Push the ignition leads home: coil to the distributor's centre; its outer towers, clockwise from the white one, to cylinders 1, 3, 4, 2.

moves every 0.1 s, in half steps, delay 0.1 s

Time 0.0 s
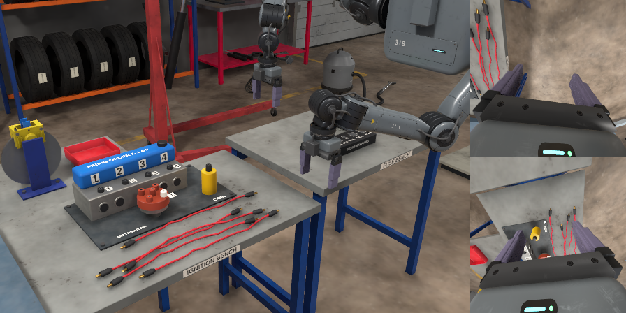C526 R524644654500600500562500421094e542529709 L554660541500600500562500421094e638633561

hold
B500500498
B500499493
B500498486
B500497479
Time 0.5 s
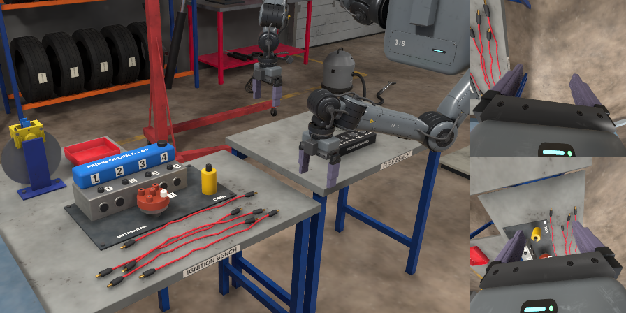C526 R524644656500600500560500420094e543529710 L553660543500600500561500421094e638633562

B500496472
B500495466
B500493459
B501492453
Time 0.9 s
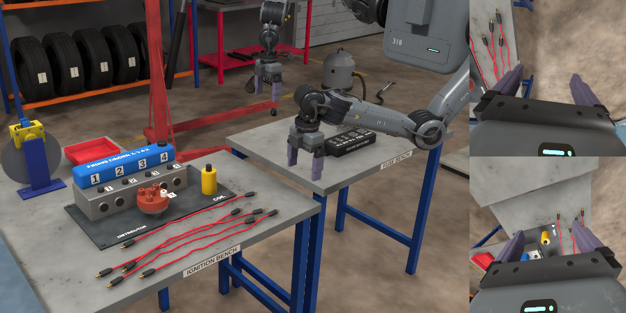C526 R526644669500600500553500415094e549529721 L544660554500600500553500415094e631633565

B502490448
B502488443
B503486438
B504483433
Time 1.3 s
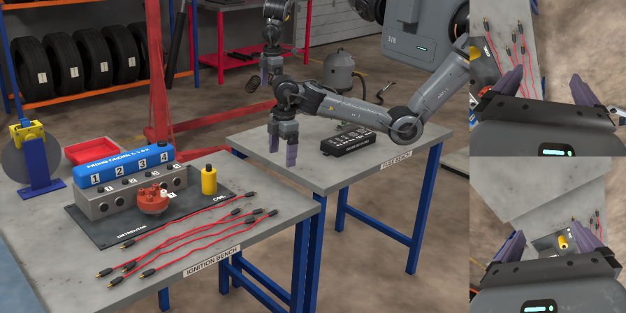C526 R531644694500600500538500408094e562529740 L530660577500600500538500408094e618633573

B506481429
B508479426
B510478423
B512476421
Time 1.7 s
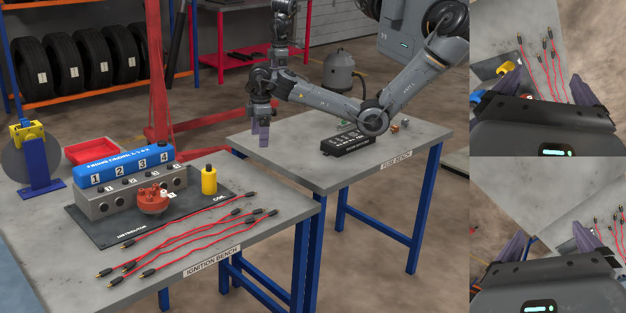C526 R542644726500600500517500401094e582529763 L515660613500600500517500401094e601633588

B514475418
B517474418
B520474418
B522474417
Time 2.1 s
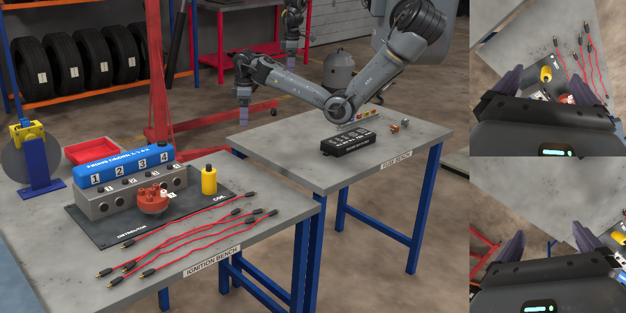C526 R558644760500600500492500400094e606529786 L504661656500600500492500400094e581633611

B524475417
B526477419
B528479421
B529481424
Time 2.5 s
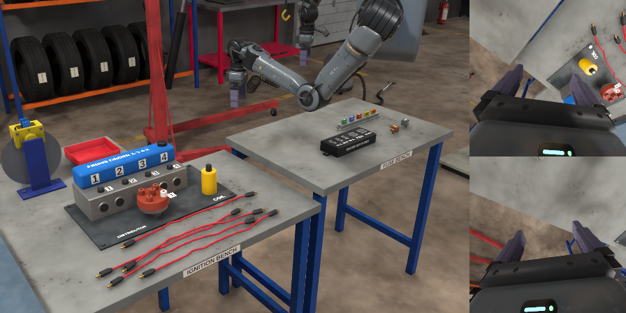C526 R579644788500600500467500406094e632529801 L500661702500600500467500406094e564633639

B529482427
B529485430
B529487433
B527490438
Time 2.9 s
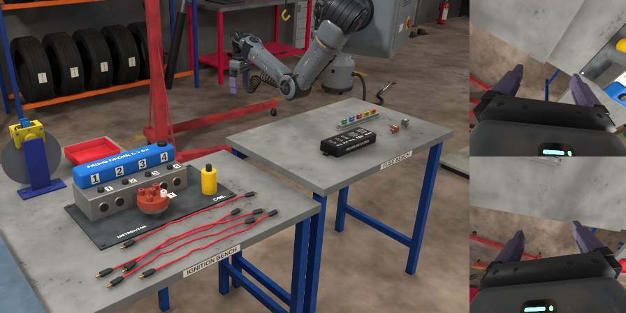C526 R598644808500600500447500415094e654529809 L502660742500600500447500415094e551633666

B525491443
B523493449
B521494454
B518494460
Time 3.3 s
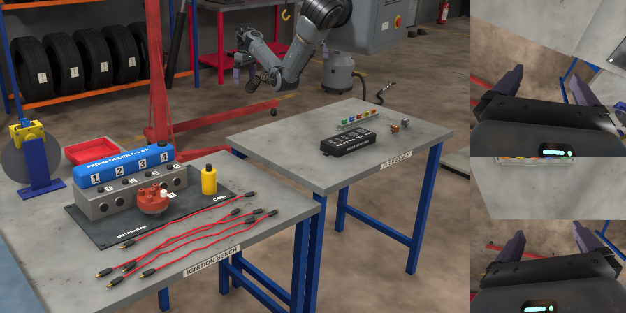C526 R614644819500600500433500426094e670529810 L508660770500600500433500426094e543633688

B515495467
B512496473
B509498480
B504499487
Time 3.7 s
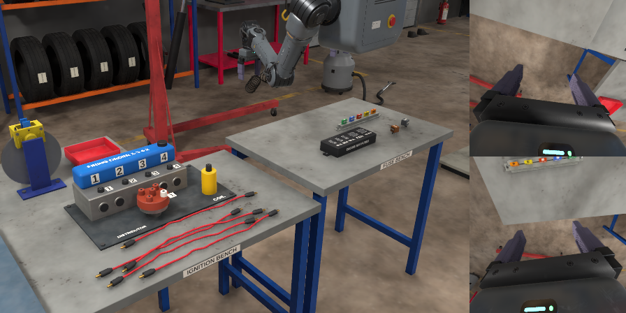C526 R624644824500600500426500433094e680529810 L514660785500600500426500432094e540633702

B501500494
hold
hold
hold
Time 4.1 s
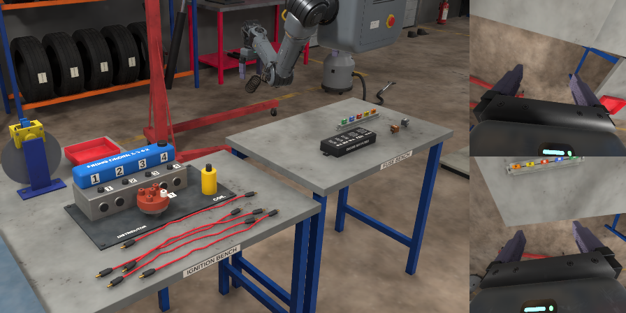C526 R625644824500600500425500434094e682529809 L515660787500600500425500434094e540633704

hold
L490504493501504507460
L478506485502508514460
R499498499 L460512469505518526460
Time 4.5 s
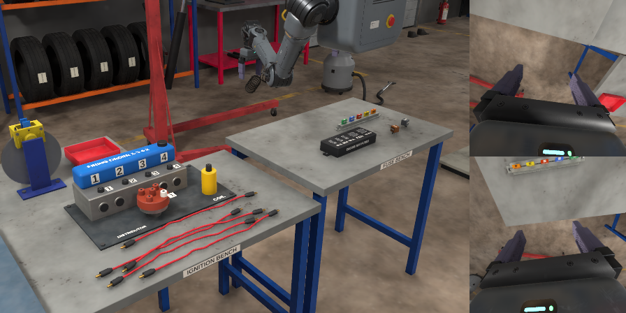C526 R625644824500600500425500434094e682529809 L513661786496600501424498435094e539633703

R500496500 L444518456506526536500
L438524443505532540460
R500496500 L438526438500538541460
R500494500 L441526432498542541471
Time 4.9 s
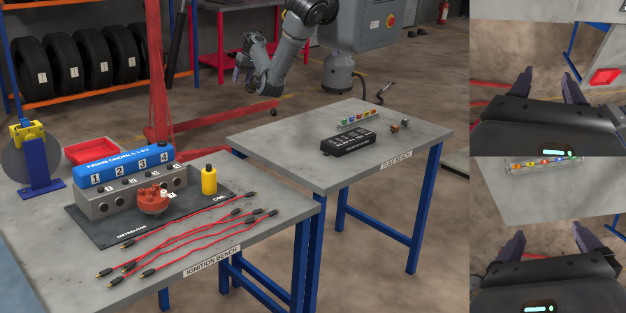C526 R625643824500600500425500434094e682528809 L501665776471595508415478452051e530638688

R500494500 L441528426493544539500
R499494499 L441530421489546535500
R500494500 L443532417486546532500
R500492500 L443532408482546531500
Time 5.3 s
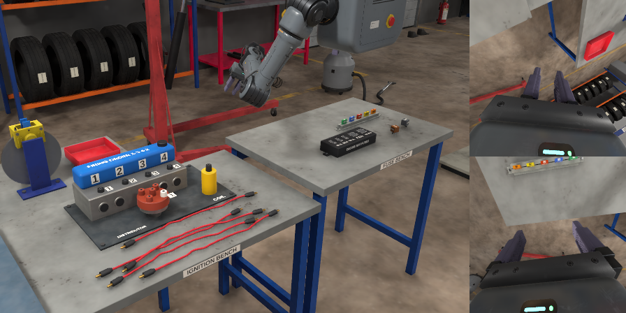C526 R625642824500600500425500434094e683528808 L488671759448584516415451484030e515638664

R500492500 L443532400480544528500
R499492501 L443532397477542525500
R499490501 L443530394475540521500
R500490500 L443528391474538516500
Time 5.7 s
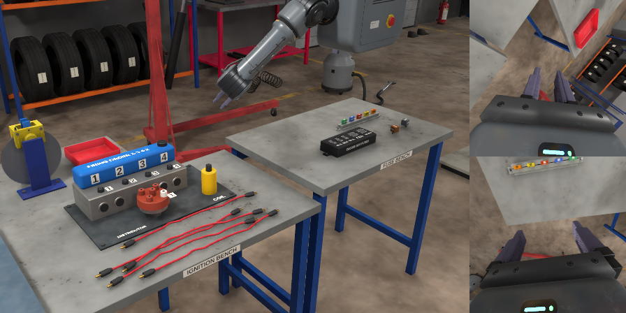C526 R625640824500600500425500434094e683527807 L477679737438575523428434521030e496621640

R501490499 L445526387473534515500
R500490500 L448524384473530512500
R499488501 L449522386473526509500
R500488500 L448518384473524506500
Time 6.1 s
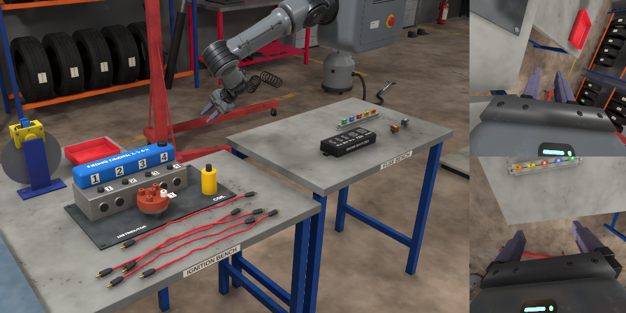C526 R625638824500600500425500434094e684526806 L465684712436574523444435551030e485598625

R500488500 L446512386474520505500
R500488500 L446508386473516504500
R501488501 L448506384473514504500
R501488501 L446502383474512502500
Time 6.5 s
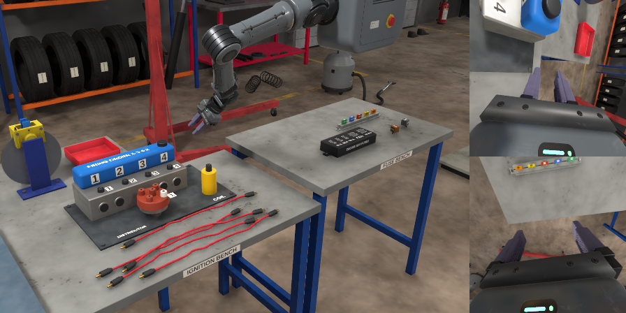C526 R625635824500600500425500434094e685525805 L453686686437576518455446571030e486583613

R500490500 L448498381476510501500
R499490499 L448494384476508501500
R500488500 L448492381475504499500
R500488500 L448488381476502498500
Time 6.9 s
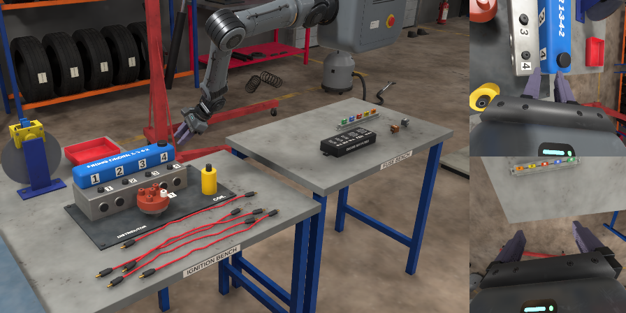C526 R625633824500600500425500434094e685524804 L441686660437577508461460583030e489571605

R500490500 L449486383479500498500
R500490500 L451484381479496498500
R500490500 L452482383479494498500
R500490500 L452480383480492500500
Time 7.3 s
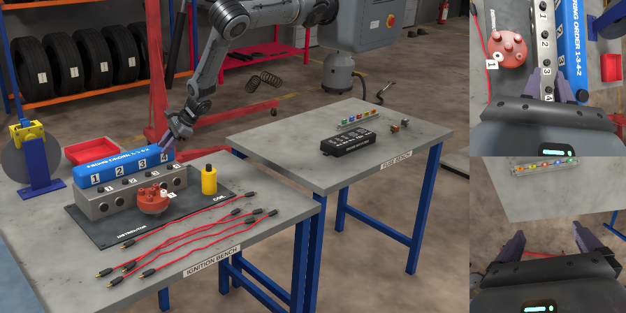C526 R625630824500600500425500434094e686523803 L430682634439579494459475588030e492562601

R500492500 L453478381480490500500
R500492500 L456476379482488498500e512486489
R500492500 L456472379483484500500
R500494500 L460472380483482500500
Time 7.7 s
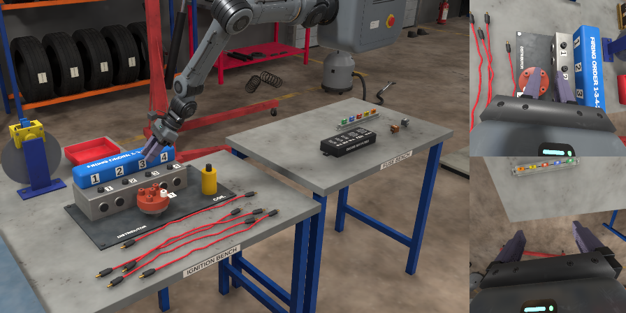C526 R625628824500600500425500434094e687522803 L420677607440577478452488587030e494557599

R500494500 L463474377483480500500
L465474379487476501500
R500496500 L470474385489474503500
R500496500 L478478402490476501500
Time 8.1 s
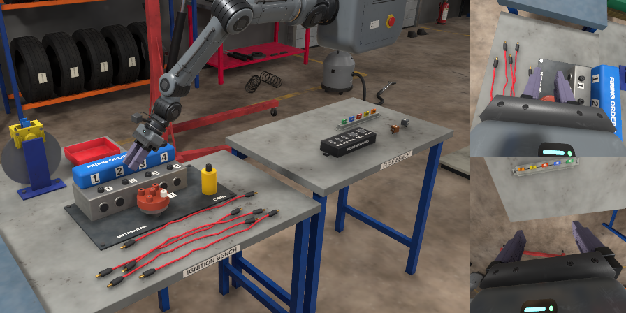C526 R625627824500600500425500434094e687522802 L412671580446574460438497579030e494558599

L486484422493480501500
R500498500 L491490447496486501500
L494494467497492503500
L498498486499496501500
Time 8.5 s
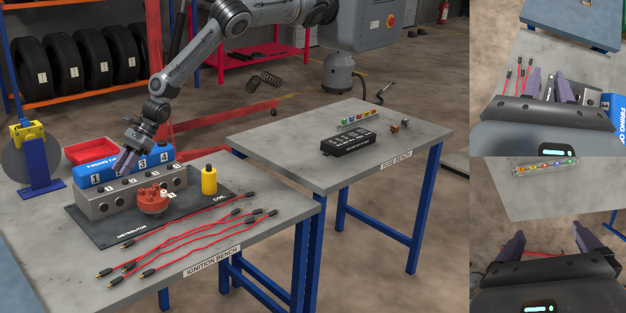C526 R625627824500600500425500434094e687521802 L409668565451571450428500570030e493560600

hold
hold
hold
R500506500 L500506500
R500516500e499512499 L500516500e501516499
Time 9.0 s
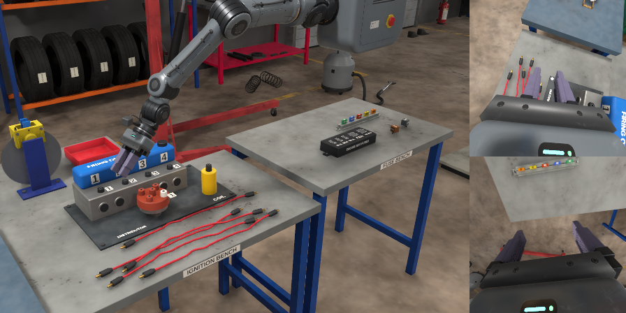C526 R625627824500600500425500434094e687521802 L409668563451571449428500569030e493561600

R500526500e500526497 L500526500e501528499
R501536499e501538499 L500536500e501536499
R500544500e500542503 L500542500e499542501
R500550500e498544504 L501550501e497548503
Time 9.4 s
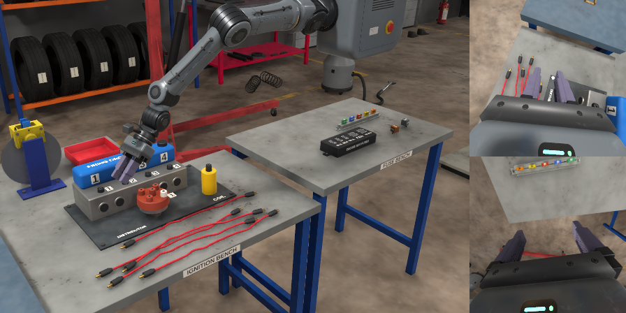C526 R625634824500600500425500434094e687527802 L409675563451571449428500569030e493567600

R499546501e497542503 L501548499e499546501
R500542500e500540500 L500542500e500542500
R500540500e500540500 L499540501e500540500
R500538500e501540499 L500538500e500538500
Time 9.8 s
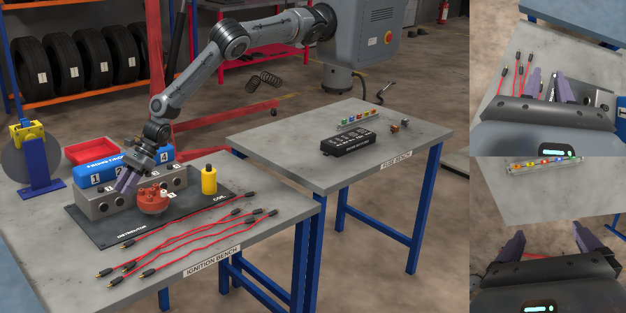C526 R625644824500600500425500434094e686536802 L409685564451571449428500569030e492577601

R500538500e501540499 L500538500e500540500
R500540500e500540500 L500540500e500540500
R500540500e500540500 L500538500e500540500
R500540500e500540500 L500540500e500540500
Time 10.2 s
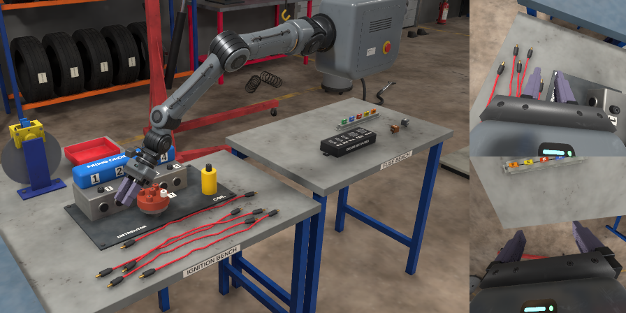C526 R625653824500600500425500434094e686545802 L409694564451571449428500569030e492586601

R500540500e500540500 L499540499e500542500
R500540500e500540500 L500540500e500540500
R500540500e500540500 L500540500e500540500
R500540500e500540500 L500540500e500540500
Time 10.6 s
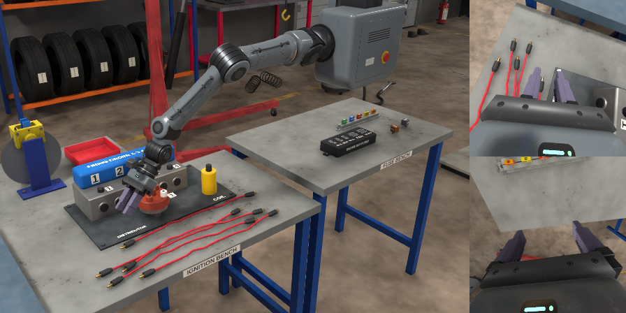C526 R625662824500600500425500434094e686554802 L409703564451571449428500569030e492595601

R500540500e500540500 L500540500e500540500
R500540500e500540500 L500540500e500540500
R500538500e501540499 L500538500e500538500
R500536500e503538497 L500536500e501536499
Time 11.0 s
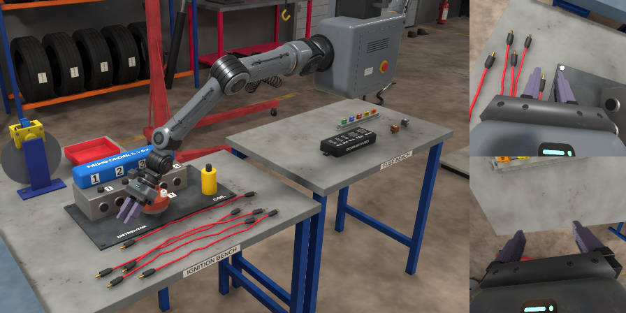C526 R625671824500600500425500434094e686563803 L409712564451571449428500569030e492603601

R500528500e503536494 L500528500e504532496
R500518500e502524496 L500518500e504520496
hold
hold
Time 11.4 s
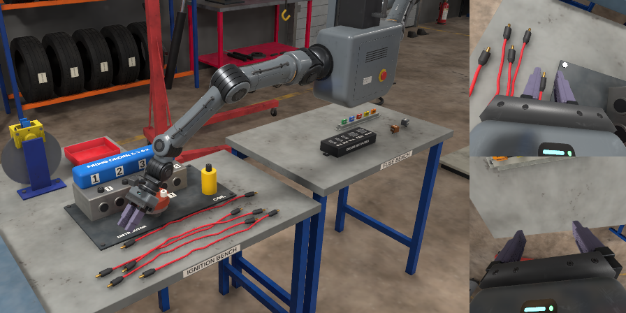C526 R625676824500600500425500434094e687570802 L409717563451571449428500569030e493610600

hold
hold
hold
L501510499
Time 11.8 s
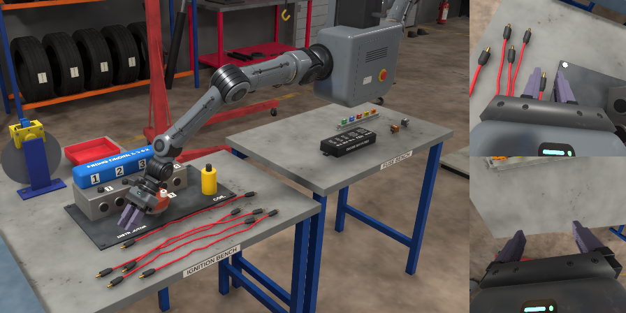C526 R625676824500600500425500434094e687570802 L409717564451571449428500569030e493610600

L504522499
L506540500
L506550500500502500500
L506550500
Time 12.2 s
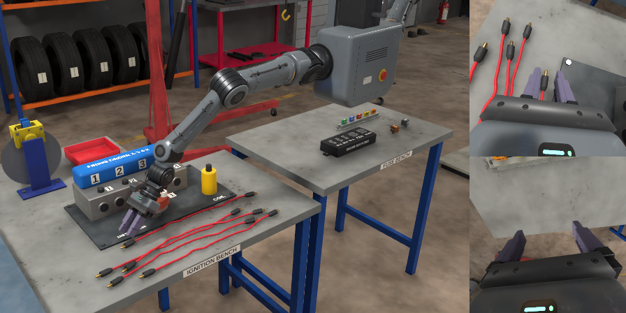C526 R625676824500600500425500434094e687570802 L410724563451571449428500569030e492613601

L504540499
L501528499
L500516500
L500508500
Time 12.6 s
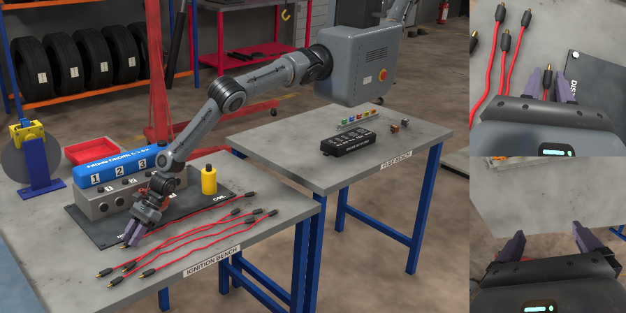C526 R625676824500600500425500434094e687570802 L411731563451571450428500570030e490620604

L500502500
hold
L500500500500500500470
hold
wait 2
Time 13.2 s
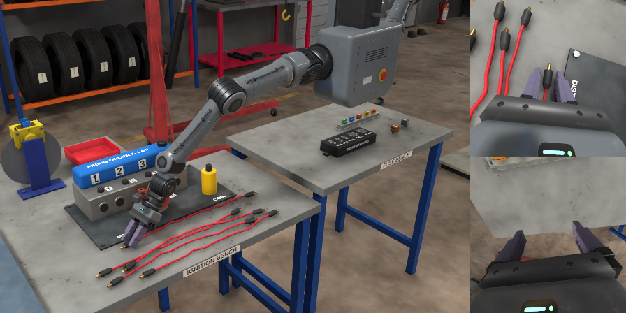C526 R625676824500600500425500434094e687570802 L411732563451571450428500570028e490621604

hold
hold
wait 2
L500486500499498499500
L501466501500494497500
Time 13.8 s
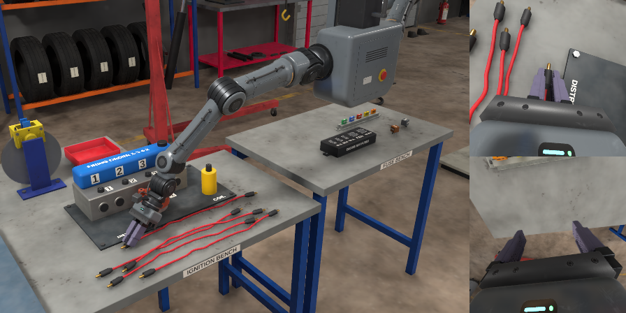C526 R625676824500600500425500434094e687570802 L411732563451571450428500570016e490621604

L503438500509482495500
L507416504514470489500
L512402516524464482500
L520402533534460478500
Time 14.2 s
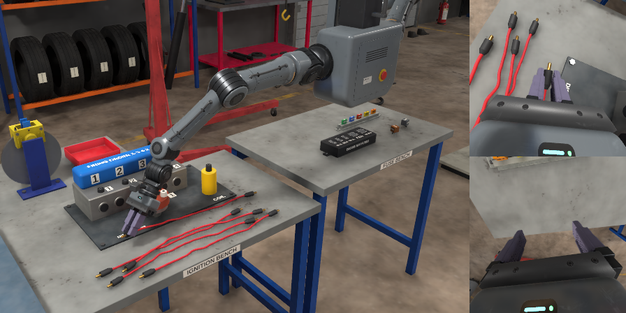C526 R625676824500600500425500434094e687570802 L412719564460575448420500560018e492613601

L527412546540460478500
L531428559544464480500
L532444569549468481500
L532456572551470481500
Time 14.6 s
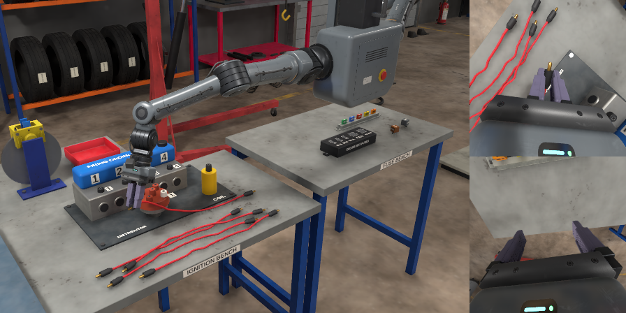C526 R625676824500600500425500434094e687570802 L417700573486592465406499535016e494606599

L531464573554472484500
L528470576555474489500
L524474574557474490500e506486494
L521478574558476494500e516480488
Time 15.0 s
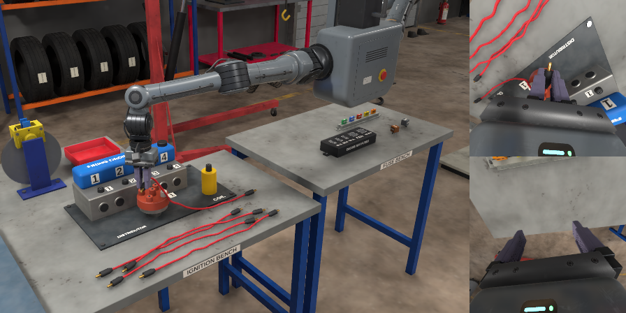C526 R625676824500600500425500434094e687570802 L423692589500600501401499515016e494605599

L518482571558478497500e528490474
L514486570559478499500e533500468
L507500565558480500500
L500514555552482503500
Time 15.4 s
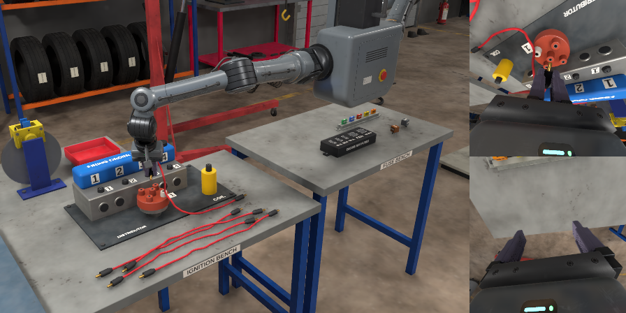C526 R625676824500600500425500434094e687570802 L427688604498590543400500497016e499603594

L496528548540486504500
L496536540525492503500
L496532531513496502500
L495522518504498502500
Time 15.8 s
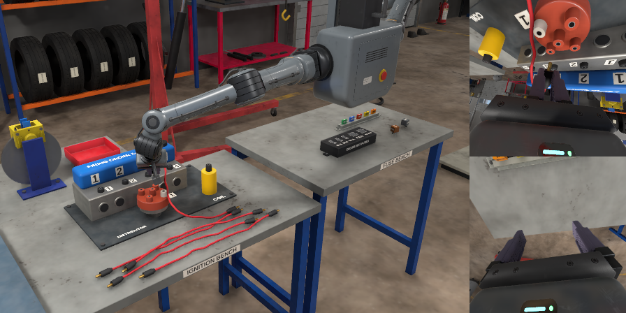C526 R626676824500600500425500434094e687570802 L427693615491573568401500487016e505610589

L497512508
hold
hold
hold
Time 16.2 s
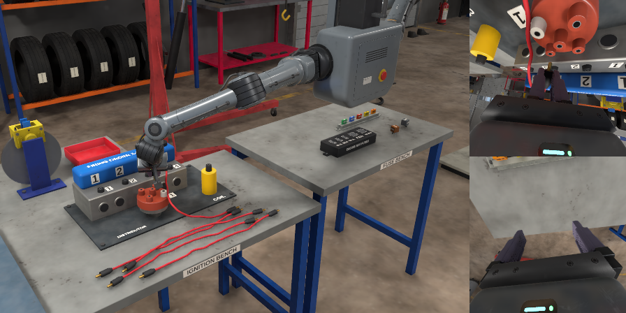C526 R625676824500600500425500434094e687570802 L426696618490572569401500486016e505612589

L500500500510488502500
L500502503520474503500
L501506504530462508500e580548454
L500506506536454512500
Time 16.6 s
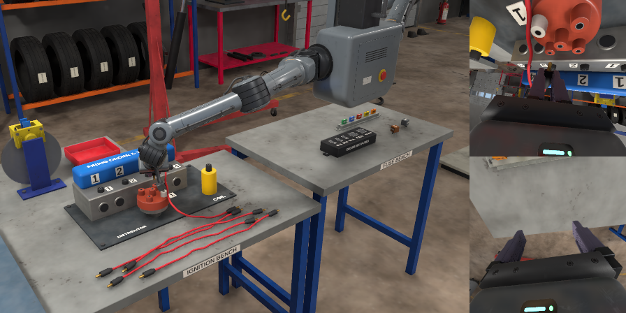C526 R625676824500600500425500434094e687570802 L426696618483567572403500477016e510615586

L500504506534458512500
L498504504524470510500
L496502501513484507500
L497500500
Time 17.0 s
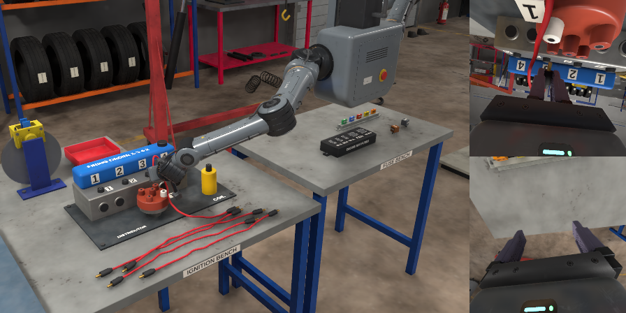C526 R626676824500600500425500434094e687570802 L426698619456547577413501450016e528630579

hold
hold
L501502499504496502500
L501504499508490506500
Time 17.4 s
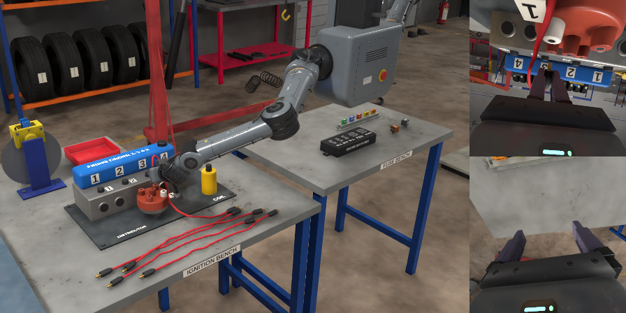C526 R625676824500600500425500434094e687570802 L426698619454545576414500448016e530632579

L503506500513486507500
L503506500515484510500
L501506499515484510500
L501506499514486509500
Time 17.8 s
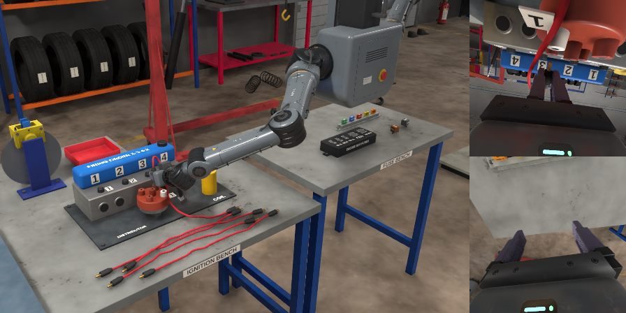C526 R625676824500600500425500434094e687570802 L426699619444535575420501440016e536639579

L501506499513488507500
L501504499510490507500
hold
hold
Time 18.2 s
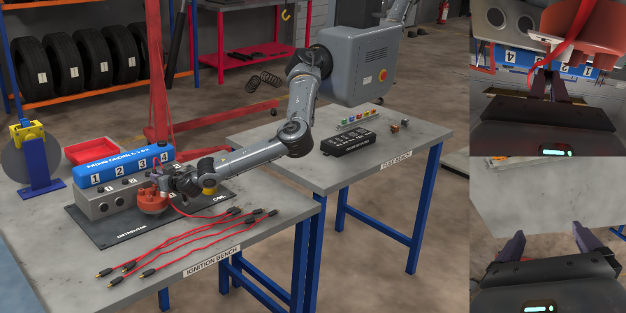C526 R625676824500600500425500434094e687570802 L426700618436525572426502433016e543647581

L499500499
hold
hold
hold
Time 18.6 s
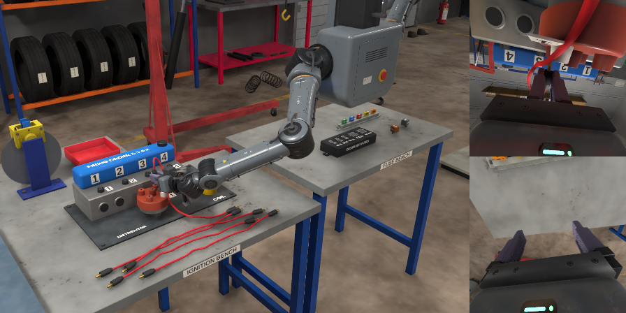C526 R625676824500600500425500434094e687570802 L426700618435524572426501433016e543648581

L500502500
L500506500
L499510501
L500512500
L501512501
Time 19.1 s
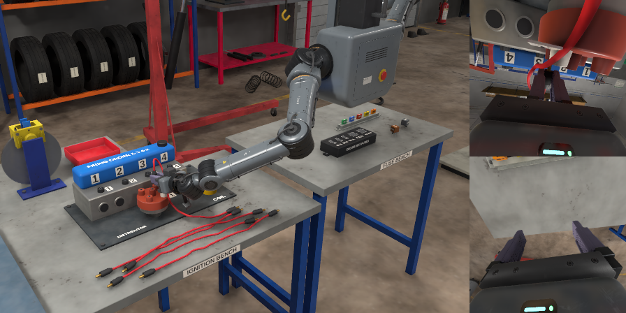C526 R625676824500600500425500434094e687570802 L426701618435525572426501433016e542648581

L503512500
L503510500
hold
hold
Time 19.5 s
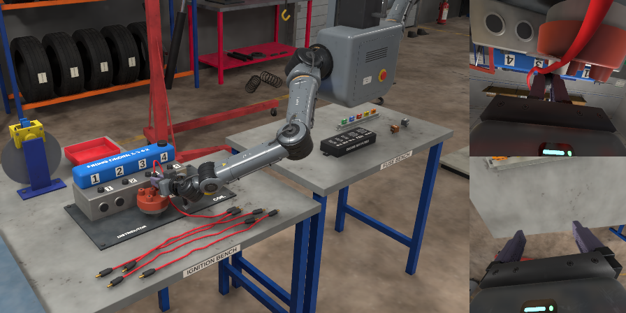C526 R625676824500600500425500434094e687570802 L426703618435524572426501433016e542649582

L506516497497498494500
L509524497496498493500
L513532496495498491500
L517536495495500489500
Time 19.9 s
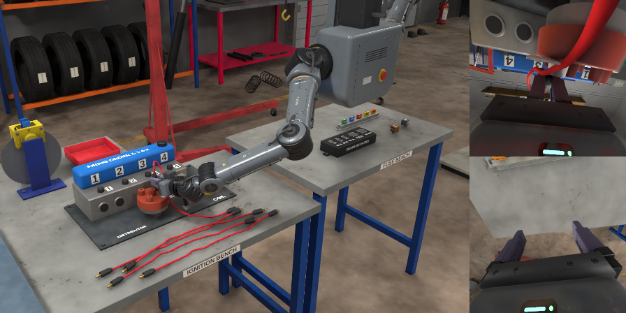C526 R625676824500600500425500434094e687570802 L426704618435525572426502432016e542649582

L520540495493500487500
L521544493
L523544495
L520544495
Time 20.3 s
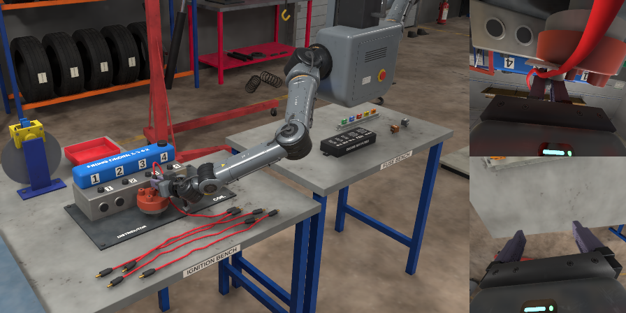C526 R624676823500600500425500434094e687570802 L426705618435525572426502433016e542649582

L516532496496498490500
L509518497497498494500
L504510499500498497500
L503504500501498499500
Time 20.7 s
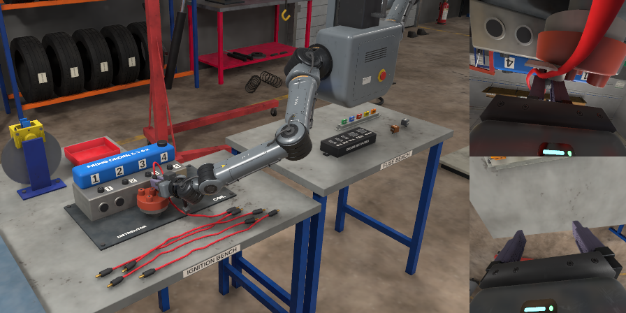C526 R625676824500600500425500434094e687571802 L426705618435525572426501433016e542650582

L501502499
hold
hold
hold
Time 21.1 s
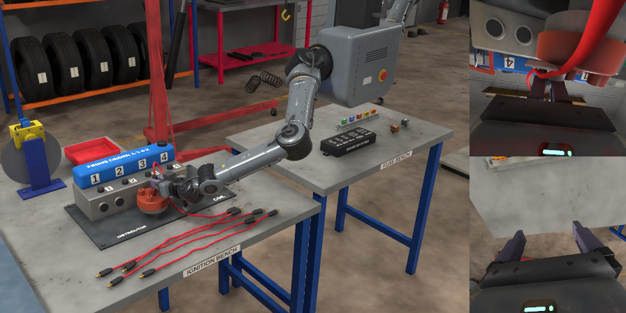C526 R625676824500600500425500434094e687570802 L426705618435525572426502433016e541650582

L500502500500500500510
L500500500500500500509
hold
L500500500500498497500
L499498499492496491500
L496496498483496485500
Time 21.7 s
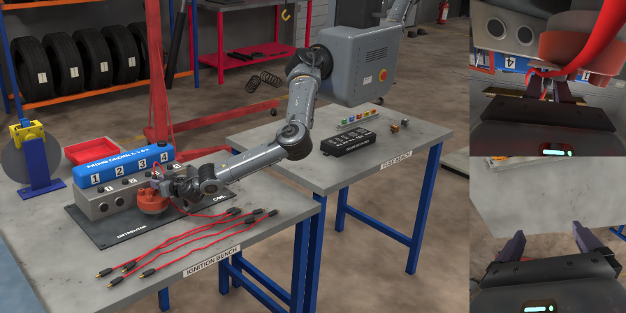C526 R626676824500600500425500434094e687570802 L427705619435525572426502433026e542650582

L497492500478496482500
L499494501475494480500
L498498504476494478500
L498500504479496481500
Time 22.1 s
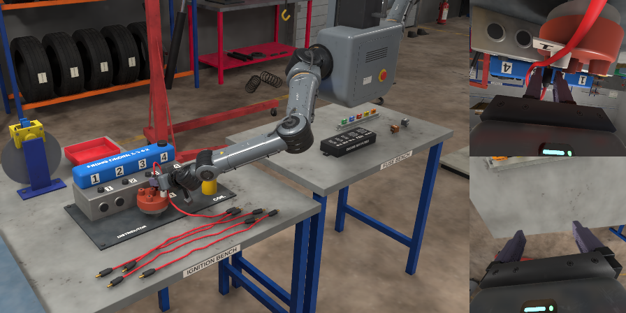C526 R625676824500600500425500434094e687570802 L426704618437544564429501430025e541641579

L499502501488498490500
hold
hold
L501500501500500500475
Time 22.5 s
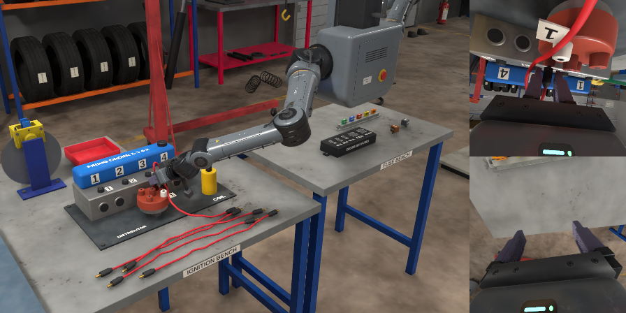C526 R625676824500600500425500434094e687570802 L426704619440556558431500428025e539636577

hold
hold
hold
hold
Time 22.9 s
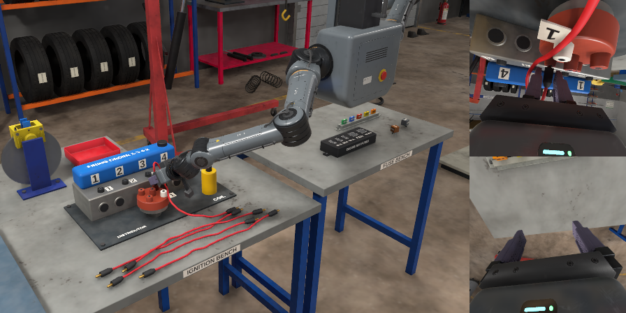C526 R625676824500600500425500434094e687570802 L426704619440556558431500428025e539636577

L500500500
hold
hold
L504510499499500496500
L510520499497500494500
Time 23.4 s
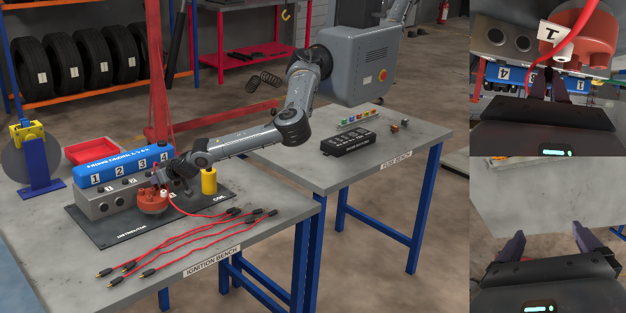C526 R625676824500600500425500434094e687570802 L426704619440556558431500428016e539636577

L514530498495500491500
L518540496493500490500
L521546496493500487500
L524550496
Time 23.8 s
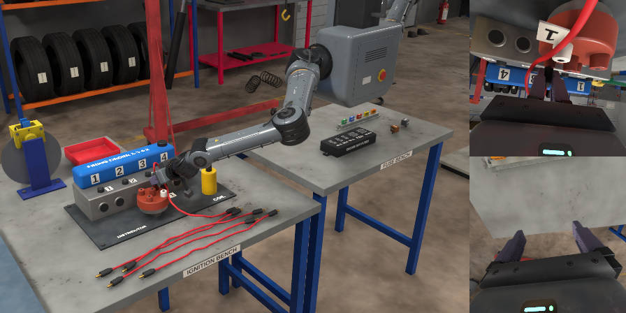C526 R625676823500600500425500434094e687570802 L426705619441557558430500428016e538635577

L524550496
L523548495
L517534498495498491500
L510518499496498496500
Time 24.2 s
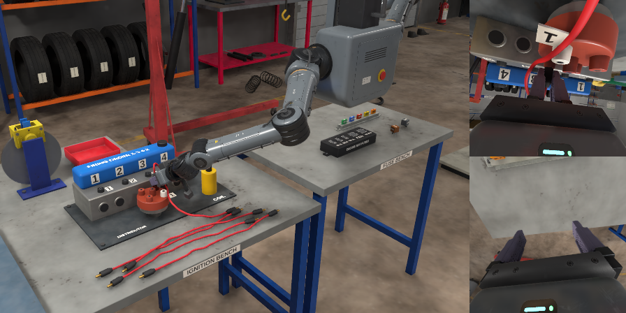C526 R624676823500600500425500434094e687570802 L426705619441556559430501429016e539636577

L503504500499498499500
L497492503500500500500
L496490501501500501500
hold
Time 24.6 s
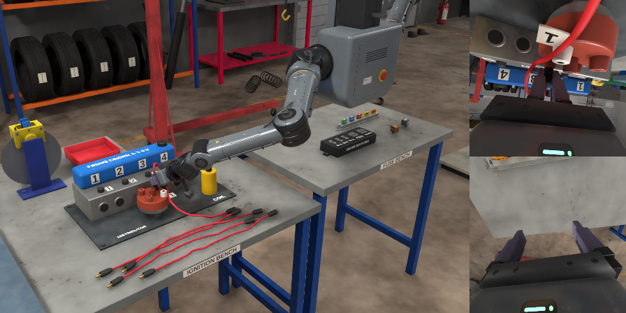C526 R626676824500600500425500434094e687571802 L426705619440556558430500428016e538636577

hold
hold
L499494501501500501514
L500498500500500500500
L500500500
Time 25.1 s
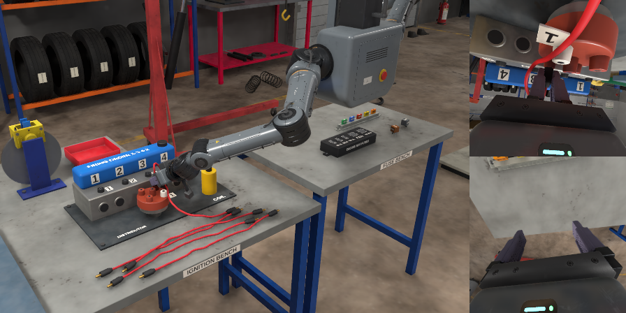C526 R626676824500600500425500434094e687570802 L426705619440556558431500428016e538636577

L501498499
L510494490
L522484482499502499500
L529462475497512497500
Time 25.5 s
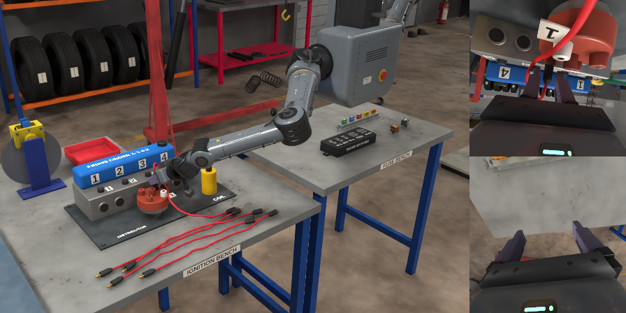C526 R625676824500600500425500434094e687570802 L427703618440556558430500428030e539635577

L533440474497522497500
L534426481493536496500
L543426493490548493500
L565446502490556493500
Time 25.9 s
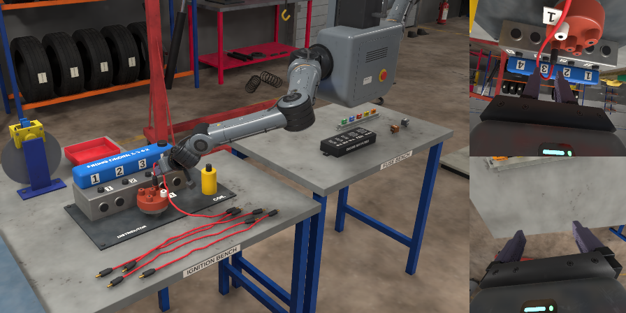C526 R626676824500600500425500434094e687570802 L435689613455560566417499444030e540623574

L590472505490558496500
L603496507492558497500
L606510507492556497500
L606516507490558498500
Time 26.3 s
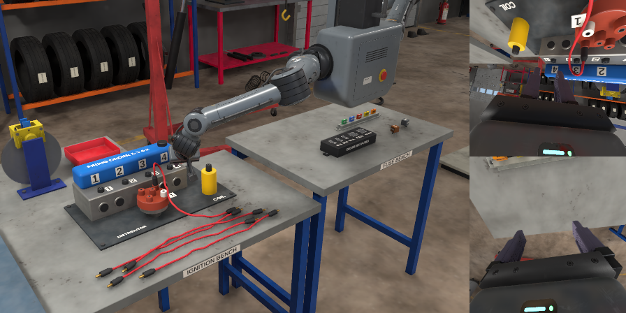C526 R626676824500600500425500434094e687570802 L454684615488566574401500484030e535604575

L607522505490558498500e471442519
L605530505492558500500
L599538502493558501500
L591552499493558501500
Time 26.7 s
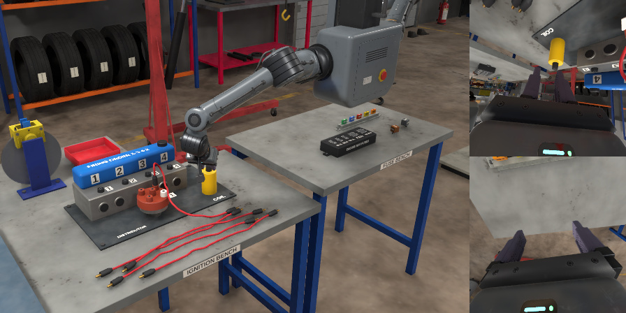C526 R625676824500600500425500434094e687570802 L477690616518571568404500527030e530592579

L576564499494558503500
L557576499494556503500
L540584495494554503500
L523576495496546504500
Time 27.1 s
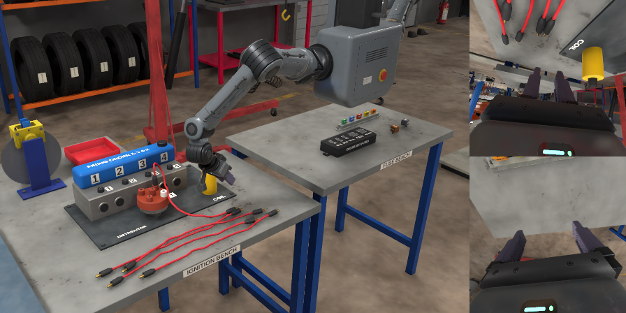C526 R625676824500600500425500434094e687570802 L492705616543575551424500565030e515589586

L510564496497534503500
L504546496499522501500
L500528497499512501500
L499514499499506501500
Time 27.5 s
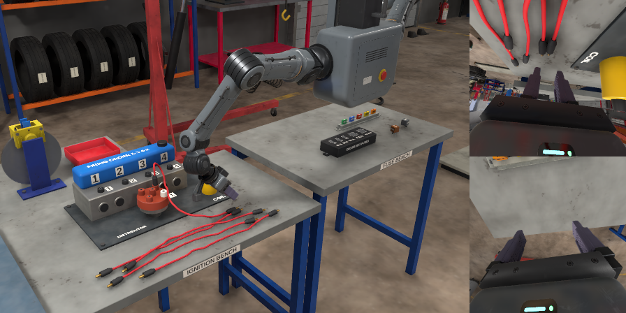C526 R625676824500600500425500434094e687570802 L494717615552576539441500580030e503597593

hold
hold
hold
L492506497
L482516495
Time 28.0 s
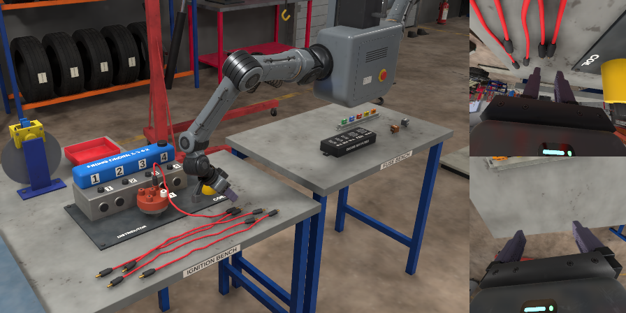C526 R625676824500600500425500434094e687570802 L494718615553576537442500581030e502598593

L470528492
L465538489499500501500
L475544491
L487542495
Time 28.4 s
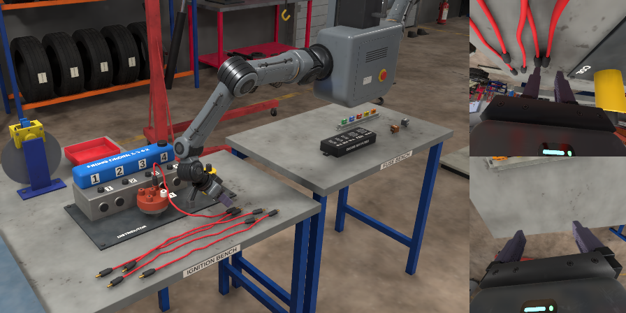C526 R625676824500600500425500434094e687570802 L488724613552577537442500581030e497604596

L499530499
L500518500
L502508496
L504504493
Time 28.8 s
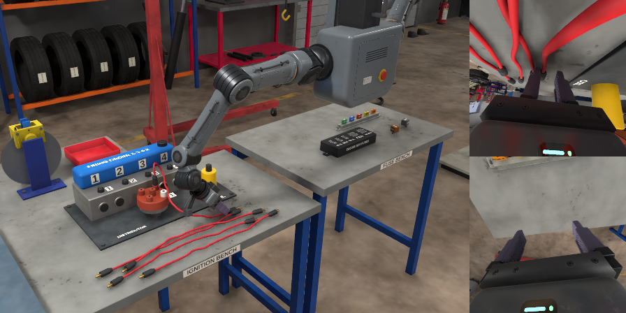C526 R625676824500600500425500434094e687570802 L487731612552577537442500581030e494610598

L509500489
L513500488
L514500495
L515500507
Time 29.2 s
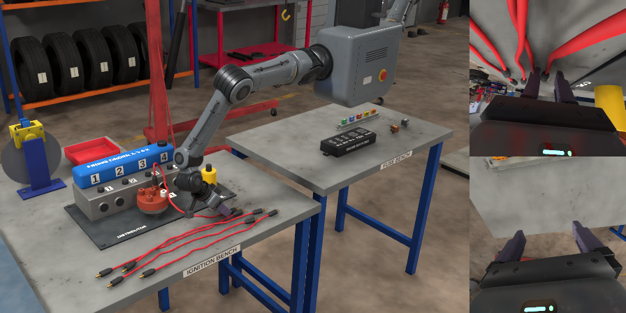C526 R625676824500600500425500434094e687570802 L489731610552577537442500581030e495609598

L515500516
L515500519
L514500514
L511502512500500500470
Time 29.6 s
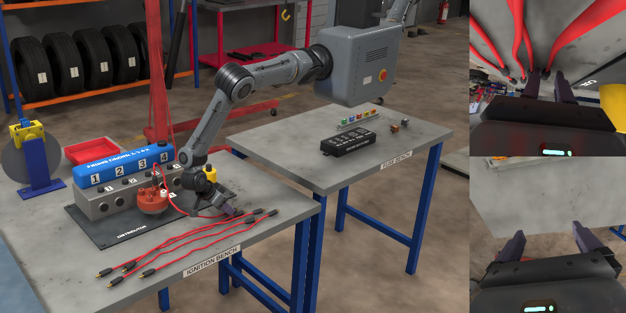C526 R625676824500600500425500434094e687570802 L492731613552577537442500581030e496608597

L507502507
hold
hold
hold
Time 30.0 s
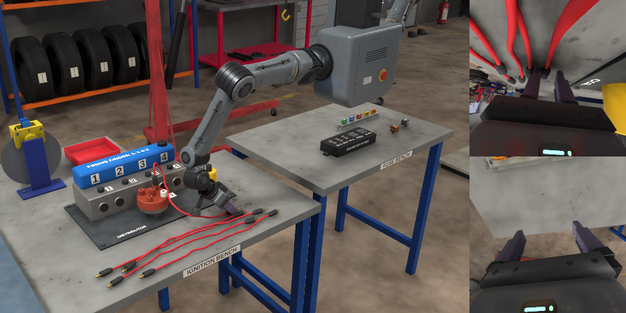C526 R625676824500600500425500434094e687570802 L494732615552577537442500581030e496607597

hold
hold
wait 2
L500486500
L497466503
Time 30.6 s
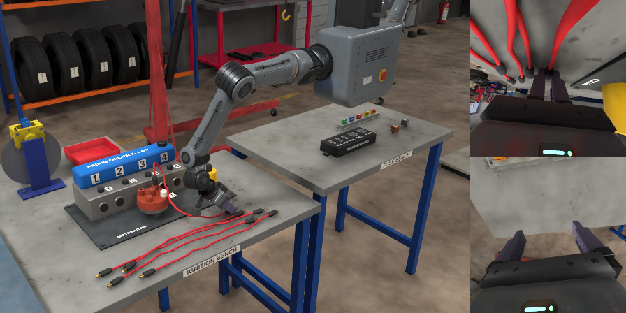C526 R625676824500600500425500434094e687570802 L494732615552577537442500581016e496607597

L493436507e526462481
L486412514499500501500e536446477
L475406521491502514500
L467412523482504525500
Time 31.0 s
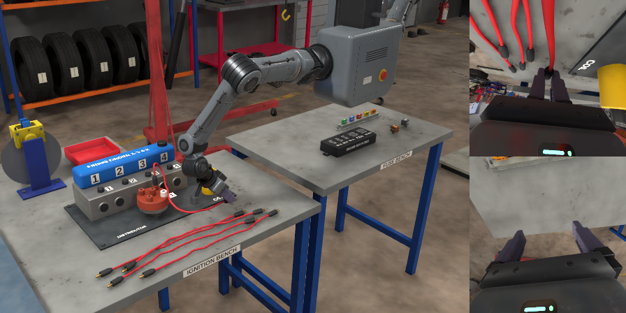C526 R625676824500600500425500434094e687570802 L492719616551578537442500581016e502599593

L453420526476506536500
L436428528472506543500
L421434531471506547500
L409440532469506549500
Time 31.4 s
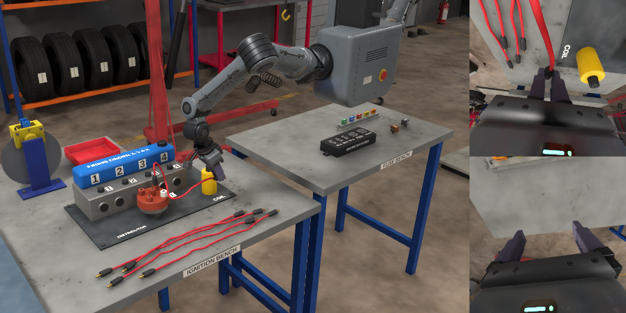C526 R626676824500600500425500434094e687570802 L481701622530593520445500584016e514583589

L399448533469508549500
L390452533472508549500
L383456531473508550500
L379462524475506549500
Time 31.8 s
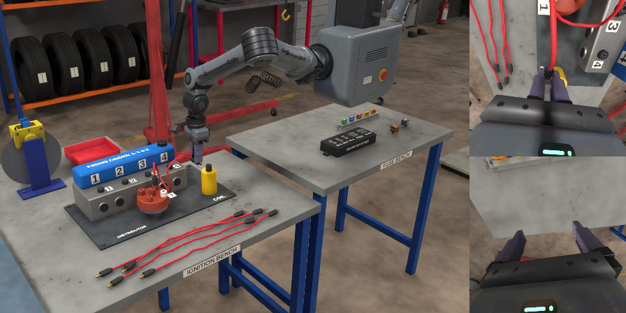C526 R625676824500600500425500434094e687570802 L459688629494600497450500586016e513580591

L372472514475506546500
L367484502475508546500e450548520
L369500490478508546500
L375514479479508545500
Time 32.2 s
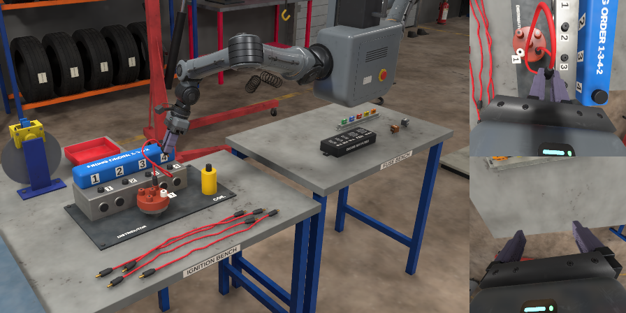C526 R625676824500600500425500434094e687570802 L432682632459589479455500589016e502587596

L386530473482508539500
L402542472485506534500
L428550474490504524500
L452552479494504514500
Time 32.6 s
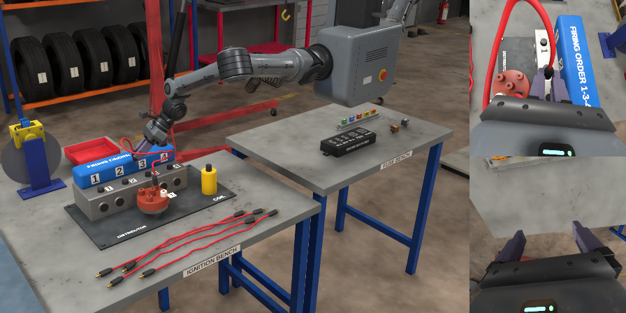C526 R625676824500600500425500434094e687570802 L406687627435570471459500591016e495597600

L472540485
L485528490499502501500
hold
L500506497
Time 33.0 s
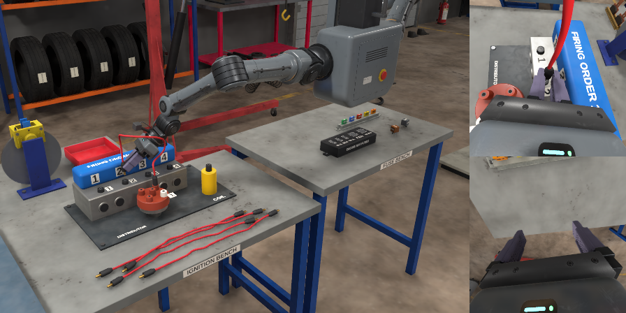C526 R625676824500600500425500434094e687570802 L399696624430565470460500592016e492604602

L501502499500500500500
hold
hold
hold
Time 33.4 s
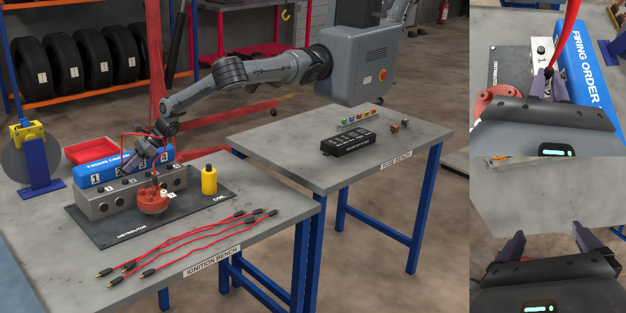C526 R625676824500600500425500434094e687570802 L399696624430565470460500592016e492604602

hold
hold
L500512500499500501500
L501520501497500503500
L503522503
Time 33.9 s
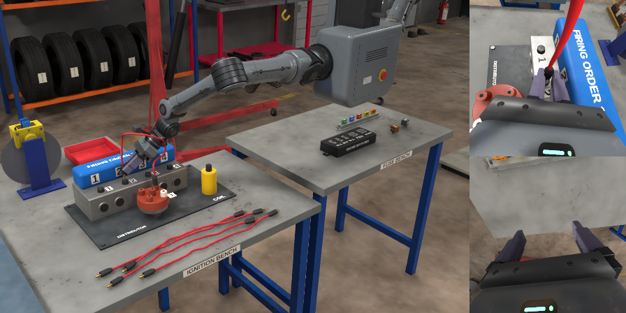C526 R625676824500600500425500434094e687570802 L399698624430564469460500592016e492605602

L501518501
L499514499
L501514499
L503512500
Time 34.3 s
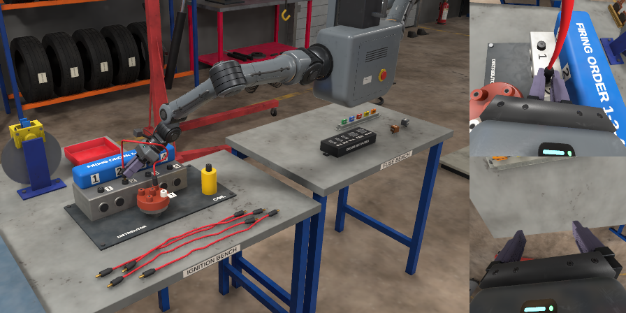C526 R625676824500600500425500434094e687570802 L399701624429564469460501592016e491607603

hold
hold
L507518502502502496500
L510530502502502493500
L516540502503502492500
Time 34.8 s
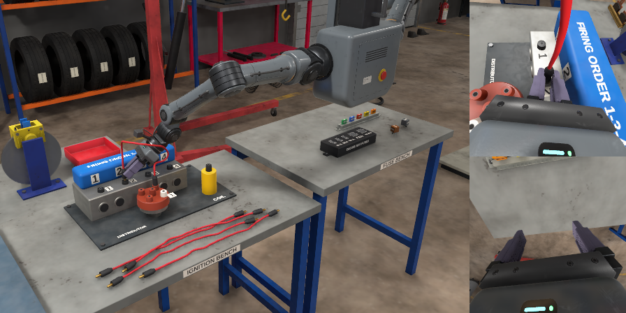C526 R625676824500600500425500434094e687570802 L399702624429564469460501592016e490608603

L520546503502502490500
L523552503
L525556503503502489500
L525554503
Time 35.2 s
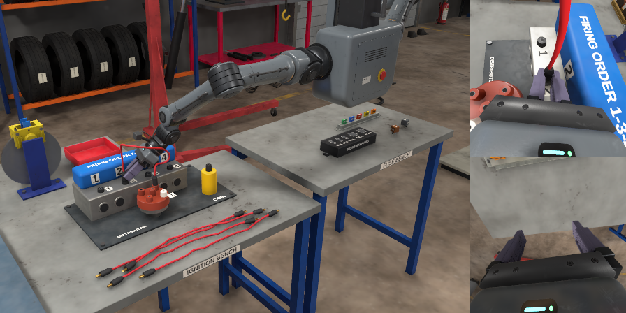C526 R624676823500600500425500434094e687570802 L399704624430565469460502592016e490609603

L525556503
L525560503
L524558502
R511498503 L511508503501500499500
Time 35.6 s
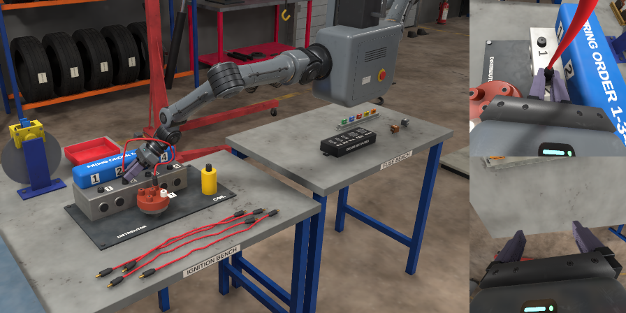C526 R624676823500600500425500434094e687570802 L399704624429564469460501592016e490609603

hold
hold
hold
R503500500
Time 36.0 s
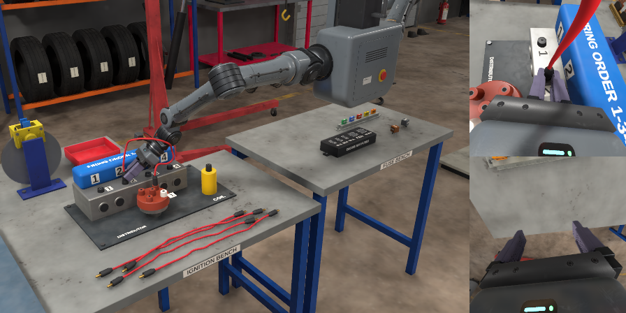C526 R625676824500600500425500434094e687571802 L399704624429563469460501592016e490609603

L510506502
L508502503500502500500
L506498503
hold
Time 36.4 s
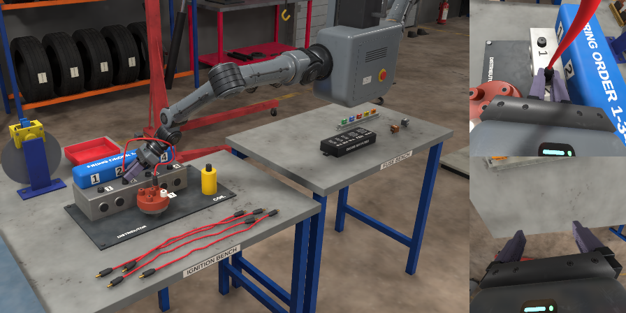C526 R625676824500600500425500434094e687570802 L399704624429563469460501592016e490609603

hold
L506498503501500501510
L508502503500500500508
L511506503500500497500
L511508503
L504502502
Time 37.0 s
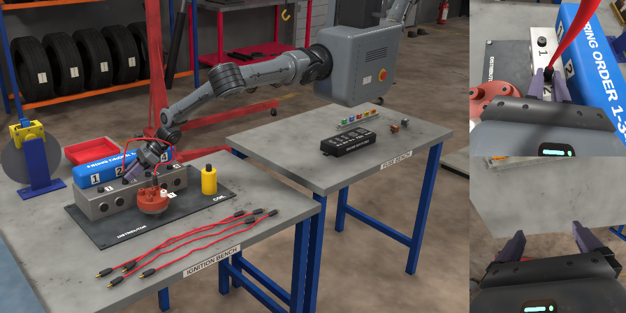C526 R625676824500600500425500434094e687570802 L400705624430564469460501592026e490609603

L494496500
L489490497
L489490494
L489494494
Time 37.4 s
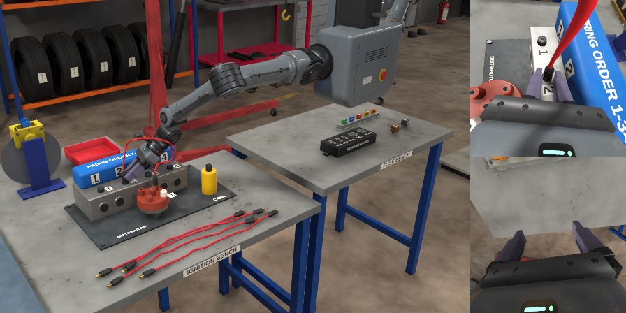C526 R625676824500600500425500434094e687570802 L399704624430565469461501592024e490609603

hold
L497500500
L500500500500500500476
hold
hold
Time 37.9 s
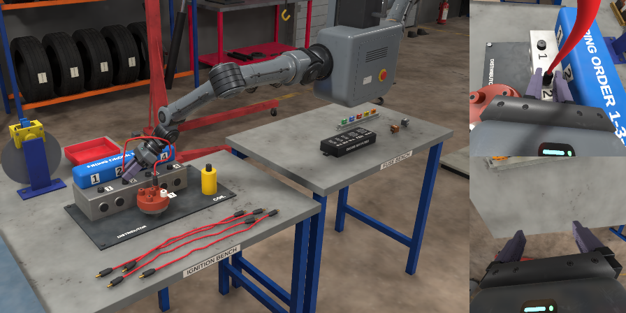C526 R626676824500600500425500434094e687570802 L398703623430564469460501592024e490609603

hold
hold
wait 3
L506514500500502497500
L511526500500502494500
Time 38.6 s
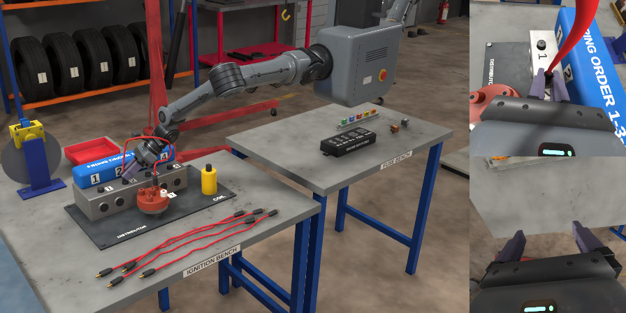C526 R625676824500600500425500434094e687570802 L398703623430564469461501592016e490609603

L517538500500502492500
L523550501500502489500
L525556501
L527562502500502486500
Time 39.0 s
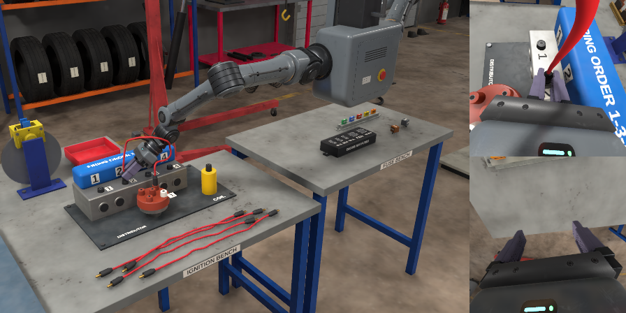C526 R624676824500600500425500434094e687570802 L398703623430564469461501592016e490609603

L527564502
R511498503 L513508502500500500500
L513508505
L511508503
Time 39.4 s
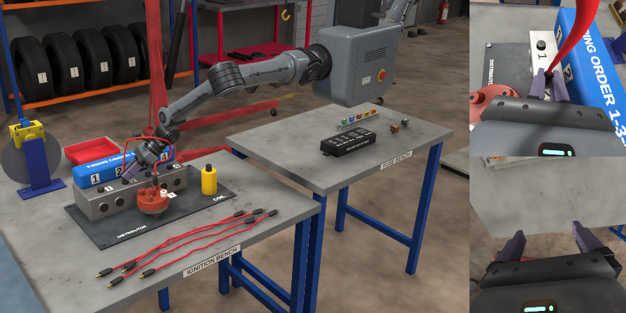C526 R625677824500600500425500434094e687571802 L398703623429563469461501592016e490609603

hold
hold
hold
L508508503
L507508502
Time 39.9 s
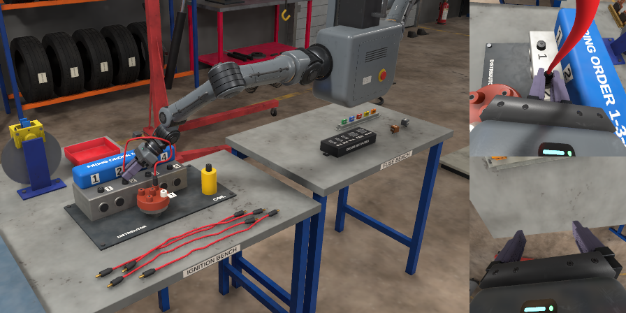C526 R625676824500600500425500434094e687570802 L398703623429563469461501592016e490609603

L506506503
L504506502
L503504503
L497500500
L490496498501500499500
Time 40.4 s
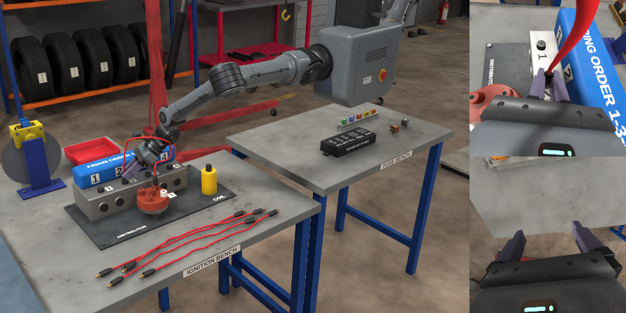C526 R625676824500600500425500434094e687570802 L398703623429563469461501592016e490609603

L489494497
hold
hold
L494500497500500503514
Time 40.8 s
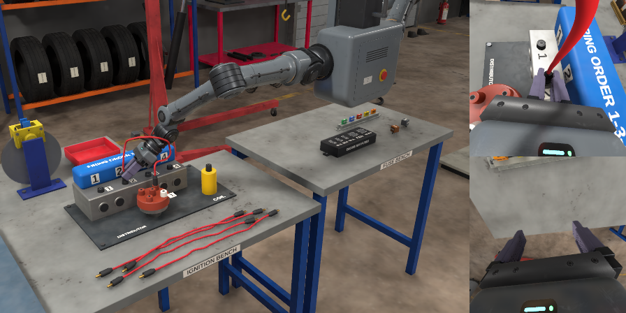C526 R626676824500600500425500434094e687570802 L398703623431565469461501592016e490609603

L497504497500500500500
hold
L500504500
L513496505
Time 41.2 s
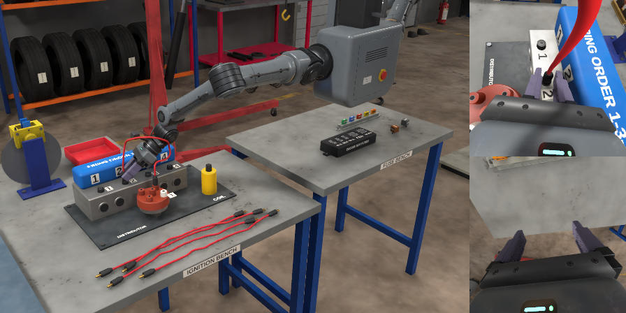C526 R625676824500600500425500434094e687570802 L397704623431565469461502592030e490609603

L527482513
L550468530
L571456548
L583452561
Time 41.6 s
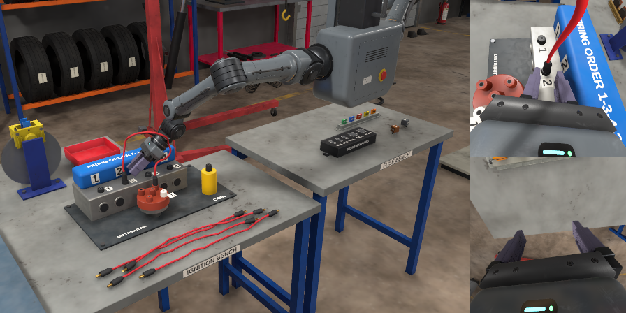C526 R625676824500600500425500434094e687570802 L406699628431565469461501592030e491605602

L588450566
L588454560
L582460549
L574466540
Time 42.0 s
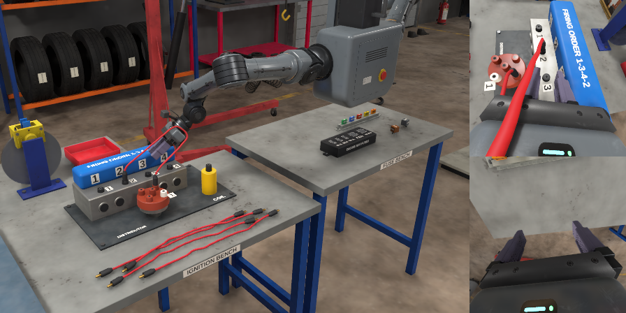C526 R625676823500600500425500434094e687571802 L422689640430565471462501593030e493601601

L511504509503498500500
L511510523
hold
hold
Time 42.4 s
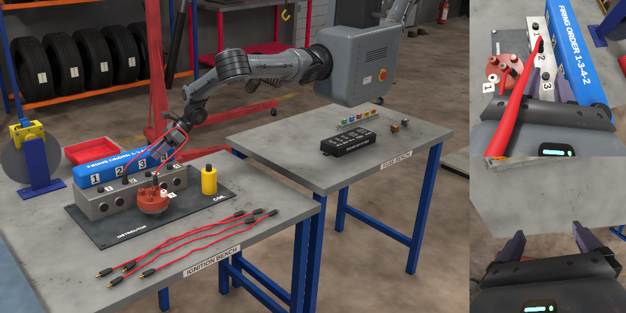C526 R625676824500600500425500434094e687570802 L422691640429566475467500594030e494597600

R503500503
hold
L513500505
L511500503
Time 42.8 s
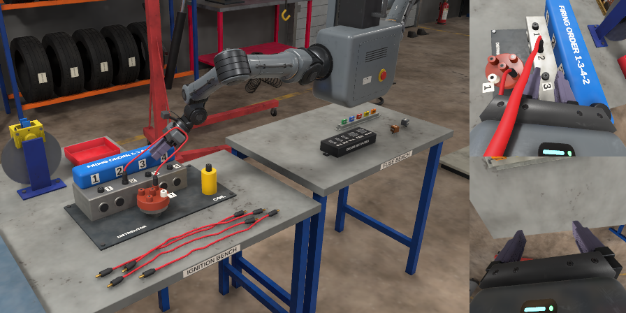C526 R625676824500600500425500434094e687570802 L422690639429566475466500594030e494598600

L511500503
L508500503
L508500503
L508500503
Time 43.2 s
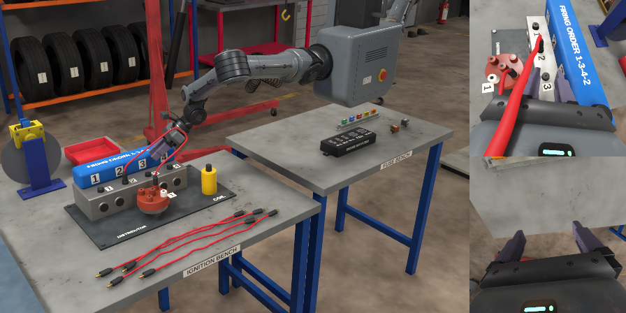C526 R625676824500600500425500434094e687570802 L421691639429566474466500594030e494598600

L507500502
L506500500
L504502502
L504500502497498500500
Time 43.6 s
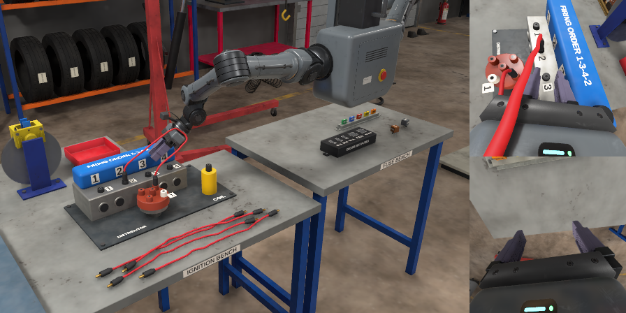C526 R625676824500600500425500434094e687570802 L421691639429566473465501594030e494599601

L503498503497502500500
L498496504497506500500
L494496508499516501500
L493496515499526501500
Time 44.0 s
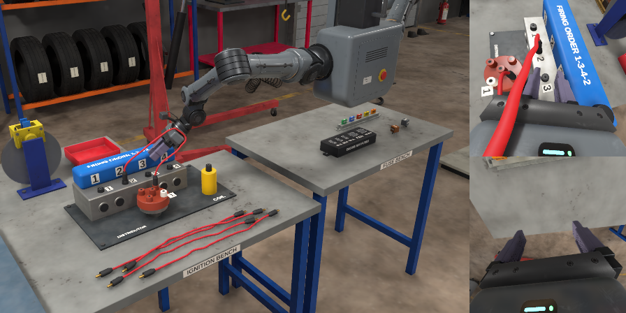C526 R625676824500600500425500434094e687570802 L420691640428565477471501596030e494597600

L494494520499534501500
L498494527500542503500
L503494533500548503500
L512494536500550503500
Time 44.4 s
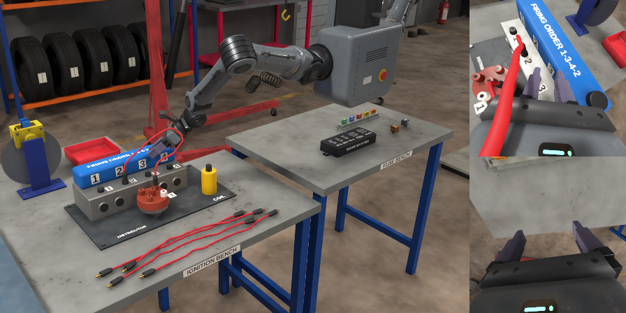C526 R625676824500600500425500434094e687570802 L419690645424565498498501600030e498588600

L520494539501554504500
L526494539501556504500
L530494538501554504500
L532494533501550504500
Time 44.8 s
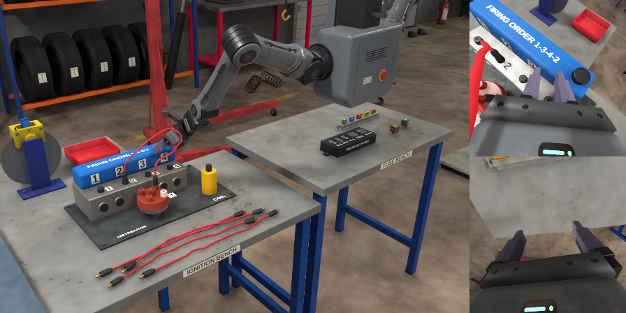C526 R625676824500600500425500434094e687571802 L424689653428563528538501593030e500581601

L532496525503542503500
L525496518503532503500
L515498510501522501500
L511500506500512500500
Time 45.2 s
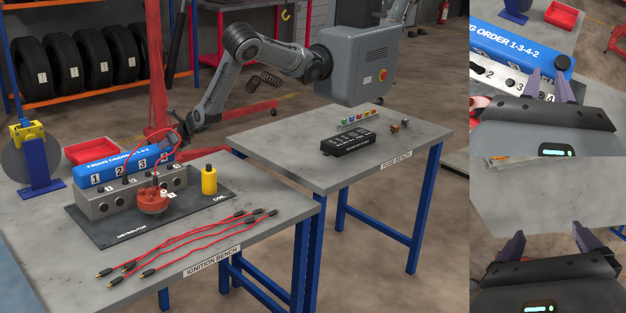C526 R625676824500600500425500434094e687570802 L430688658438561549562501578030e501579601

hold
hold
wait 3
L499500499
hold
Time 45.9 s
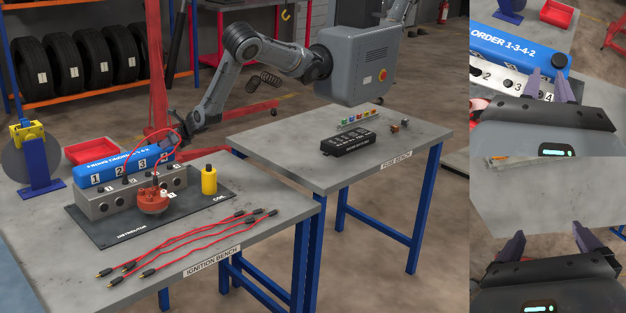C526 R625676824500600500425500434094e687570802 L431688659439561551565501576030e501579601

hold
L510500507
L522500518
L536500526
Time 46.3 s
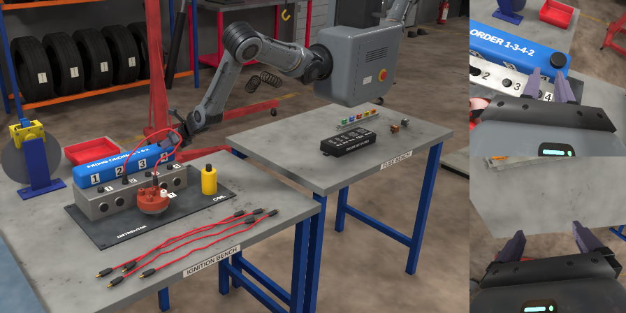C526 R625676824500600500425500434094e687570802 L433688660439561551565501576030e501579601

L543500531
L536500524
L522500515
L510500507
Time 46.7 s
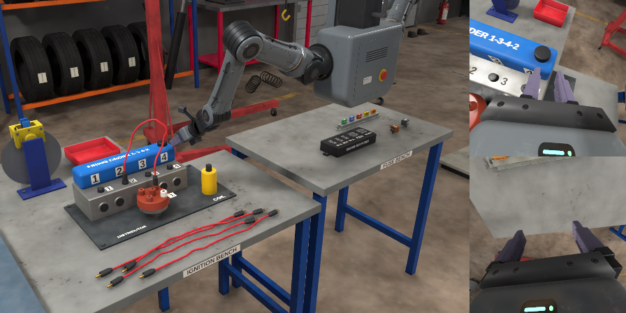C526 R625676824500600500425500434094e687570802 L441689665439561550565501576030e502578601

hold
hold
hold
hold
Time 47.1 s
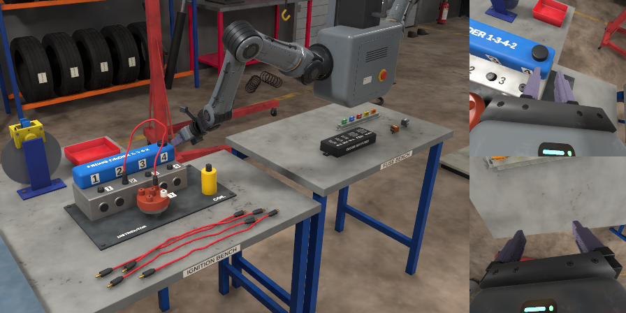C526 R625676824500600500425500434094e687570802 L441688666439561551565501576030e502578601

hold
hold
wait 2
L500494500497498497500
L501484499495496491500
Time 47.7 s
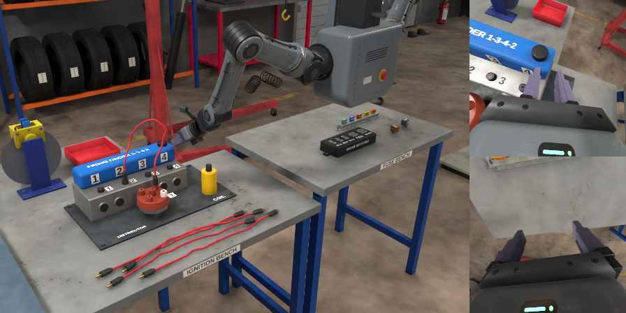C526 R625676824500600500425500434094e687570802 L441689666439561551565501576030e502578601

L503468494488492484500
L509456489481486477500
L525450477475480468500
L545454463474476461500e553424530
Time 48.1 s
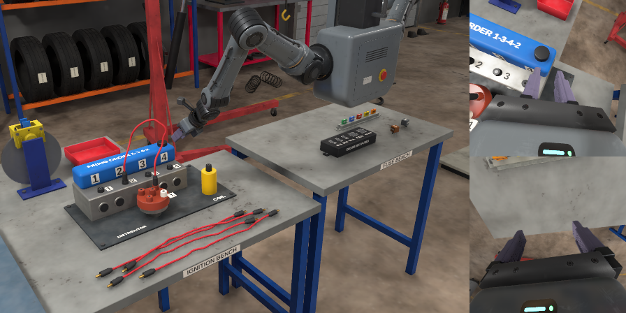C526 R625676824500600500425500434094e687570802 L442682664444572541560501580030e506567605

L565474446474474458500e552458503
L579498435476472454500e537490481
L588516433479470451500e518514472
L591528433481470451500e502518479
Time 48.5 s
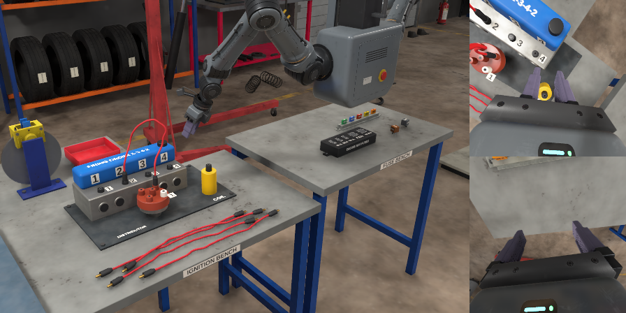C526 R625676824500600500425500434094e687571802 L455676653464592516543501590030e517557606

L595534432484470452500e493508496
L599534430486468450500
L602534430490466449500
L604536432494466450500
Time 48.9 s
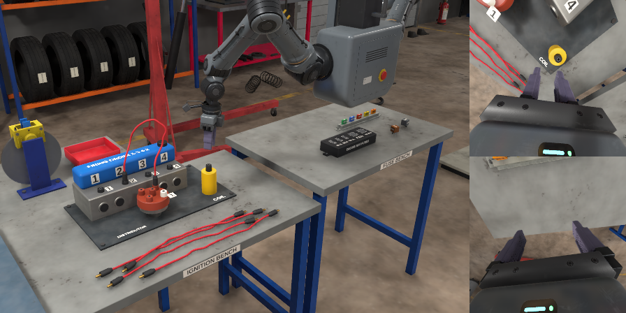C526 R625676824500600500425500434094e687570802 L476683638498600500521501598030e517558604

L605536430497466453500
L604536432500464456500
L599544436504464458500
L592556443505464462500e469542488
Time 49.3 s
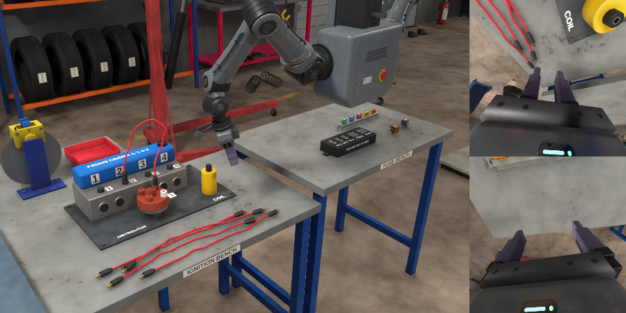C526 R625676824500600500425500434094e687571802 L499690623533594502494500600030e515561603

L575574454506466466500e454564486
L555588467508468470500
L532584484508472479500
L513570496506480486500
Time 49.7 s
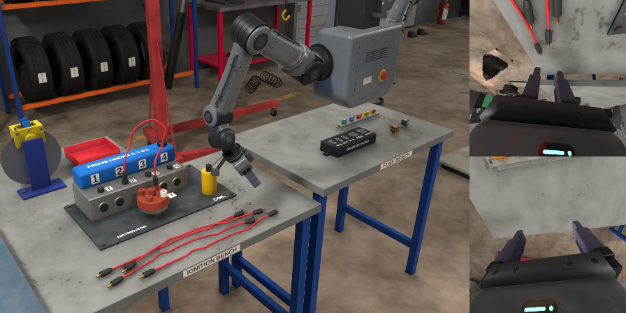C526 R625676824500600500425500434094e687571802 L516706613554582519468500595030e506575599

L503550500503488492500
L500530503502494496500
L499514501
hold
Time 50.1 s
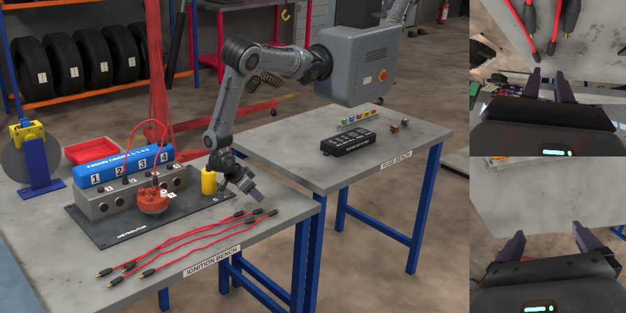C526 R625676824500600500425500434094e687571802 L518718613558576527458500591030e501588597

hold
hold
hold
L500510500500498500500
L501522499500496500500
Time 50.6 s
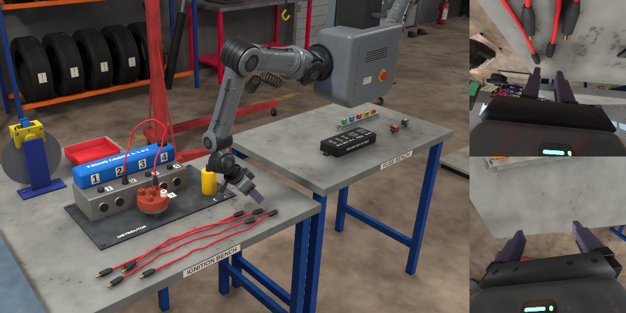C526 R625676824500600500425500434094e687571802 L518718613558577527458500591030e500589597

L503536500500494500500
L501546501500494500500
L501544499500496500500
L501538499
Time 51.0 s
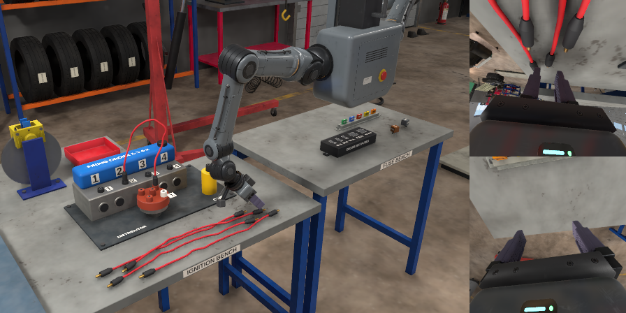C526 R625676824500600500425500434094e687571802 L518726613557576530454500589030e498595597

L500526500
L500516500
hold
hold
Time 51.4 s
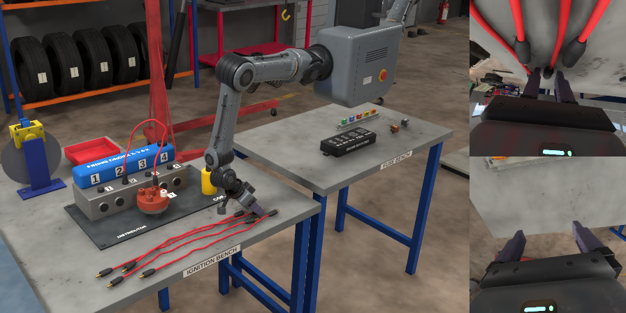C526 R625676824500600500425500434094e687571802 L518732613557576530453500588030e496601598

L500500500499500501470
hold
hold
hold
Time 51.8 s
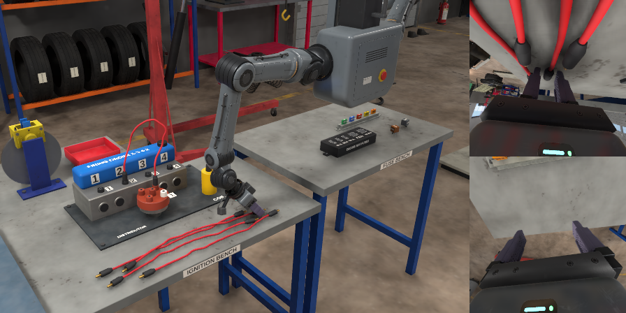C526 R625676824500600500425500434094e687571802 L518732613557577530453500589030e496601598

hold
hold
hold
hold
L499484499
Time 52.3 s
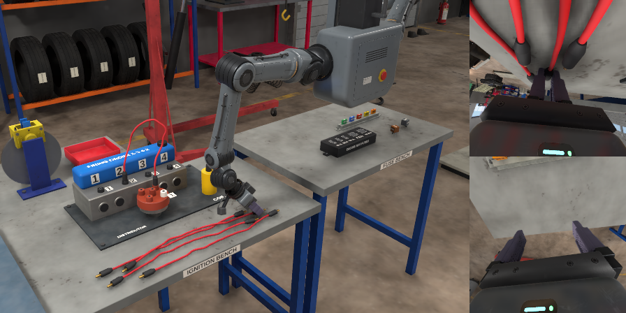C526 R625676824500600500425500434094e687571802 L518732613556577530453500589016e496601598

L496464498
L489440494497504508500
L480420488491510520500
L462416481485516534500e555390500
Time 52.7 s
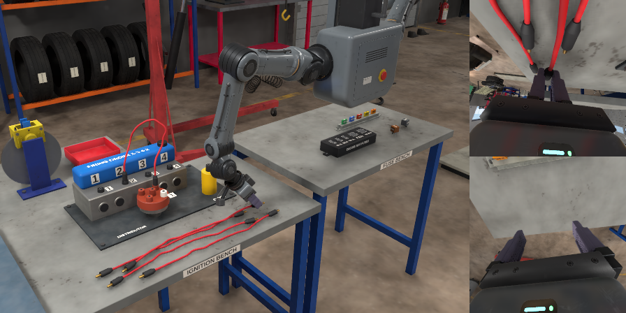C526 R625676824500600500425500434094e687571802 L516722612553580527456500590016e499593597

L447424479482522545500
L431434494482524550500
L416440514483526555500
L407450533486526555500
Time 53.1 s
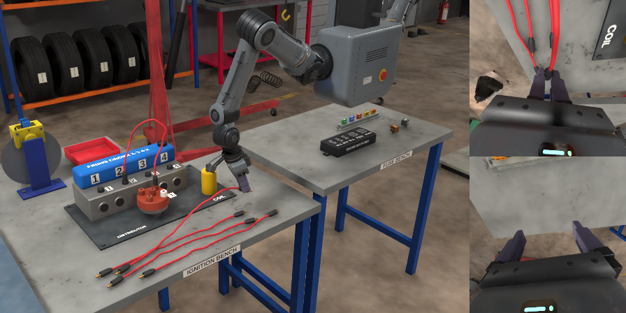C526 R625676824500600500425500434094e687570802 L503706609525597508471500596016e512569599

L403458549489528555500
L400464560493528556500
L399466568497530555500
L396464574500530555500
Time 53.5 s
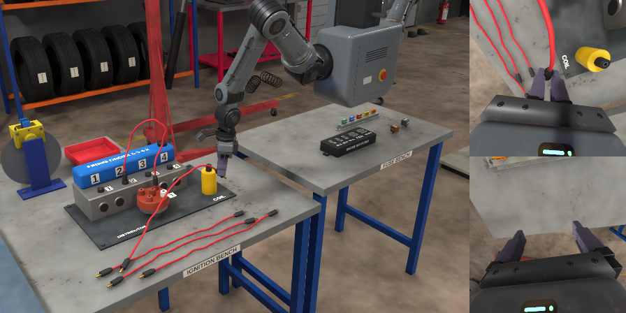C526 R625676824500600500425500434094e687570802 L481697620483599499493500600016e520560600

L393462577503530555500
L390464582507532554500
L390470585509534553500
L393484579510532548500
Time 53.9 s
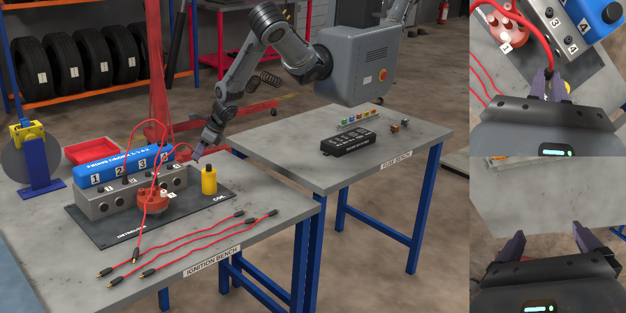C526 R625676824500600500425500434094e687570802 L458689638447584510518499598016e520565597

L402504568512530541500
L424530548511522529500
L447546528507512516500
L468544516
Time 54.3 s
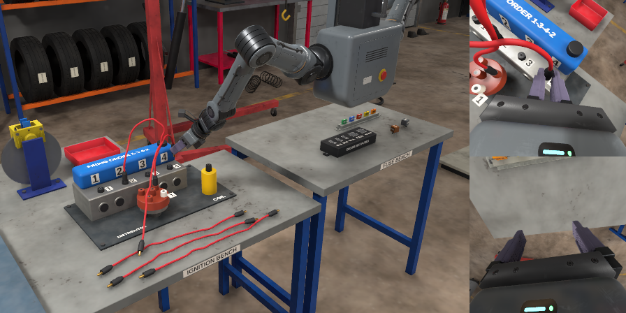C526 R625676824500600500425500434094e687570802 L439691651430566527536499593016e511580593

L483532508500502503500
L493516501
hold
hold
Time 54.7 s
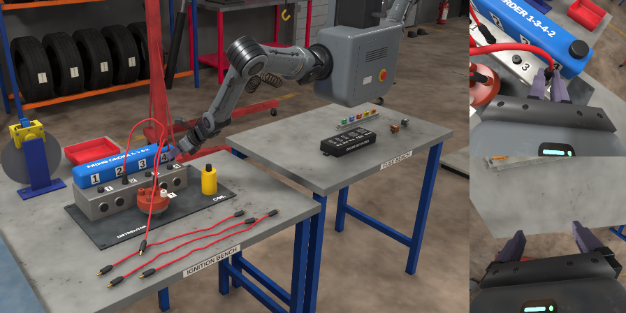C526 R625676824500600500425500434094e687570802 L435696652429564529537499593016e505588594

hold
hold
hold
L500508500501500501500
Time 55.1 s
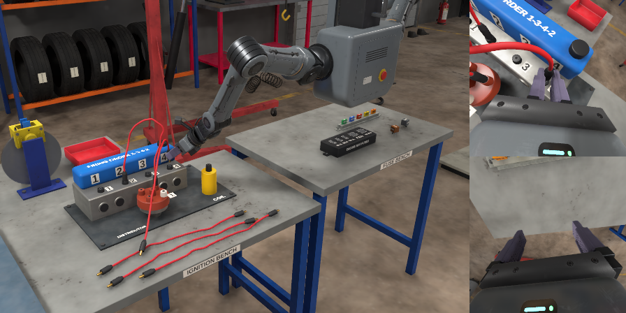C526 R625676824500600500425500434094e687570802 L435697652429564529537499593016e505588594

L499516499500500503500
L500520500500500503500
L500518500
L500516500
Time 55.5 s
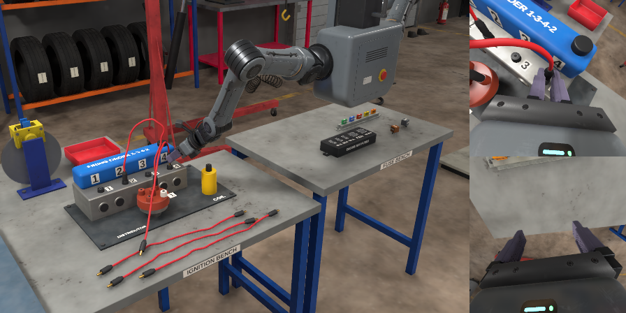C526 R625676824500600500425500434094e687570802 L435700652428563529537499593016e503591594

L503514500
L503510500
hold
hold
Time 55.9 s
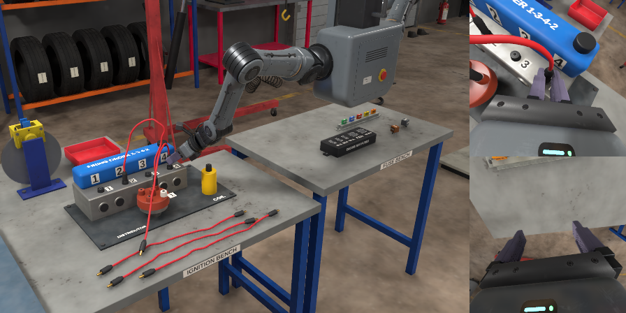C526 R625676824500600500425500434094e687570802 L435701652428562529537499593016e502592594

L507518499497500494500
L510528499495500491500
L514536498493502490500
L518542496495502489500
L521548496493502487500
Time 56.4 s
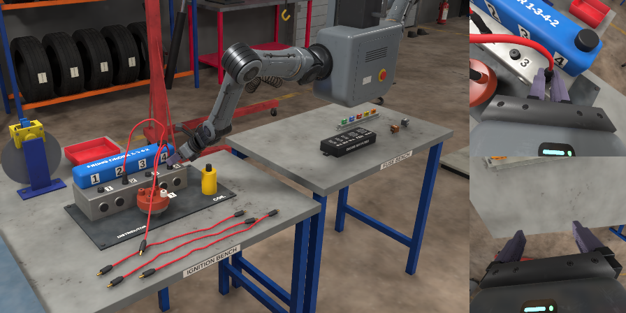C526 R625676824500600500425500434094e687570802 L435703652429564529537500593016e501593595

L523550495
L523550495
L523554495
L510504502499500499500
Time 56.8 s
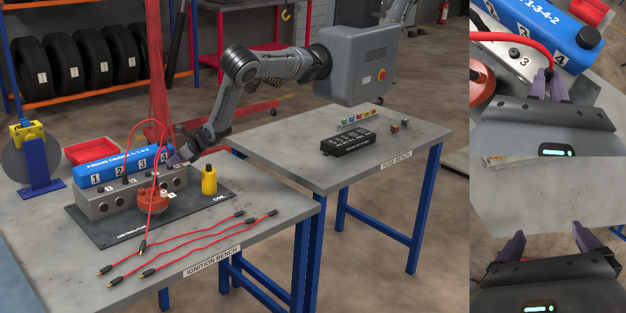C526 R624677824500600500425500434094e687570802 L435704652428563529538500593016e500594595

hold
L508504503500500497500
hold
hold
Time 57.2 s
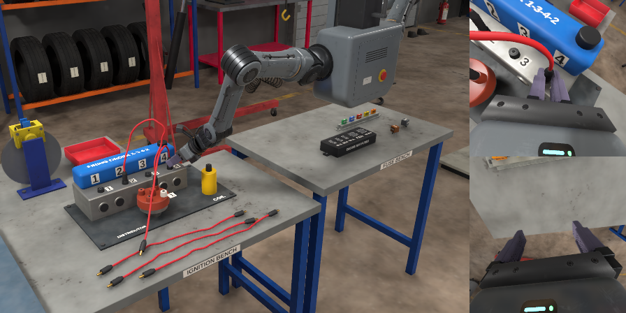C526 R625676824500600500425500434094e687571802 L435704652428563529537501593016e501594595

L506500503501500499500
L504496502504500499500
L503494503
hold
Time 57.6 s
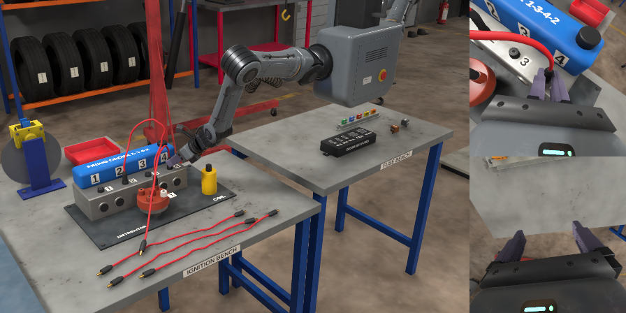C526 R625676824500600500425500434094e687571802 L435704652428563529537500593016e501594595

hold
L506500503501502499514
L507504502500502497500
hold
L510504502
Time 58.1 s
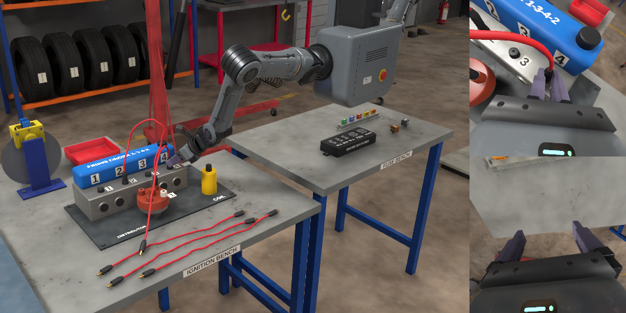C526 R625676824500600500425500434094e687570802 L435704652428563529537499593017e501594595

L513492496
L522478488500498500500
L536456480499490499500
L543438470499482496500
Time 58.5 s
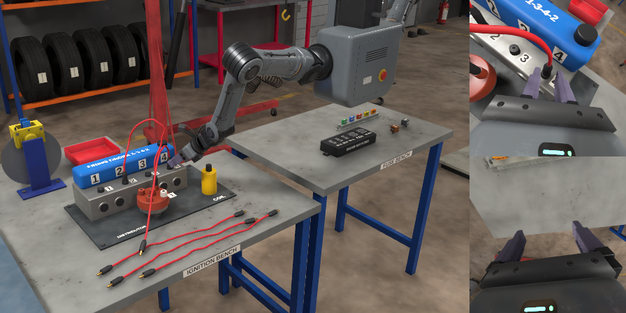C526 R625676824500600500425500434094e687570802 L439702651429564529537499593030e502591595

L538428447499472493500
L529430420497464491500
L521448394499460490500
L514470379500460489500e554440507
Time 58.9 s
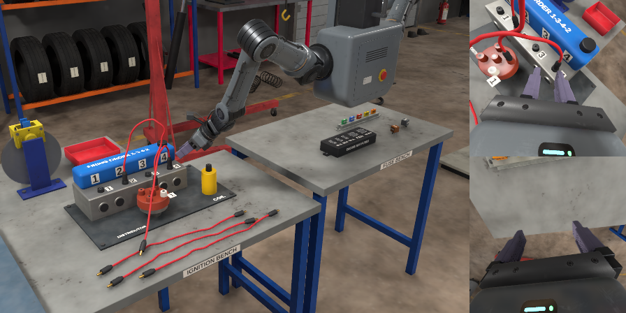C526 R625676824500600500425500434094e687570802 L447688640427567513518499598030e514574594

L500490378500458486500e531462509
L482502385500454483500
L464512390502450482500
L455516389503448480500
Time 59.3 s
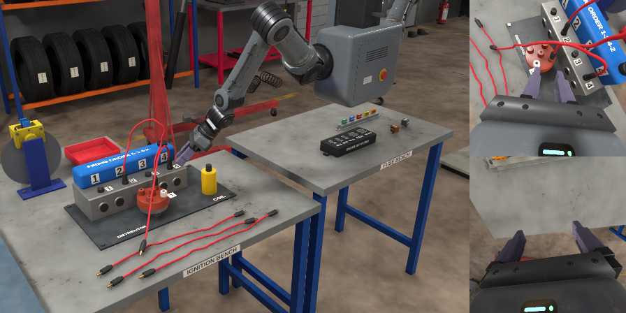C526 R626676824500600500425500434094e687570802 L447684613434575491485498599030e522564596

L453518387506446480500
L452518388508444482500
L452520391509444483500
L452522391512444486500
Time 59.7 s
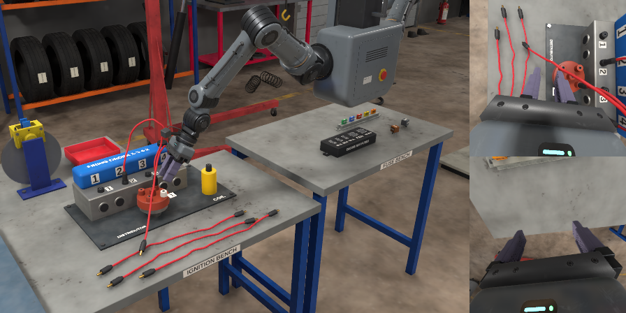C526 R625676824500600500425500434094e687570802 L437688588453584472447499585030e514568598

L454532394512444489500
L457546400510444490500
L465570420510446493500
L474588444509450495500
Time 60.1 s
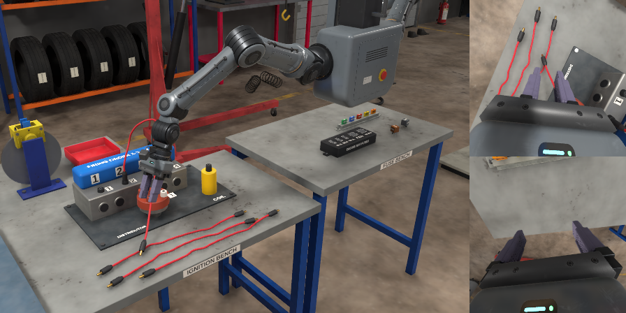C526 R625676824500600500425500434094e687570802 L427695565476590464416499554030e502584598

L488588470507458496500
L497576489504468499500
L500556497503480500500
L500534500500490500500
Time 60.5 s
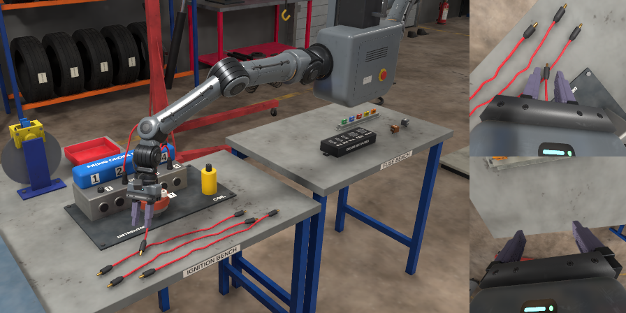C526 R625676824500600500425500434094e687570802 L424712557490593464403499524030e492608602

L500516500
hold
hold
hold
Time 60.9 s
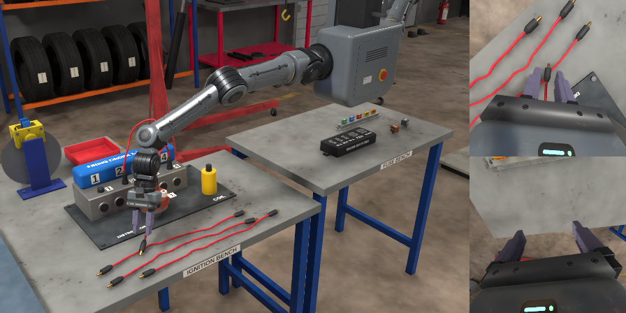C526 R625676824500600500425500434094e687570802 L425717557492593464402499520030e490612603

hold
hold
L499498501
hold
L499500501
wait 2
L500510500
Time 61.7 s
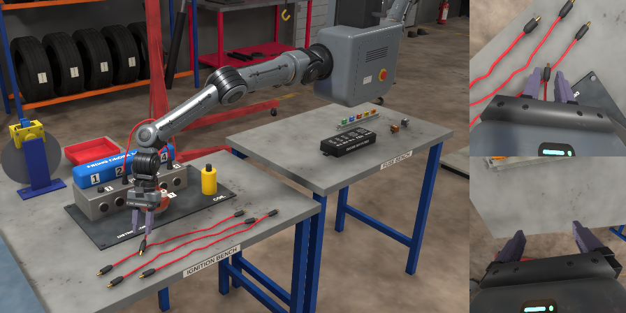C526 R625676824500600500425500434094e687570802 L424717557492593464402499520030e490612603

L499522499
L497538500501500499500
L496546498
L497546500
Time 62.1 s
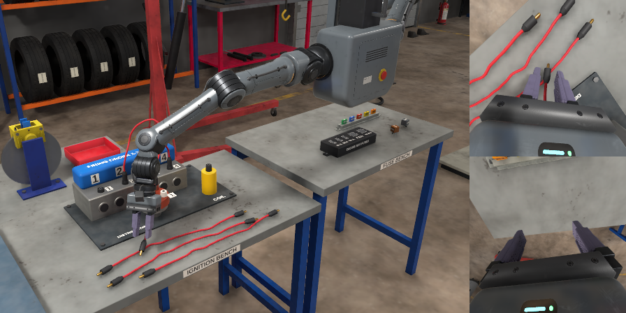C526 R625676824500600500425500434094e687570802 L424721557492593464402500520030e489617604

L499540499
L500528500
L500516500
hold
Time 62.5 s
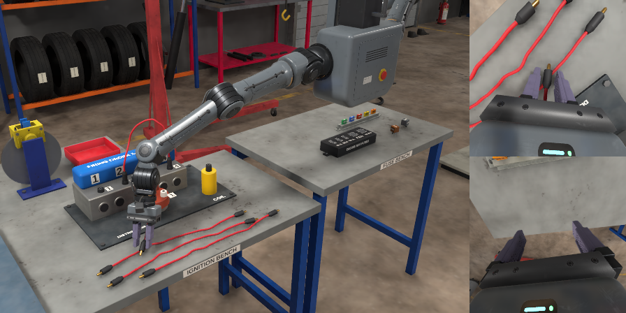C526 R625676824500600500425500434094e687570802 L424730557493593465402500520030e488627607

hold
L500500500500500500470
hold
hold
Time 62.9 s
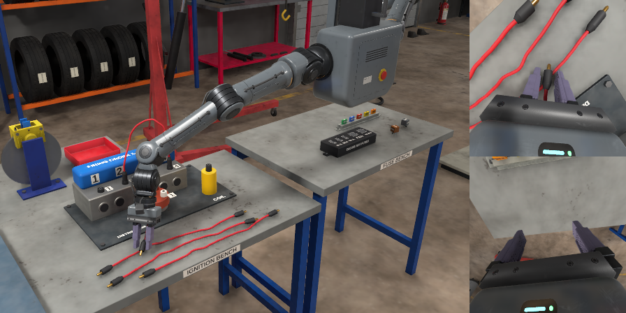C526 R625676824500600500425500434094e687570802 L424731556493593465402500520030e488628608

hold
hold
hold
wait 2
L499484501
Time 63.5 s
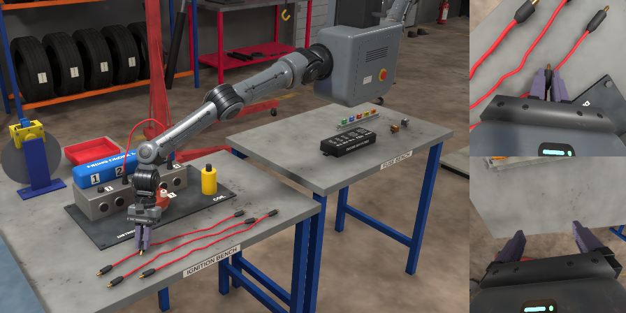C526 R625676824500600500425500434094e687570802 L424731556493593465402500520016e488628608

L500464503
L503438509509494497500
L505422520521486496500
L508418537535476497500
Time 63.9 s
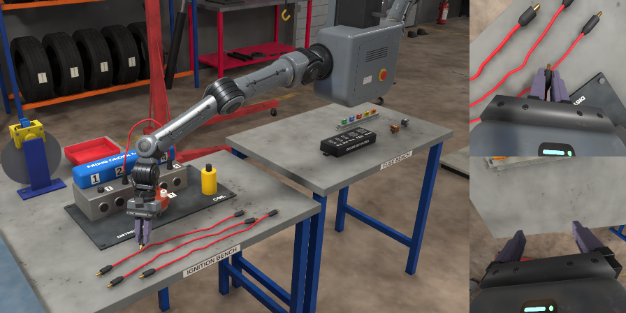C526 R625676824500600500425500434094e687570802 L424723558494594467402500518016e489620605

L510426551545468495500
L510432565551464498500
L507436577552462503500
L501436579551462504500
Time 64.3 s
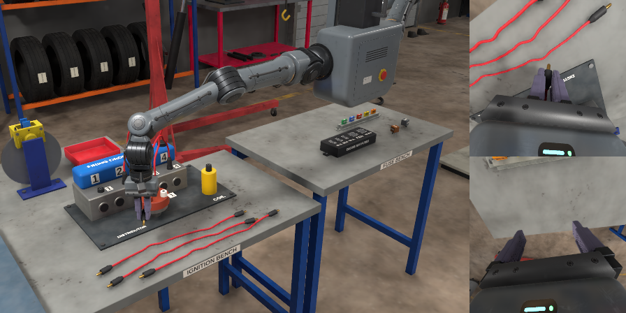C526 R625676824500600500425500434094e687570802 L425707568499600496400499496016e490611603

L498440585549460508500e551446457
L495446593548458512500e572446442
L491454597545458515500e581464440
L479474600542458518500e572494448
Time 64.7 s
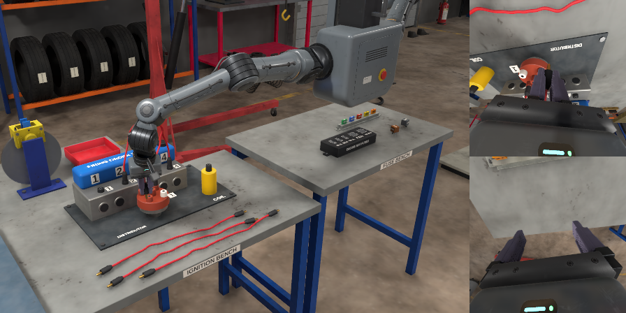C526 R625676824500600500425500434094e687570802 L424694586488595530406499466015e502599593

L469496595538460519500e560518456
L466522574526470516500e529538475
L469540549515482510500
L475536529507492504500
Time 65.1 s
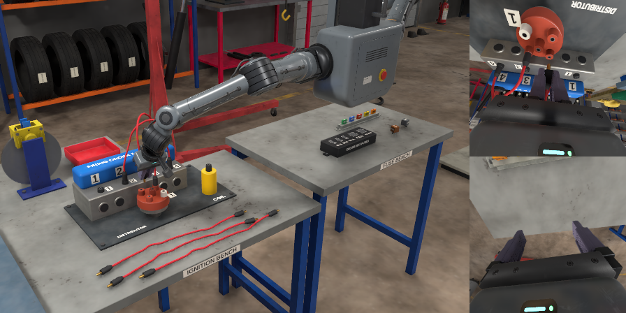C526 R626676824500600500425500434094e687570802 L419693605466582546419500441015e513601584

L484526515501496501500
hold
L499504501
hold
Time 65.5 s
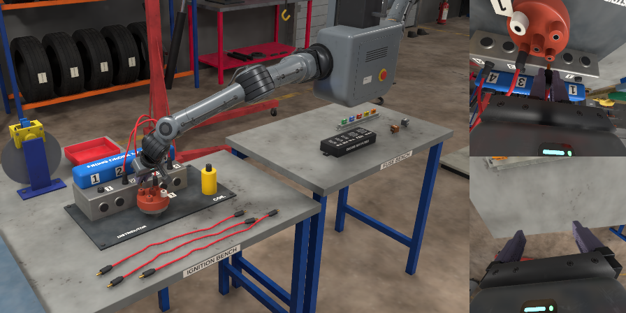C526 R625676824500600500425500434094e687570802 L415699609463580547422500438015e511606585

hold
hold
L501506501501500501500
L503514500503500503500
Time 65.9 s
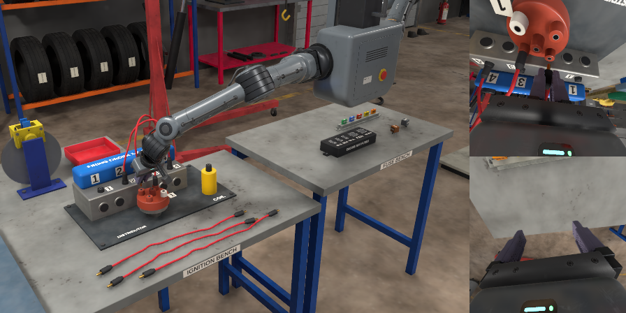C526 R625676824500600500425500434094e687570802 L415699610463580547421500438015e511606585

L503518500
L500516500501500501500
L500514500
L501514499
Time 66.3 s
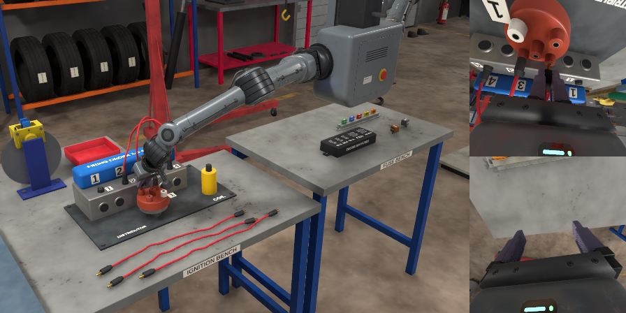C526 R625676824500600500425500434094e687570802 L416702610461578549421500438015e510608585

L503510500
hold
hold
L506514500497500494500
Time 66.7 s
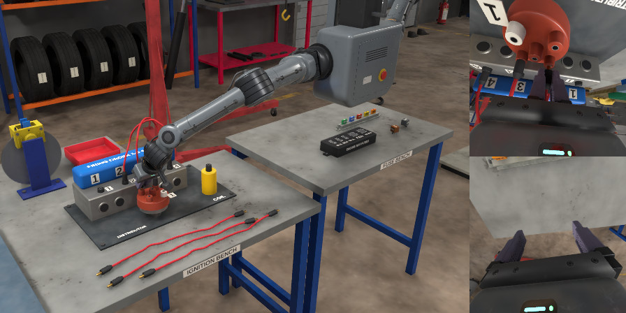C526 R625676824500600500425500434094e687570802 L415703610461578549421499438015e510608585

L510524502496500493500
L514532500494500494500
L518538502495500491500
L521542502
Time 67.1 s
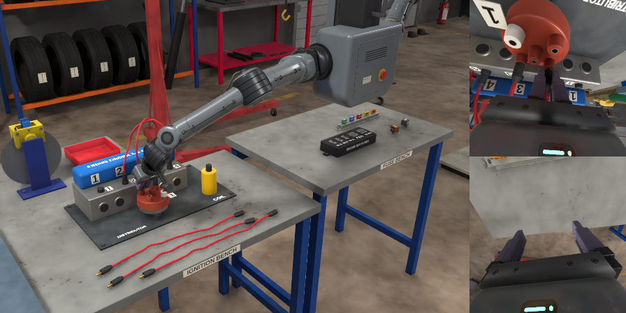C526 R625676824500600500425500434094e687570802 L415705610462579548421499438015e509609586

L524548502493500490500
L524548502
L510506502500500500500
hold
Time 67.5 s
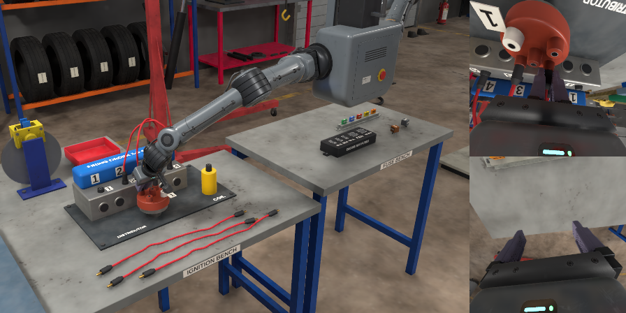C526 R624677823500600500425500434094e687570802 L415706610461579548421500438015e509609586

L508506503
hold
hold
L507502502502502496500
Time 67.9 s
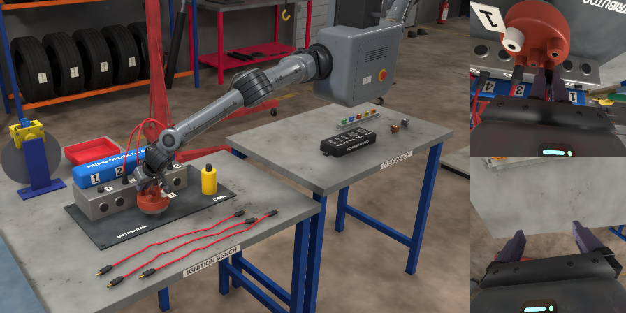C526 R625676824500600500425500434094e687570802 L415706610460578548422499438015e510609586

L504498502
L504498502502502496500
hold
hold
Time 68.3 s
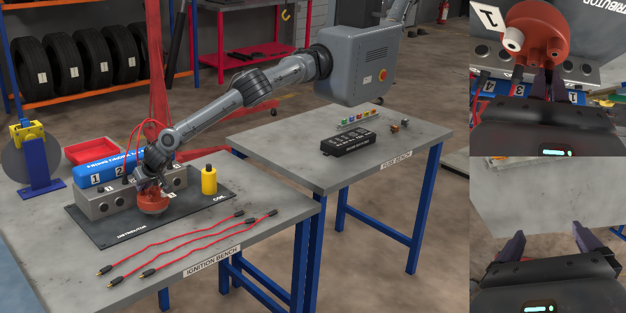C526 R625676824500600500425500434094e687570802 L415706610461578549422500438015e509609586

L507502502500502497515
L508506503
L508506503499500496500
L508502500
L509492492
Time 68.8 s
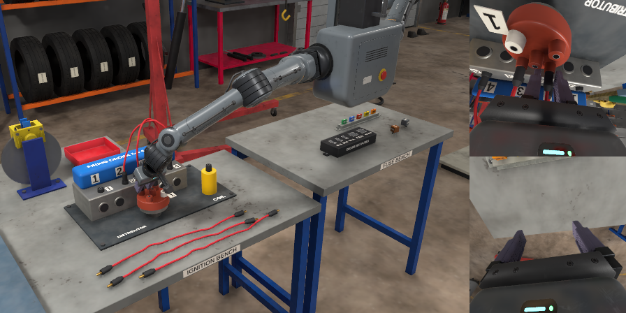C526 R625676824500600500425500434094e687570802 L416707610462579548422501438030e509609586

L515480481500500497500
L523460467493494493500
L529438458486486488500
L529428470478476480500
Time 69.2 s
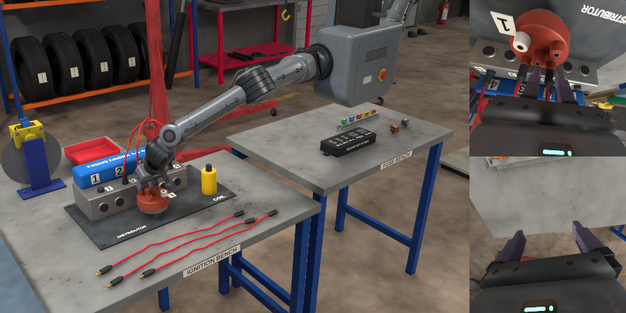C526 R625676824500600500425500434094e687570802 L419702606464581546423501436030e512605585

L534430481472468471500
L557448490473464465500
L581470495474462464500
L598490501477460464500
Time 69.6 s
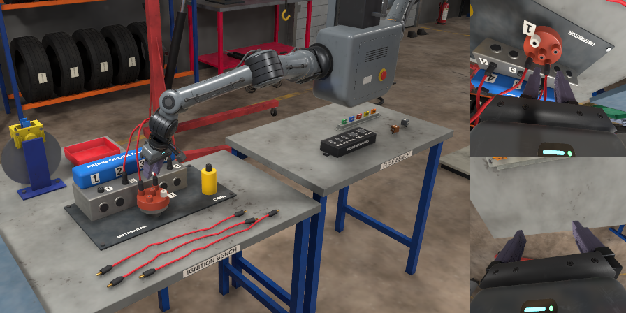C526 R625676824500600500425500434094e687570802 L428688601473594522439502421030e517593584

L605504505481460463500
L607512505484460460500
L612514507487458460500
L614514510490456460500
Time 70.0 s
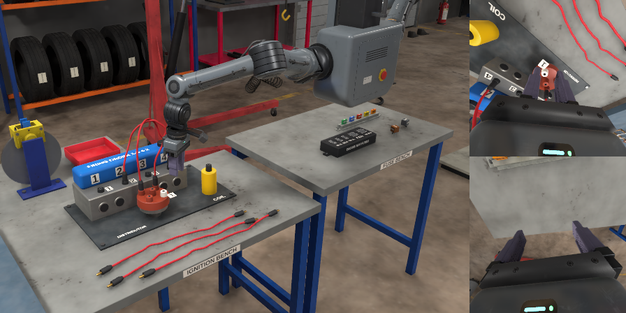C526 R625676824500600500425500434094e687570802 L451687602497600503466502406030e519587585

L616516511492456460500e496484507
L616518514497456462500e498474510
L617520516501454463500e506478506
L614534518504452466500
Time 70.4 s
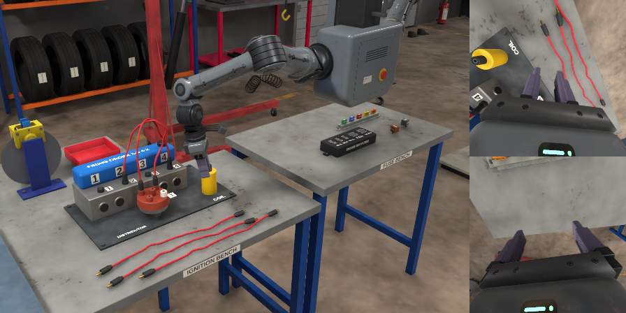C526 R625676824500600500425500434094e687570802 L476691604525597501499501400030e519584586

L604552517505452468500
L582574516508452470500
L555590514510454476500e483564488
L529584511510462482500
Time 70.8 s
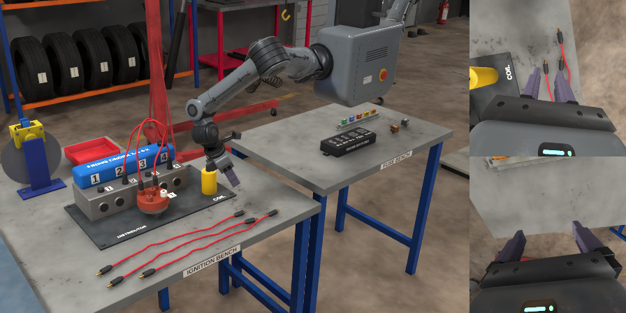C526 R625676824500600500425500434094e687570802 L498702608544588518536501407030e520587584

L511570506507472487500
L501548501503482494500
L499530501501490499500
L500514500
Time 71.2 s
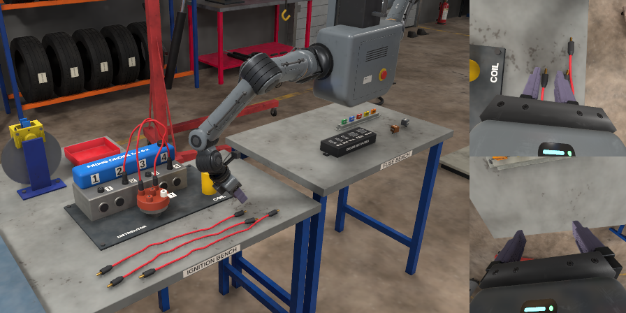C526 R625676824500600500425500434094e687570802 L502717609548582533556501417030e515598584

L500504500500500500500
hold
hold
L497508500
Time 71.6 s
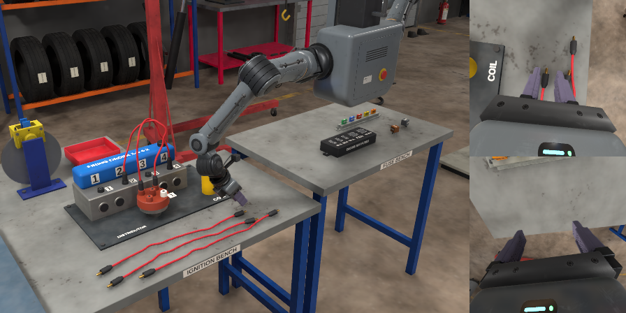C526 R625676824500600500425500434094e687570802 L502719609547581534557501418030e514599584

L497520500
L497534500
L496544498497502500500
L497544500
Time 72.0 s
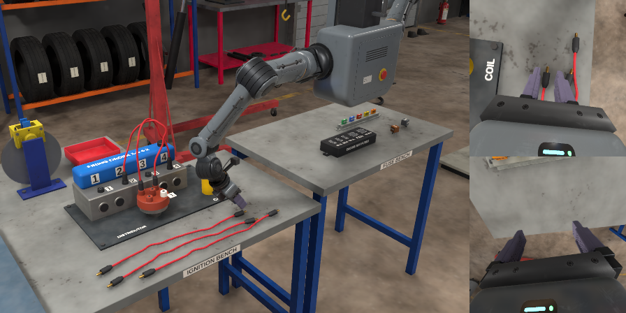C526 R625676824500600500425500434094e687570802 L501724609547581534557501418030e511602585

L499538499
L500526497
L500514500
L500506500
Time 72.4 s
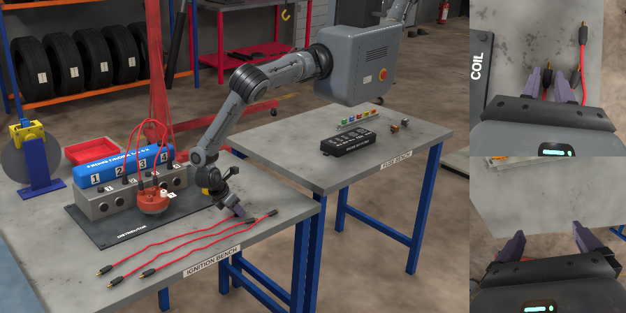C526 R625676824500600500425500434094e687570802 L501732609548582533556500417030e506607588

hold
hold
L500500500500500500470
hold
hold
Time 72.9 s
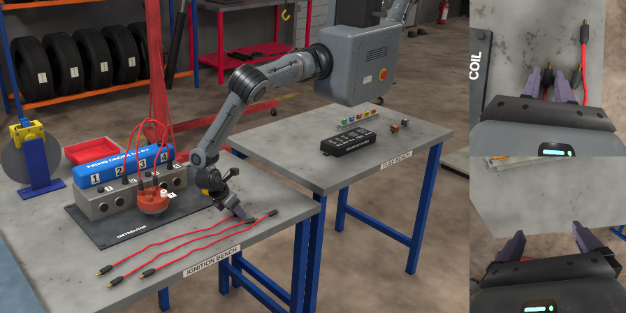C526 R625676824500600500425500434094e687570802 L501733609548582532556500417030e506607588

hold
hold
hold
hold
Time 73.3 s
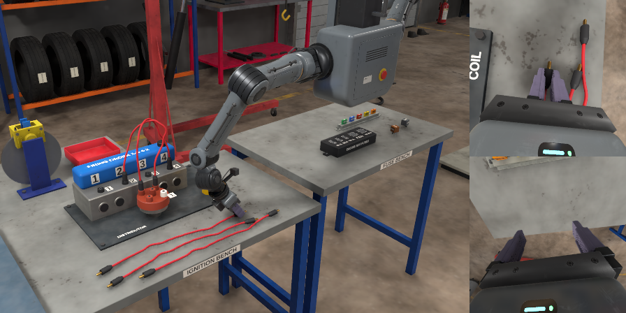C526 R625676824500600500425500434094e687570802 L501733609548582533556500417016e506607589

hold
L499484501
L500464506
L502434514
L504408527499502501500
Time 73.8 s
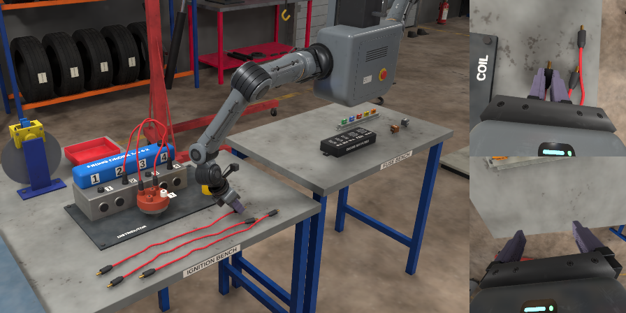C526 R625676824500600500425500434094e687570802 L501727610548582532556500417016e508605587

L503402541494510508500e563452473
L503408558491518517500e561456477
L504410574488524525500
L502410581485526531500
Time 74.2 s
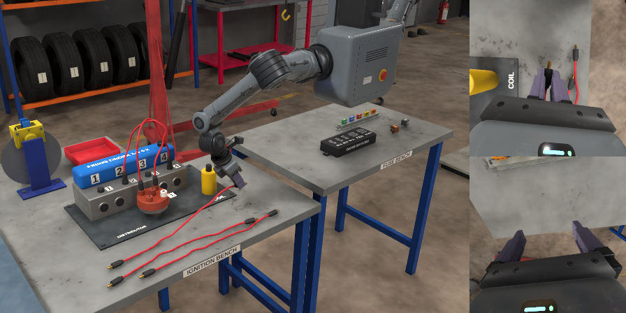C526 R625676824500600500425500434094e687570802 L502706621542588523548500412016e521594582

L494412580484526535500
L483418577485526539500
L460436563489524538500
L437458544491520537500e471486516
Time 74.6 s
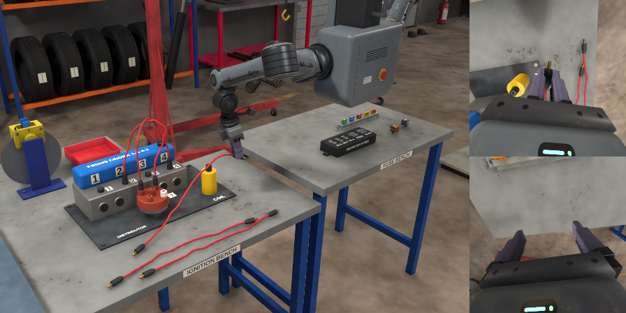C526 R625676824500600500425500434094e687570802 L499687637518598506530500405016e528588581

L406482520490520542500
L383502499492524549500
L376516486493526554500
L377522479496524556500
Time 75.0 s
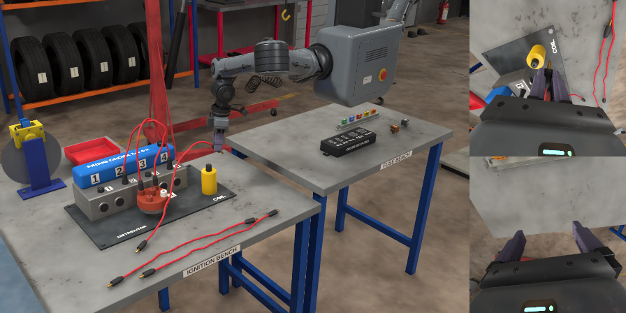C526 R625676824500600500425500434094e687570802 L477685640485599499513500401016e522586584

L384520480499522557500
L396518483500520555500
L407514486502518551500
L418512490502516545500
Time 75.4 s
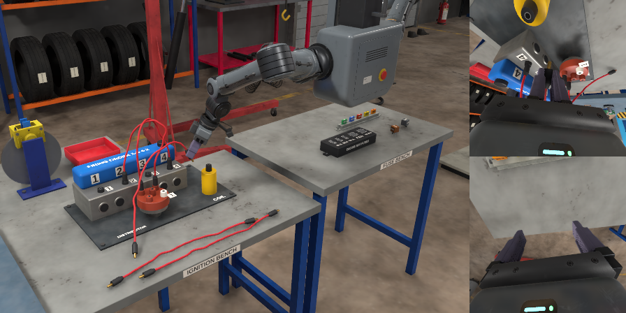C526 R625676824500600500425500434094e687570802 L453689636447585503496501400016e525589582

L427510493505514543500e510534488
L431510497505512540500e497538491
L425512502503510533500
L414518508502508526500
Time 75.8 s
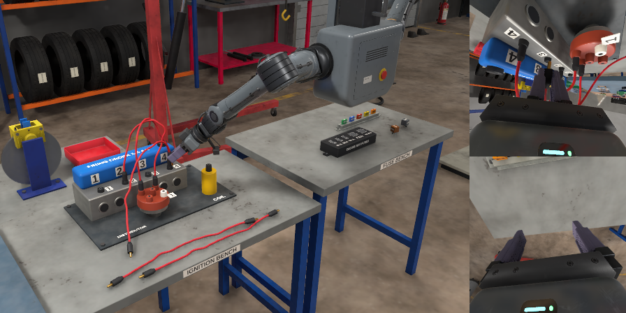C526 R626676824500600500425500434094e687570802 L437691635425566511486500401016e526595579

L413520511502506514500
L425520511
L447516509
L469508508
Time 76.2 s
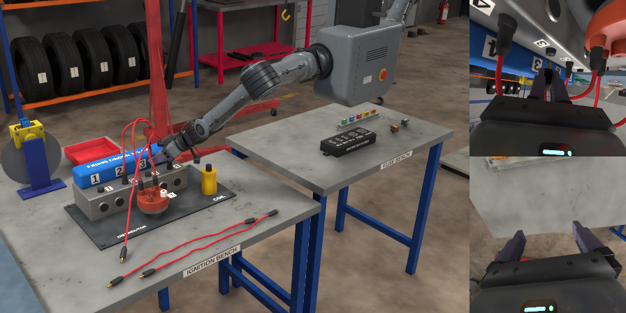C526 R625676824500600500425500434094e687570802 L419696638420559514483500402016e515603583

L486504502
hold
hold
hold
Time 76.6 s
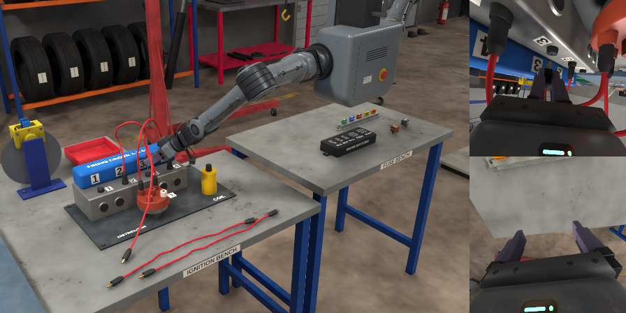C526 R625676824500600500425500434094e687570802 L417696638420559514483500402016e511604585

hold
hold
hold
L501502499
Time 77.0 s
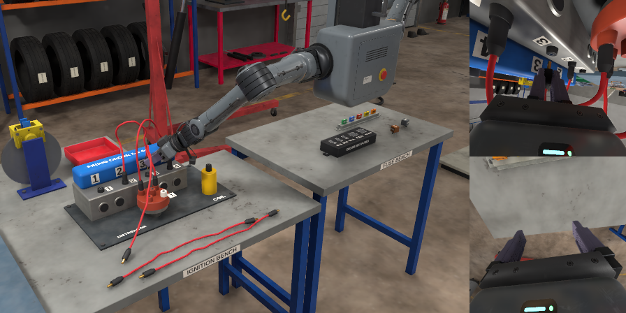C526 R625676824500600500425500434094e687570802 L417696638420559514483500402016e511604585

hold
hold
hold
hold
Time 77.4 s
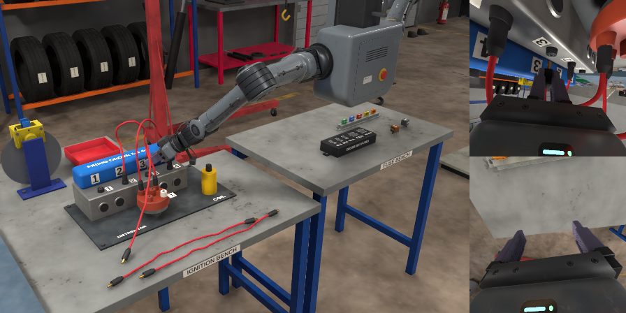C526 R625676824500600500425500434094e687570802 L417697638420559514483500402016e511604585

L497506500500500503500
L496514498500500506500
L497516500
L499516501
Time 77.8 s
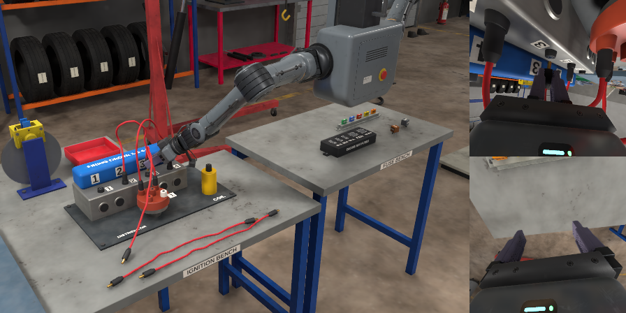C526 R625676824500600500425500434094e687570802 L416699638419557514483500401016e510605586

L500516500
L501514499
L503508500
L501506499
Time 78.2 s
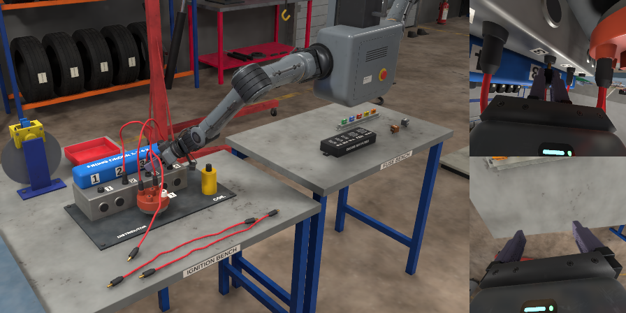C526 R625676824500600500425500434094e687570802 L416701638419556514483500402016e508606587

hold
hold
L503508500
L504516499497500494500
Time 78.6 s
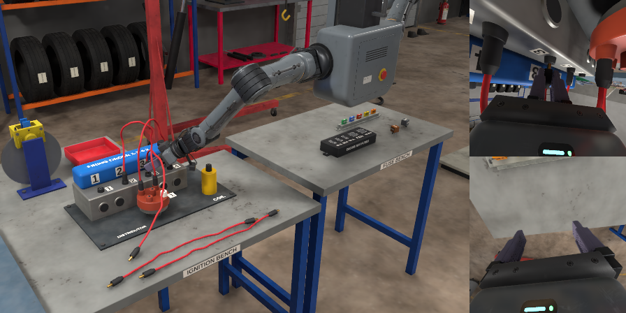C526 R625676824500600500425500434094e687570802 L416701638418556514483500402016e508606587

L509526497496500490500
L513536496496500490500
R503500500 L518542496495502489500
L520548495493502487500
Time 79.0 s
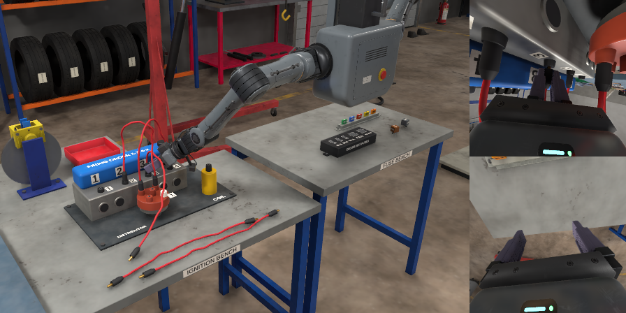C526 R625676824500600500425500434094e687570802 L416703638419558514483500401016e507606588

L523554495
L523552495
L521552496
L516538496495500489500
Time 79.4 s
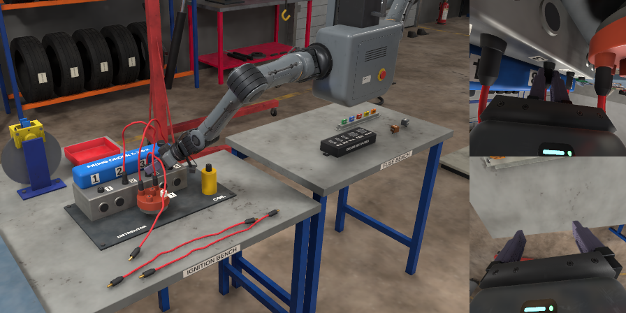C526 R624677824500600500425500434094e686570802 L416704638419557514483500401016e506607589

L509520497497500494500e500510500
L501504499499500499500
L494492500501500501500
L494488500
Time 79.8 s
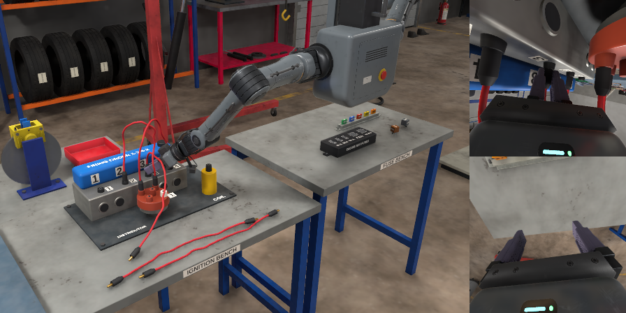C526 R625676824500600500425500434094e687570802 L416704638419557514483500401016e507608588

hold
L494488500501500504500
hold
hold
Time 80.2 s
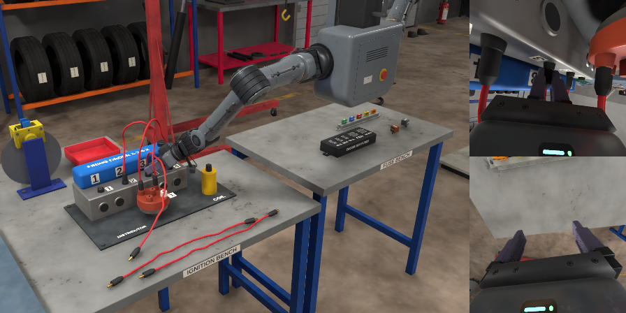C526 R626676824500600500425500434094e687570802 L416704638419557514483500401016e507607588

L496494498500500503514
L499498499500500500500
L499500499
L501498499
L513492496
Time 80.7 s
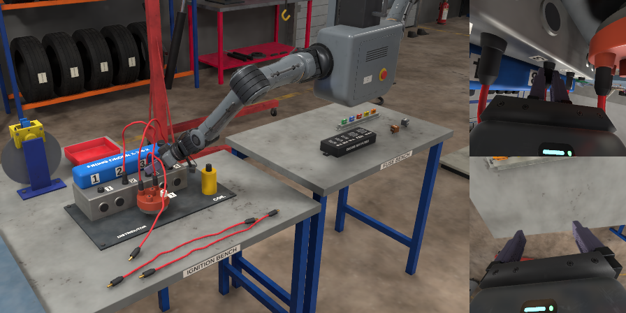C526 R626676824500600500425500434094e687570802 L416704638419557514483500401016e507607588

L533488494
L564474489
L588462485500502497500
L595464478496516484500
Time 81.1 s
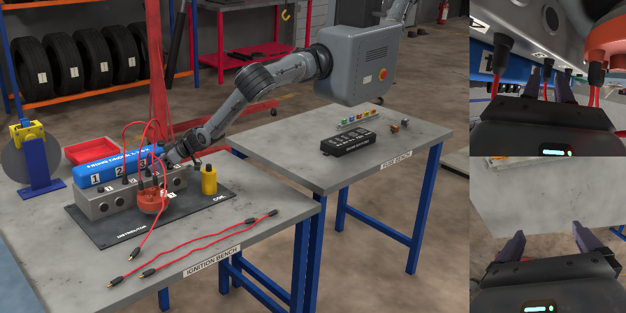C526 R625676824500600500425500434094e687570802 L423700637419557514483500401030e512604585

L591472474491530473500
L580476460488538464500
L572482445484544460500
L556488428480546458500
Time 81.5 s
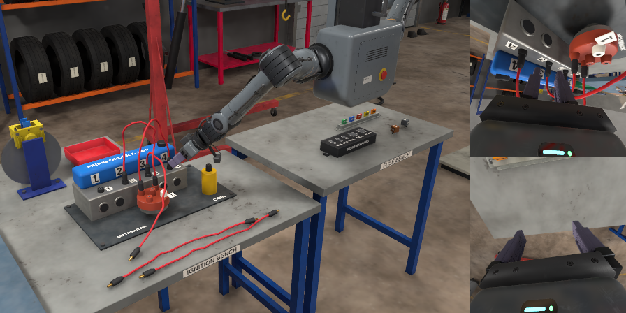C526 R625676824500600500425500434094e687570802 L443693631434571524465499406030e530588580

L540494415477544461500
L525502407474544464500
L511508404470544465500
L492510402471546470500
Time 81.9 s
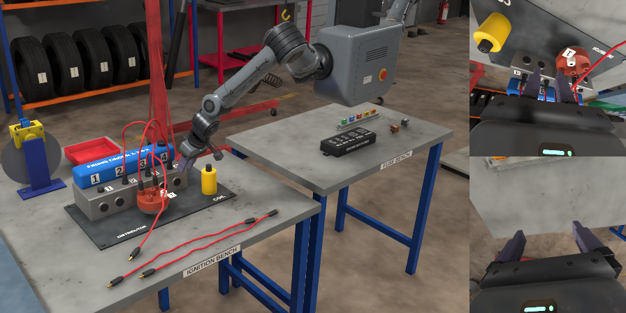C526 R625676824500600500425500434094e687570802 L453691613466590527435499424030e530575585

L474510400472550477500
L454508400475552482500
L437504399478554488500
L430502401476556492500
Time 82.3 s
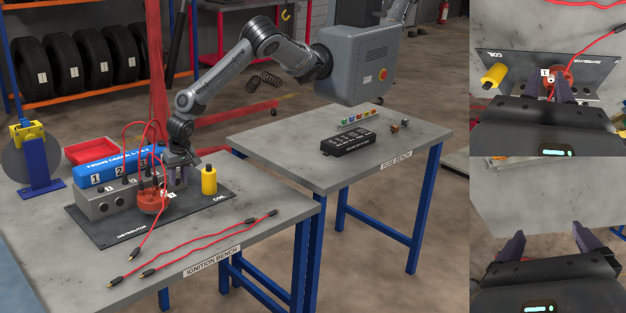C526 R625676824500600500425500434094e687570802 L448693591492598515411500453030e513574594

L430502401472556494500
L433506404466554496500
L434514405463552499500
L438530412462548503500
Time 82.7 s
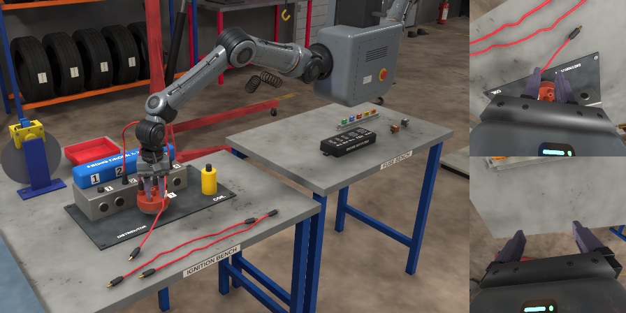C526 R625676824500600500425500434094e687570802 L433693570500600497400500494030e495584604

L444546424459546509500
L456562442457544513500
L467572460459542515500
L479568475464536515500
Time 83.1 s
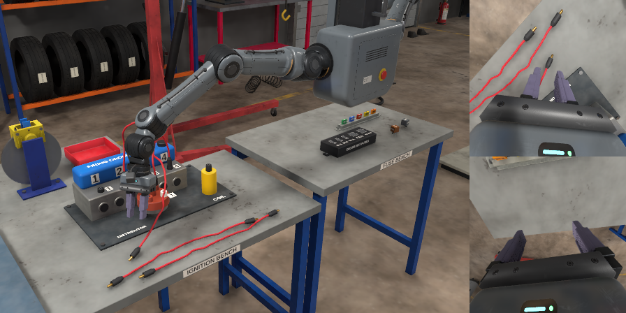C526 R625676824500600500425500434094e686570802 L421703553490595469404500530030e487598609

L488558490471528513500
L493542498481518512500
L497528500490510507500
L497514500496504504500
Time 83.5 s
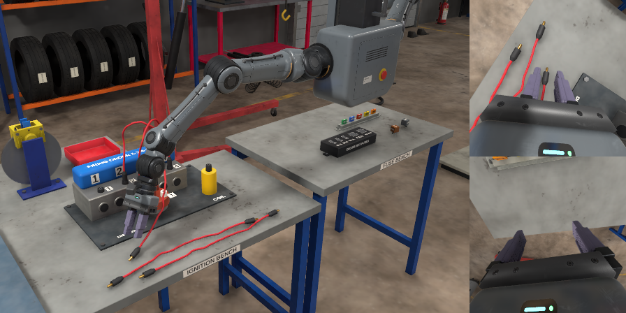C526 R625676824500600500425500434094e686570802 L418715550474585454413500549030e487605607

hold
hold
hold
hold
L500510500
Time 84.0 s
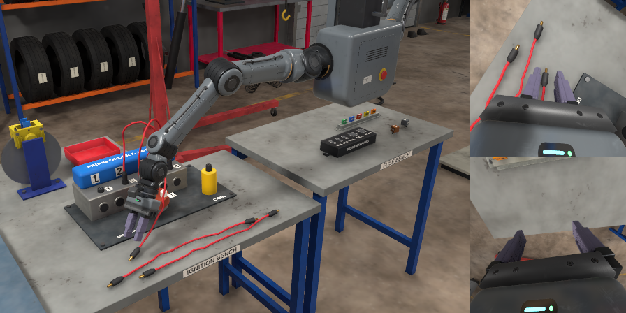C526 R625676824500600500425500434094e687570802 L418717550472583453414500551030e487607607

L500522500
L501540501
L500550500
L500550500
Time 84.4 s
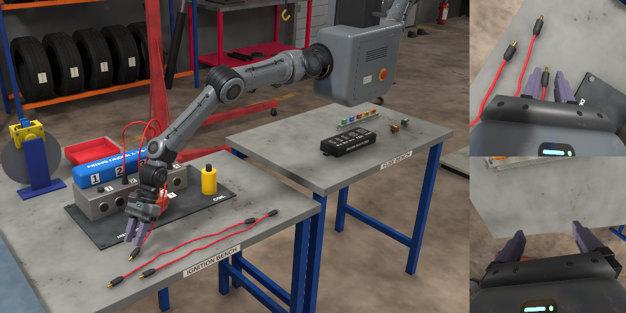C526 R625676824500600500425500434094e687570802 L418723550472584453414500551030e488612605

L500540500
L500526500
L500516500500500500500
hold
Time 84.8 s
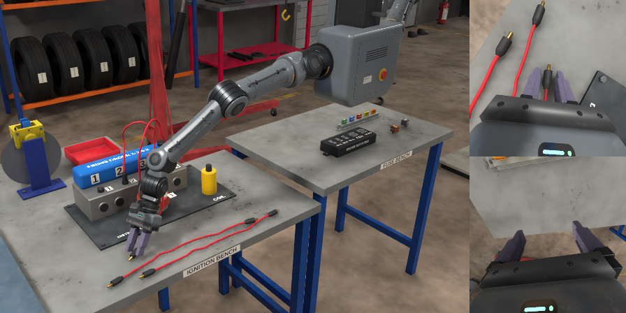C526 R625676824500600500425500434094e687570802 L418731550472584453414500551030e491623603

hold
L499500501
L500500500500500500470
L500500500
hold
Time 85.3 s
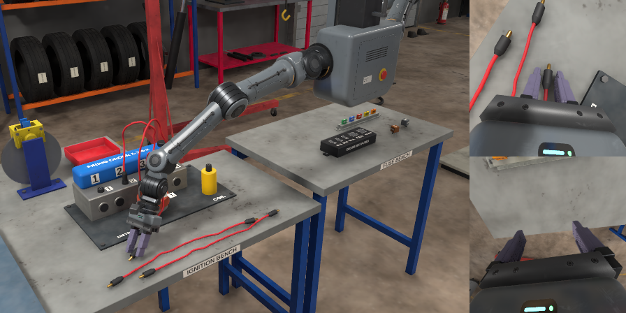C526 R625676824500600500425500434094e687570802 L418732550472584453414500551030e492625603

hold
hold
hold
hold
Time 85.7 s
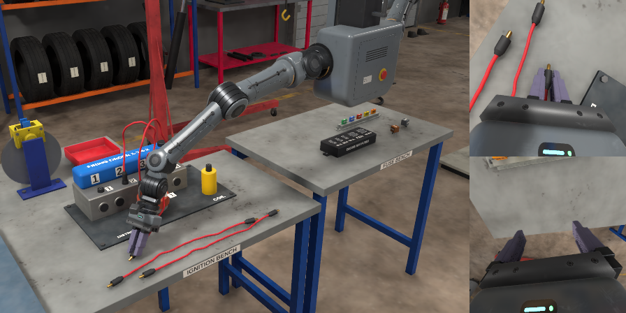C526 R625676824500600500425500434094e687570802 L418732550472584453414500551016e492625603

hold
L500488500
L500472500
L500448506504500496500
L505430511512498492500
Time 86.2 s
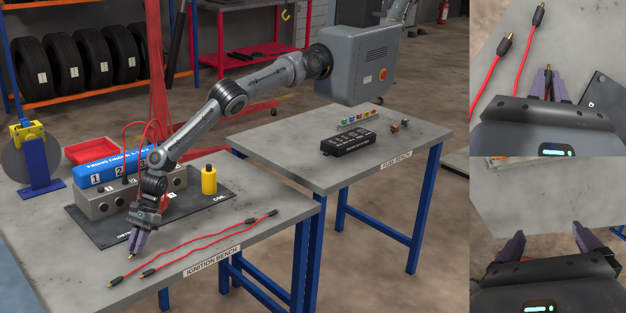C526 R626676824500600500425500434094e687570802 L418729550472584453414500551016e491621603

L512424519524492485500
L519426526536488480500
L522424534544486477500
L524420540549484476500
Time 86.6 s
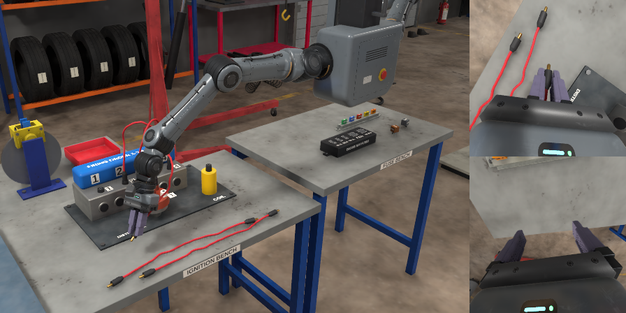C526 R625676824500600500425500434094e687570802 L420713554482593467412500547016e487603608

L521416549550484477500
L516414557551484479500
L508414570553482480500
L499418583553482483500
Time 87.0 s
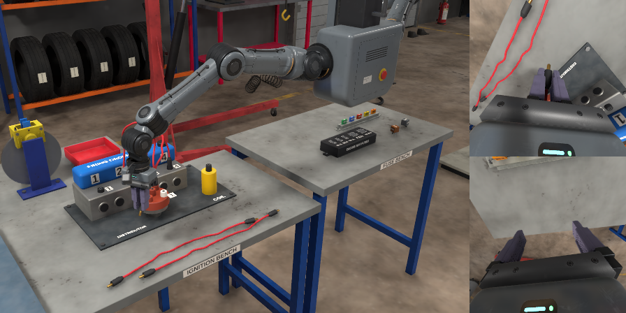C526 R625676824500600500425500434094e687570802 L425695564500600501407500535016e489595607

L491438600551482484500
L487466609551480487500
L493518595548480490500
L498562574543484493500
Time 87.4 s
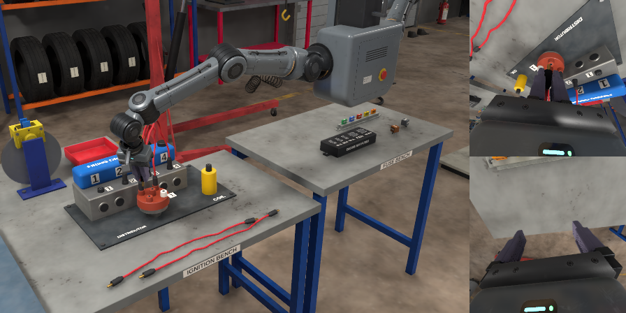C526 R625676824500600500425500434094e687570802 L424681584509592539402500521016e490596605

L503576552528488495500
L500564538516492499500
L499544523
L501526513
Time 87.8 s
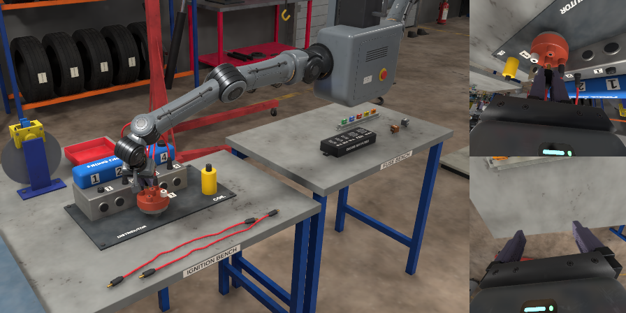C526 R626676824500600500425500434094e687570802 L424695597507580559401500512016e490612603

L500512506500500500500
hold
hold
hold
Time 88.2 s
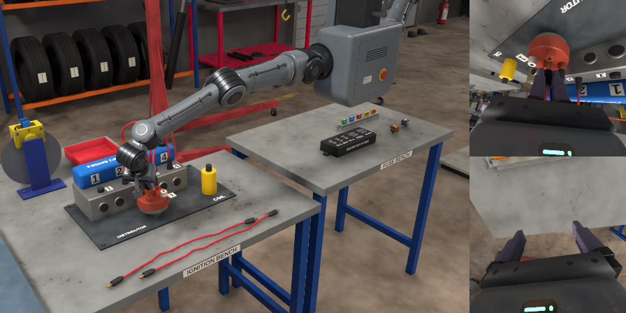C526 R625676824500600500425500434094e687570802 L424699599507580560401500512016e490614604

hold
hold
L500498500
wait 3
L500508500503500500500
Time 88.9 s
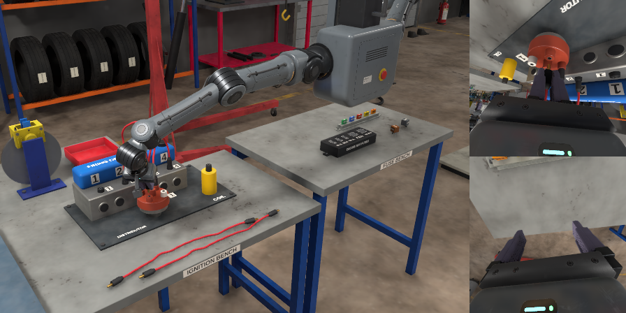C526 R625676824500600500425500434094e687570802 L424698599507580560401500512016e490614604

L500516500
L500518500
L500516500
L500516500
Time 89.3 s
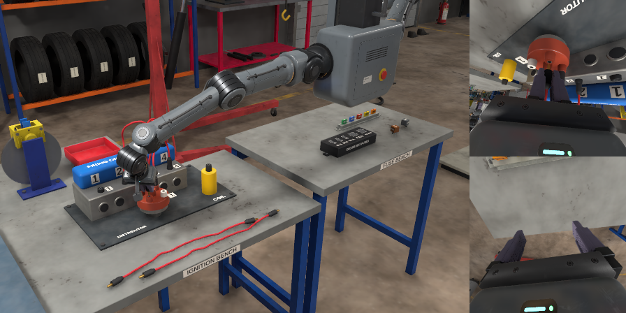C526 R625676824500600500425500434094e687570802 L424701599507579561401500512016e490617604

L500514500
L501510501
L503506500500500500500
hold
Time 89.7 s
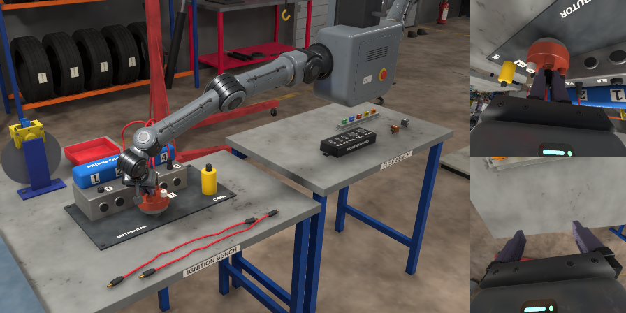C526 R625676824500600500425500434094e687570802 L424703599507579561401500512016e490619604

hold
L506516503
L508526506496500498500
L513534507494500497500
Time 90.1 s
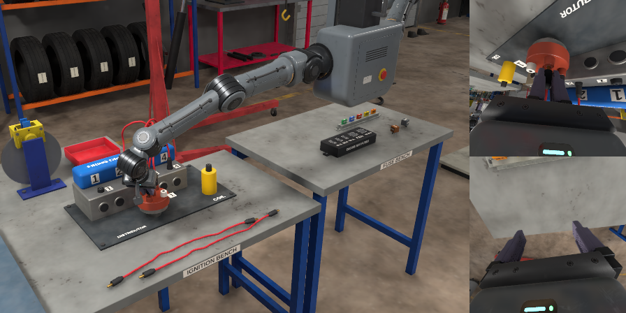C526 R625676824500600500425500434094e687570802 L424704599507579562401499512016e490619604

L517538509496500496500
L520546512496500496500
L521552513
L521550513
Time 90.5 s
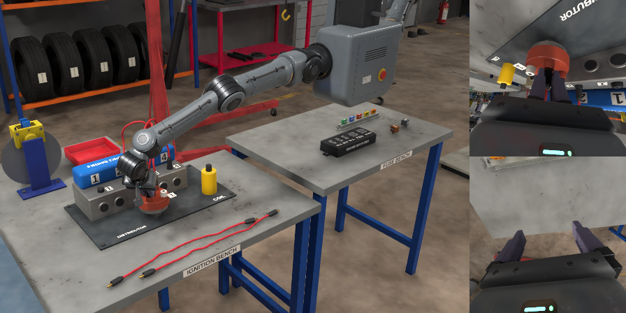C526 R624677823500600500425500434094e686570802 L424706599507579560401500512016e490620604

L520548512
L514534509496500498500
L508518506497500500500
L501504501500500500500
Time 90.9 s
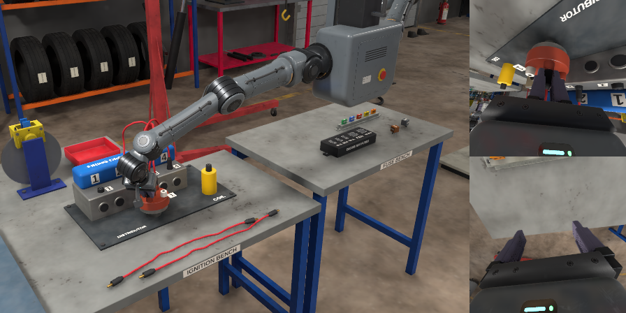C526 R625677823500600500425500434094e686570802 L424706599507579561401500512016e490621604

L497492500
L496490498501500501500
hold
hold
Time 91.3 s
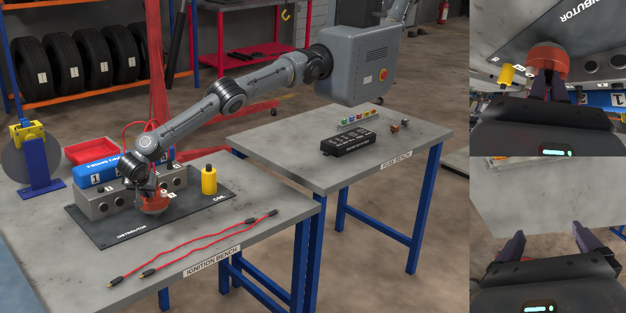C526 R626676824500600500425500434094e687570802 L424706599507579561401500512016e490622604

L497494500500500500514
L500500500
hold
L499498499
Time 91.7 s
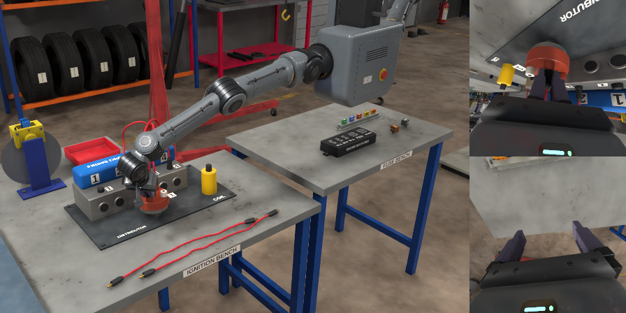C526 R626676824500600500425500434094e687570802 L424706599507579561401500512016e490621604

L497490489
L498478477500502500500
L499456465499506499500
L500432459497512500500
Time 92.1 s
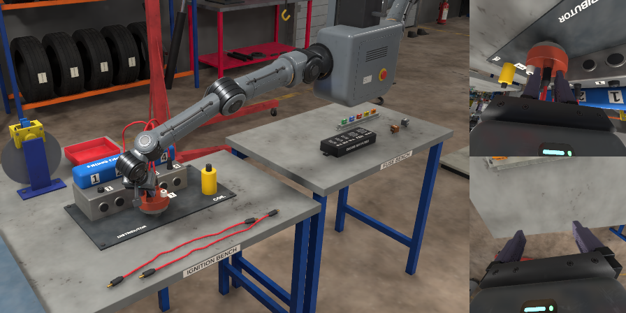C526 R625676824500600500425500434094e687570802 L423703596507579561401499512030e490622604

L508424468496516501500
L523428484496520501500
L550448497496522501500e523390475
L575470503496522501500e533382477
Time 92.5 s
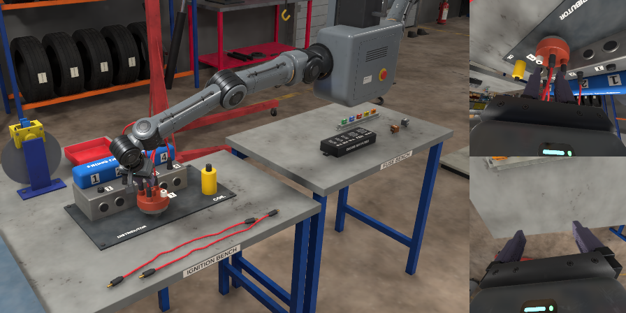C526 R625676824500600500425500434094e687570802 L426688589514581557403499524030e490612603

L602490505496522501500
L614504510494526500500
L623512513494530500500
L627514514494532503500
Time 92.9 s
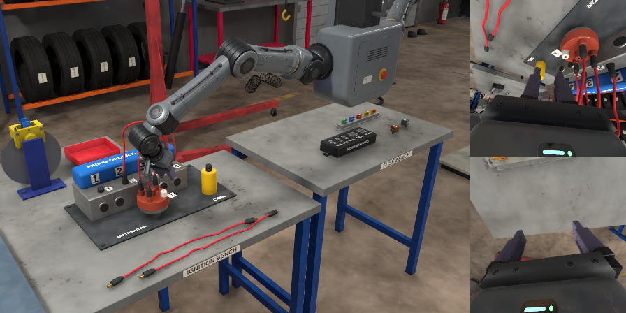C526 R625676824500600500425500434094e687570802 L446685591522583551409499541030e499587599

L628516516494532503500e510424537
L630516514496534501500
L627516514496532501500
L626520513497532503500
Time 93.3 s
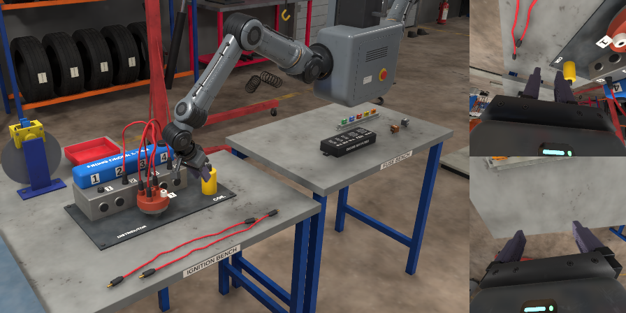C526 R625676824500600500425500434094e687570802 L474688594532585541421500561030e502571606

L621532511497532503500
L613548511497532503500
L590574508497532503500
L565592504499530501500
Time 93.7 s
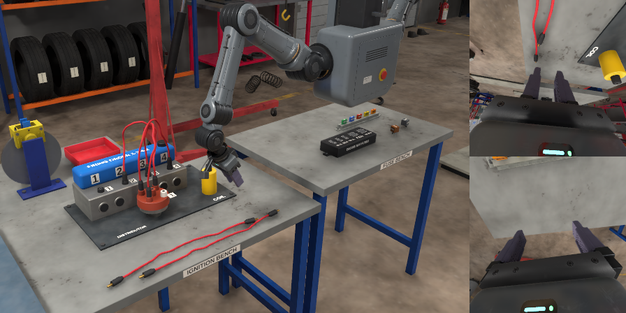C526 R625676824500600500425500434094e686570802 L501695597538587530438499579030e499566615

L538592502499524501500
L516578499499520501500
L501554499499514501500
L499534499
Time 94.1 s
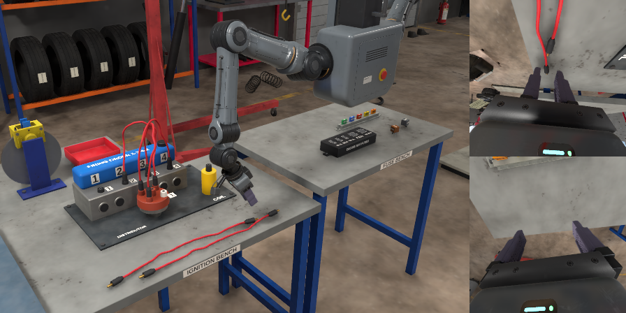C526 R625676824500600500425500434094e687570802 L510714598542588522455499589030e491579612

L499516499499502501500
hold
hold
L499508501500500500494
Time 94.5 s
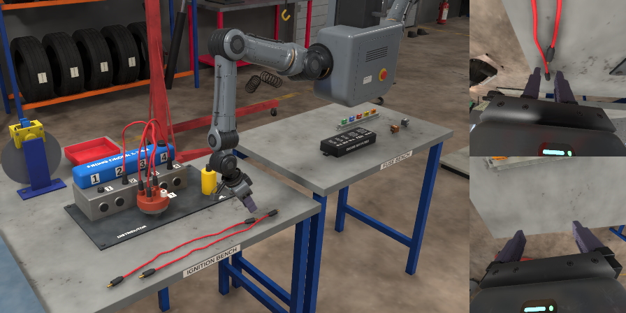C526 R625676824500600500425500434094e687570802 L510719598542588520457500590030e490583611

L499518501
L499532501
L499540501
L500538500
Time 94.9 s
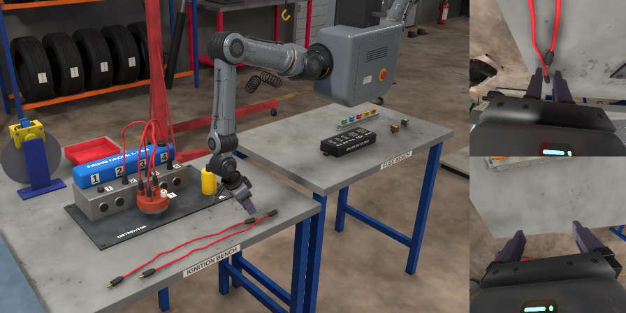C526 R625676824500600500425500434094e687570802 L510723598542588520457500590024e490587610

L500532500
L499524499
L499514501
L497506506
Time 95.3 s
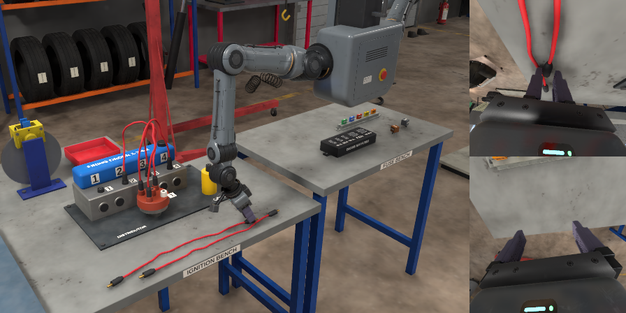C526 R625676824500600500425500434094e687570802 L510730598543588520457500590024e490593607

L497502508
L496500510
L496500510
L497502508500500500500
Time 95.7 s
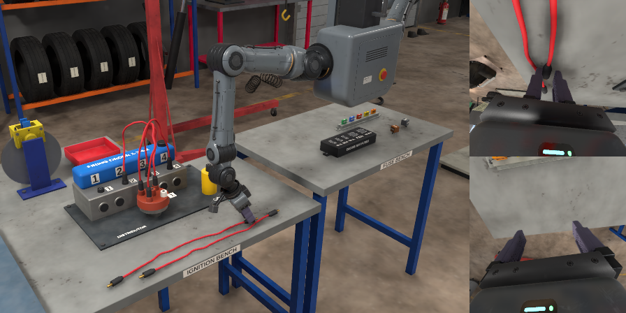C526 R625676824500600500425500434094e687570802 L509731599543588520457500590024e490594607

L497504506
L498508504
L498512504
L500510503
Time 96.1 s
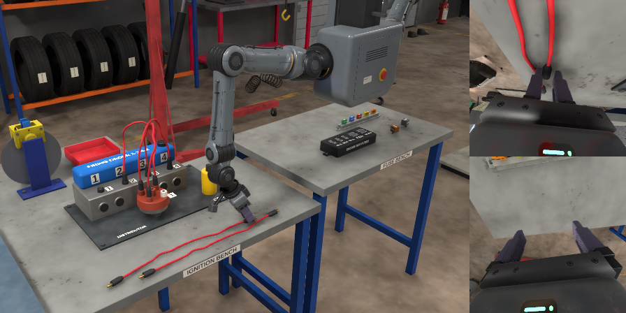C526 R625676824500600500425500434094e687570802 L509731600543588519457501590024e489594607

hold
hold
L500502503500500500476
hold
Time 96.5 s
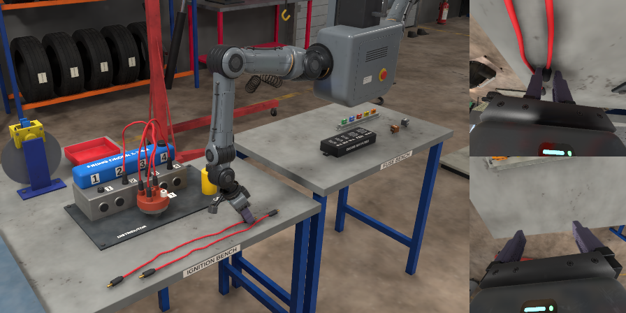C526 R625676824500600500425500434094e687570802 L509732600543588520457501590024e489595607

hold
hold
hold
hold
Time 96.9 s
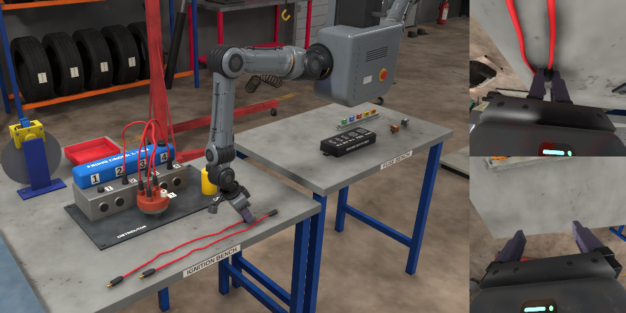C526 R625676824500600500425500434094e687570802 L509732600543588519457501590017e489595607

hold
hold
L498488504
L497468503501502501500
L492444494497508508500
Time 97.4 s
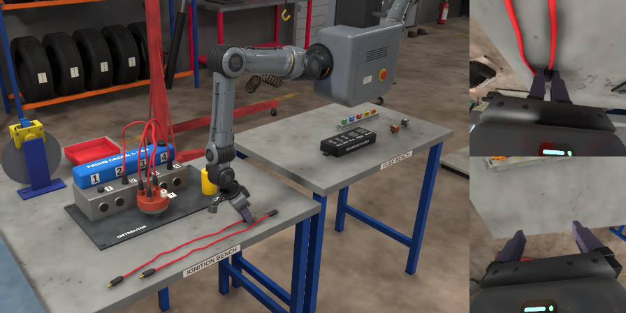C526 R625676824500600500425500434094e687570802 L509731600543588520457501591017e489594607

L483430488492514518500
L475434485489524529500
L469444485489534538500
L462448486490538545500
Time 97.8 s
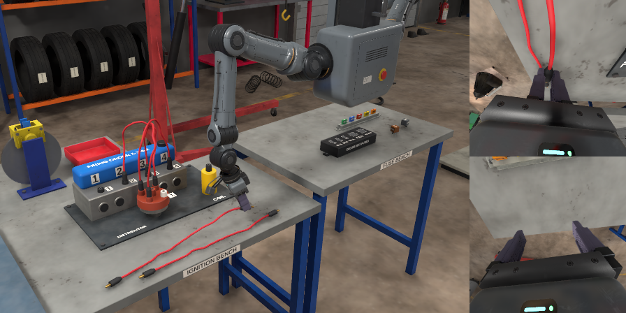C526 R625676824500600500425500434094e687570802 L505718598532594511468500595017e491578614

L458450490493540545500e519442532
L456452506496540545500
L456452520499540545500
L457454536505540545500
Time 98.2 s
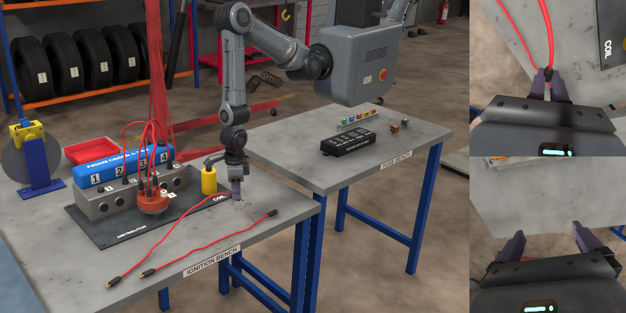C526 R625676824500600500425500434094e687570802 L496707597500600500498500600017e495565620

L461458546507540543500
L463462554510542543500
L466464560515544541500
L469464563517544539500
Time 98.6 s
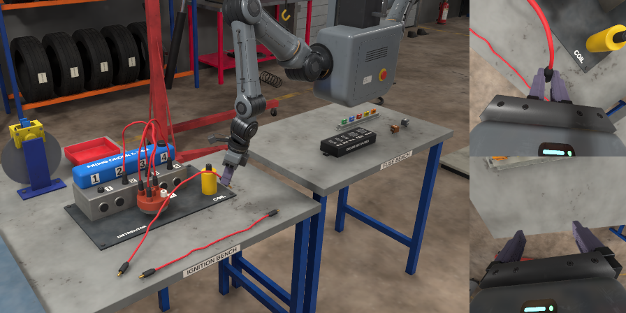C526 R625676824500600500425500434094e687570802 L487697607468594509529500596017e502559618

L470464567519544537500
L471466571523546536500
L474468574526546533500
L476472576528546529500
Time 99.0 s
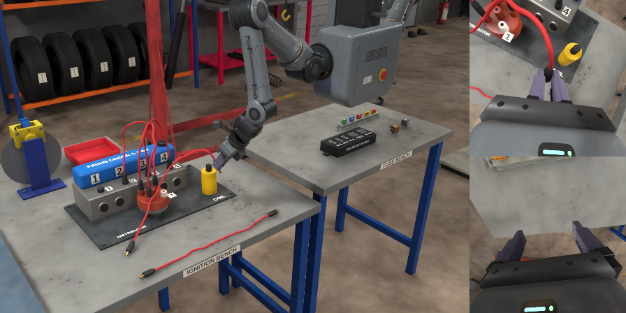C526 R625676824500600500425500434094e687570802 L480689621451579536559500581017e506562610

L475478579529548525500
L477492577529548522500
L480508569528542518500
L484528556520530512500
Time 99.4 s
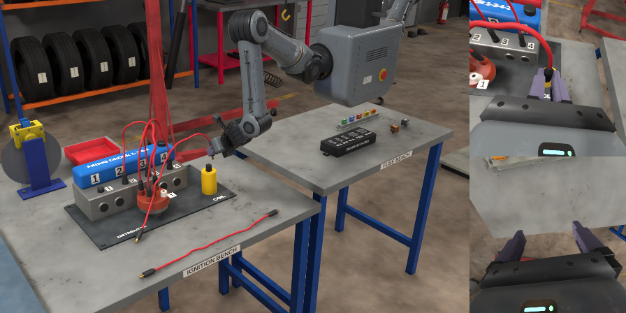C526 R625676824500600500425500434094e687570802 L475685638456558568584500554017e505571603

L486540544511518506500
L491536528506508503500
L494524517
L496512507500500500500
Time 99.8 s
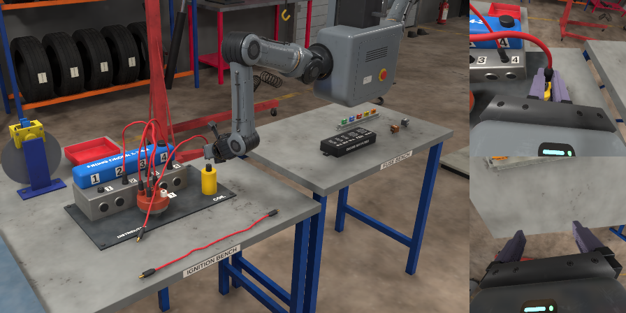C526 R625676824500600500425500434094e687570802 L472692648465548581592500540017e500584599

hold
hold
L501500499
hold
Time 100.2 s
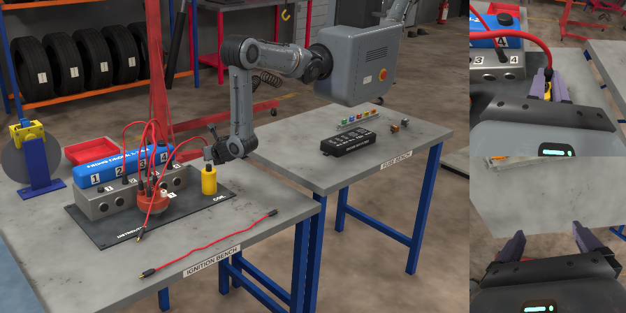C526 R625676824500600500425500434094e687570802 L471693649465548581592500540017e500586599

hold
L503504497498500507500
L503508494500500514500
L503510497
L501512499
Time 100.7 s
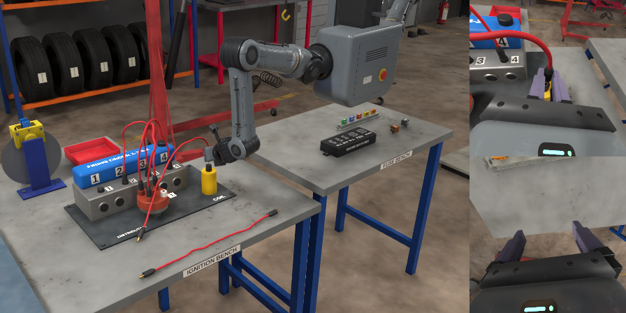C526 R625676824500600500425500434094e687570802 L472694648463546581592505540017e499588598

L500514500
L500512500
L501512499
L501512499
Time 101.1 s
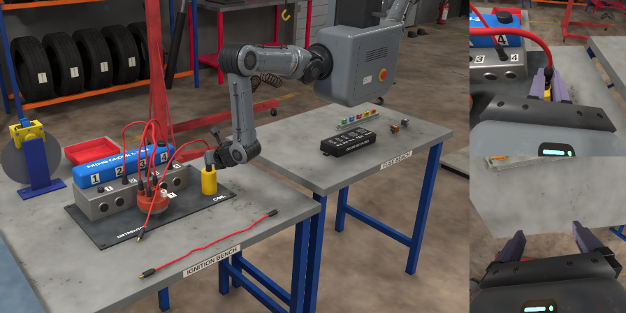C526 R625676824500600500425500434094e687570802 L472697648462545581592506540017e498591598

hold
hold
L506516497494500497500
L509526497492500494500
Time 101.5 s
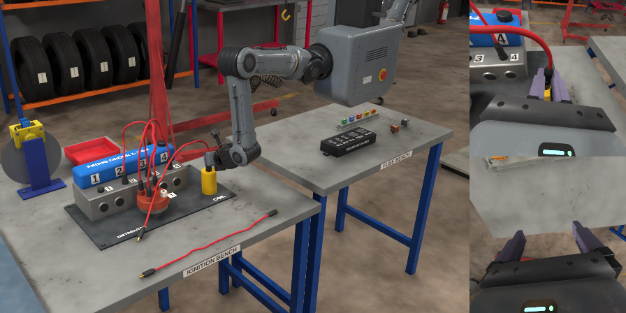C526 R625676824500600500425500434094e687570802 L472698648462544581591506540017e498593598

L511534497490500493500
L516536496489500491500
L517544495489500491500
L517548495488500490500
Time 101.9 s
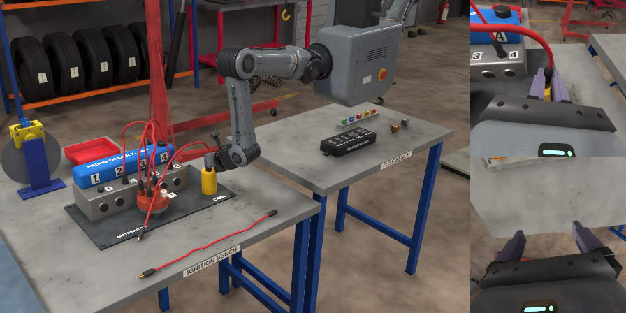C526 R625677824500600500425500434094e687570802 L472700648462546580592506540016e498594598

L518546496
L517548495
L513534496490500496500
R508498503 L508504503500500500500
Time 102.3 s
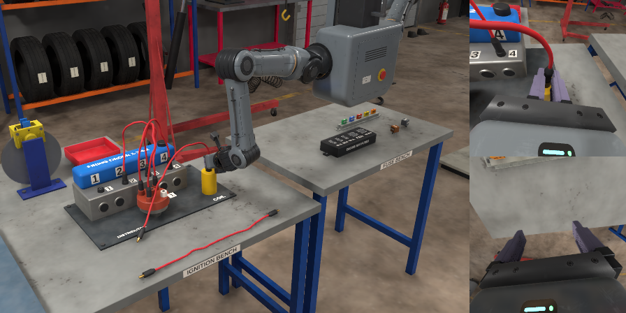C526 R624677824500600500425500434094e686570802 L472700648463545581592505540016e497596598

hold
L508504503
hold
hold
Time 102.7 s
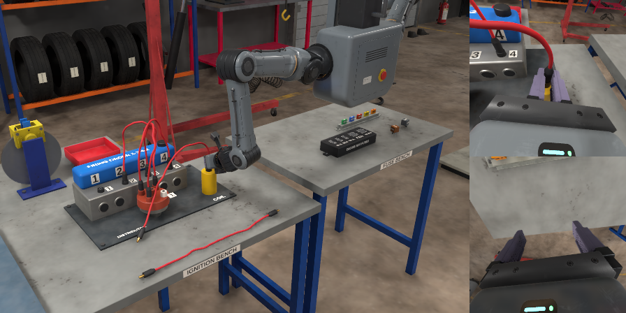C526 R625677824500600500425500434094e687571802 L472700648462545581591505540016e497596598

L507500502
L506496503503502500500
hold
hold
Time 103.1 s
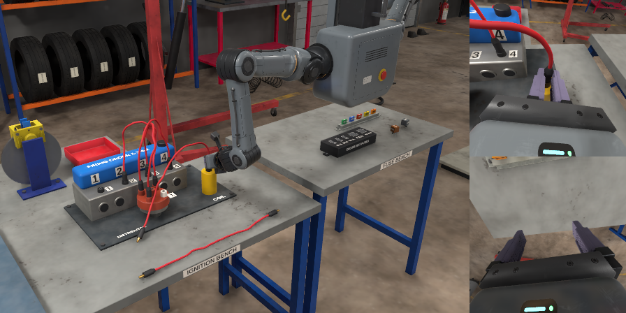C526 R625676824500600500425500434094e687570802 L472700648462545581591505540016e497596598

hold
L506500503501502499514
L507504502500502497500
hold
L508502500
L512494489499500499500
L509482475499496499500
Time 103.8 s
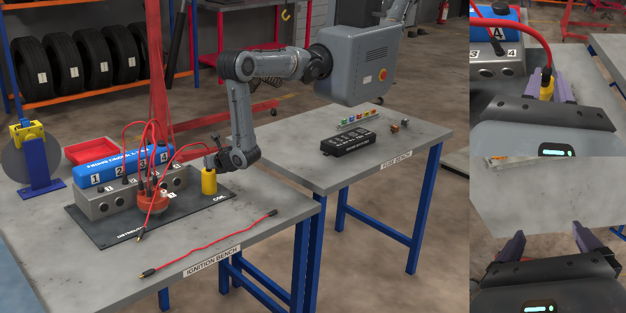C526 R625676824500600500425500434094e686570802 L473701648463545581592504540030e497596598

L510466455499484499500
L509456439497470497500e521458493
L496456432496456496500e533452488
L479458429497444494500e543450484
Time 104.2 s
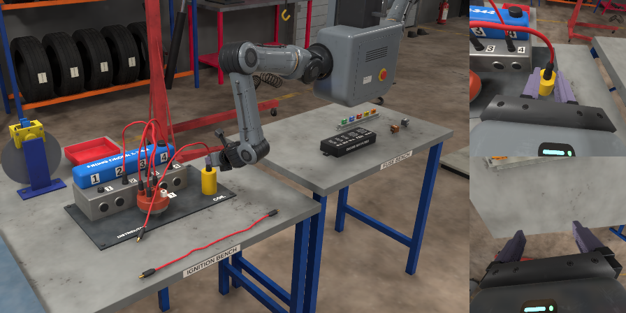C526 R625676824500600500425500434094e686570802 L475694639454547575586504551030e500589597

L464470424496440493500e546454484
L452484421497440491500e536462491
L447492421499438493500e517472500
L444494421499438493500e504474510
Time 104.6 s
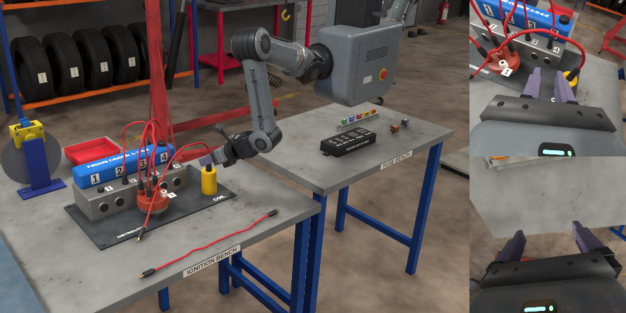C526 R625677824500600500425500434094e687570802 L468687622429552548556502582030e509579595

R500500500 L445498419500438492500e505470511
L444498418502440490500
L443496414500444489500
L440492408497448489500
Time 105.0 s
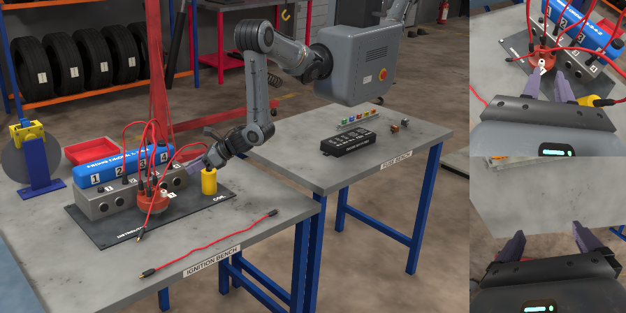C526 R625677824500600500425500434094e686570802 L456687605419557512513498599030e510573597

L441490409499452487500
L443490411502454484500
L441490409505454482500
L437494408508452479500
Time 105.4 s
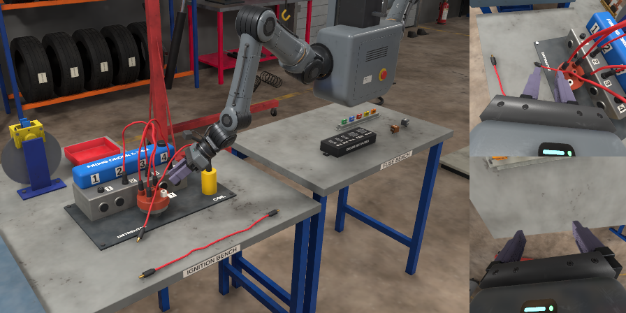C526 R625677824500600500425500434094e686570802 L444685585426565483476499597030e511565602

L426502419510448476500
L419516439513446473500
L427544484519446471500
L443574527523448472500
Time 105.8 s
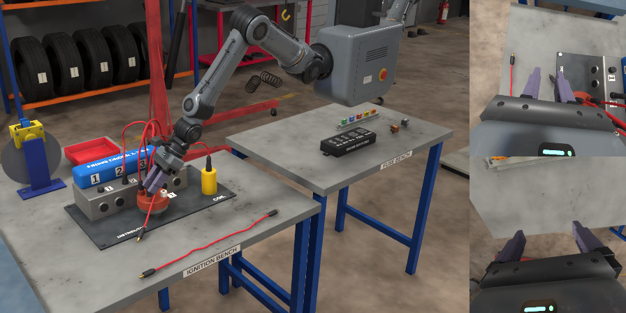C526 R625677824500600500425500434094e686570802 L428685567448578464442498581030e505569604

L468596539528450474500
L489602529529454475500
L500590517526462481500
L504572510523472486500
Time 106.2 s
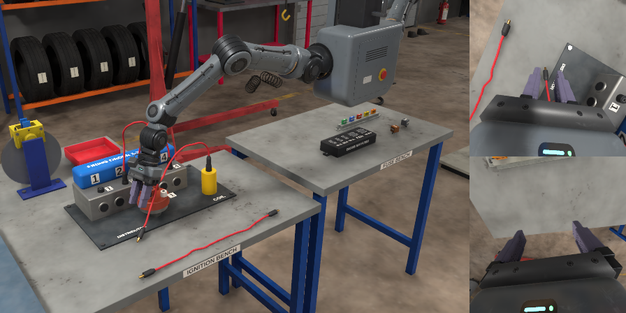C526 R625676824500600500425500434094e686570802 L419704572478592468415499553030e493592604

L503550506516482493500
L501532501507490496500
L500516500
hold
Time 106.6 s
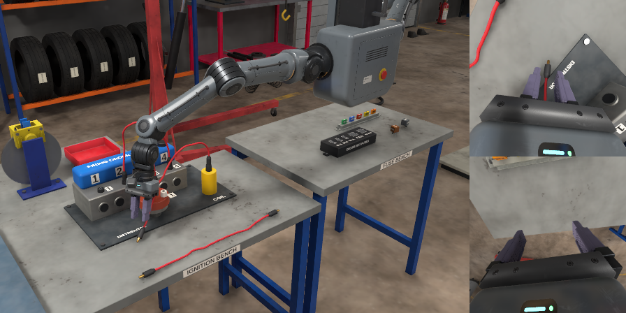C526 R625677824500600500425500434094e686570802 L420716574489597477408499539030e489607604

hold
hold
L497510500
L497522500503500500500
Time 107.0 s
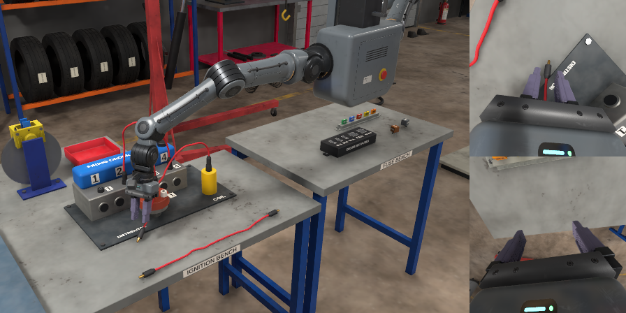C526 R625677824500600500425500434094e686570802 L420716574489597477408499539030e489608604

L497536500
L496546498
L499548499
L500540500
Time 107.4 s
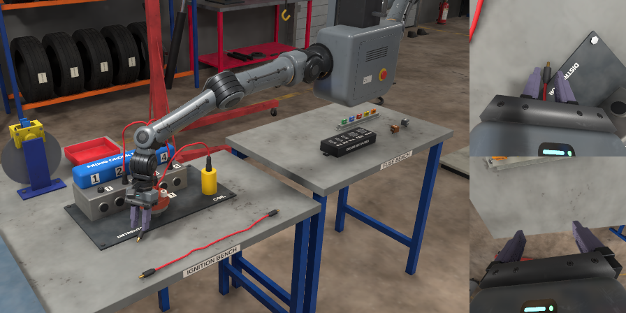C526 R625677824500600500425500434094e686570802 L419725573490597478408499539030e489617605

L497526500499502499500
L497514500
L500508500500500500500
hold
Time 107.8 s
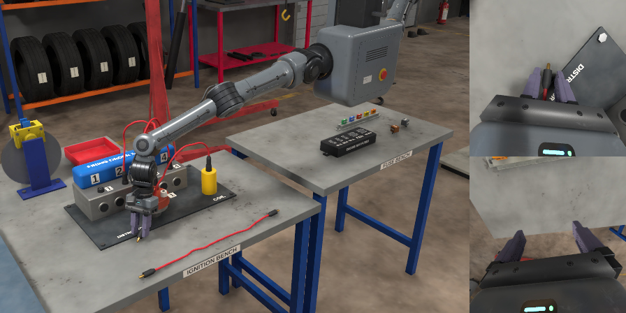C526 R625677824500600500425500434094e686570802 L419730574490597478408500540030e488625607

hold
L499498501500500500470
hold
L500500500
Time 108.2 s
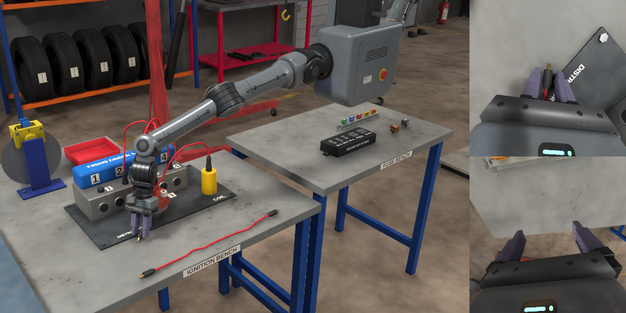C526 R625677824500600500425500434094e686570802 L419730574490597478408500539030e488626607

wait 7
L501502499
hold
hold
L503488500
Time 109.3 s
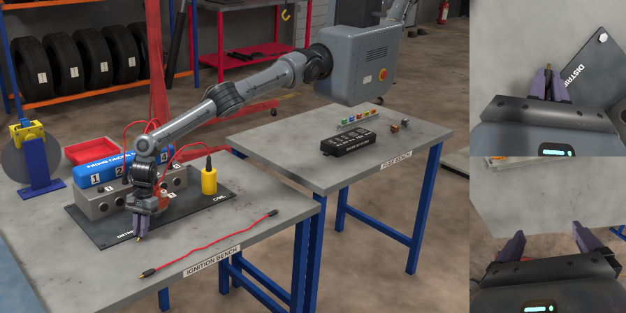C526 R625677824500600500425500434094e687570802 L419730573490597478408500539016e488625607

L504468499
L503434497
L506410497503496500500
L513410502510484496500
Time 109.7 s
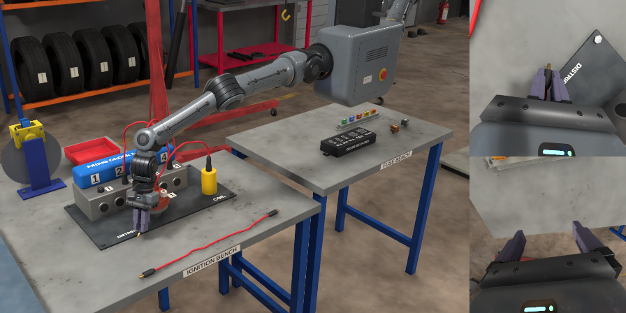C526 R626677824500600500425500434094e686570802 L420723573490597478408500539016e489616605

L521424508520472492500
L526440516527462494500
L526450522530456494500
L528458526531452495500
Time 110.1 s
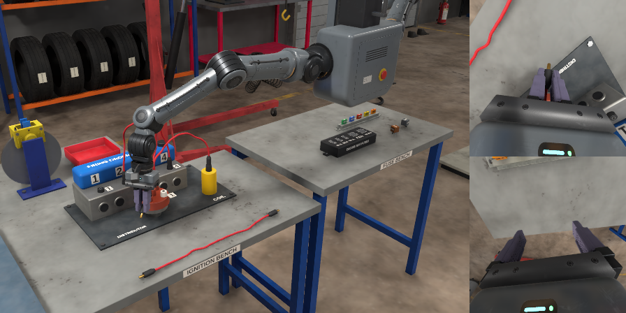C526 R625677824500600500425500434094e687570802 L424706575496599489402499521016e491600604

L529462530533450499500
L530466535532452502500
L530468538530452505500
L529470539528450506500
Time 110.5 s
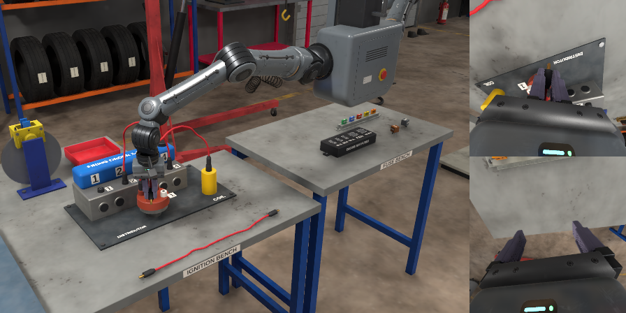C526 R625677824500600500425500434094e687570802 L430697582497599512401499484016e499593597

L527472540528450509500
L522472543525450512500
L516474546524450513500
L512476550524450516500
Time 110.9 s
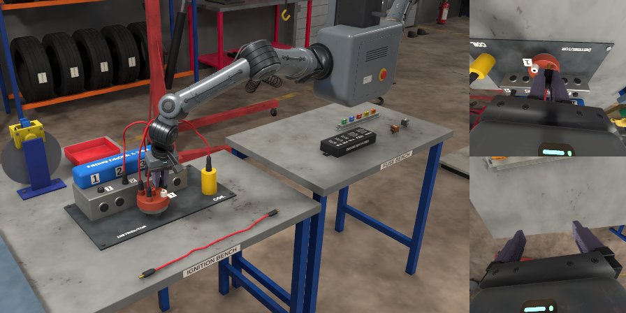C526 R625677824500600500425500434094e687570802 L436690590482594528415499448016e517589586

L506478552519448517500
L494486552515448519500
L483498549514450520500
L472514538512450519500e530548482
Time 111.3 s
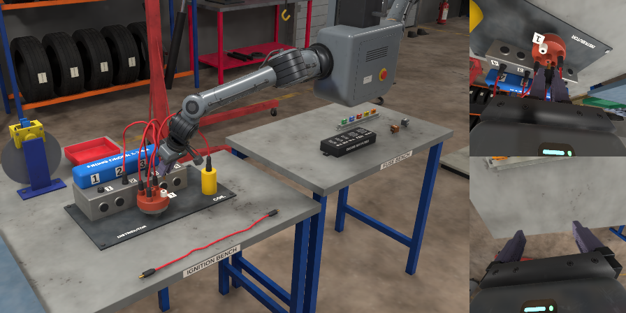C526 R626677824500600500425500434094e687570802 L437686602458586529442499419016e534593577

L464526523509452519500
L462536512505466514500
L466542508503480509500
L473534504501490504500
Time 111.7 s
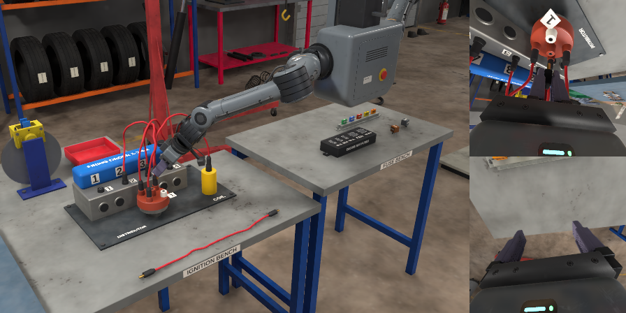C526 R626677824500600500425500434094e686570802 L430692608439577518472500404016e536603575

L483524502
L493512501
hold
hold
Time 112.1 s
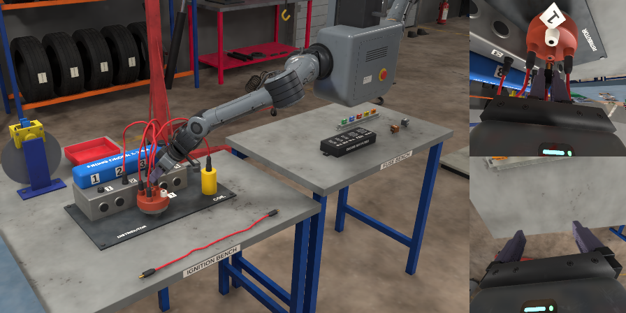C526 R625677824500600500425500434094e686570802 L425697608437576515476500403016e531606576

L501506499
L501514499500500503500
L500516500
L500516500
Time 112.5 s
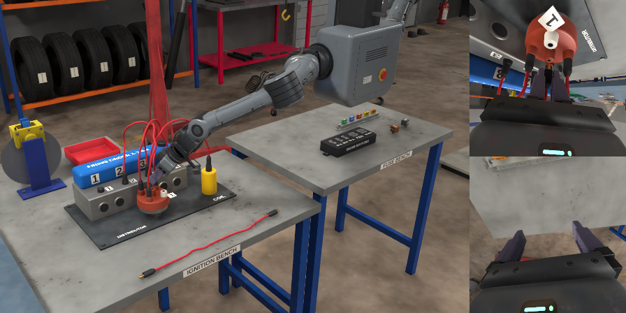C526 R625677824500600500425500434094e687570802 L426699608436576515476500403016e531607576

L501516501
L503514500
hold
L504506499
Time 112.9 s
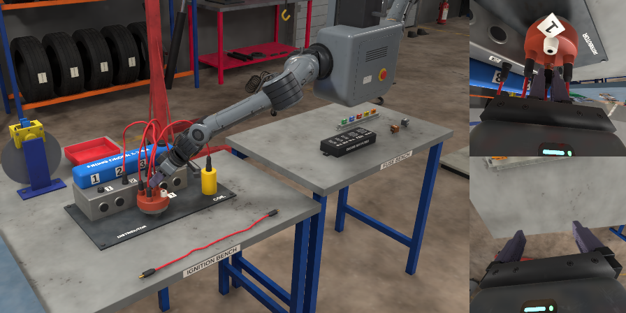C526 R625677824500600500425500434094e687570802 L425702608436575516476500403016e530608576

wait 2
L507516499499500496500
L509526497497500491500
L514534498497500489500
L518536496497500489500
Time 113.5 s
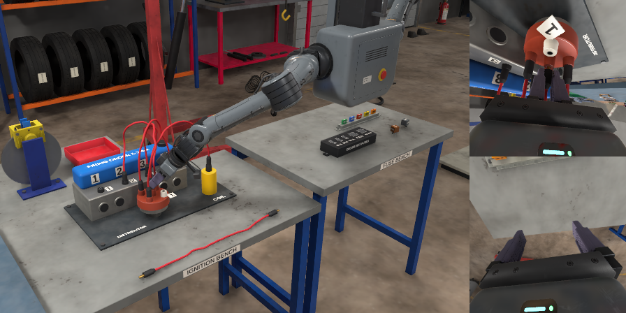C526 R625677824500600500425500434094e686570802 L425703608436575516476500403016e529608577

L521544496495500489500
L523550498
L524550496496498487500
L508506503500500497500
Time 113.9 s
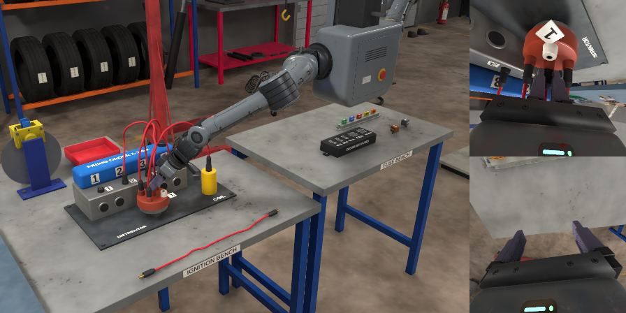C526 R624677824500600500425500434094e686570802 L425704609436576515476499403016e529609577

hold
hold
hold
hold
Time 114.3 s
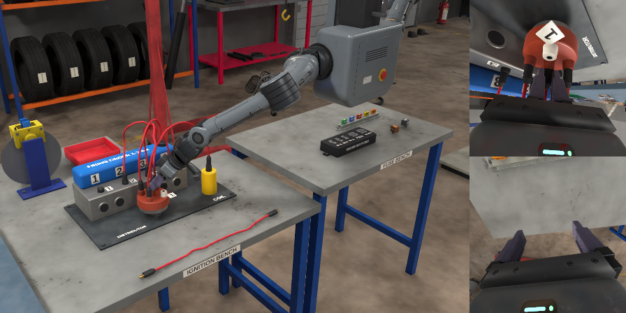C526 R625677824500600500425500434094e687570802 L425704609436575515476499403016e529609577

L507500502501502499500
L504498502503502500500
L504496502
hold
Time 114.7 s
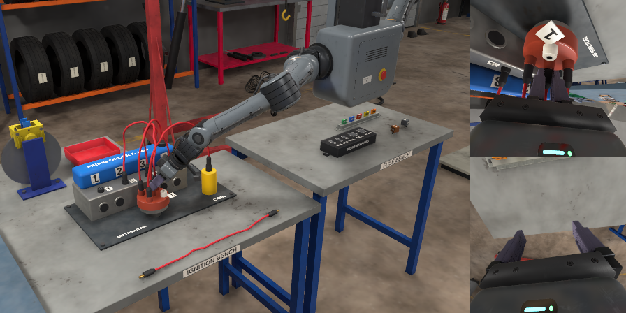C526 R625677824500600500425500434094e686570802 L425704608436575516476499403016e529609577

hold
L507500502501500499514
L507504502502500496500
hold
L511504500
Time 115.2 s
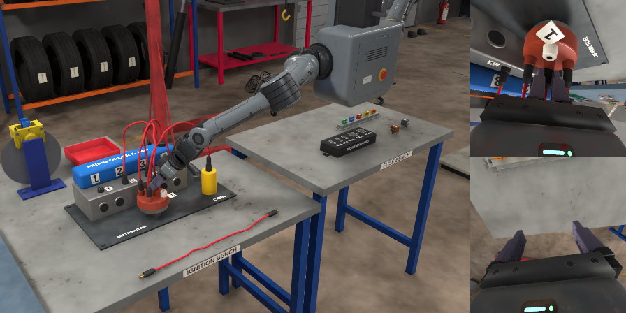C526 R625677824500600500425500434094e687570802 L425704608436575516476500403016e529609577

L518494496
L527482494500504497500
L546470490497514491500
L561464483495524483500
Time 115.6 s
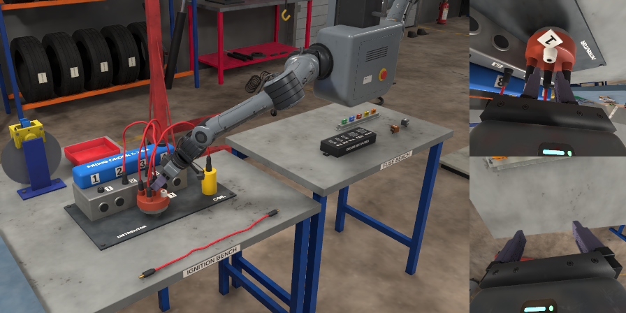C526 R625677824500600500425500434094e687570802 L430703608437576517475501403030e532607576

L558470462489534474500
L547480439484544468500
L533488424480550467500
L526496420478550468500
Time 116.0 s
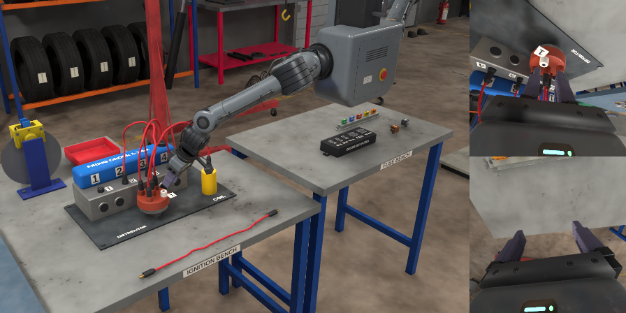C526 R626677824500600500425500434094e687570802 L442697600457587523452500412030e535595577

L516504424475548468500
L505510429471546470500
L497514433467546474500
L496516435464546476500
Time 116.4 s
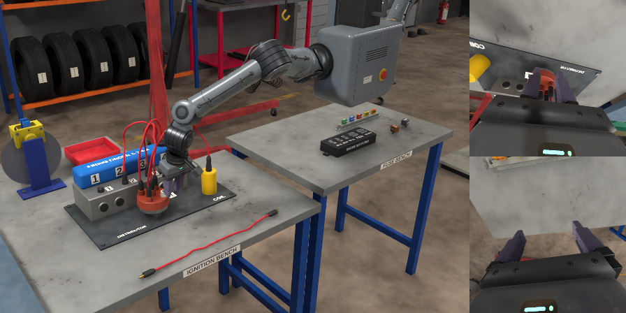C526 R625677824500600500425500434094e687570802 L445697583487598516423500436030e519587585

L495516433464546479500
L492514430462546484500
L489514428461548488500
L488514426462550492500
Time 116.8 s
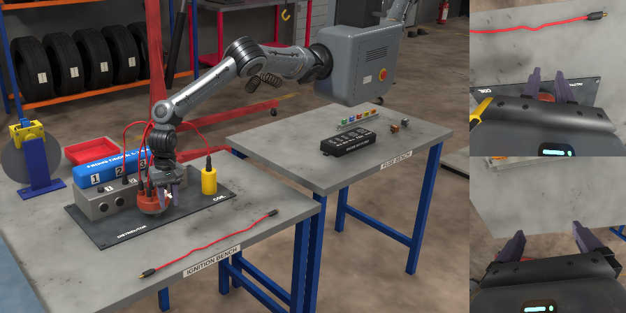C526 R625677824500600500425500434094e686570802 L444700568504599491406500466030e503589595

L485512426463550496500
L482510426463550499500
L481512427465552503500
L479514429467554506500
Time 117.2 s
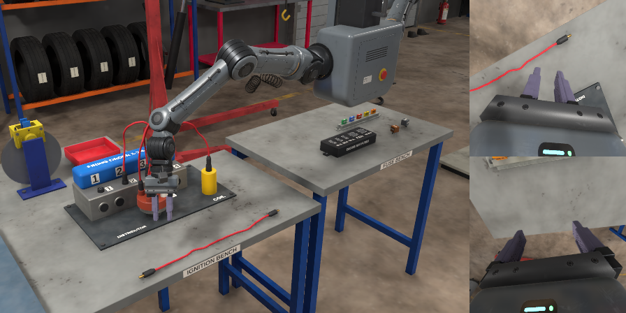C526 R625677824500600500425500434094e686570802 L441703552499593463400501504030e498591599

L478516430470554509500
L478522433473554512500
L477530439476554515500
L480536447480554516500
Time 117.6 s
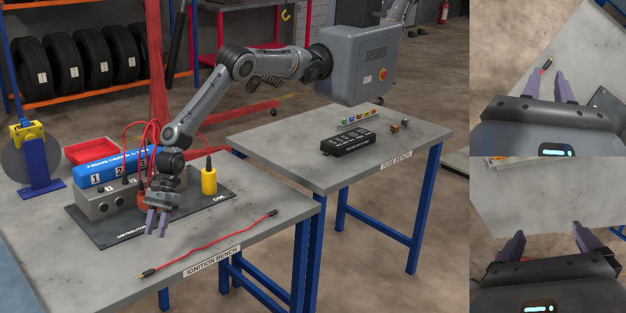C526 R625677824500600500425500434094e687570802 L437707536476582447410501543030e497593599

L484540466486546514500
L489540483490538512500
L492534494494526508500
L497524500497514506500
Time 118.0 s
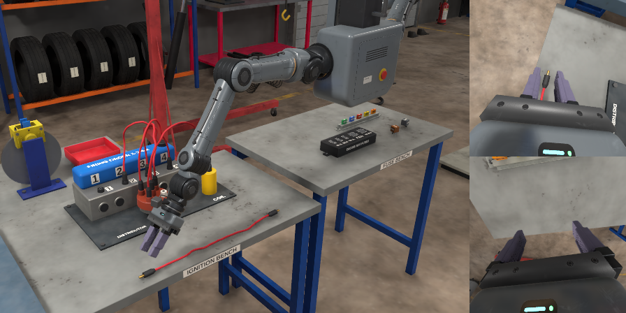C526 R625677824500600500425500434094e687570802 L433715528451572451430501572030e495604599

L497514503498506504500
L499504501500502503500
hold
hold
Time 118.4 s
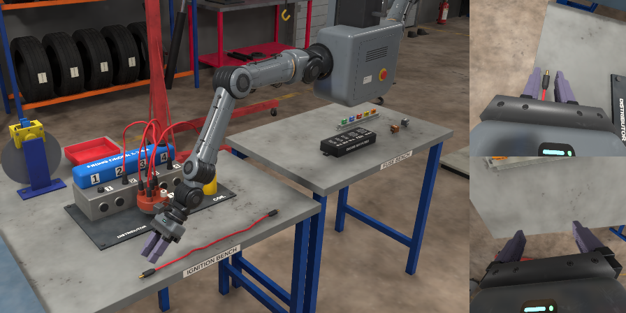C526 R625677824500600500425500434094e687570802 L433719528446570453435501576030e494609599

hold
hold
hold
L499500501
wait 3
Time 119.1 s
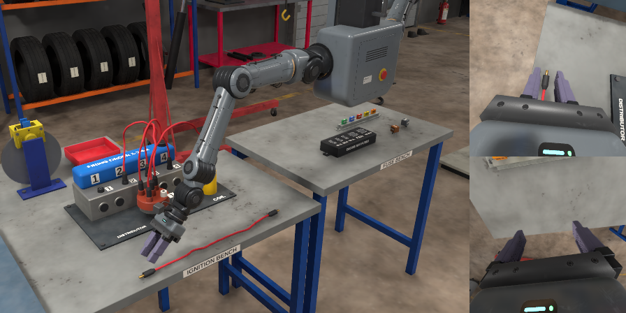C526 R625677824500600500425500434094e686570802 L432719528446570453435500576030e494608599

L500510500
L497520500501502499500
L497536500
L496544498501502499500
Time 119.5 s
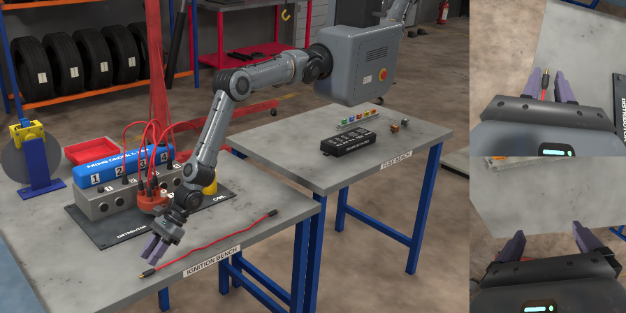C526 R625677824500600500425500434094e686570802 L432722528446570454436500577030e494611599

L499546499
L499536499
L500524500
L500514500
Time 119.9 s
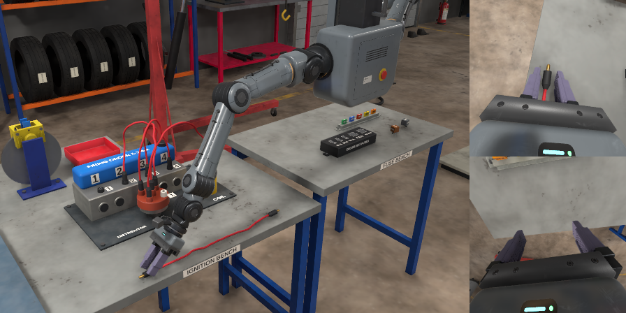C526 R625677824500600500425500434094e687570802 L432731528446571455436500577030e494621600

hold
L500502500
L500500500500500500470
hold
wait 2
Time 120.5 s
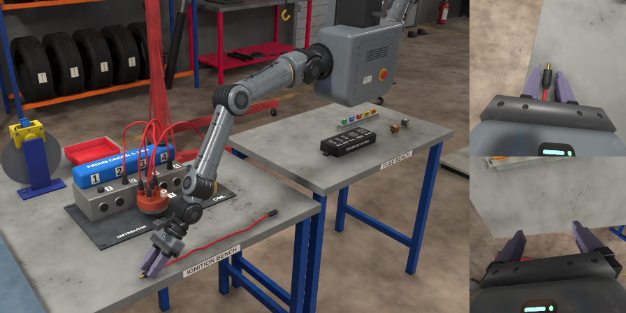C526 R625677824500600500425500434094e686570802 L432732528446571455436500577030e494623600

hold
hold
hold
hold
L503486500
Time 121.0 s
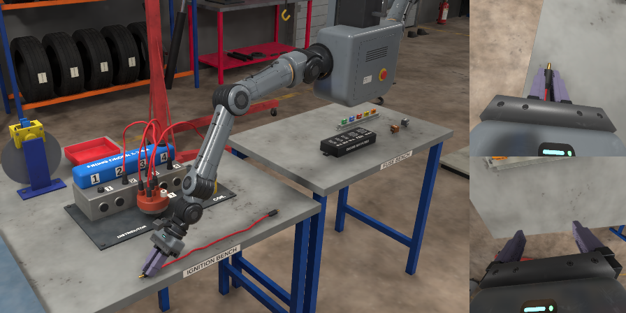C526 R625677824500600500425500434094e686570802 L432732528446571455436500577016e494623600

L508466503
L520436509501498499500
L534418518503496497500
L549422525510488490500e523378492
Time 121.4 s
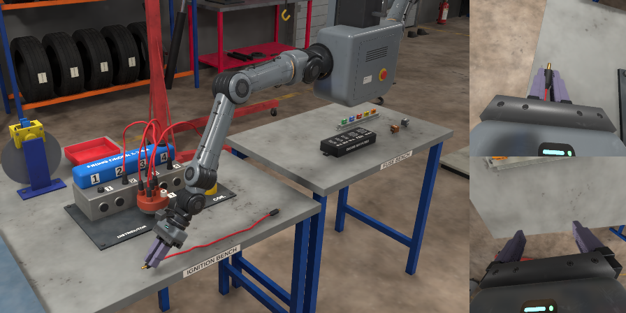C526 R625677824500600500425500434094e686570802 L435722529446571454435500576016e494613599

L559436533519476482500e528388495
L563444540526466475500
L555446547532462472500
L534450559536458474500
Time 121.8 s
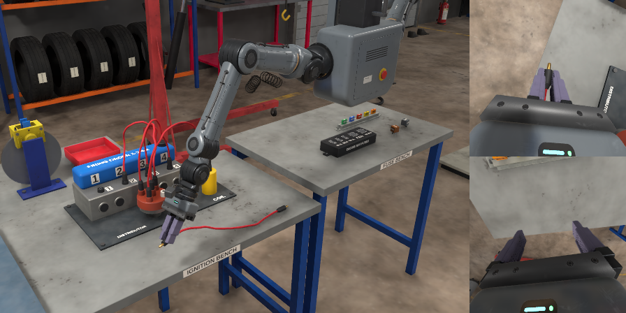C526 R625677824500600500425500434094e686570802 L447708537466584458422499562016e499589598

L511454570539456477500
L481462576540456478500
L459470575540456481500
L444478575540456487500
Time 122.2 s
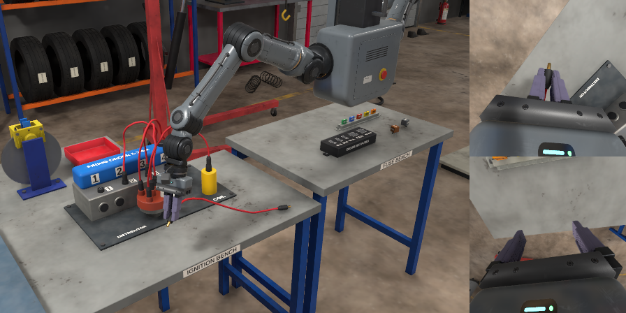C526 R626677824500600500425500434094e686570802 L447698552491597477406499534016e502579600

L436482572541454491500
L432484570540454495500
L428482572540456498500
L425482572538456502500
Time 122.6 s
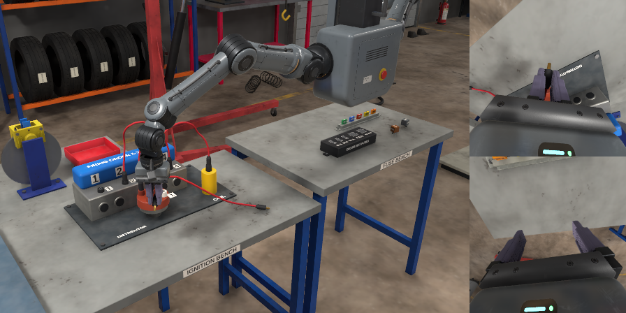C526 R625677824500600500425500434094e686570802 L433694568500600506400499500016e497588600

L423482570538454505500
L422482572537452509500
L420480570535452511500
L418480567532454514500
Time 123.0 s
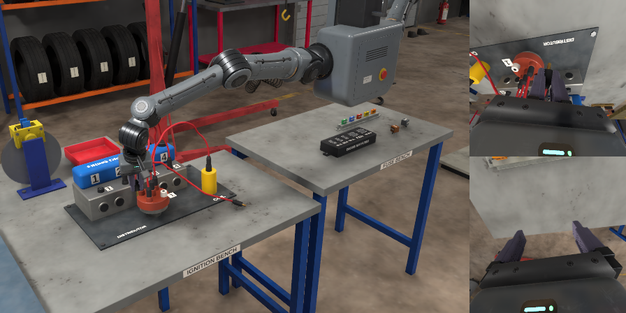C526 R625677824500600500425500434094e686570802 L416690584488594532406500465016e494599600

L418482564529456516500e510524485
L421486562525458518500e517512483
L424492556522456518500e516514479
L424506553519456520500
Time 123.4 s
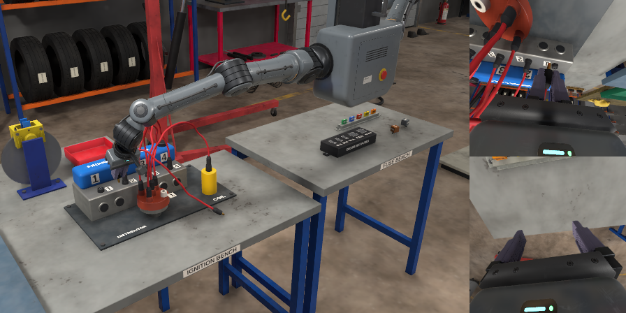C526 R625677824500600500425500434094e687570802 L398686598464583543423500436016e495605598

L428522549516460520500
L442538538512472516500
L457546527507482510500
L471538516501490504500
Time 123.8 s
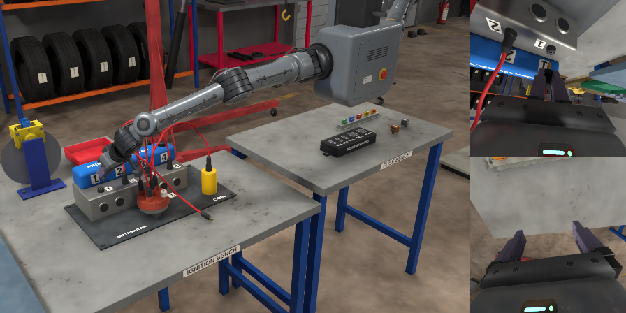C526 R626677824500600500425500434094e686570802 L384692607444572540442501419016e495611598

L484526510
L494514503
hold
hold
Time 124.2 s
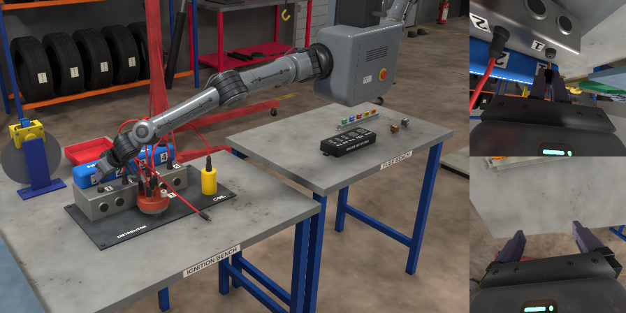C526 R625677824500600500425500434094e686570802 L381696609442572539444500417016e491615602

L500502500
L500502500500498500500
L500510500503498503500
L501516501504500504500
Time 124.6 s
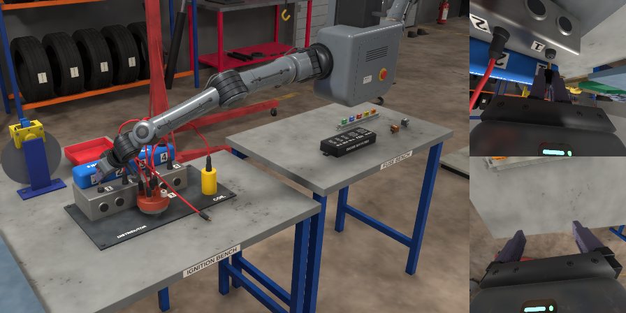C526 R625677824500600500425500434094e686570802 L381697609442571539445500417016e491615602

L503518503
L500516500
L500516500
L503514500
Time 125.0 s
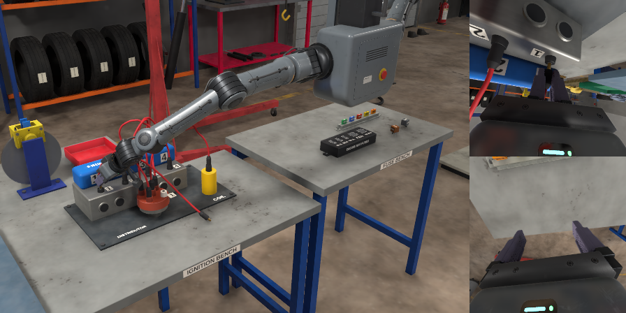C526 R625677824500600500425500434094e686570802 L381701609441570540444501417016e490617603

L503510500
hold
hold
L507520502497500494500
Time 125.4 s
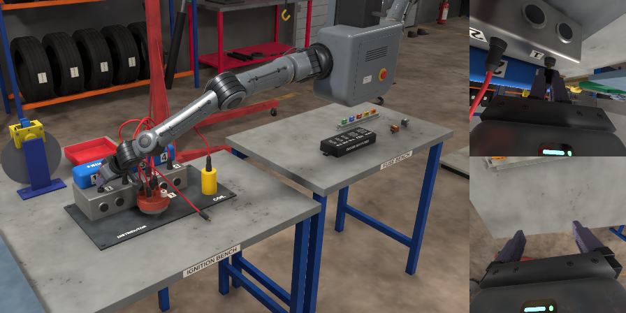C526 R625677824500600500425500434094e686570802 L381701609440569540444500417016e490617604

L510532502496500490500
L515542505495498489500
R504500502 L520548506495500489500
L522556506495500486500
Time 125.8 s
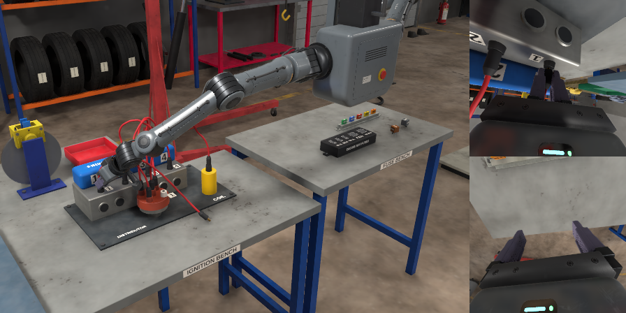C526 R625677824500600500425500434094e686570802 L381703609441570539445500416016e489618604

L525562506
L525560506
hold
L518544505495500489500
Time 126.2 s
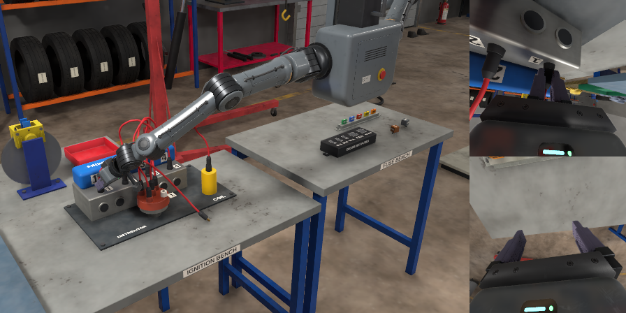C526 R624677824500600500425500434094e686570803 L381704609441570540445501417016e489619605

L510524504497500494500
L503506503499500499500
L497492500500500503500
L494490500
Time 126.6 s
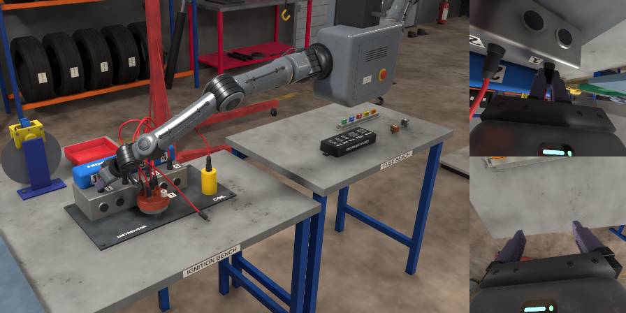C526 R625677824500600500425500434094e686570802 L381704609441570540445501417016e489620605

hold
hold
L496488498
hold
hold
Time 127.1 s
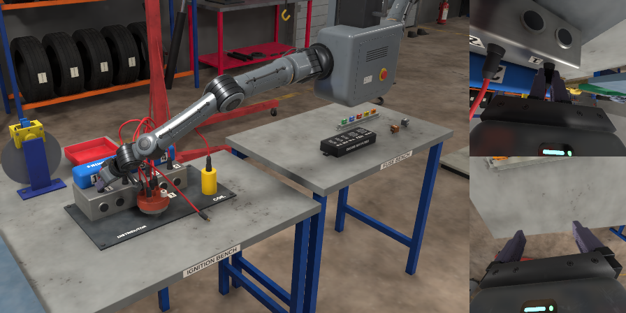C526 R626676824500600500425500434094e686570802 L381704609441570540445500417016e488620606

L497496500501500501514
L500500500
L500502500500500500500
L501500499
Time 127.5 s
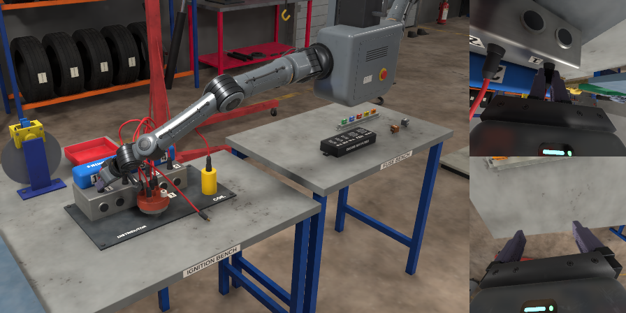C526 R625677824500600500425500434094e686570802 L381704609441570540445501417016e488620606

L512494492
L526486481
L551476457499500499500
L571468438497500497500
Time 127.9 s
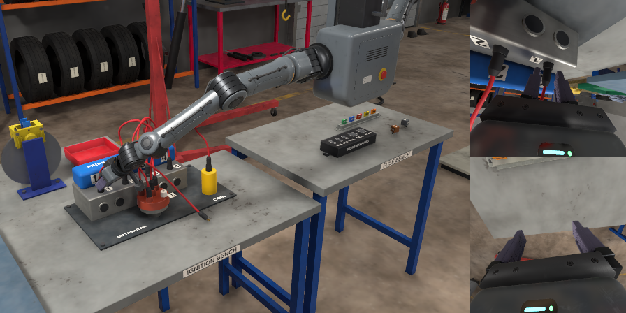C526 R625677824500600500425500434094e686570802 L385702606441570540445501417030e491617603

L587468420493498490500
L594472413489496483500
L601478415488494478500
L608484419486494477500
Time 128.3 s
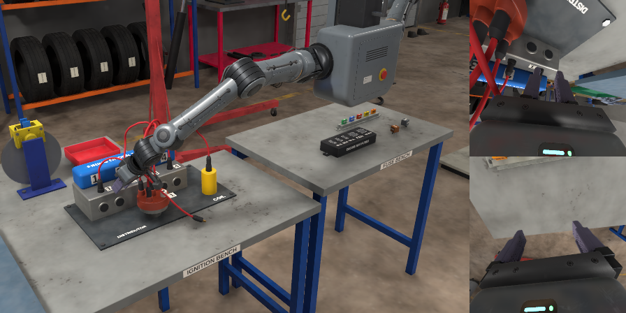C526 R625677824500600500425500434094e686570802 L404695589446577534447500415030e504603591

L616490428485496476500
L624498442485496476500
L631504472488494476500
L634508502488494476500
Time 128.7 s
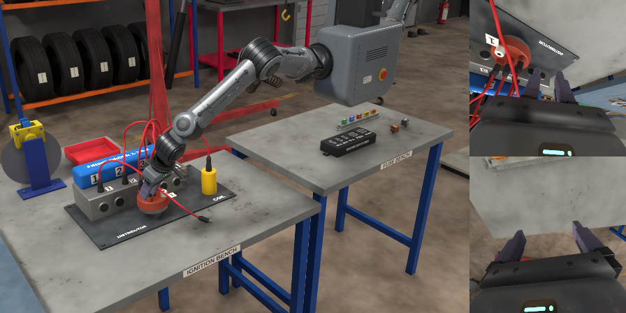C526 R625677824500600500425500434094e686570802 L430693575459588523450500413030e515587587

L631512527488496476500
L621514543488496478500
L602514543489496480500
L581512536492496483500
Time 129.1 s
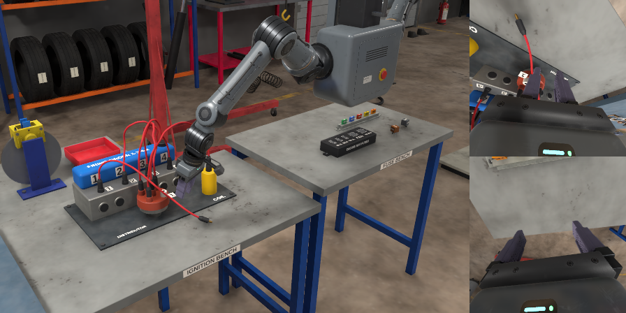C526 R625677824500600500425500434094e686570802 L458695581474596513454499411030e525573589

L552508525495498489500
L532504516499498493500
L515502507499500496500
hold
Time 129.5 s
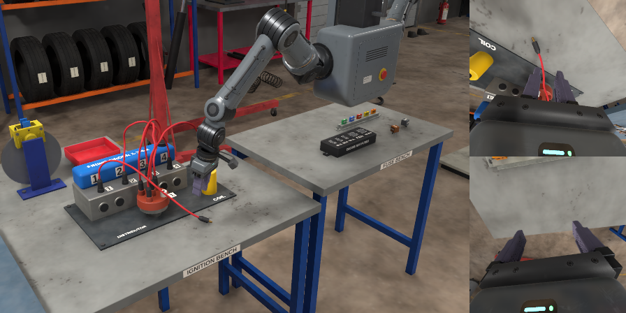C526 R625677824500600500425500434094e686570802 L468697586481598509455500411030e527568591

hold
hold
L501508504499492496500
L503516509495484491500
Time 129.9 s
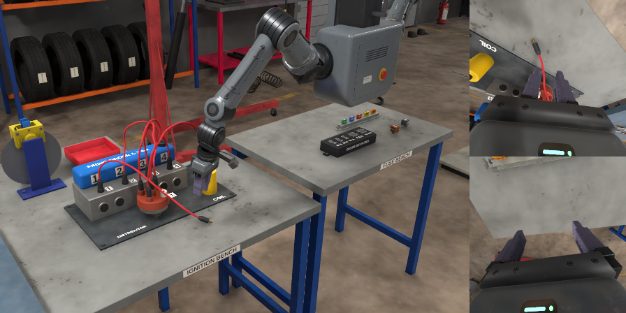C526 R625677824500600500425500434094e686570802 L468697587481598509456499410030e527567591

L504530518493472484500
L506542524492460477500
L506550530494452473500
L508554531496448473500
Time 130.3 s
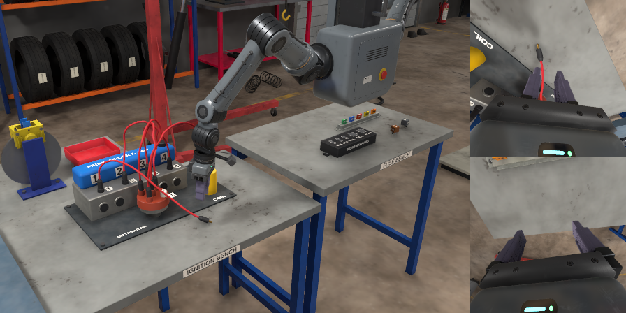C526 R625677824500600500425500434094e686570802 L469704591494600501479500402030e519572592

L506550527498452480500
L504542521500462486500
L503532511500474492500
L501522504500486497500
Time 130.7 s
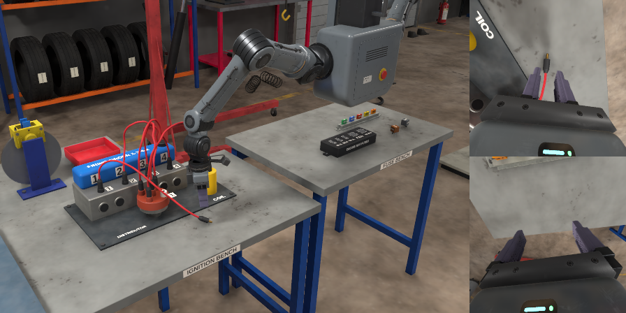C526 R625677824500600500425500434094e686570802 L470715596508600501511500401030e509583592

L501512501
hold
L499500501500500500500
hold
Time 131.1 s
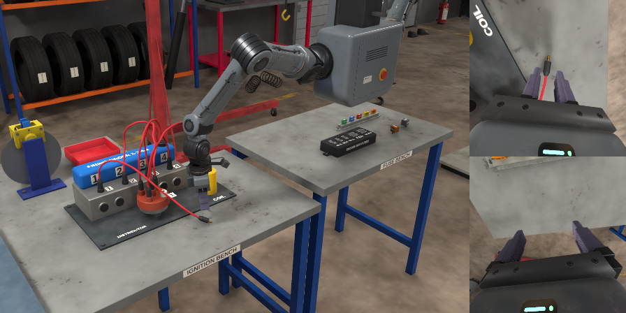C526 R625677824500600500425500434094e686570802 L471717597509600501515500401030e508585592

L500502500
L500510500
L499520499
L497536500501500499500
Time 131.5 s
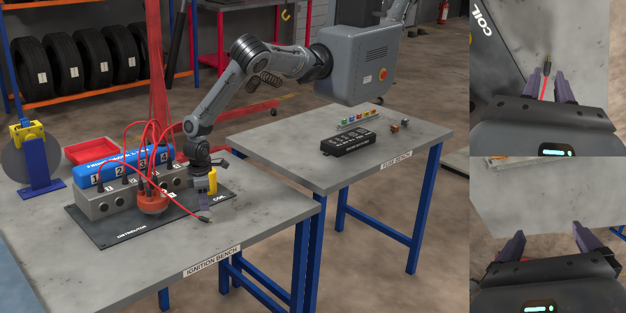C526 R625677824500600500425500434094e686570802 L471719597509600501515500401030e507586592

L497548500
L500548500
L500540500
L500526500
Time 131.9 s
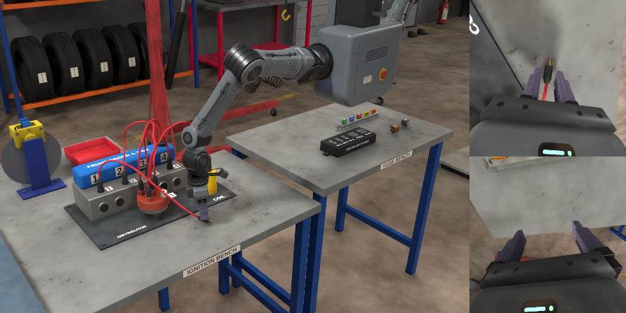C526 R625677824500600500425500434094e686570802 L470728597510599502515500401030e503593593

L500514500
L499506499
hold
hold
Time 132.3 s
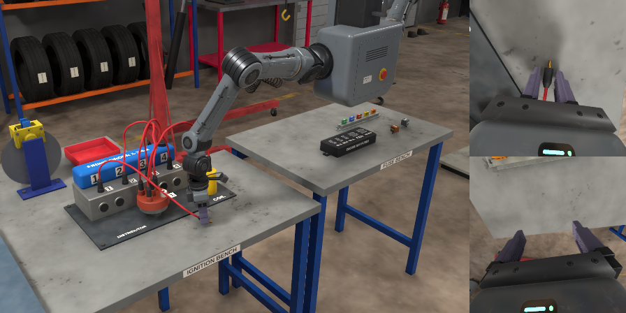C526 R625677824500600500425500434094e686570802 L470731597510600501515500401030e501596594

L501500501500500500470
hold
hold
hold
hold
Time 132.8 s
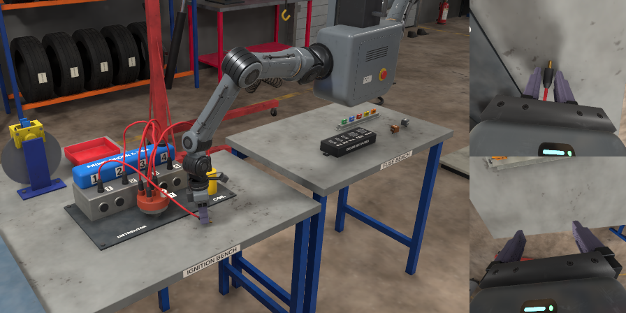C526 R625677824500600500425500434094e686570802 L470731597510600501515500401022e501596594

hold
hold
hold
L499486499500500503500
L497470500500500508500
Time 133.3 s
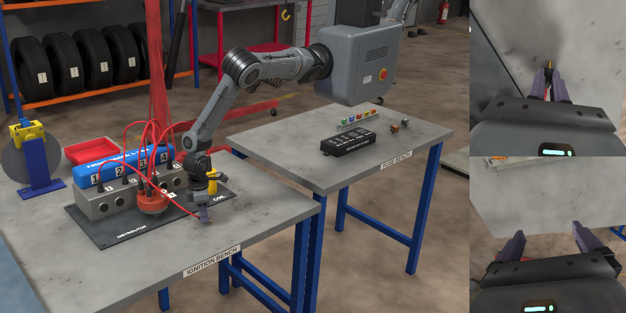C526 R625677824500600500425500434094e686570802 L470731597509600501515500401016e501596594

L492448497497500525500
L487430498493500539500
L484418501493500548500e581426475
L477410508493500554500
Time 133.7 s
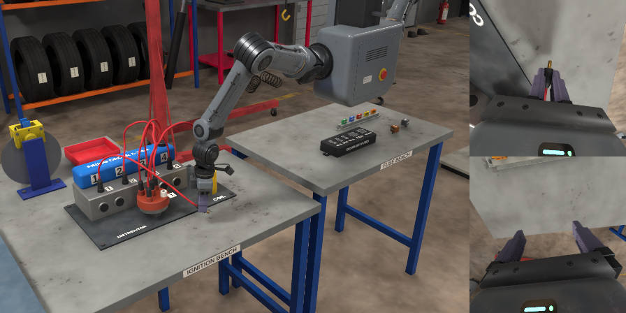C526 R625677824500600500425500434094e686570802 L468718596487599498515500401016e510585591

L466404513493500556500
L454404522493500556500
L434410535493502556500
L418426545492502555500
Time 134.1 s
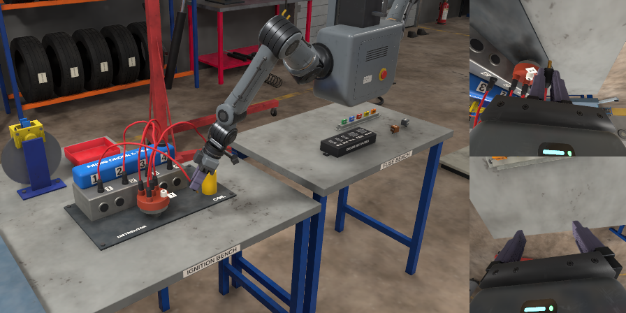C526 R625677824500600500425500434094e686570802 L459697600448585492515500401016e528572587

L408460540493500551500
L409494529495500544500
L426524515495500530500
L448542503497502514500
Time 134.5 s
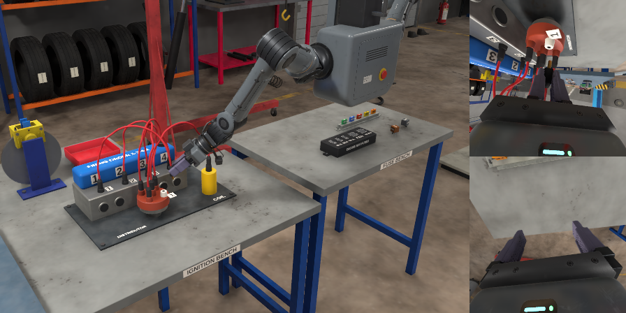C526 R625677824500600500425500434094e686570802 L440691608422561489515501401016e526580584

L468538498500502506500
L483526497
L493514498
hold
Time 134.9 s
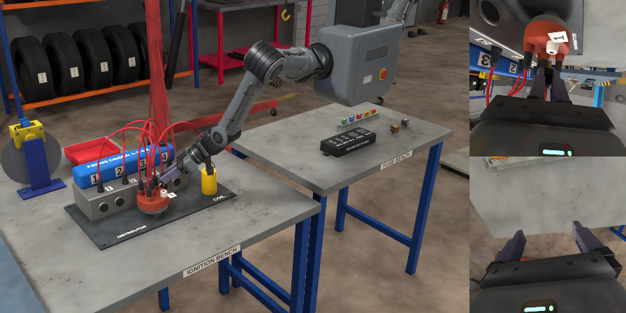C526 R625677824500600500425500434094e686570802 L434697607419558489514501401016e517589585

hold
hold
L500508500500500503500
L501516499498500504500
L503518500
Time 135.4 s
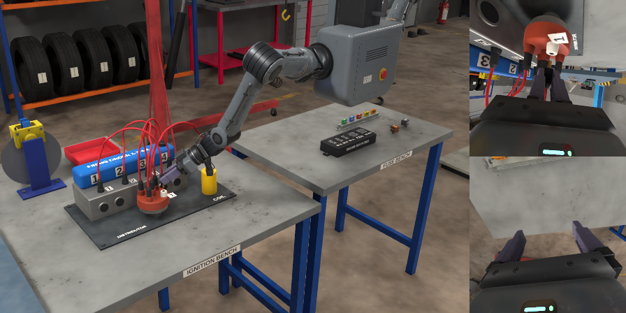C526 R625677824500600500425500434094e686570802 L434698607419557489514501401016e516590585

L501516499
L500516500
L501516501
hold
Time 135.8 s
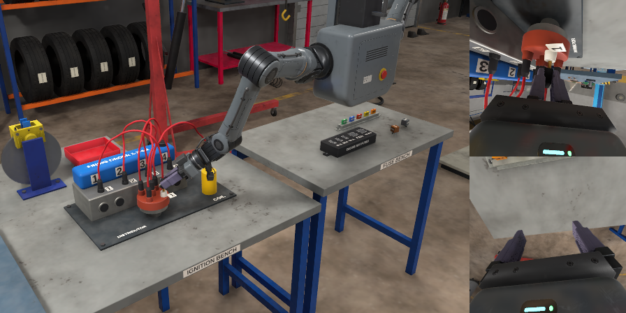C526 R625677824500600500425500434094e686570802 L434702607418556488514500401016e513593586

hold
L506516500499500496500
L507526502499500493500
L511532503499502490500
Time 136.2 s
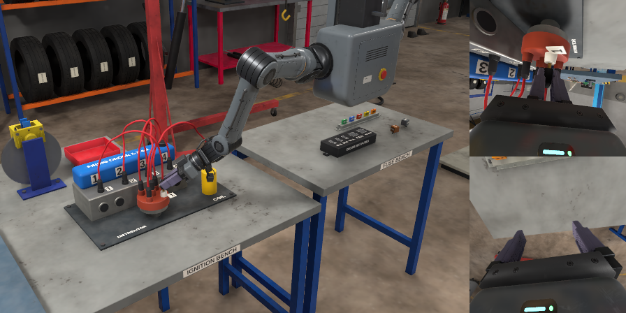C526 R625677824500600500425500434094e686570802 L434703607418555488514500401016e512594587

L517536503499502487500
L518542505499502487500
L520548503499502487500
L520546503
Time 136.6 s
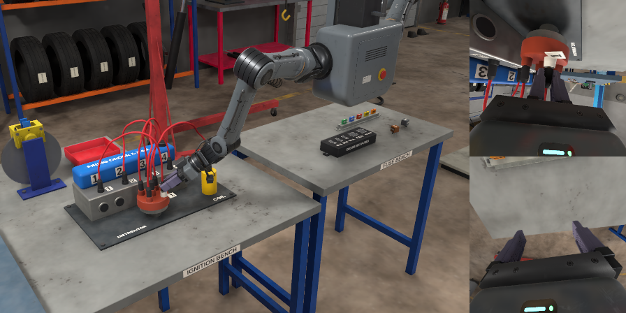C526 R624677824500600500425500434094e686570803 L434705607419557488514499401016e510595587

hold
L514534503499502490500
L507518502500500494500
L503506500501500499500
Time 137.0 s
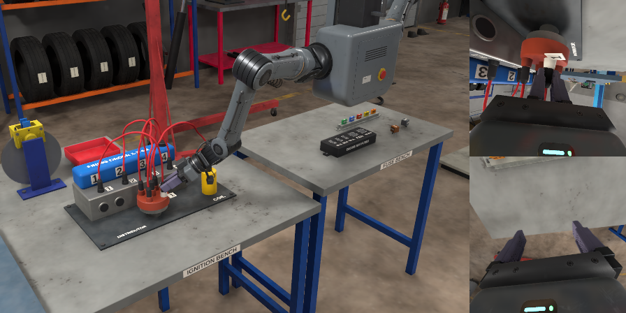C526 R624677824500600500425500434094e686570803 L434705607418556488514500401016e510596587

L499494499501500501500
L496492498
hold
hold
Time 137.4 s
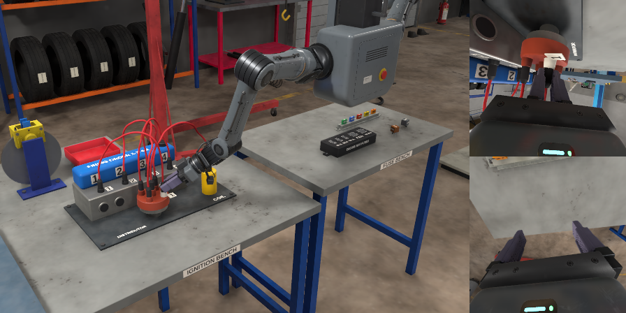C526 R626677824500600500425500434094e686570802 L434705607418556489514501401016e510596587

L499496499499500501514
L500500500500500500500
hold
L503500500
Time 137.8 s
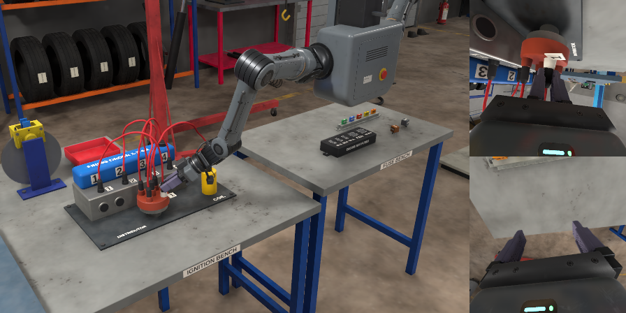C526 R625676824500600500425500434094e686570802 L434705607418556489514501401017e510595587

L514492500
L528482501
L548456496
L563432487
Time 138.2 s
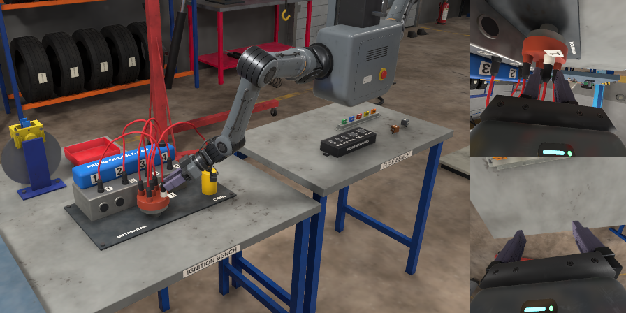C526 R625677824500600500425500434094e686570802 L438702607418556489514501401030e512593587

L567412475
L566400470500500500540e598404501
L563396468e594392523
L560400468e555380558
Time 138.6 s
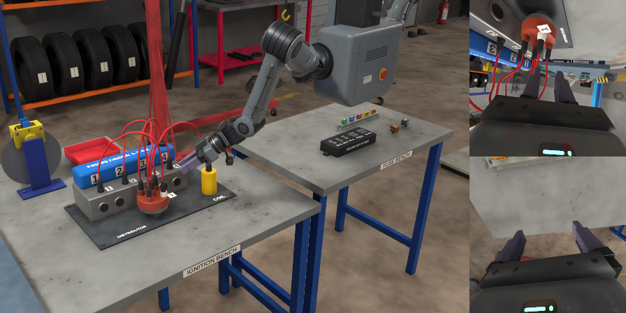C526 R625677824500600500425500434094e686570802 L453681602418556488515500401030e529575585

L547416474e515396574
L534438481e491422572
L530450482e457438582
L530450482e421450600
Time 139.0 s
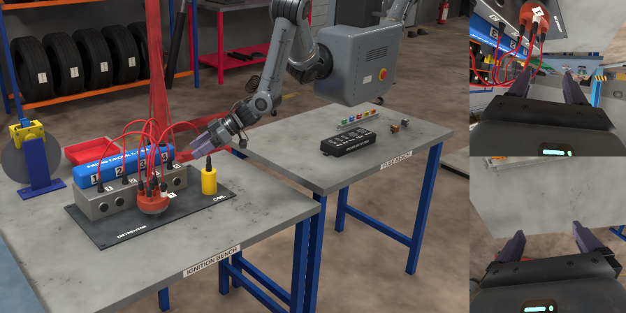C526 R625677824500600500425500434094e686570802 L463665597418556488514500401069e536553600

L532444481e404466608
L532444481e414486596
L524456485e442498561
L516474490e470502529
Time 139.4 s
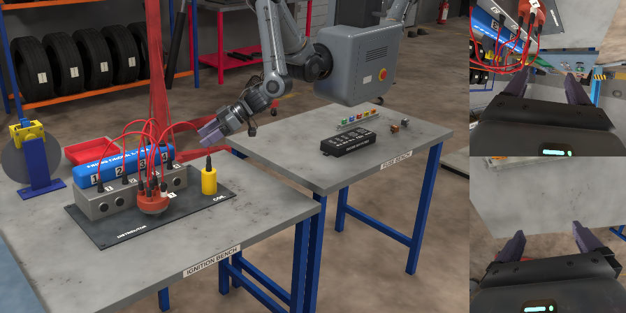C526 R625677824500600500425500434094e686570802 L470653593418556488514500401070e518544622

L506490494e487504510
hold
hold
L501500499
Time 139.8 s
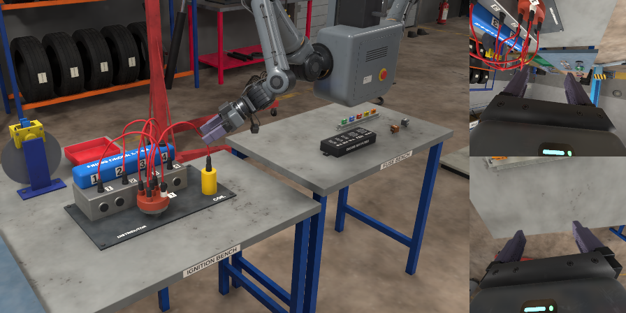C526 R625677824500600500425500434094e686570802 L471650592418556488514500401070e514545626

hold
L500500500
hold
hold
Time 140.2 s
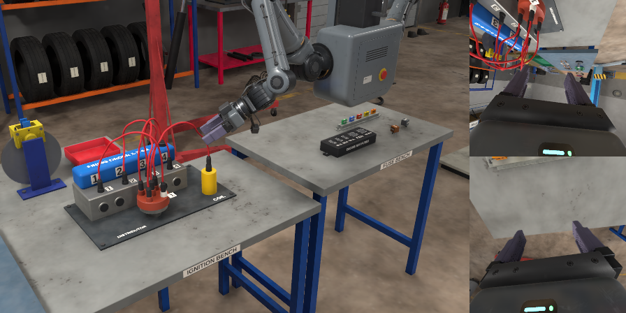C526 R625677824500600500425500434094e686570802 L472650592418556488514500401070e514545626

hold
hold
hold
hold
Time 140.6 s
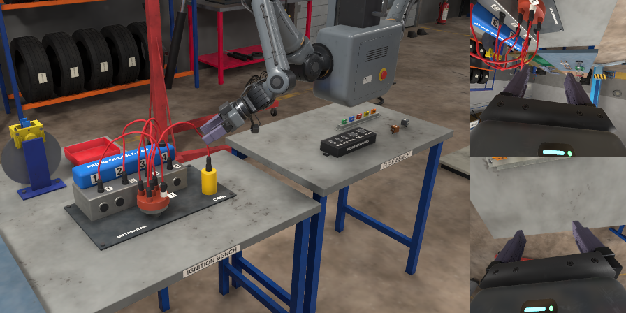C526 R625677824500600500425500434094e686570802 L472650592418556488514500401070e514545626

done
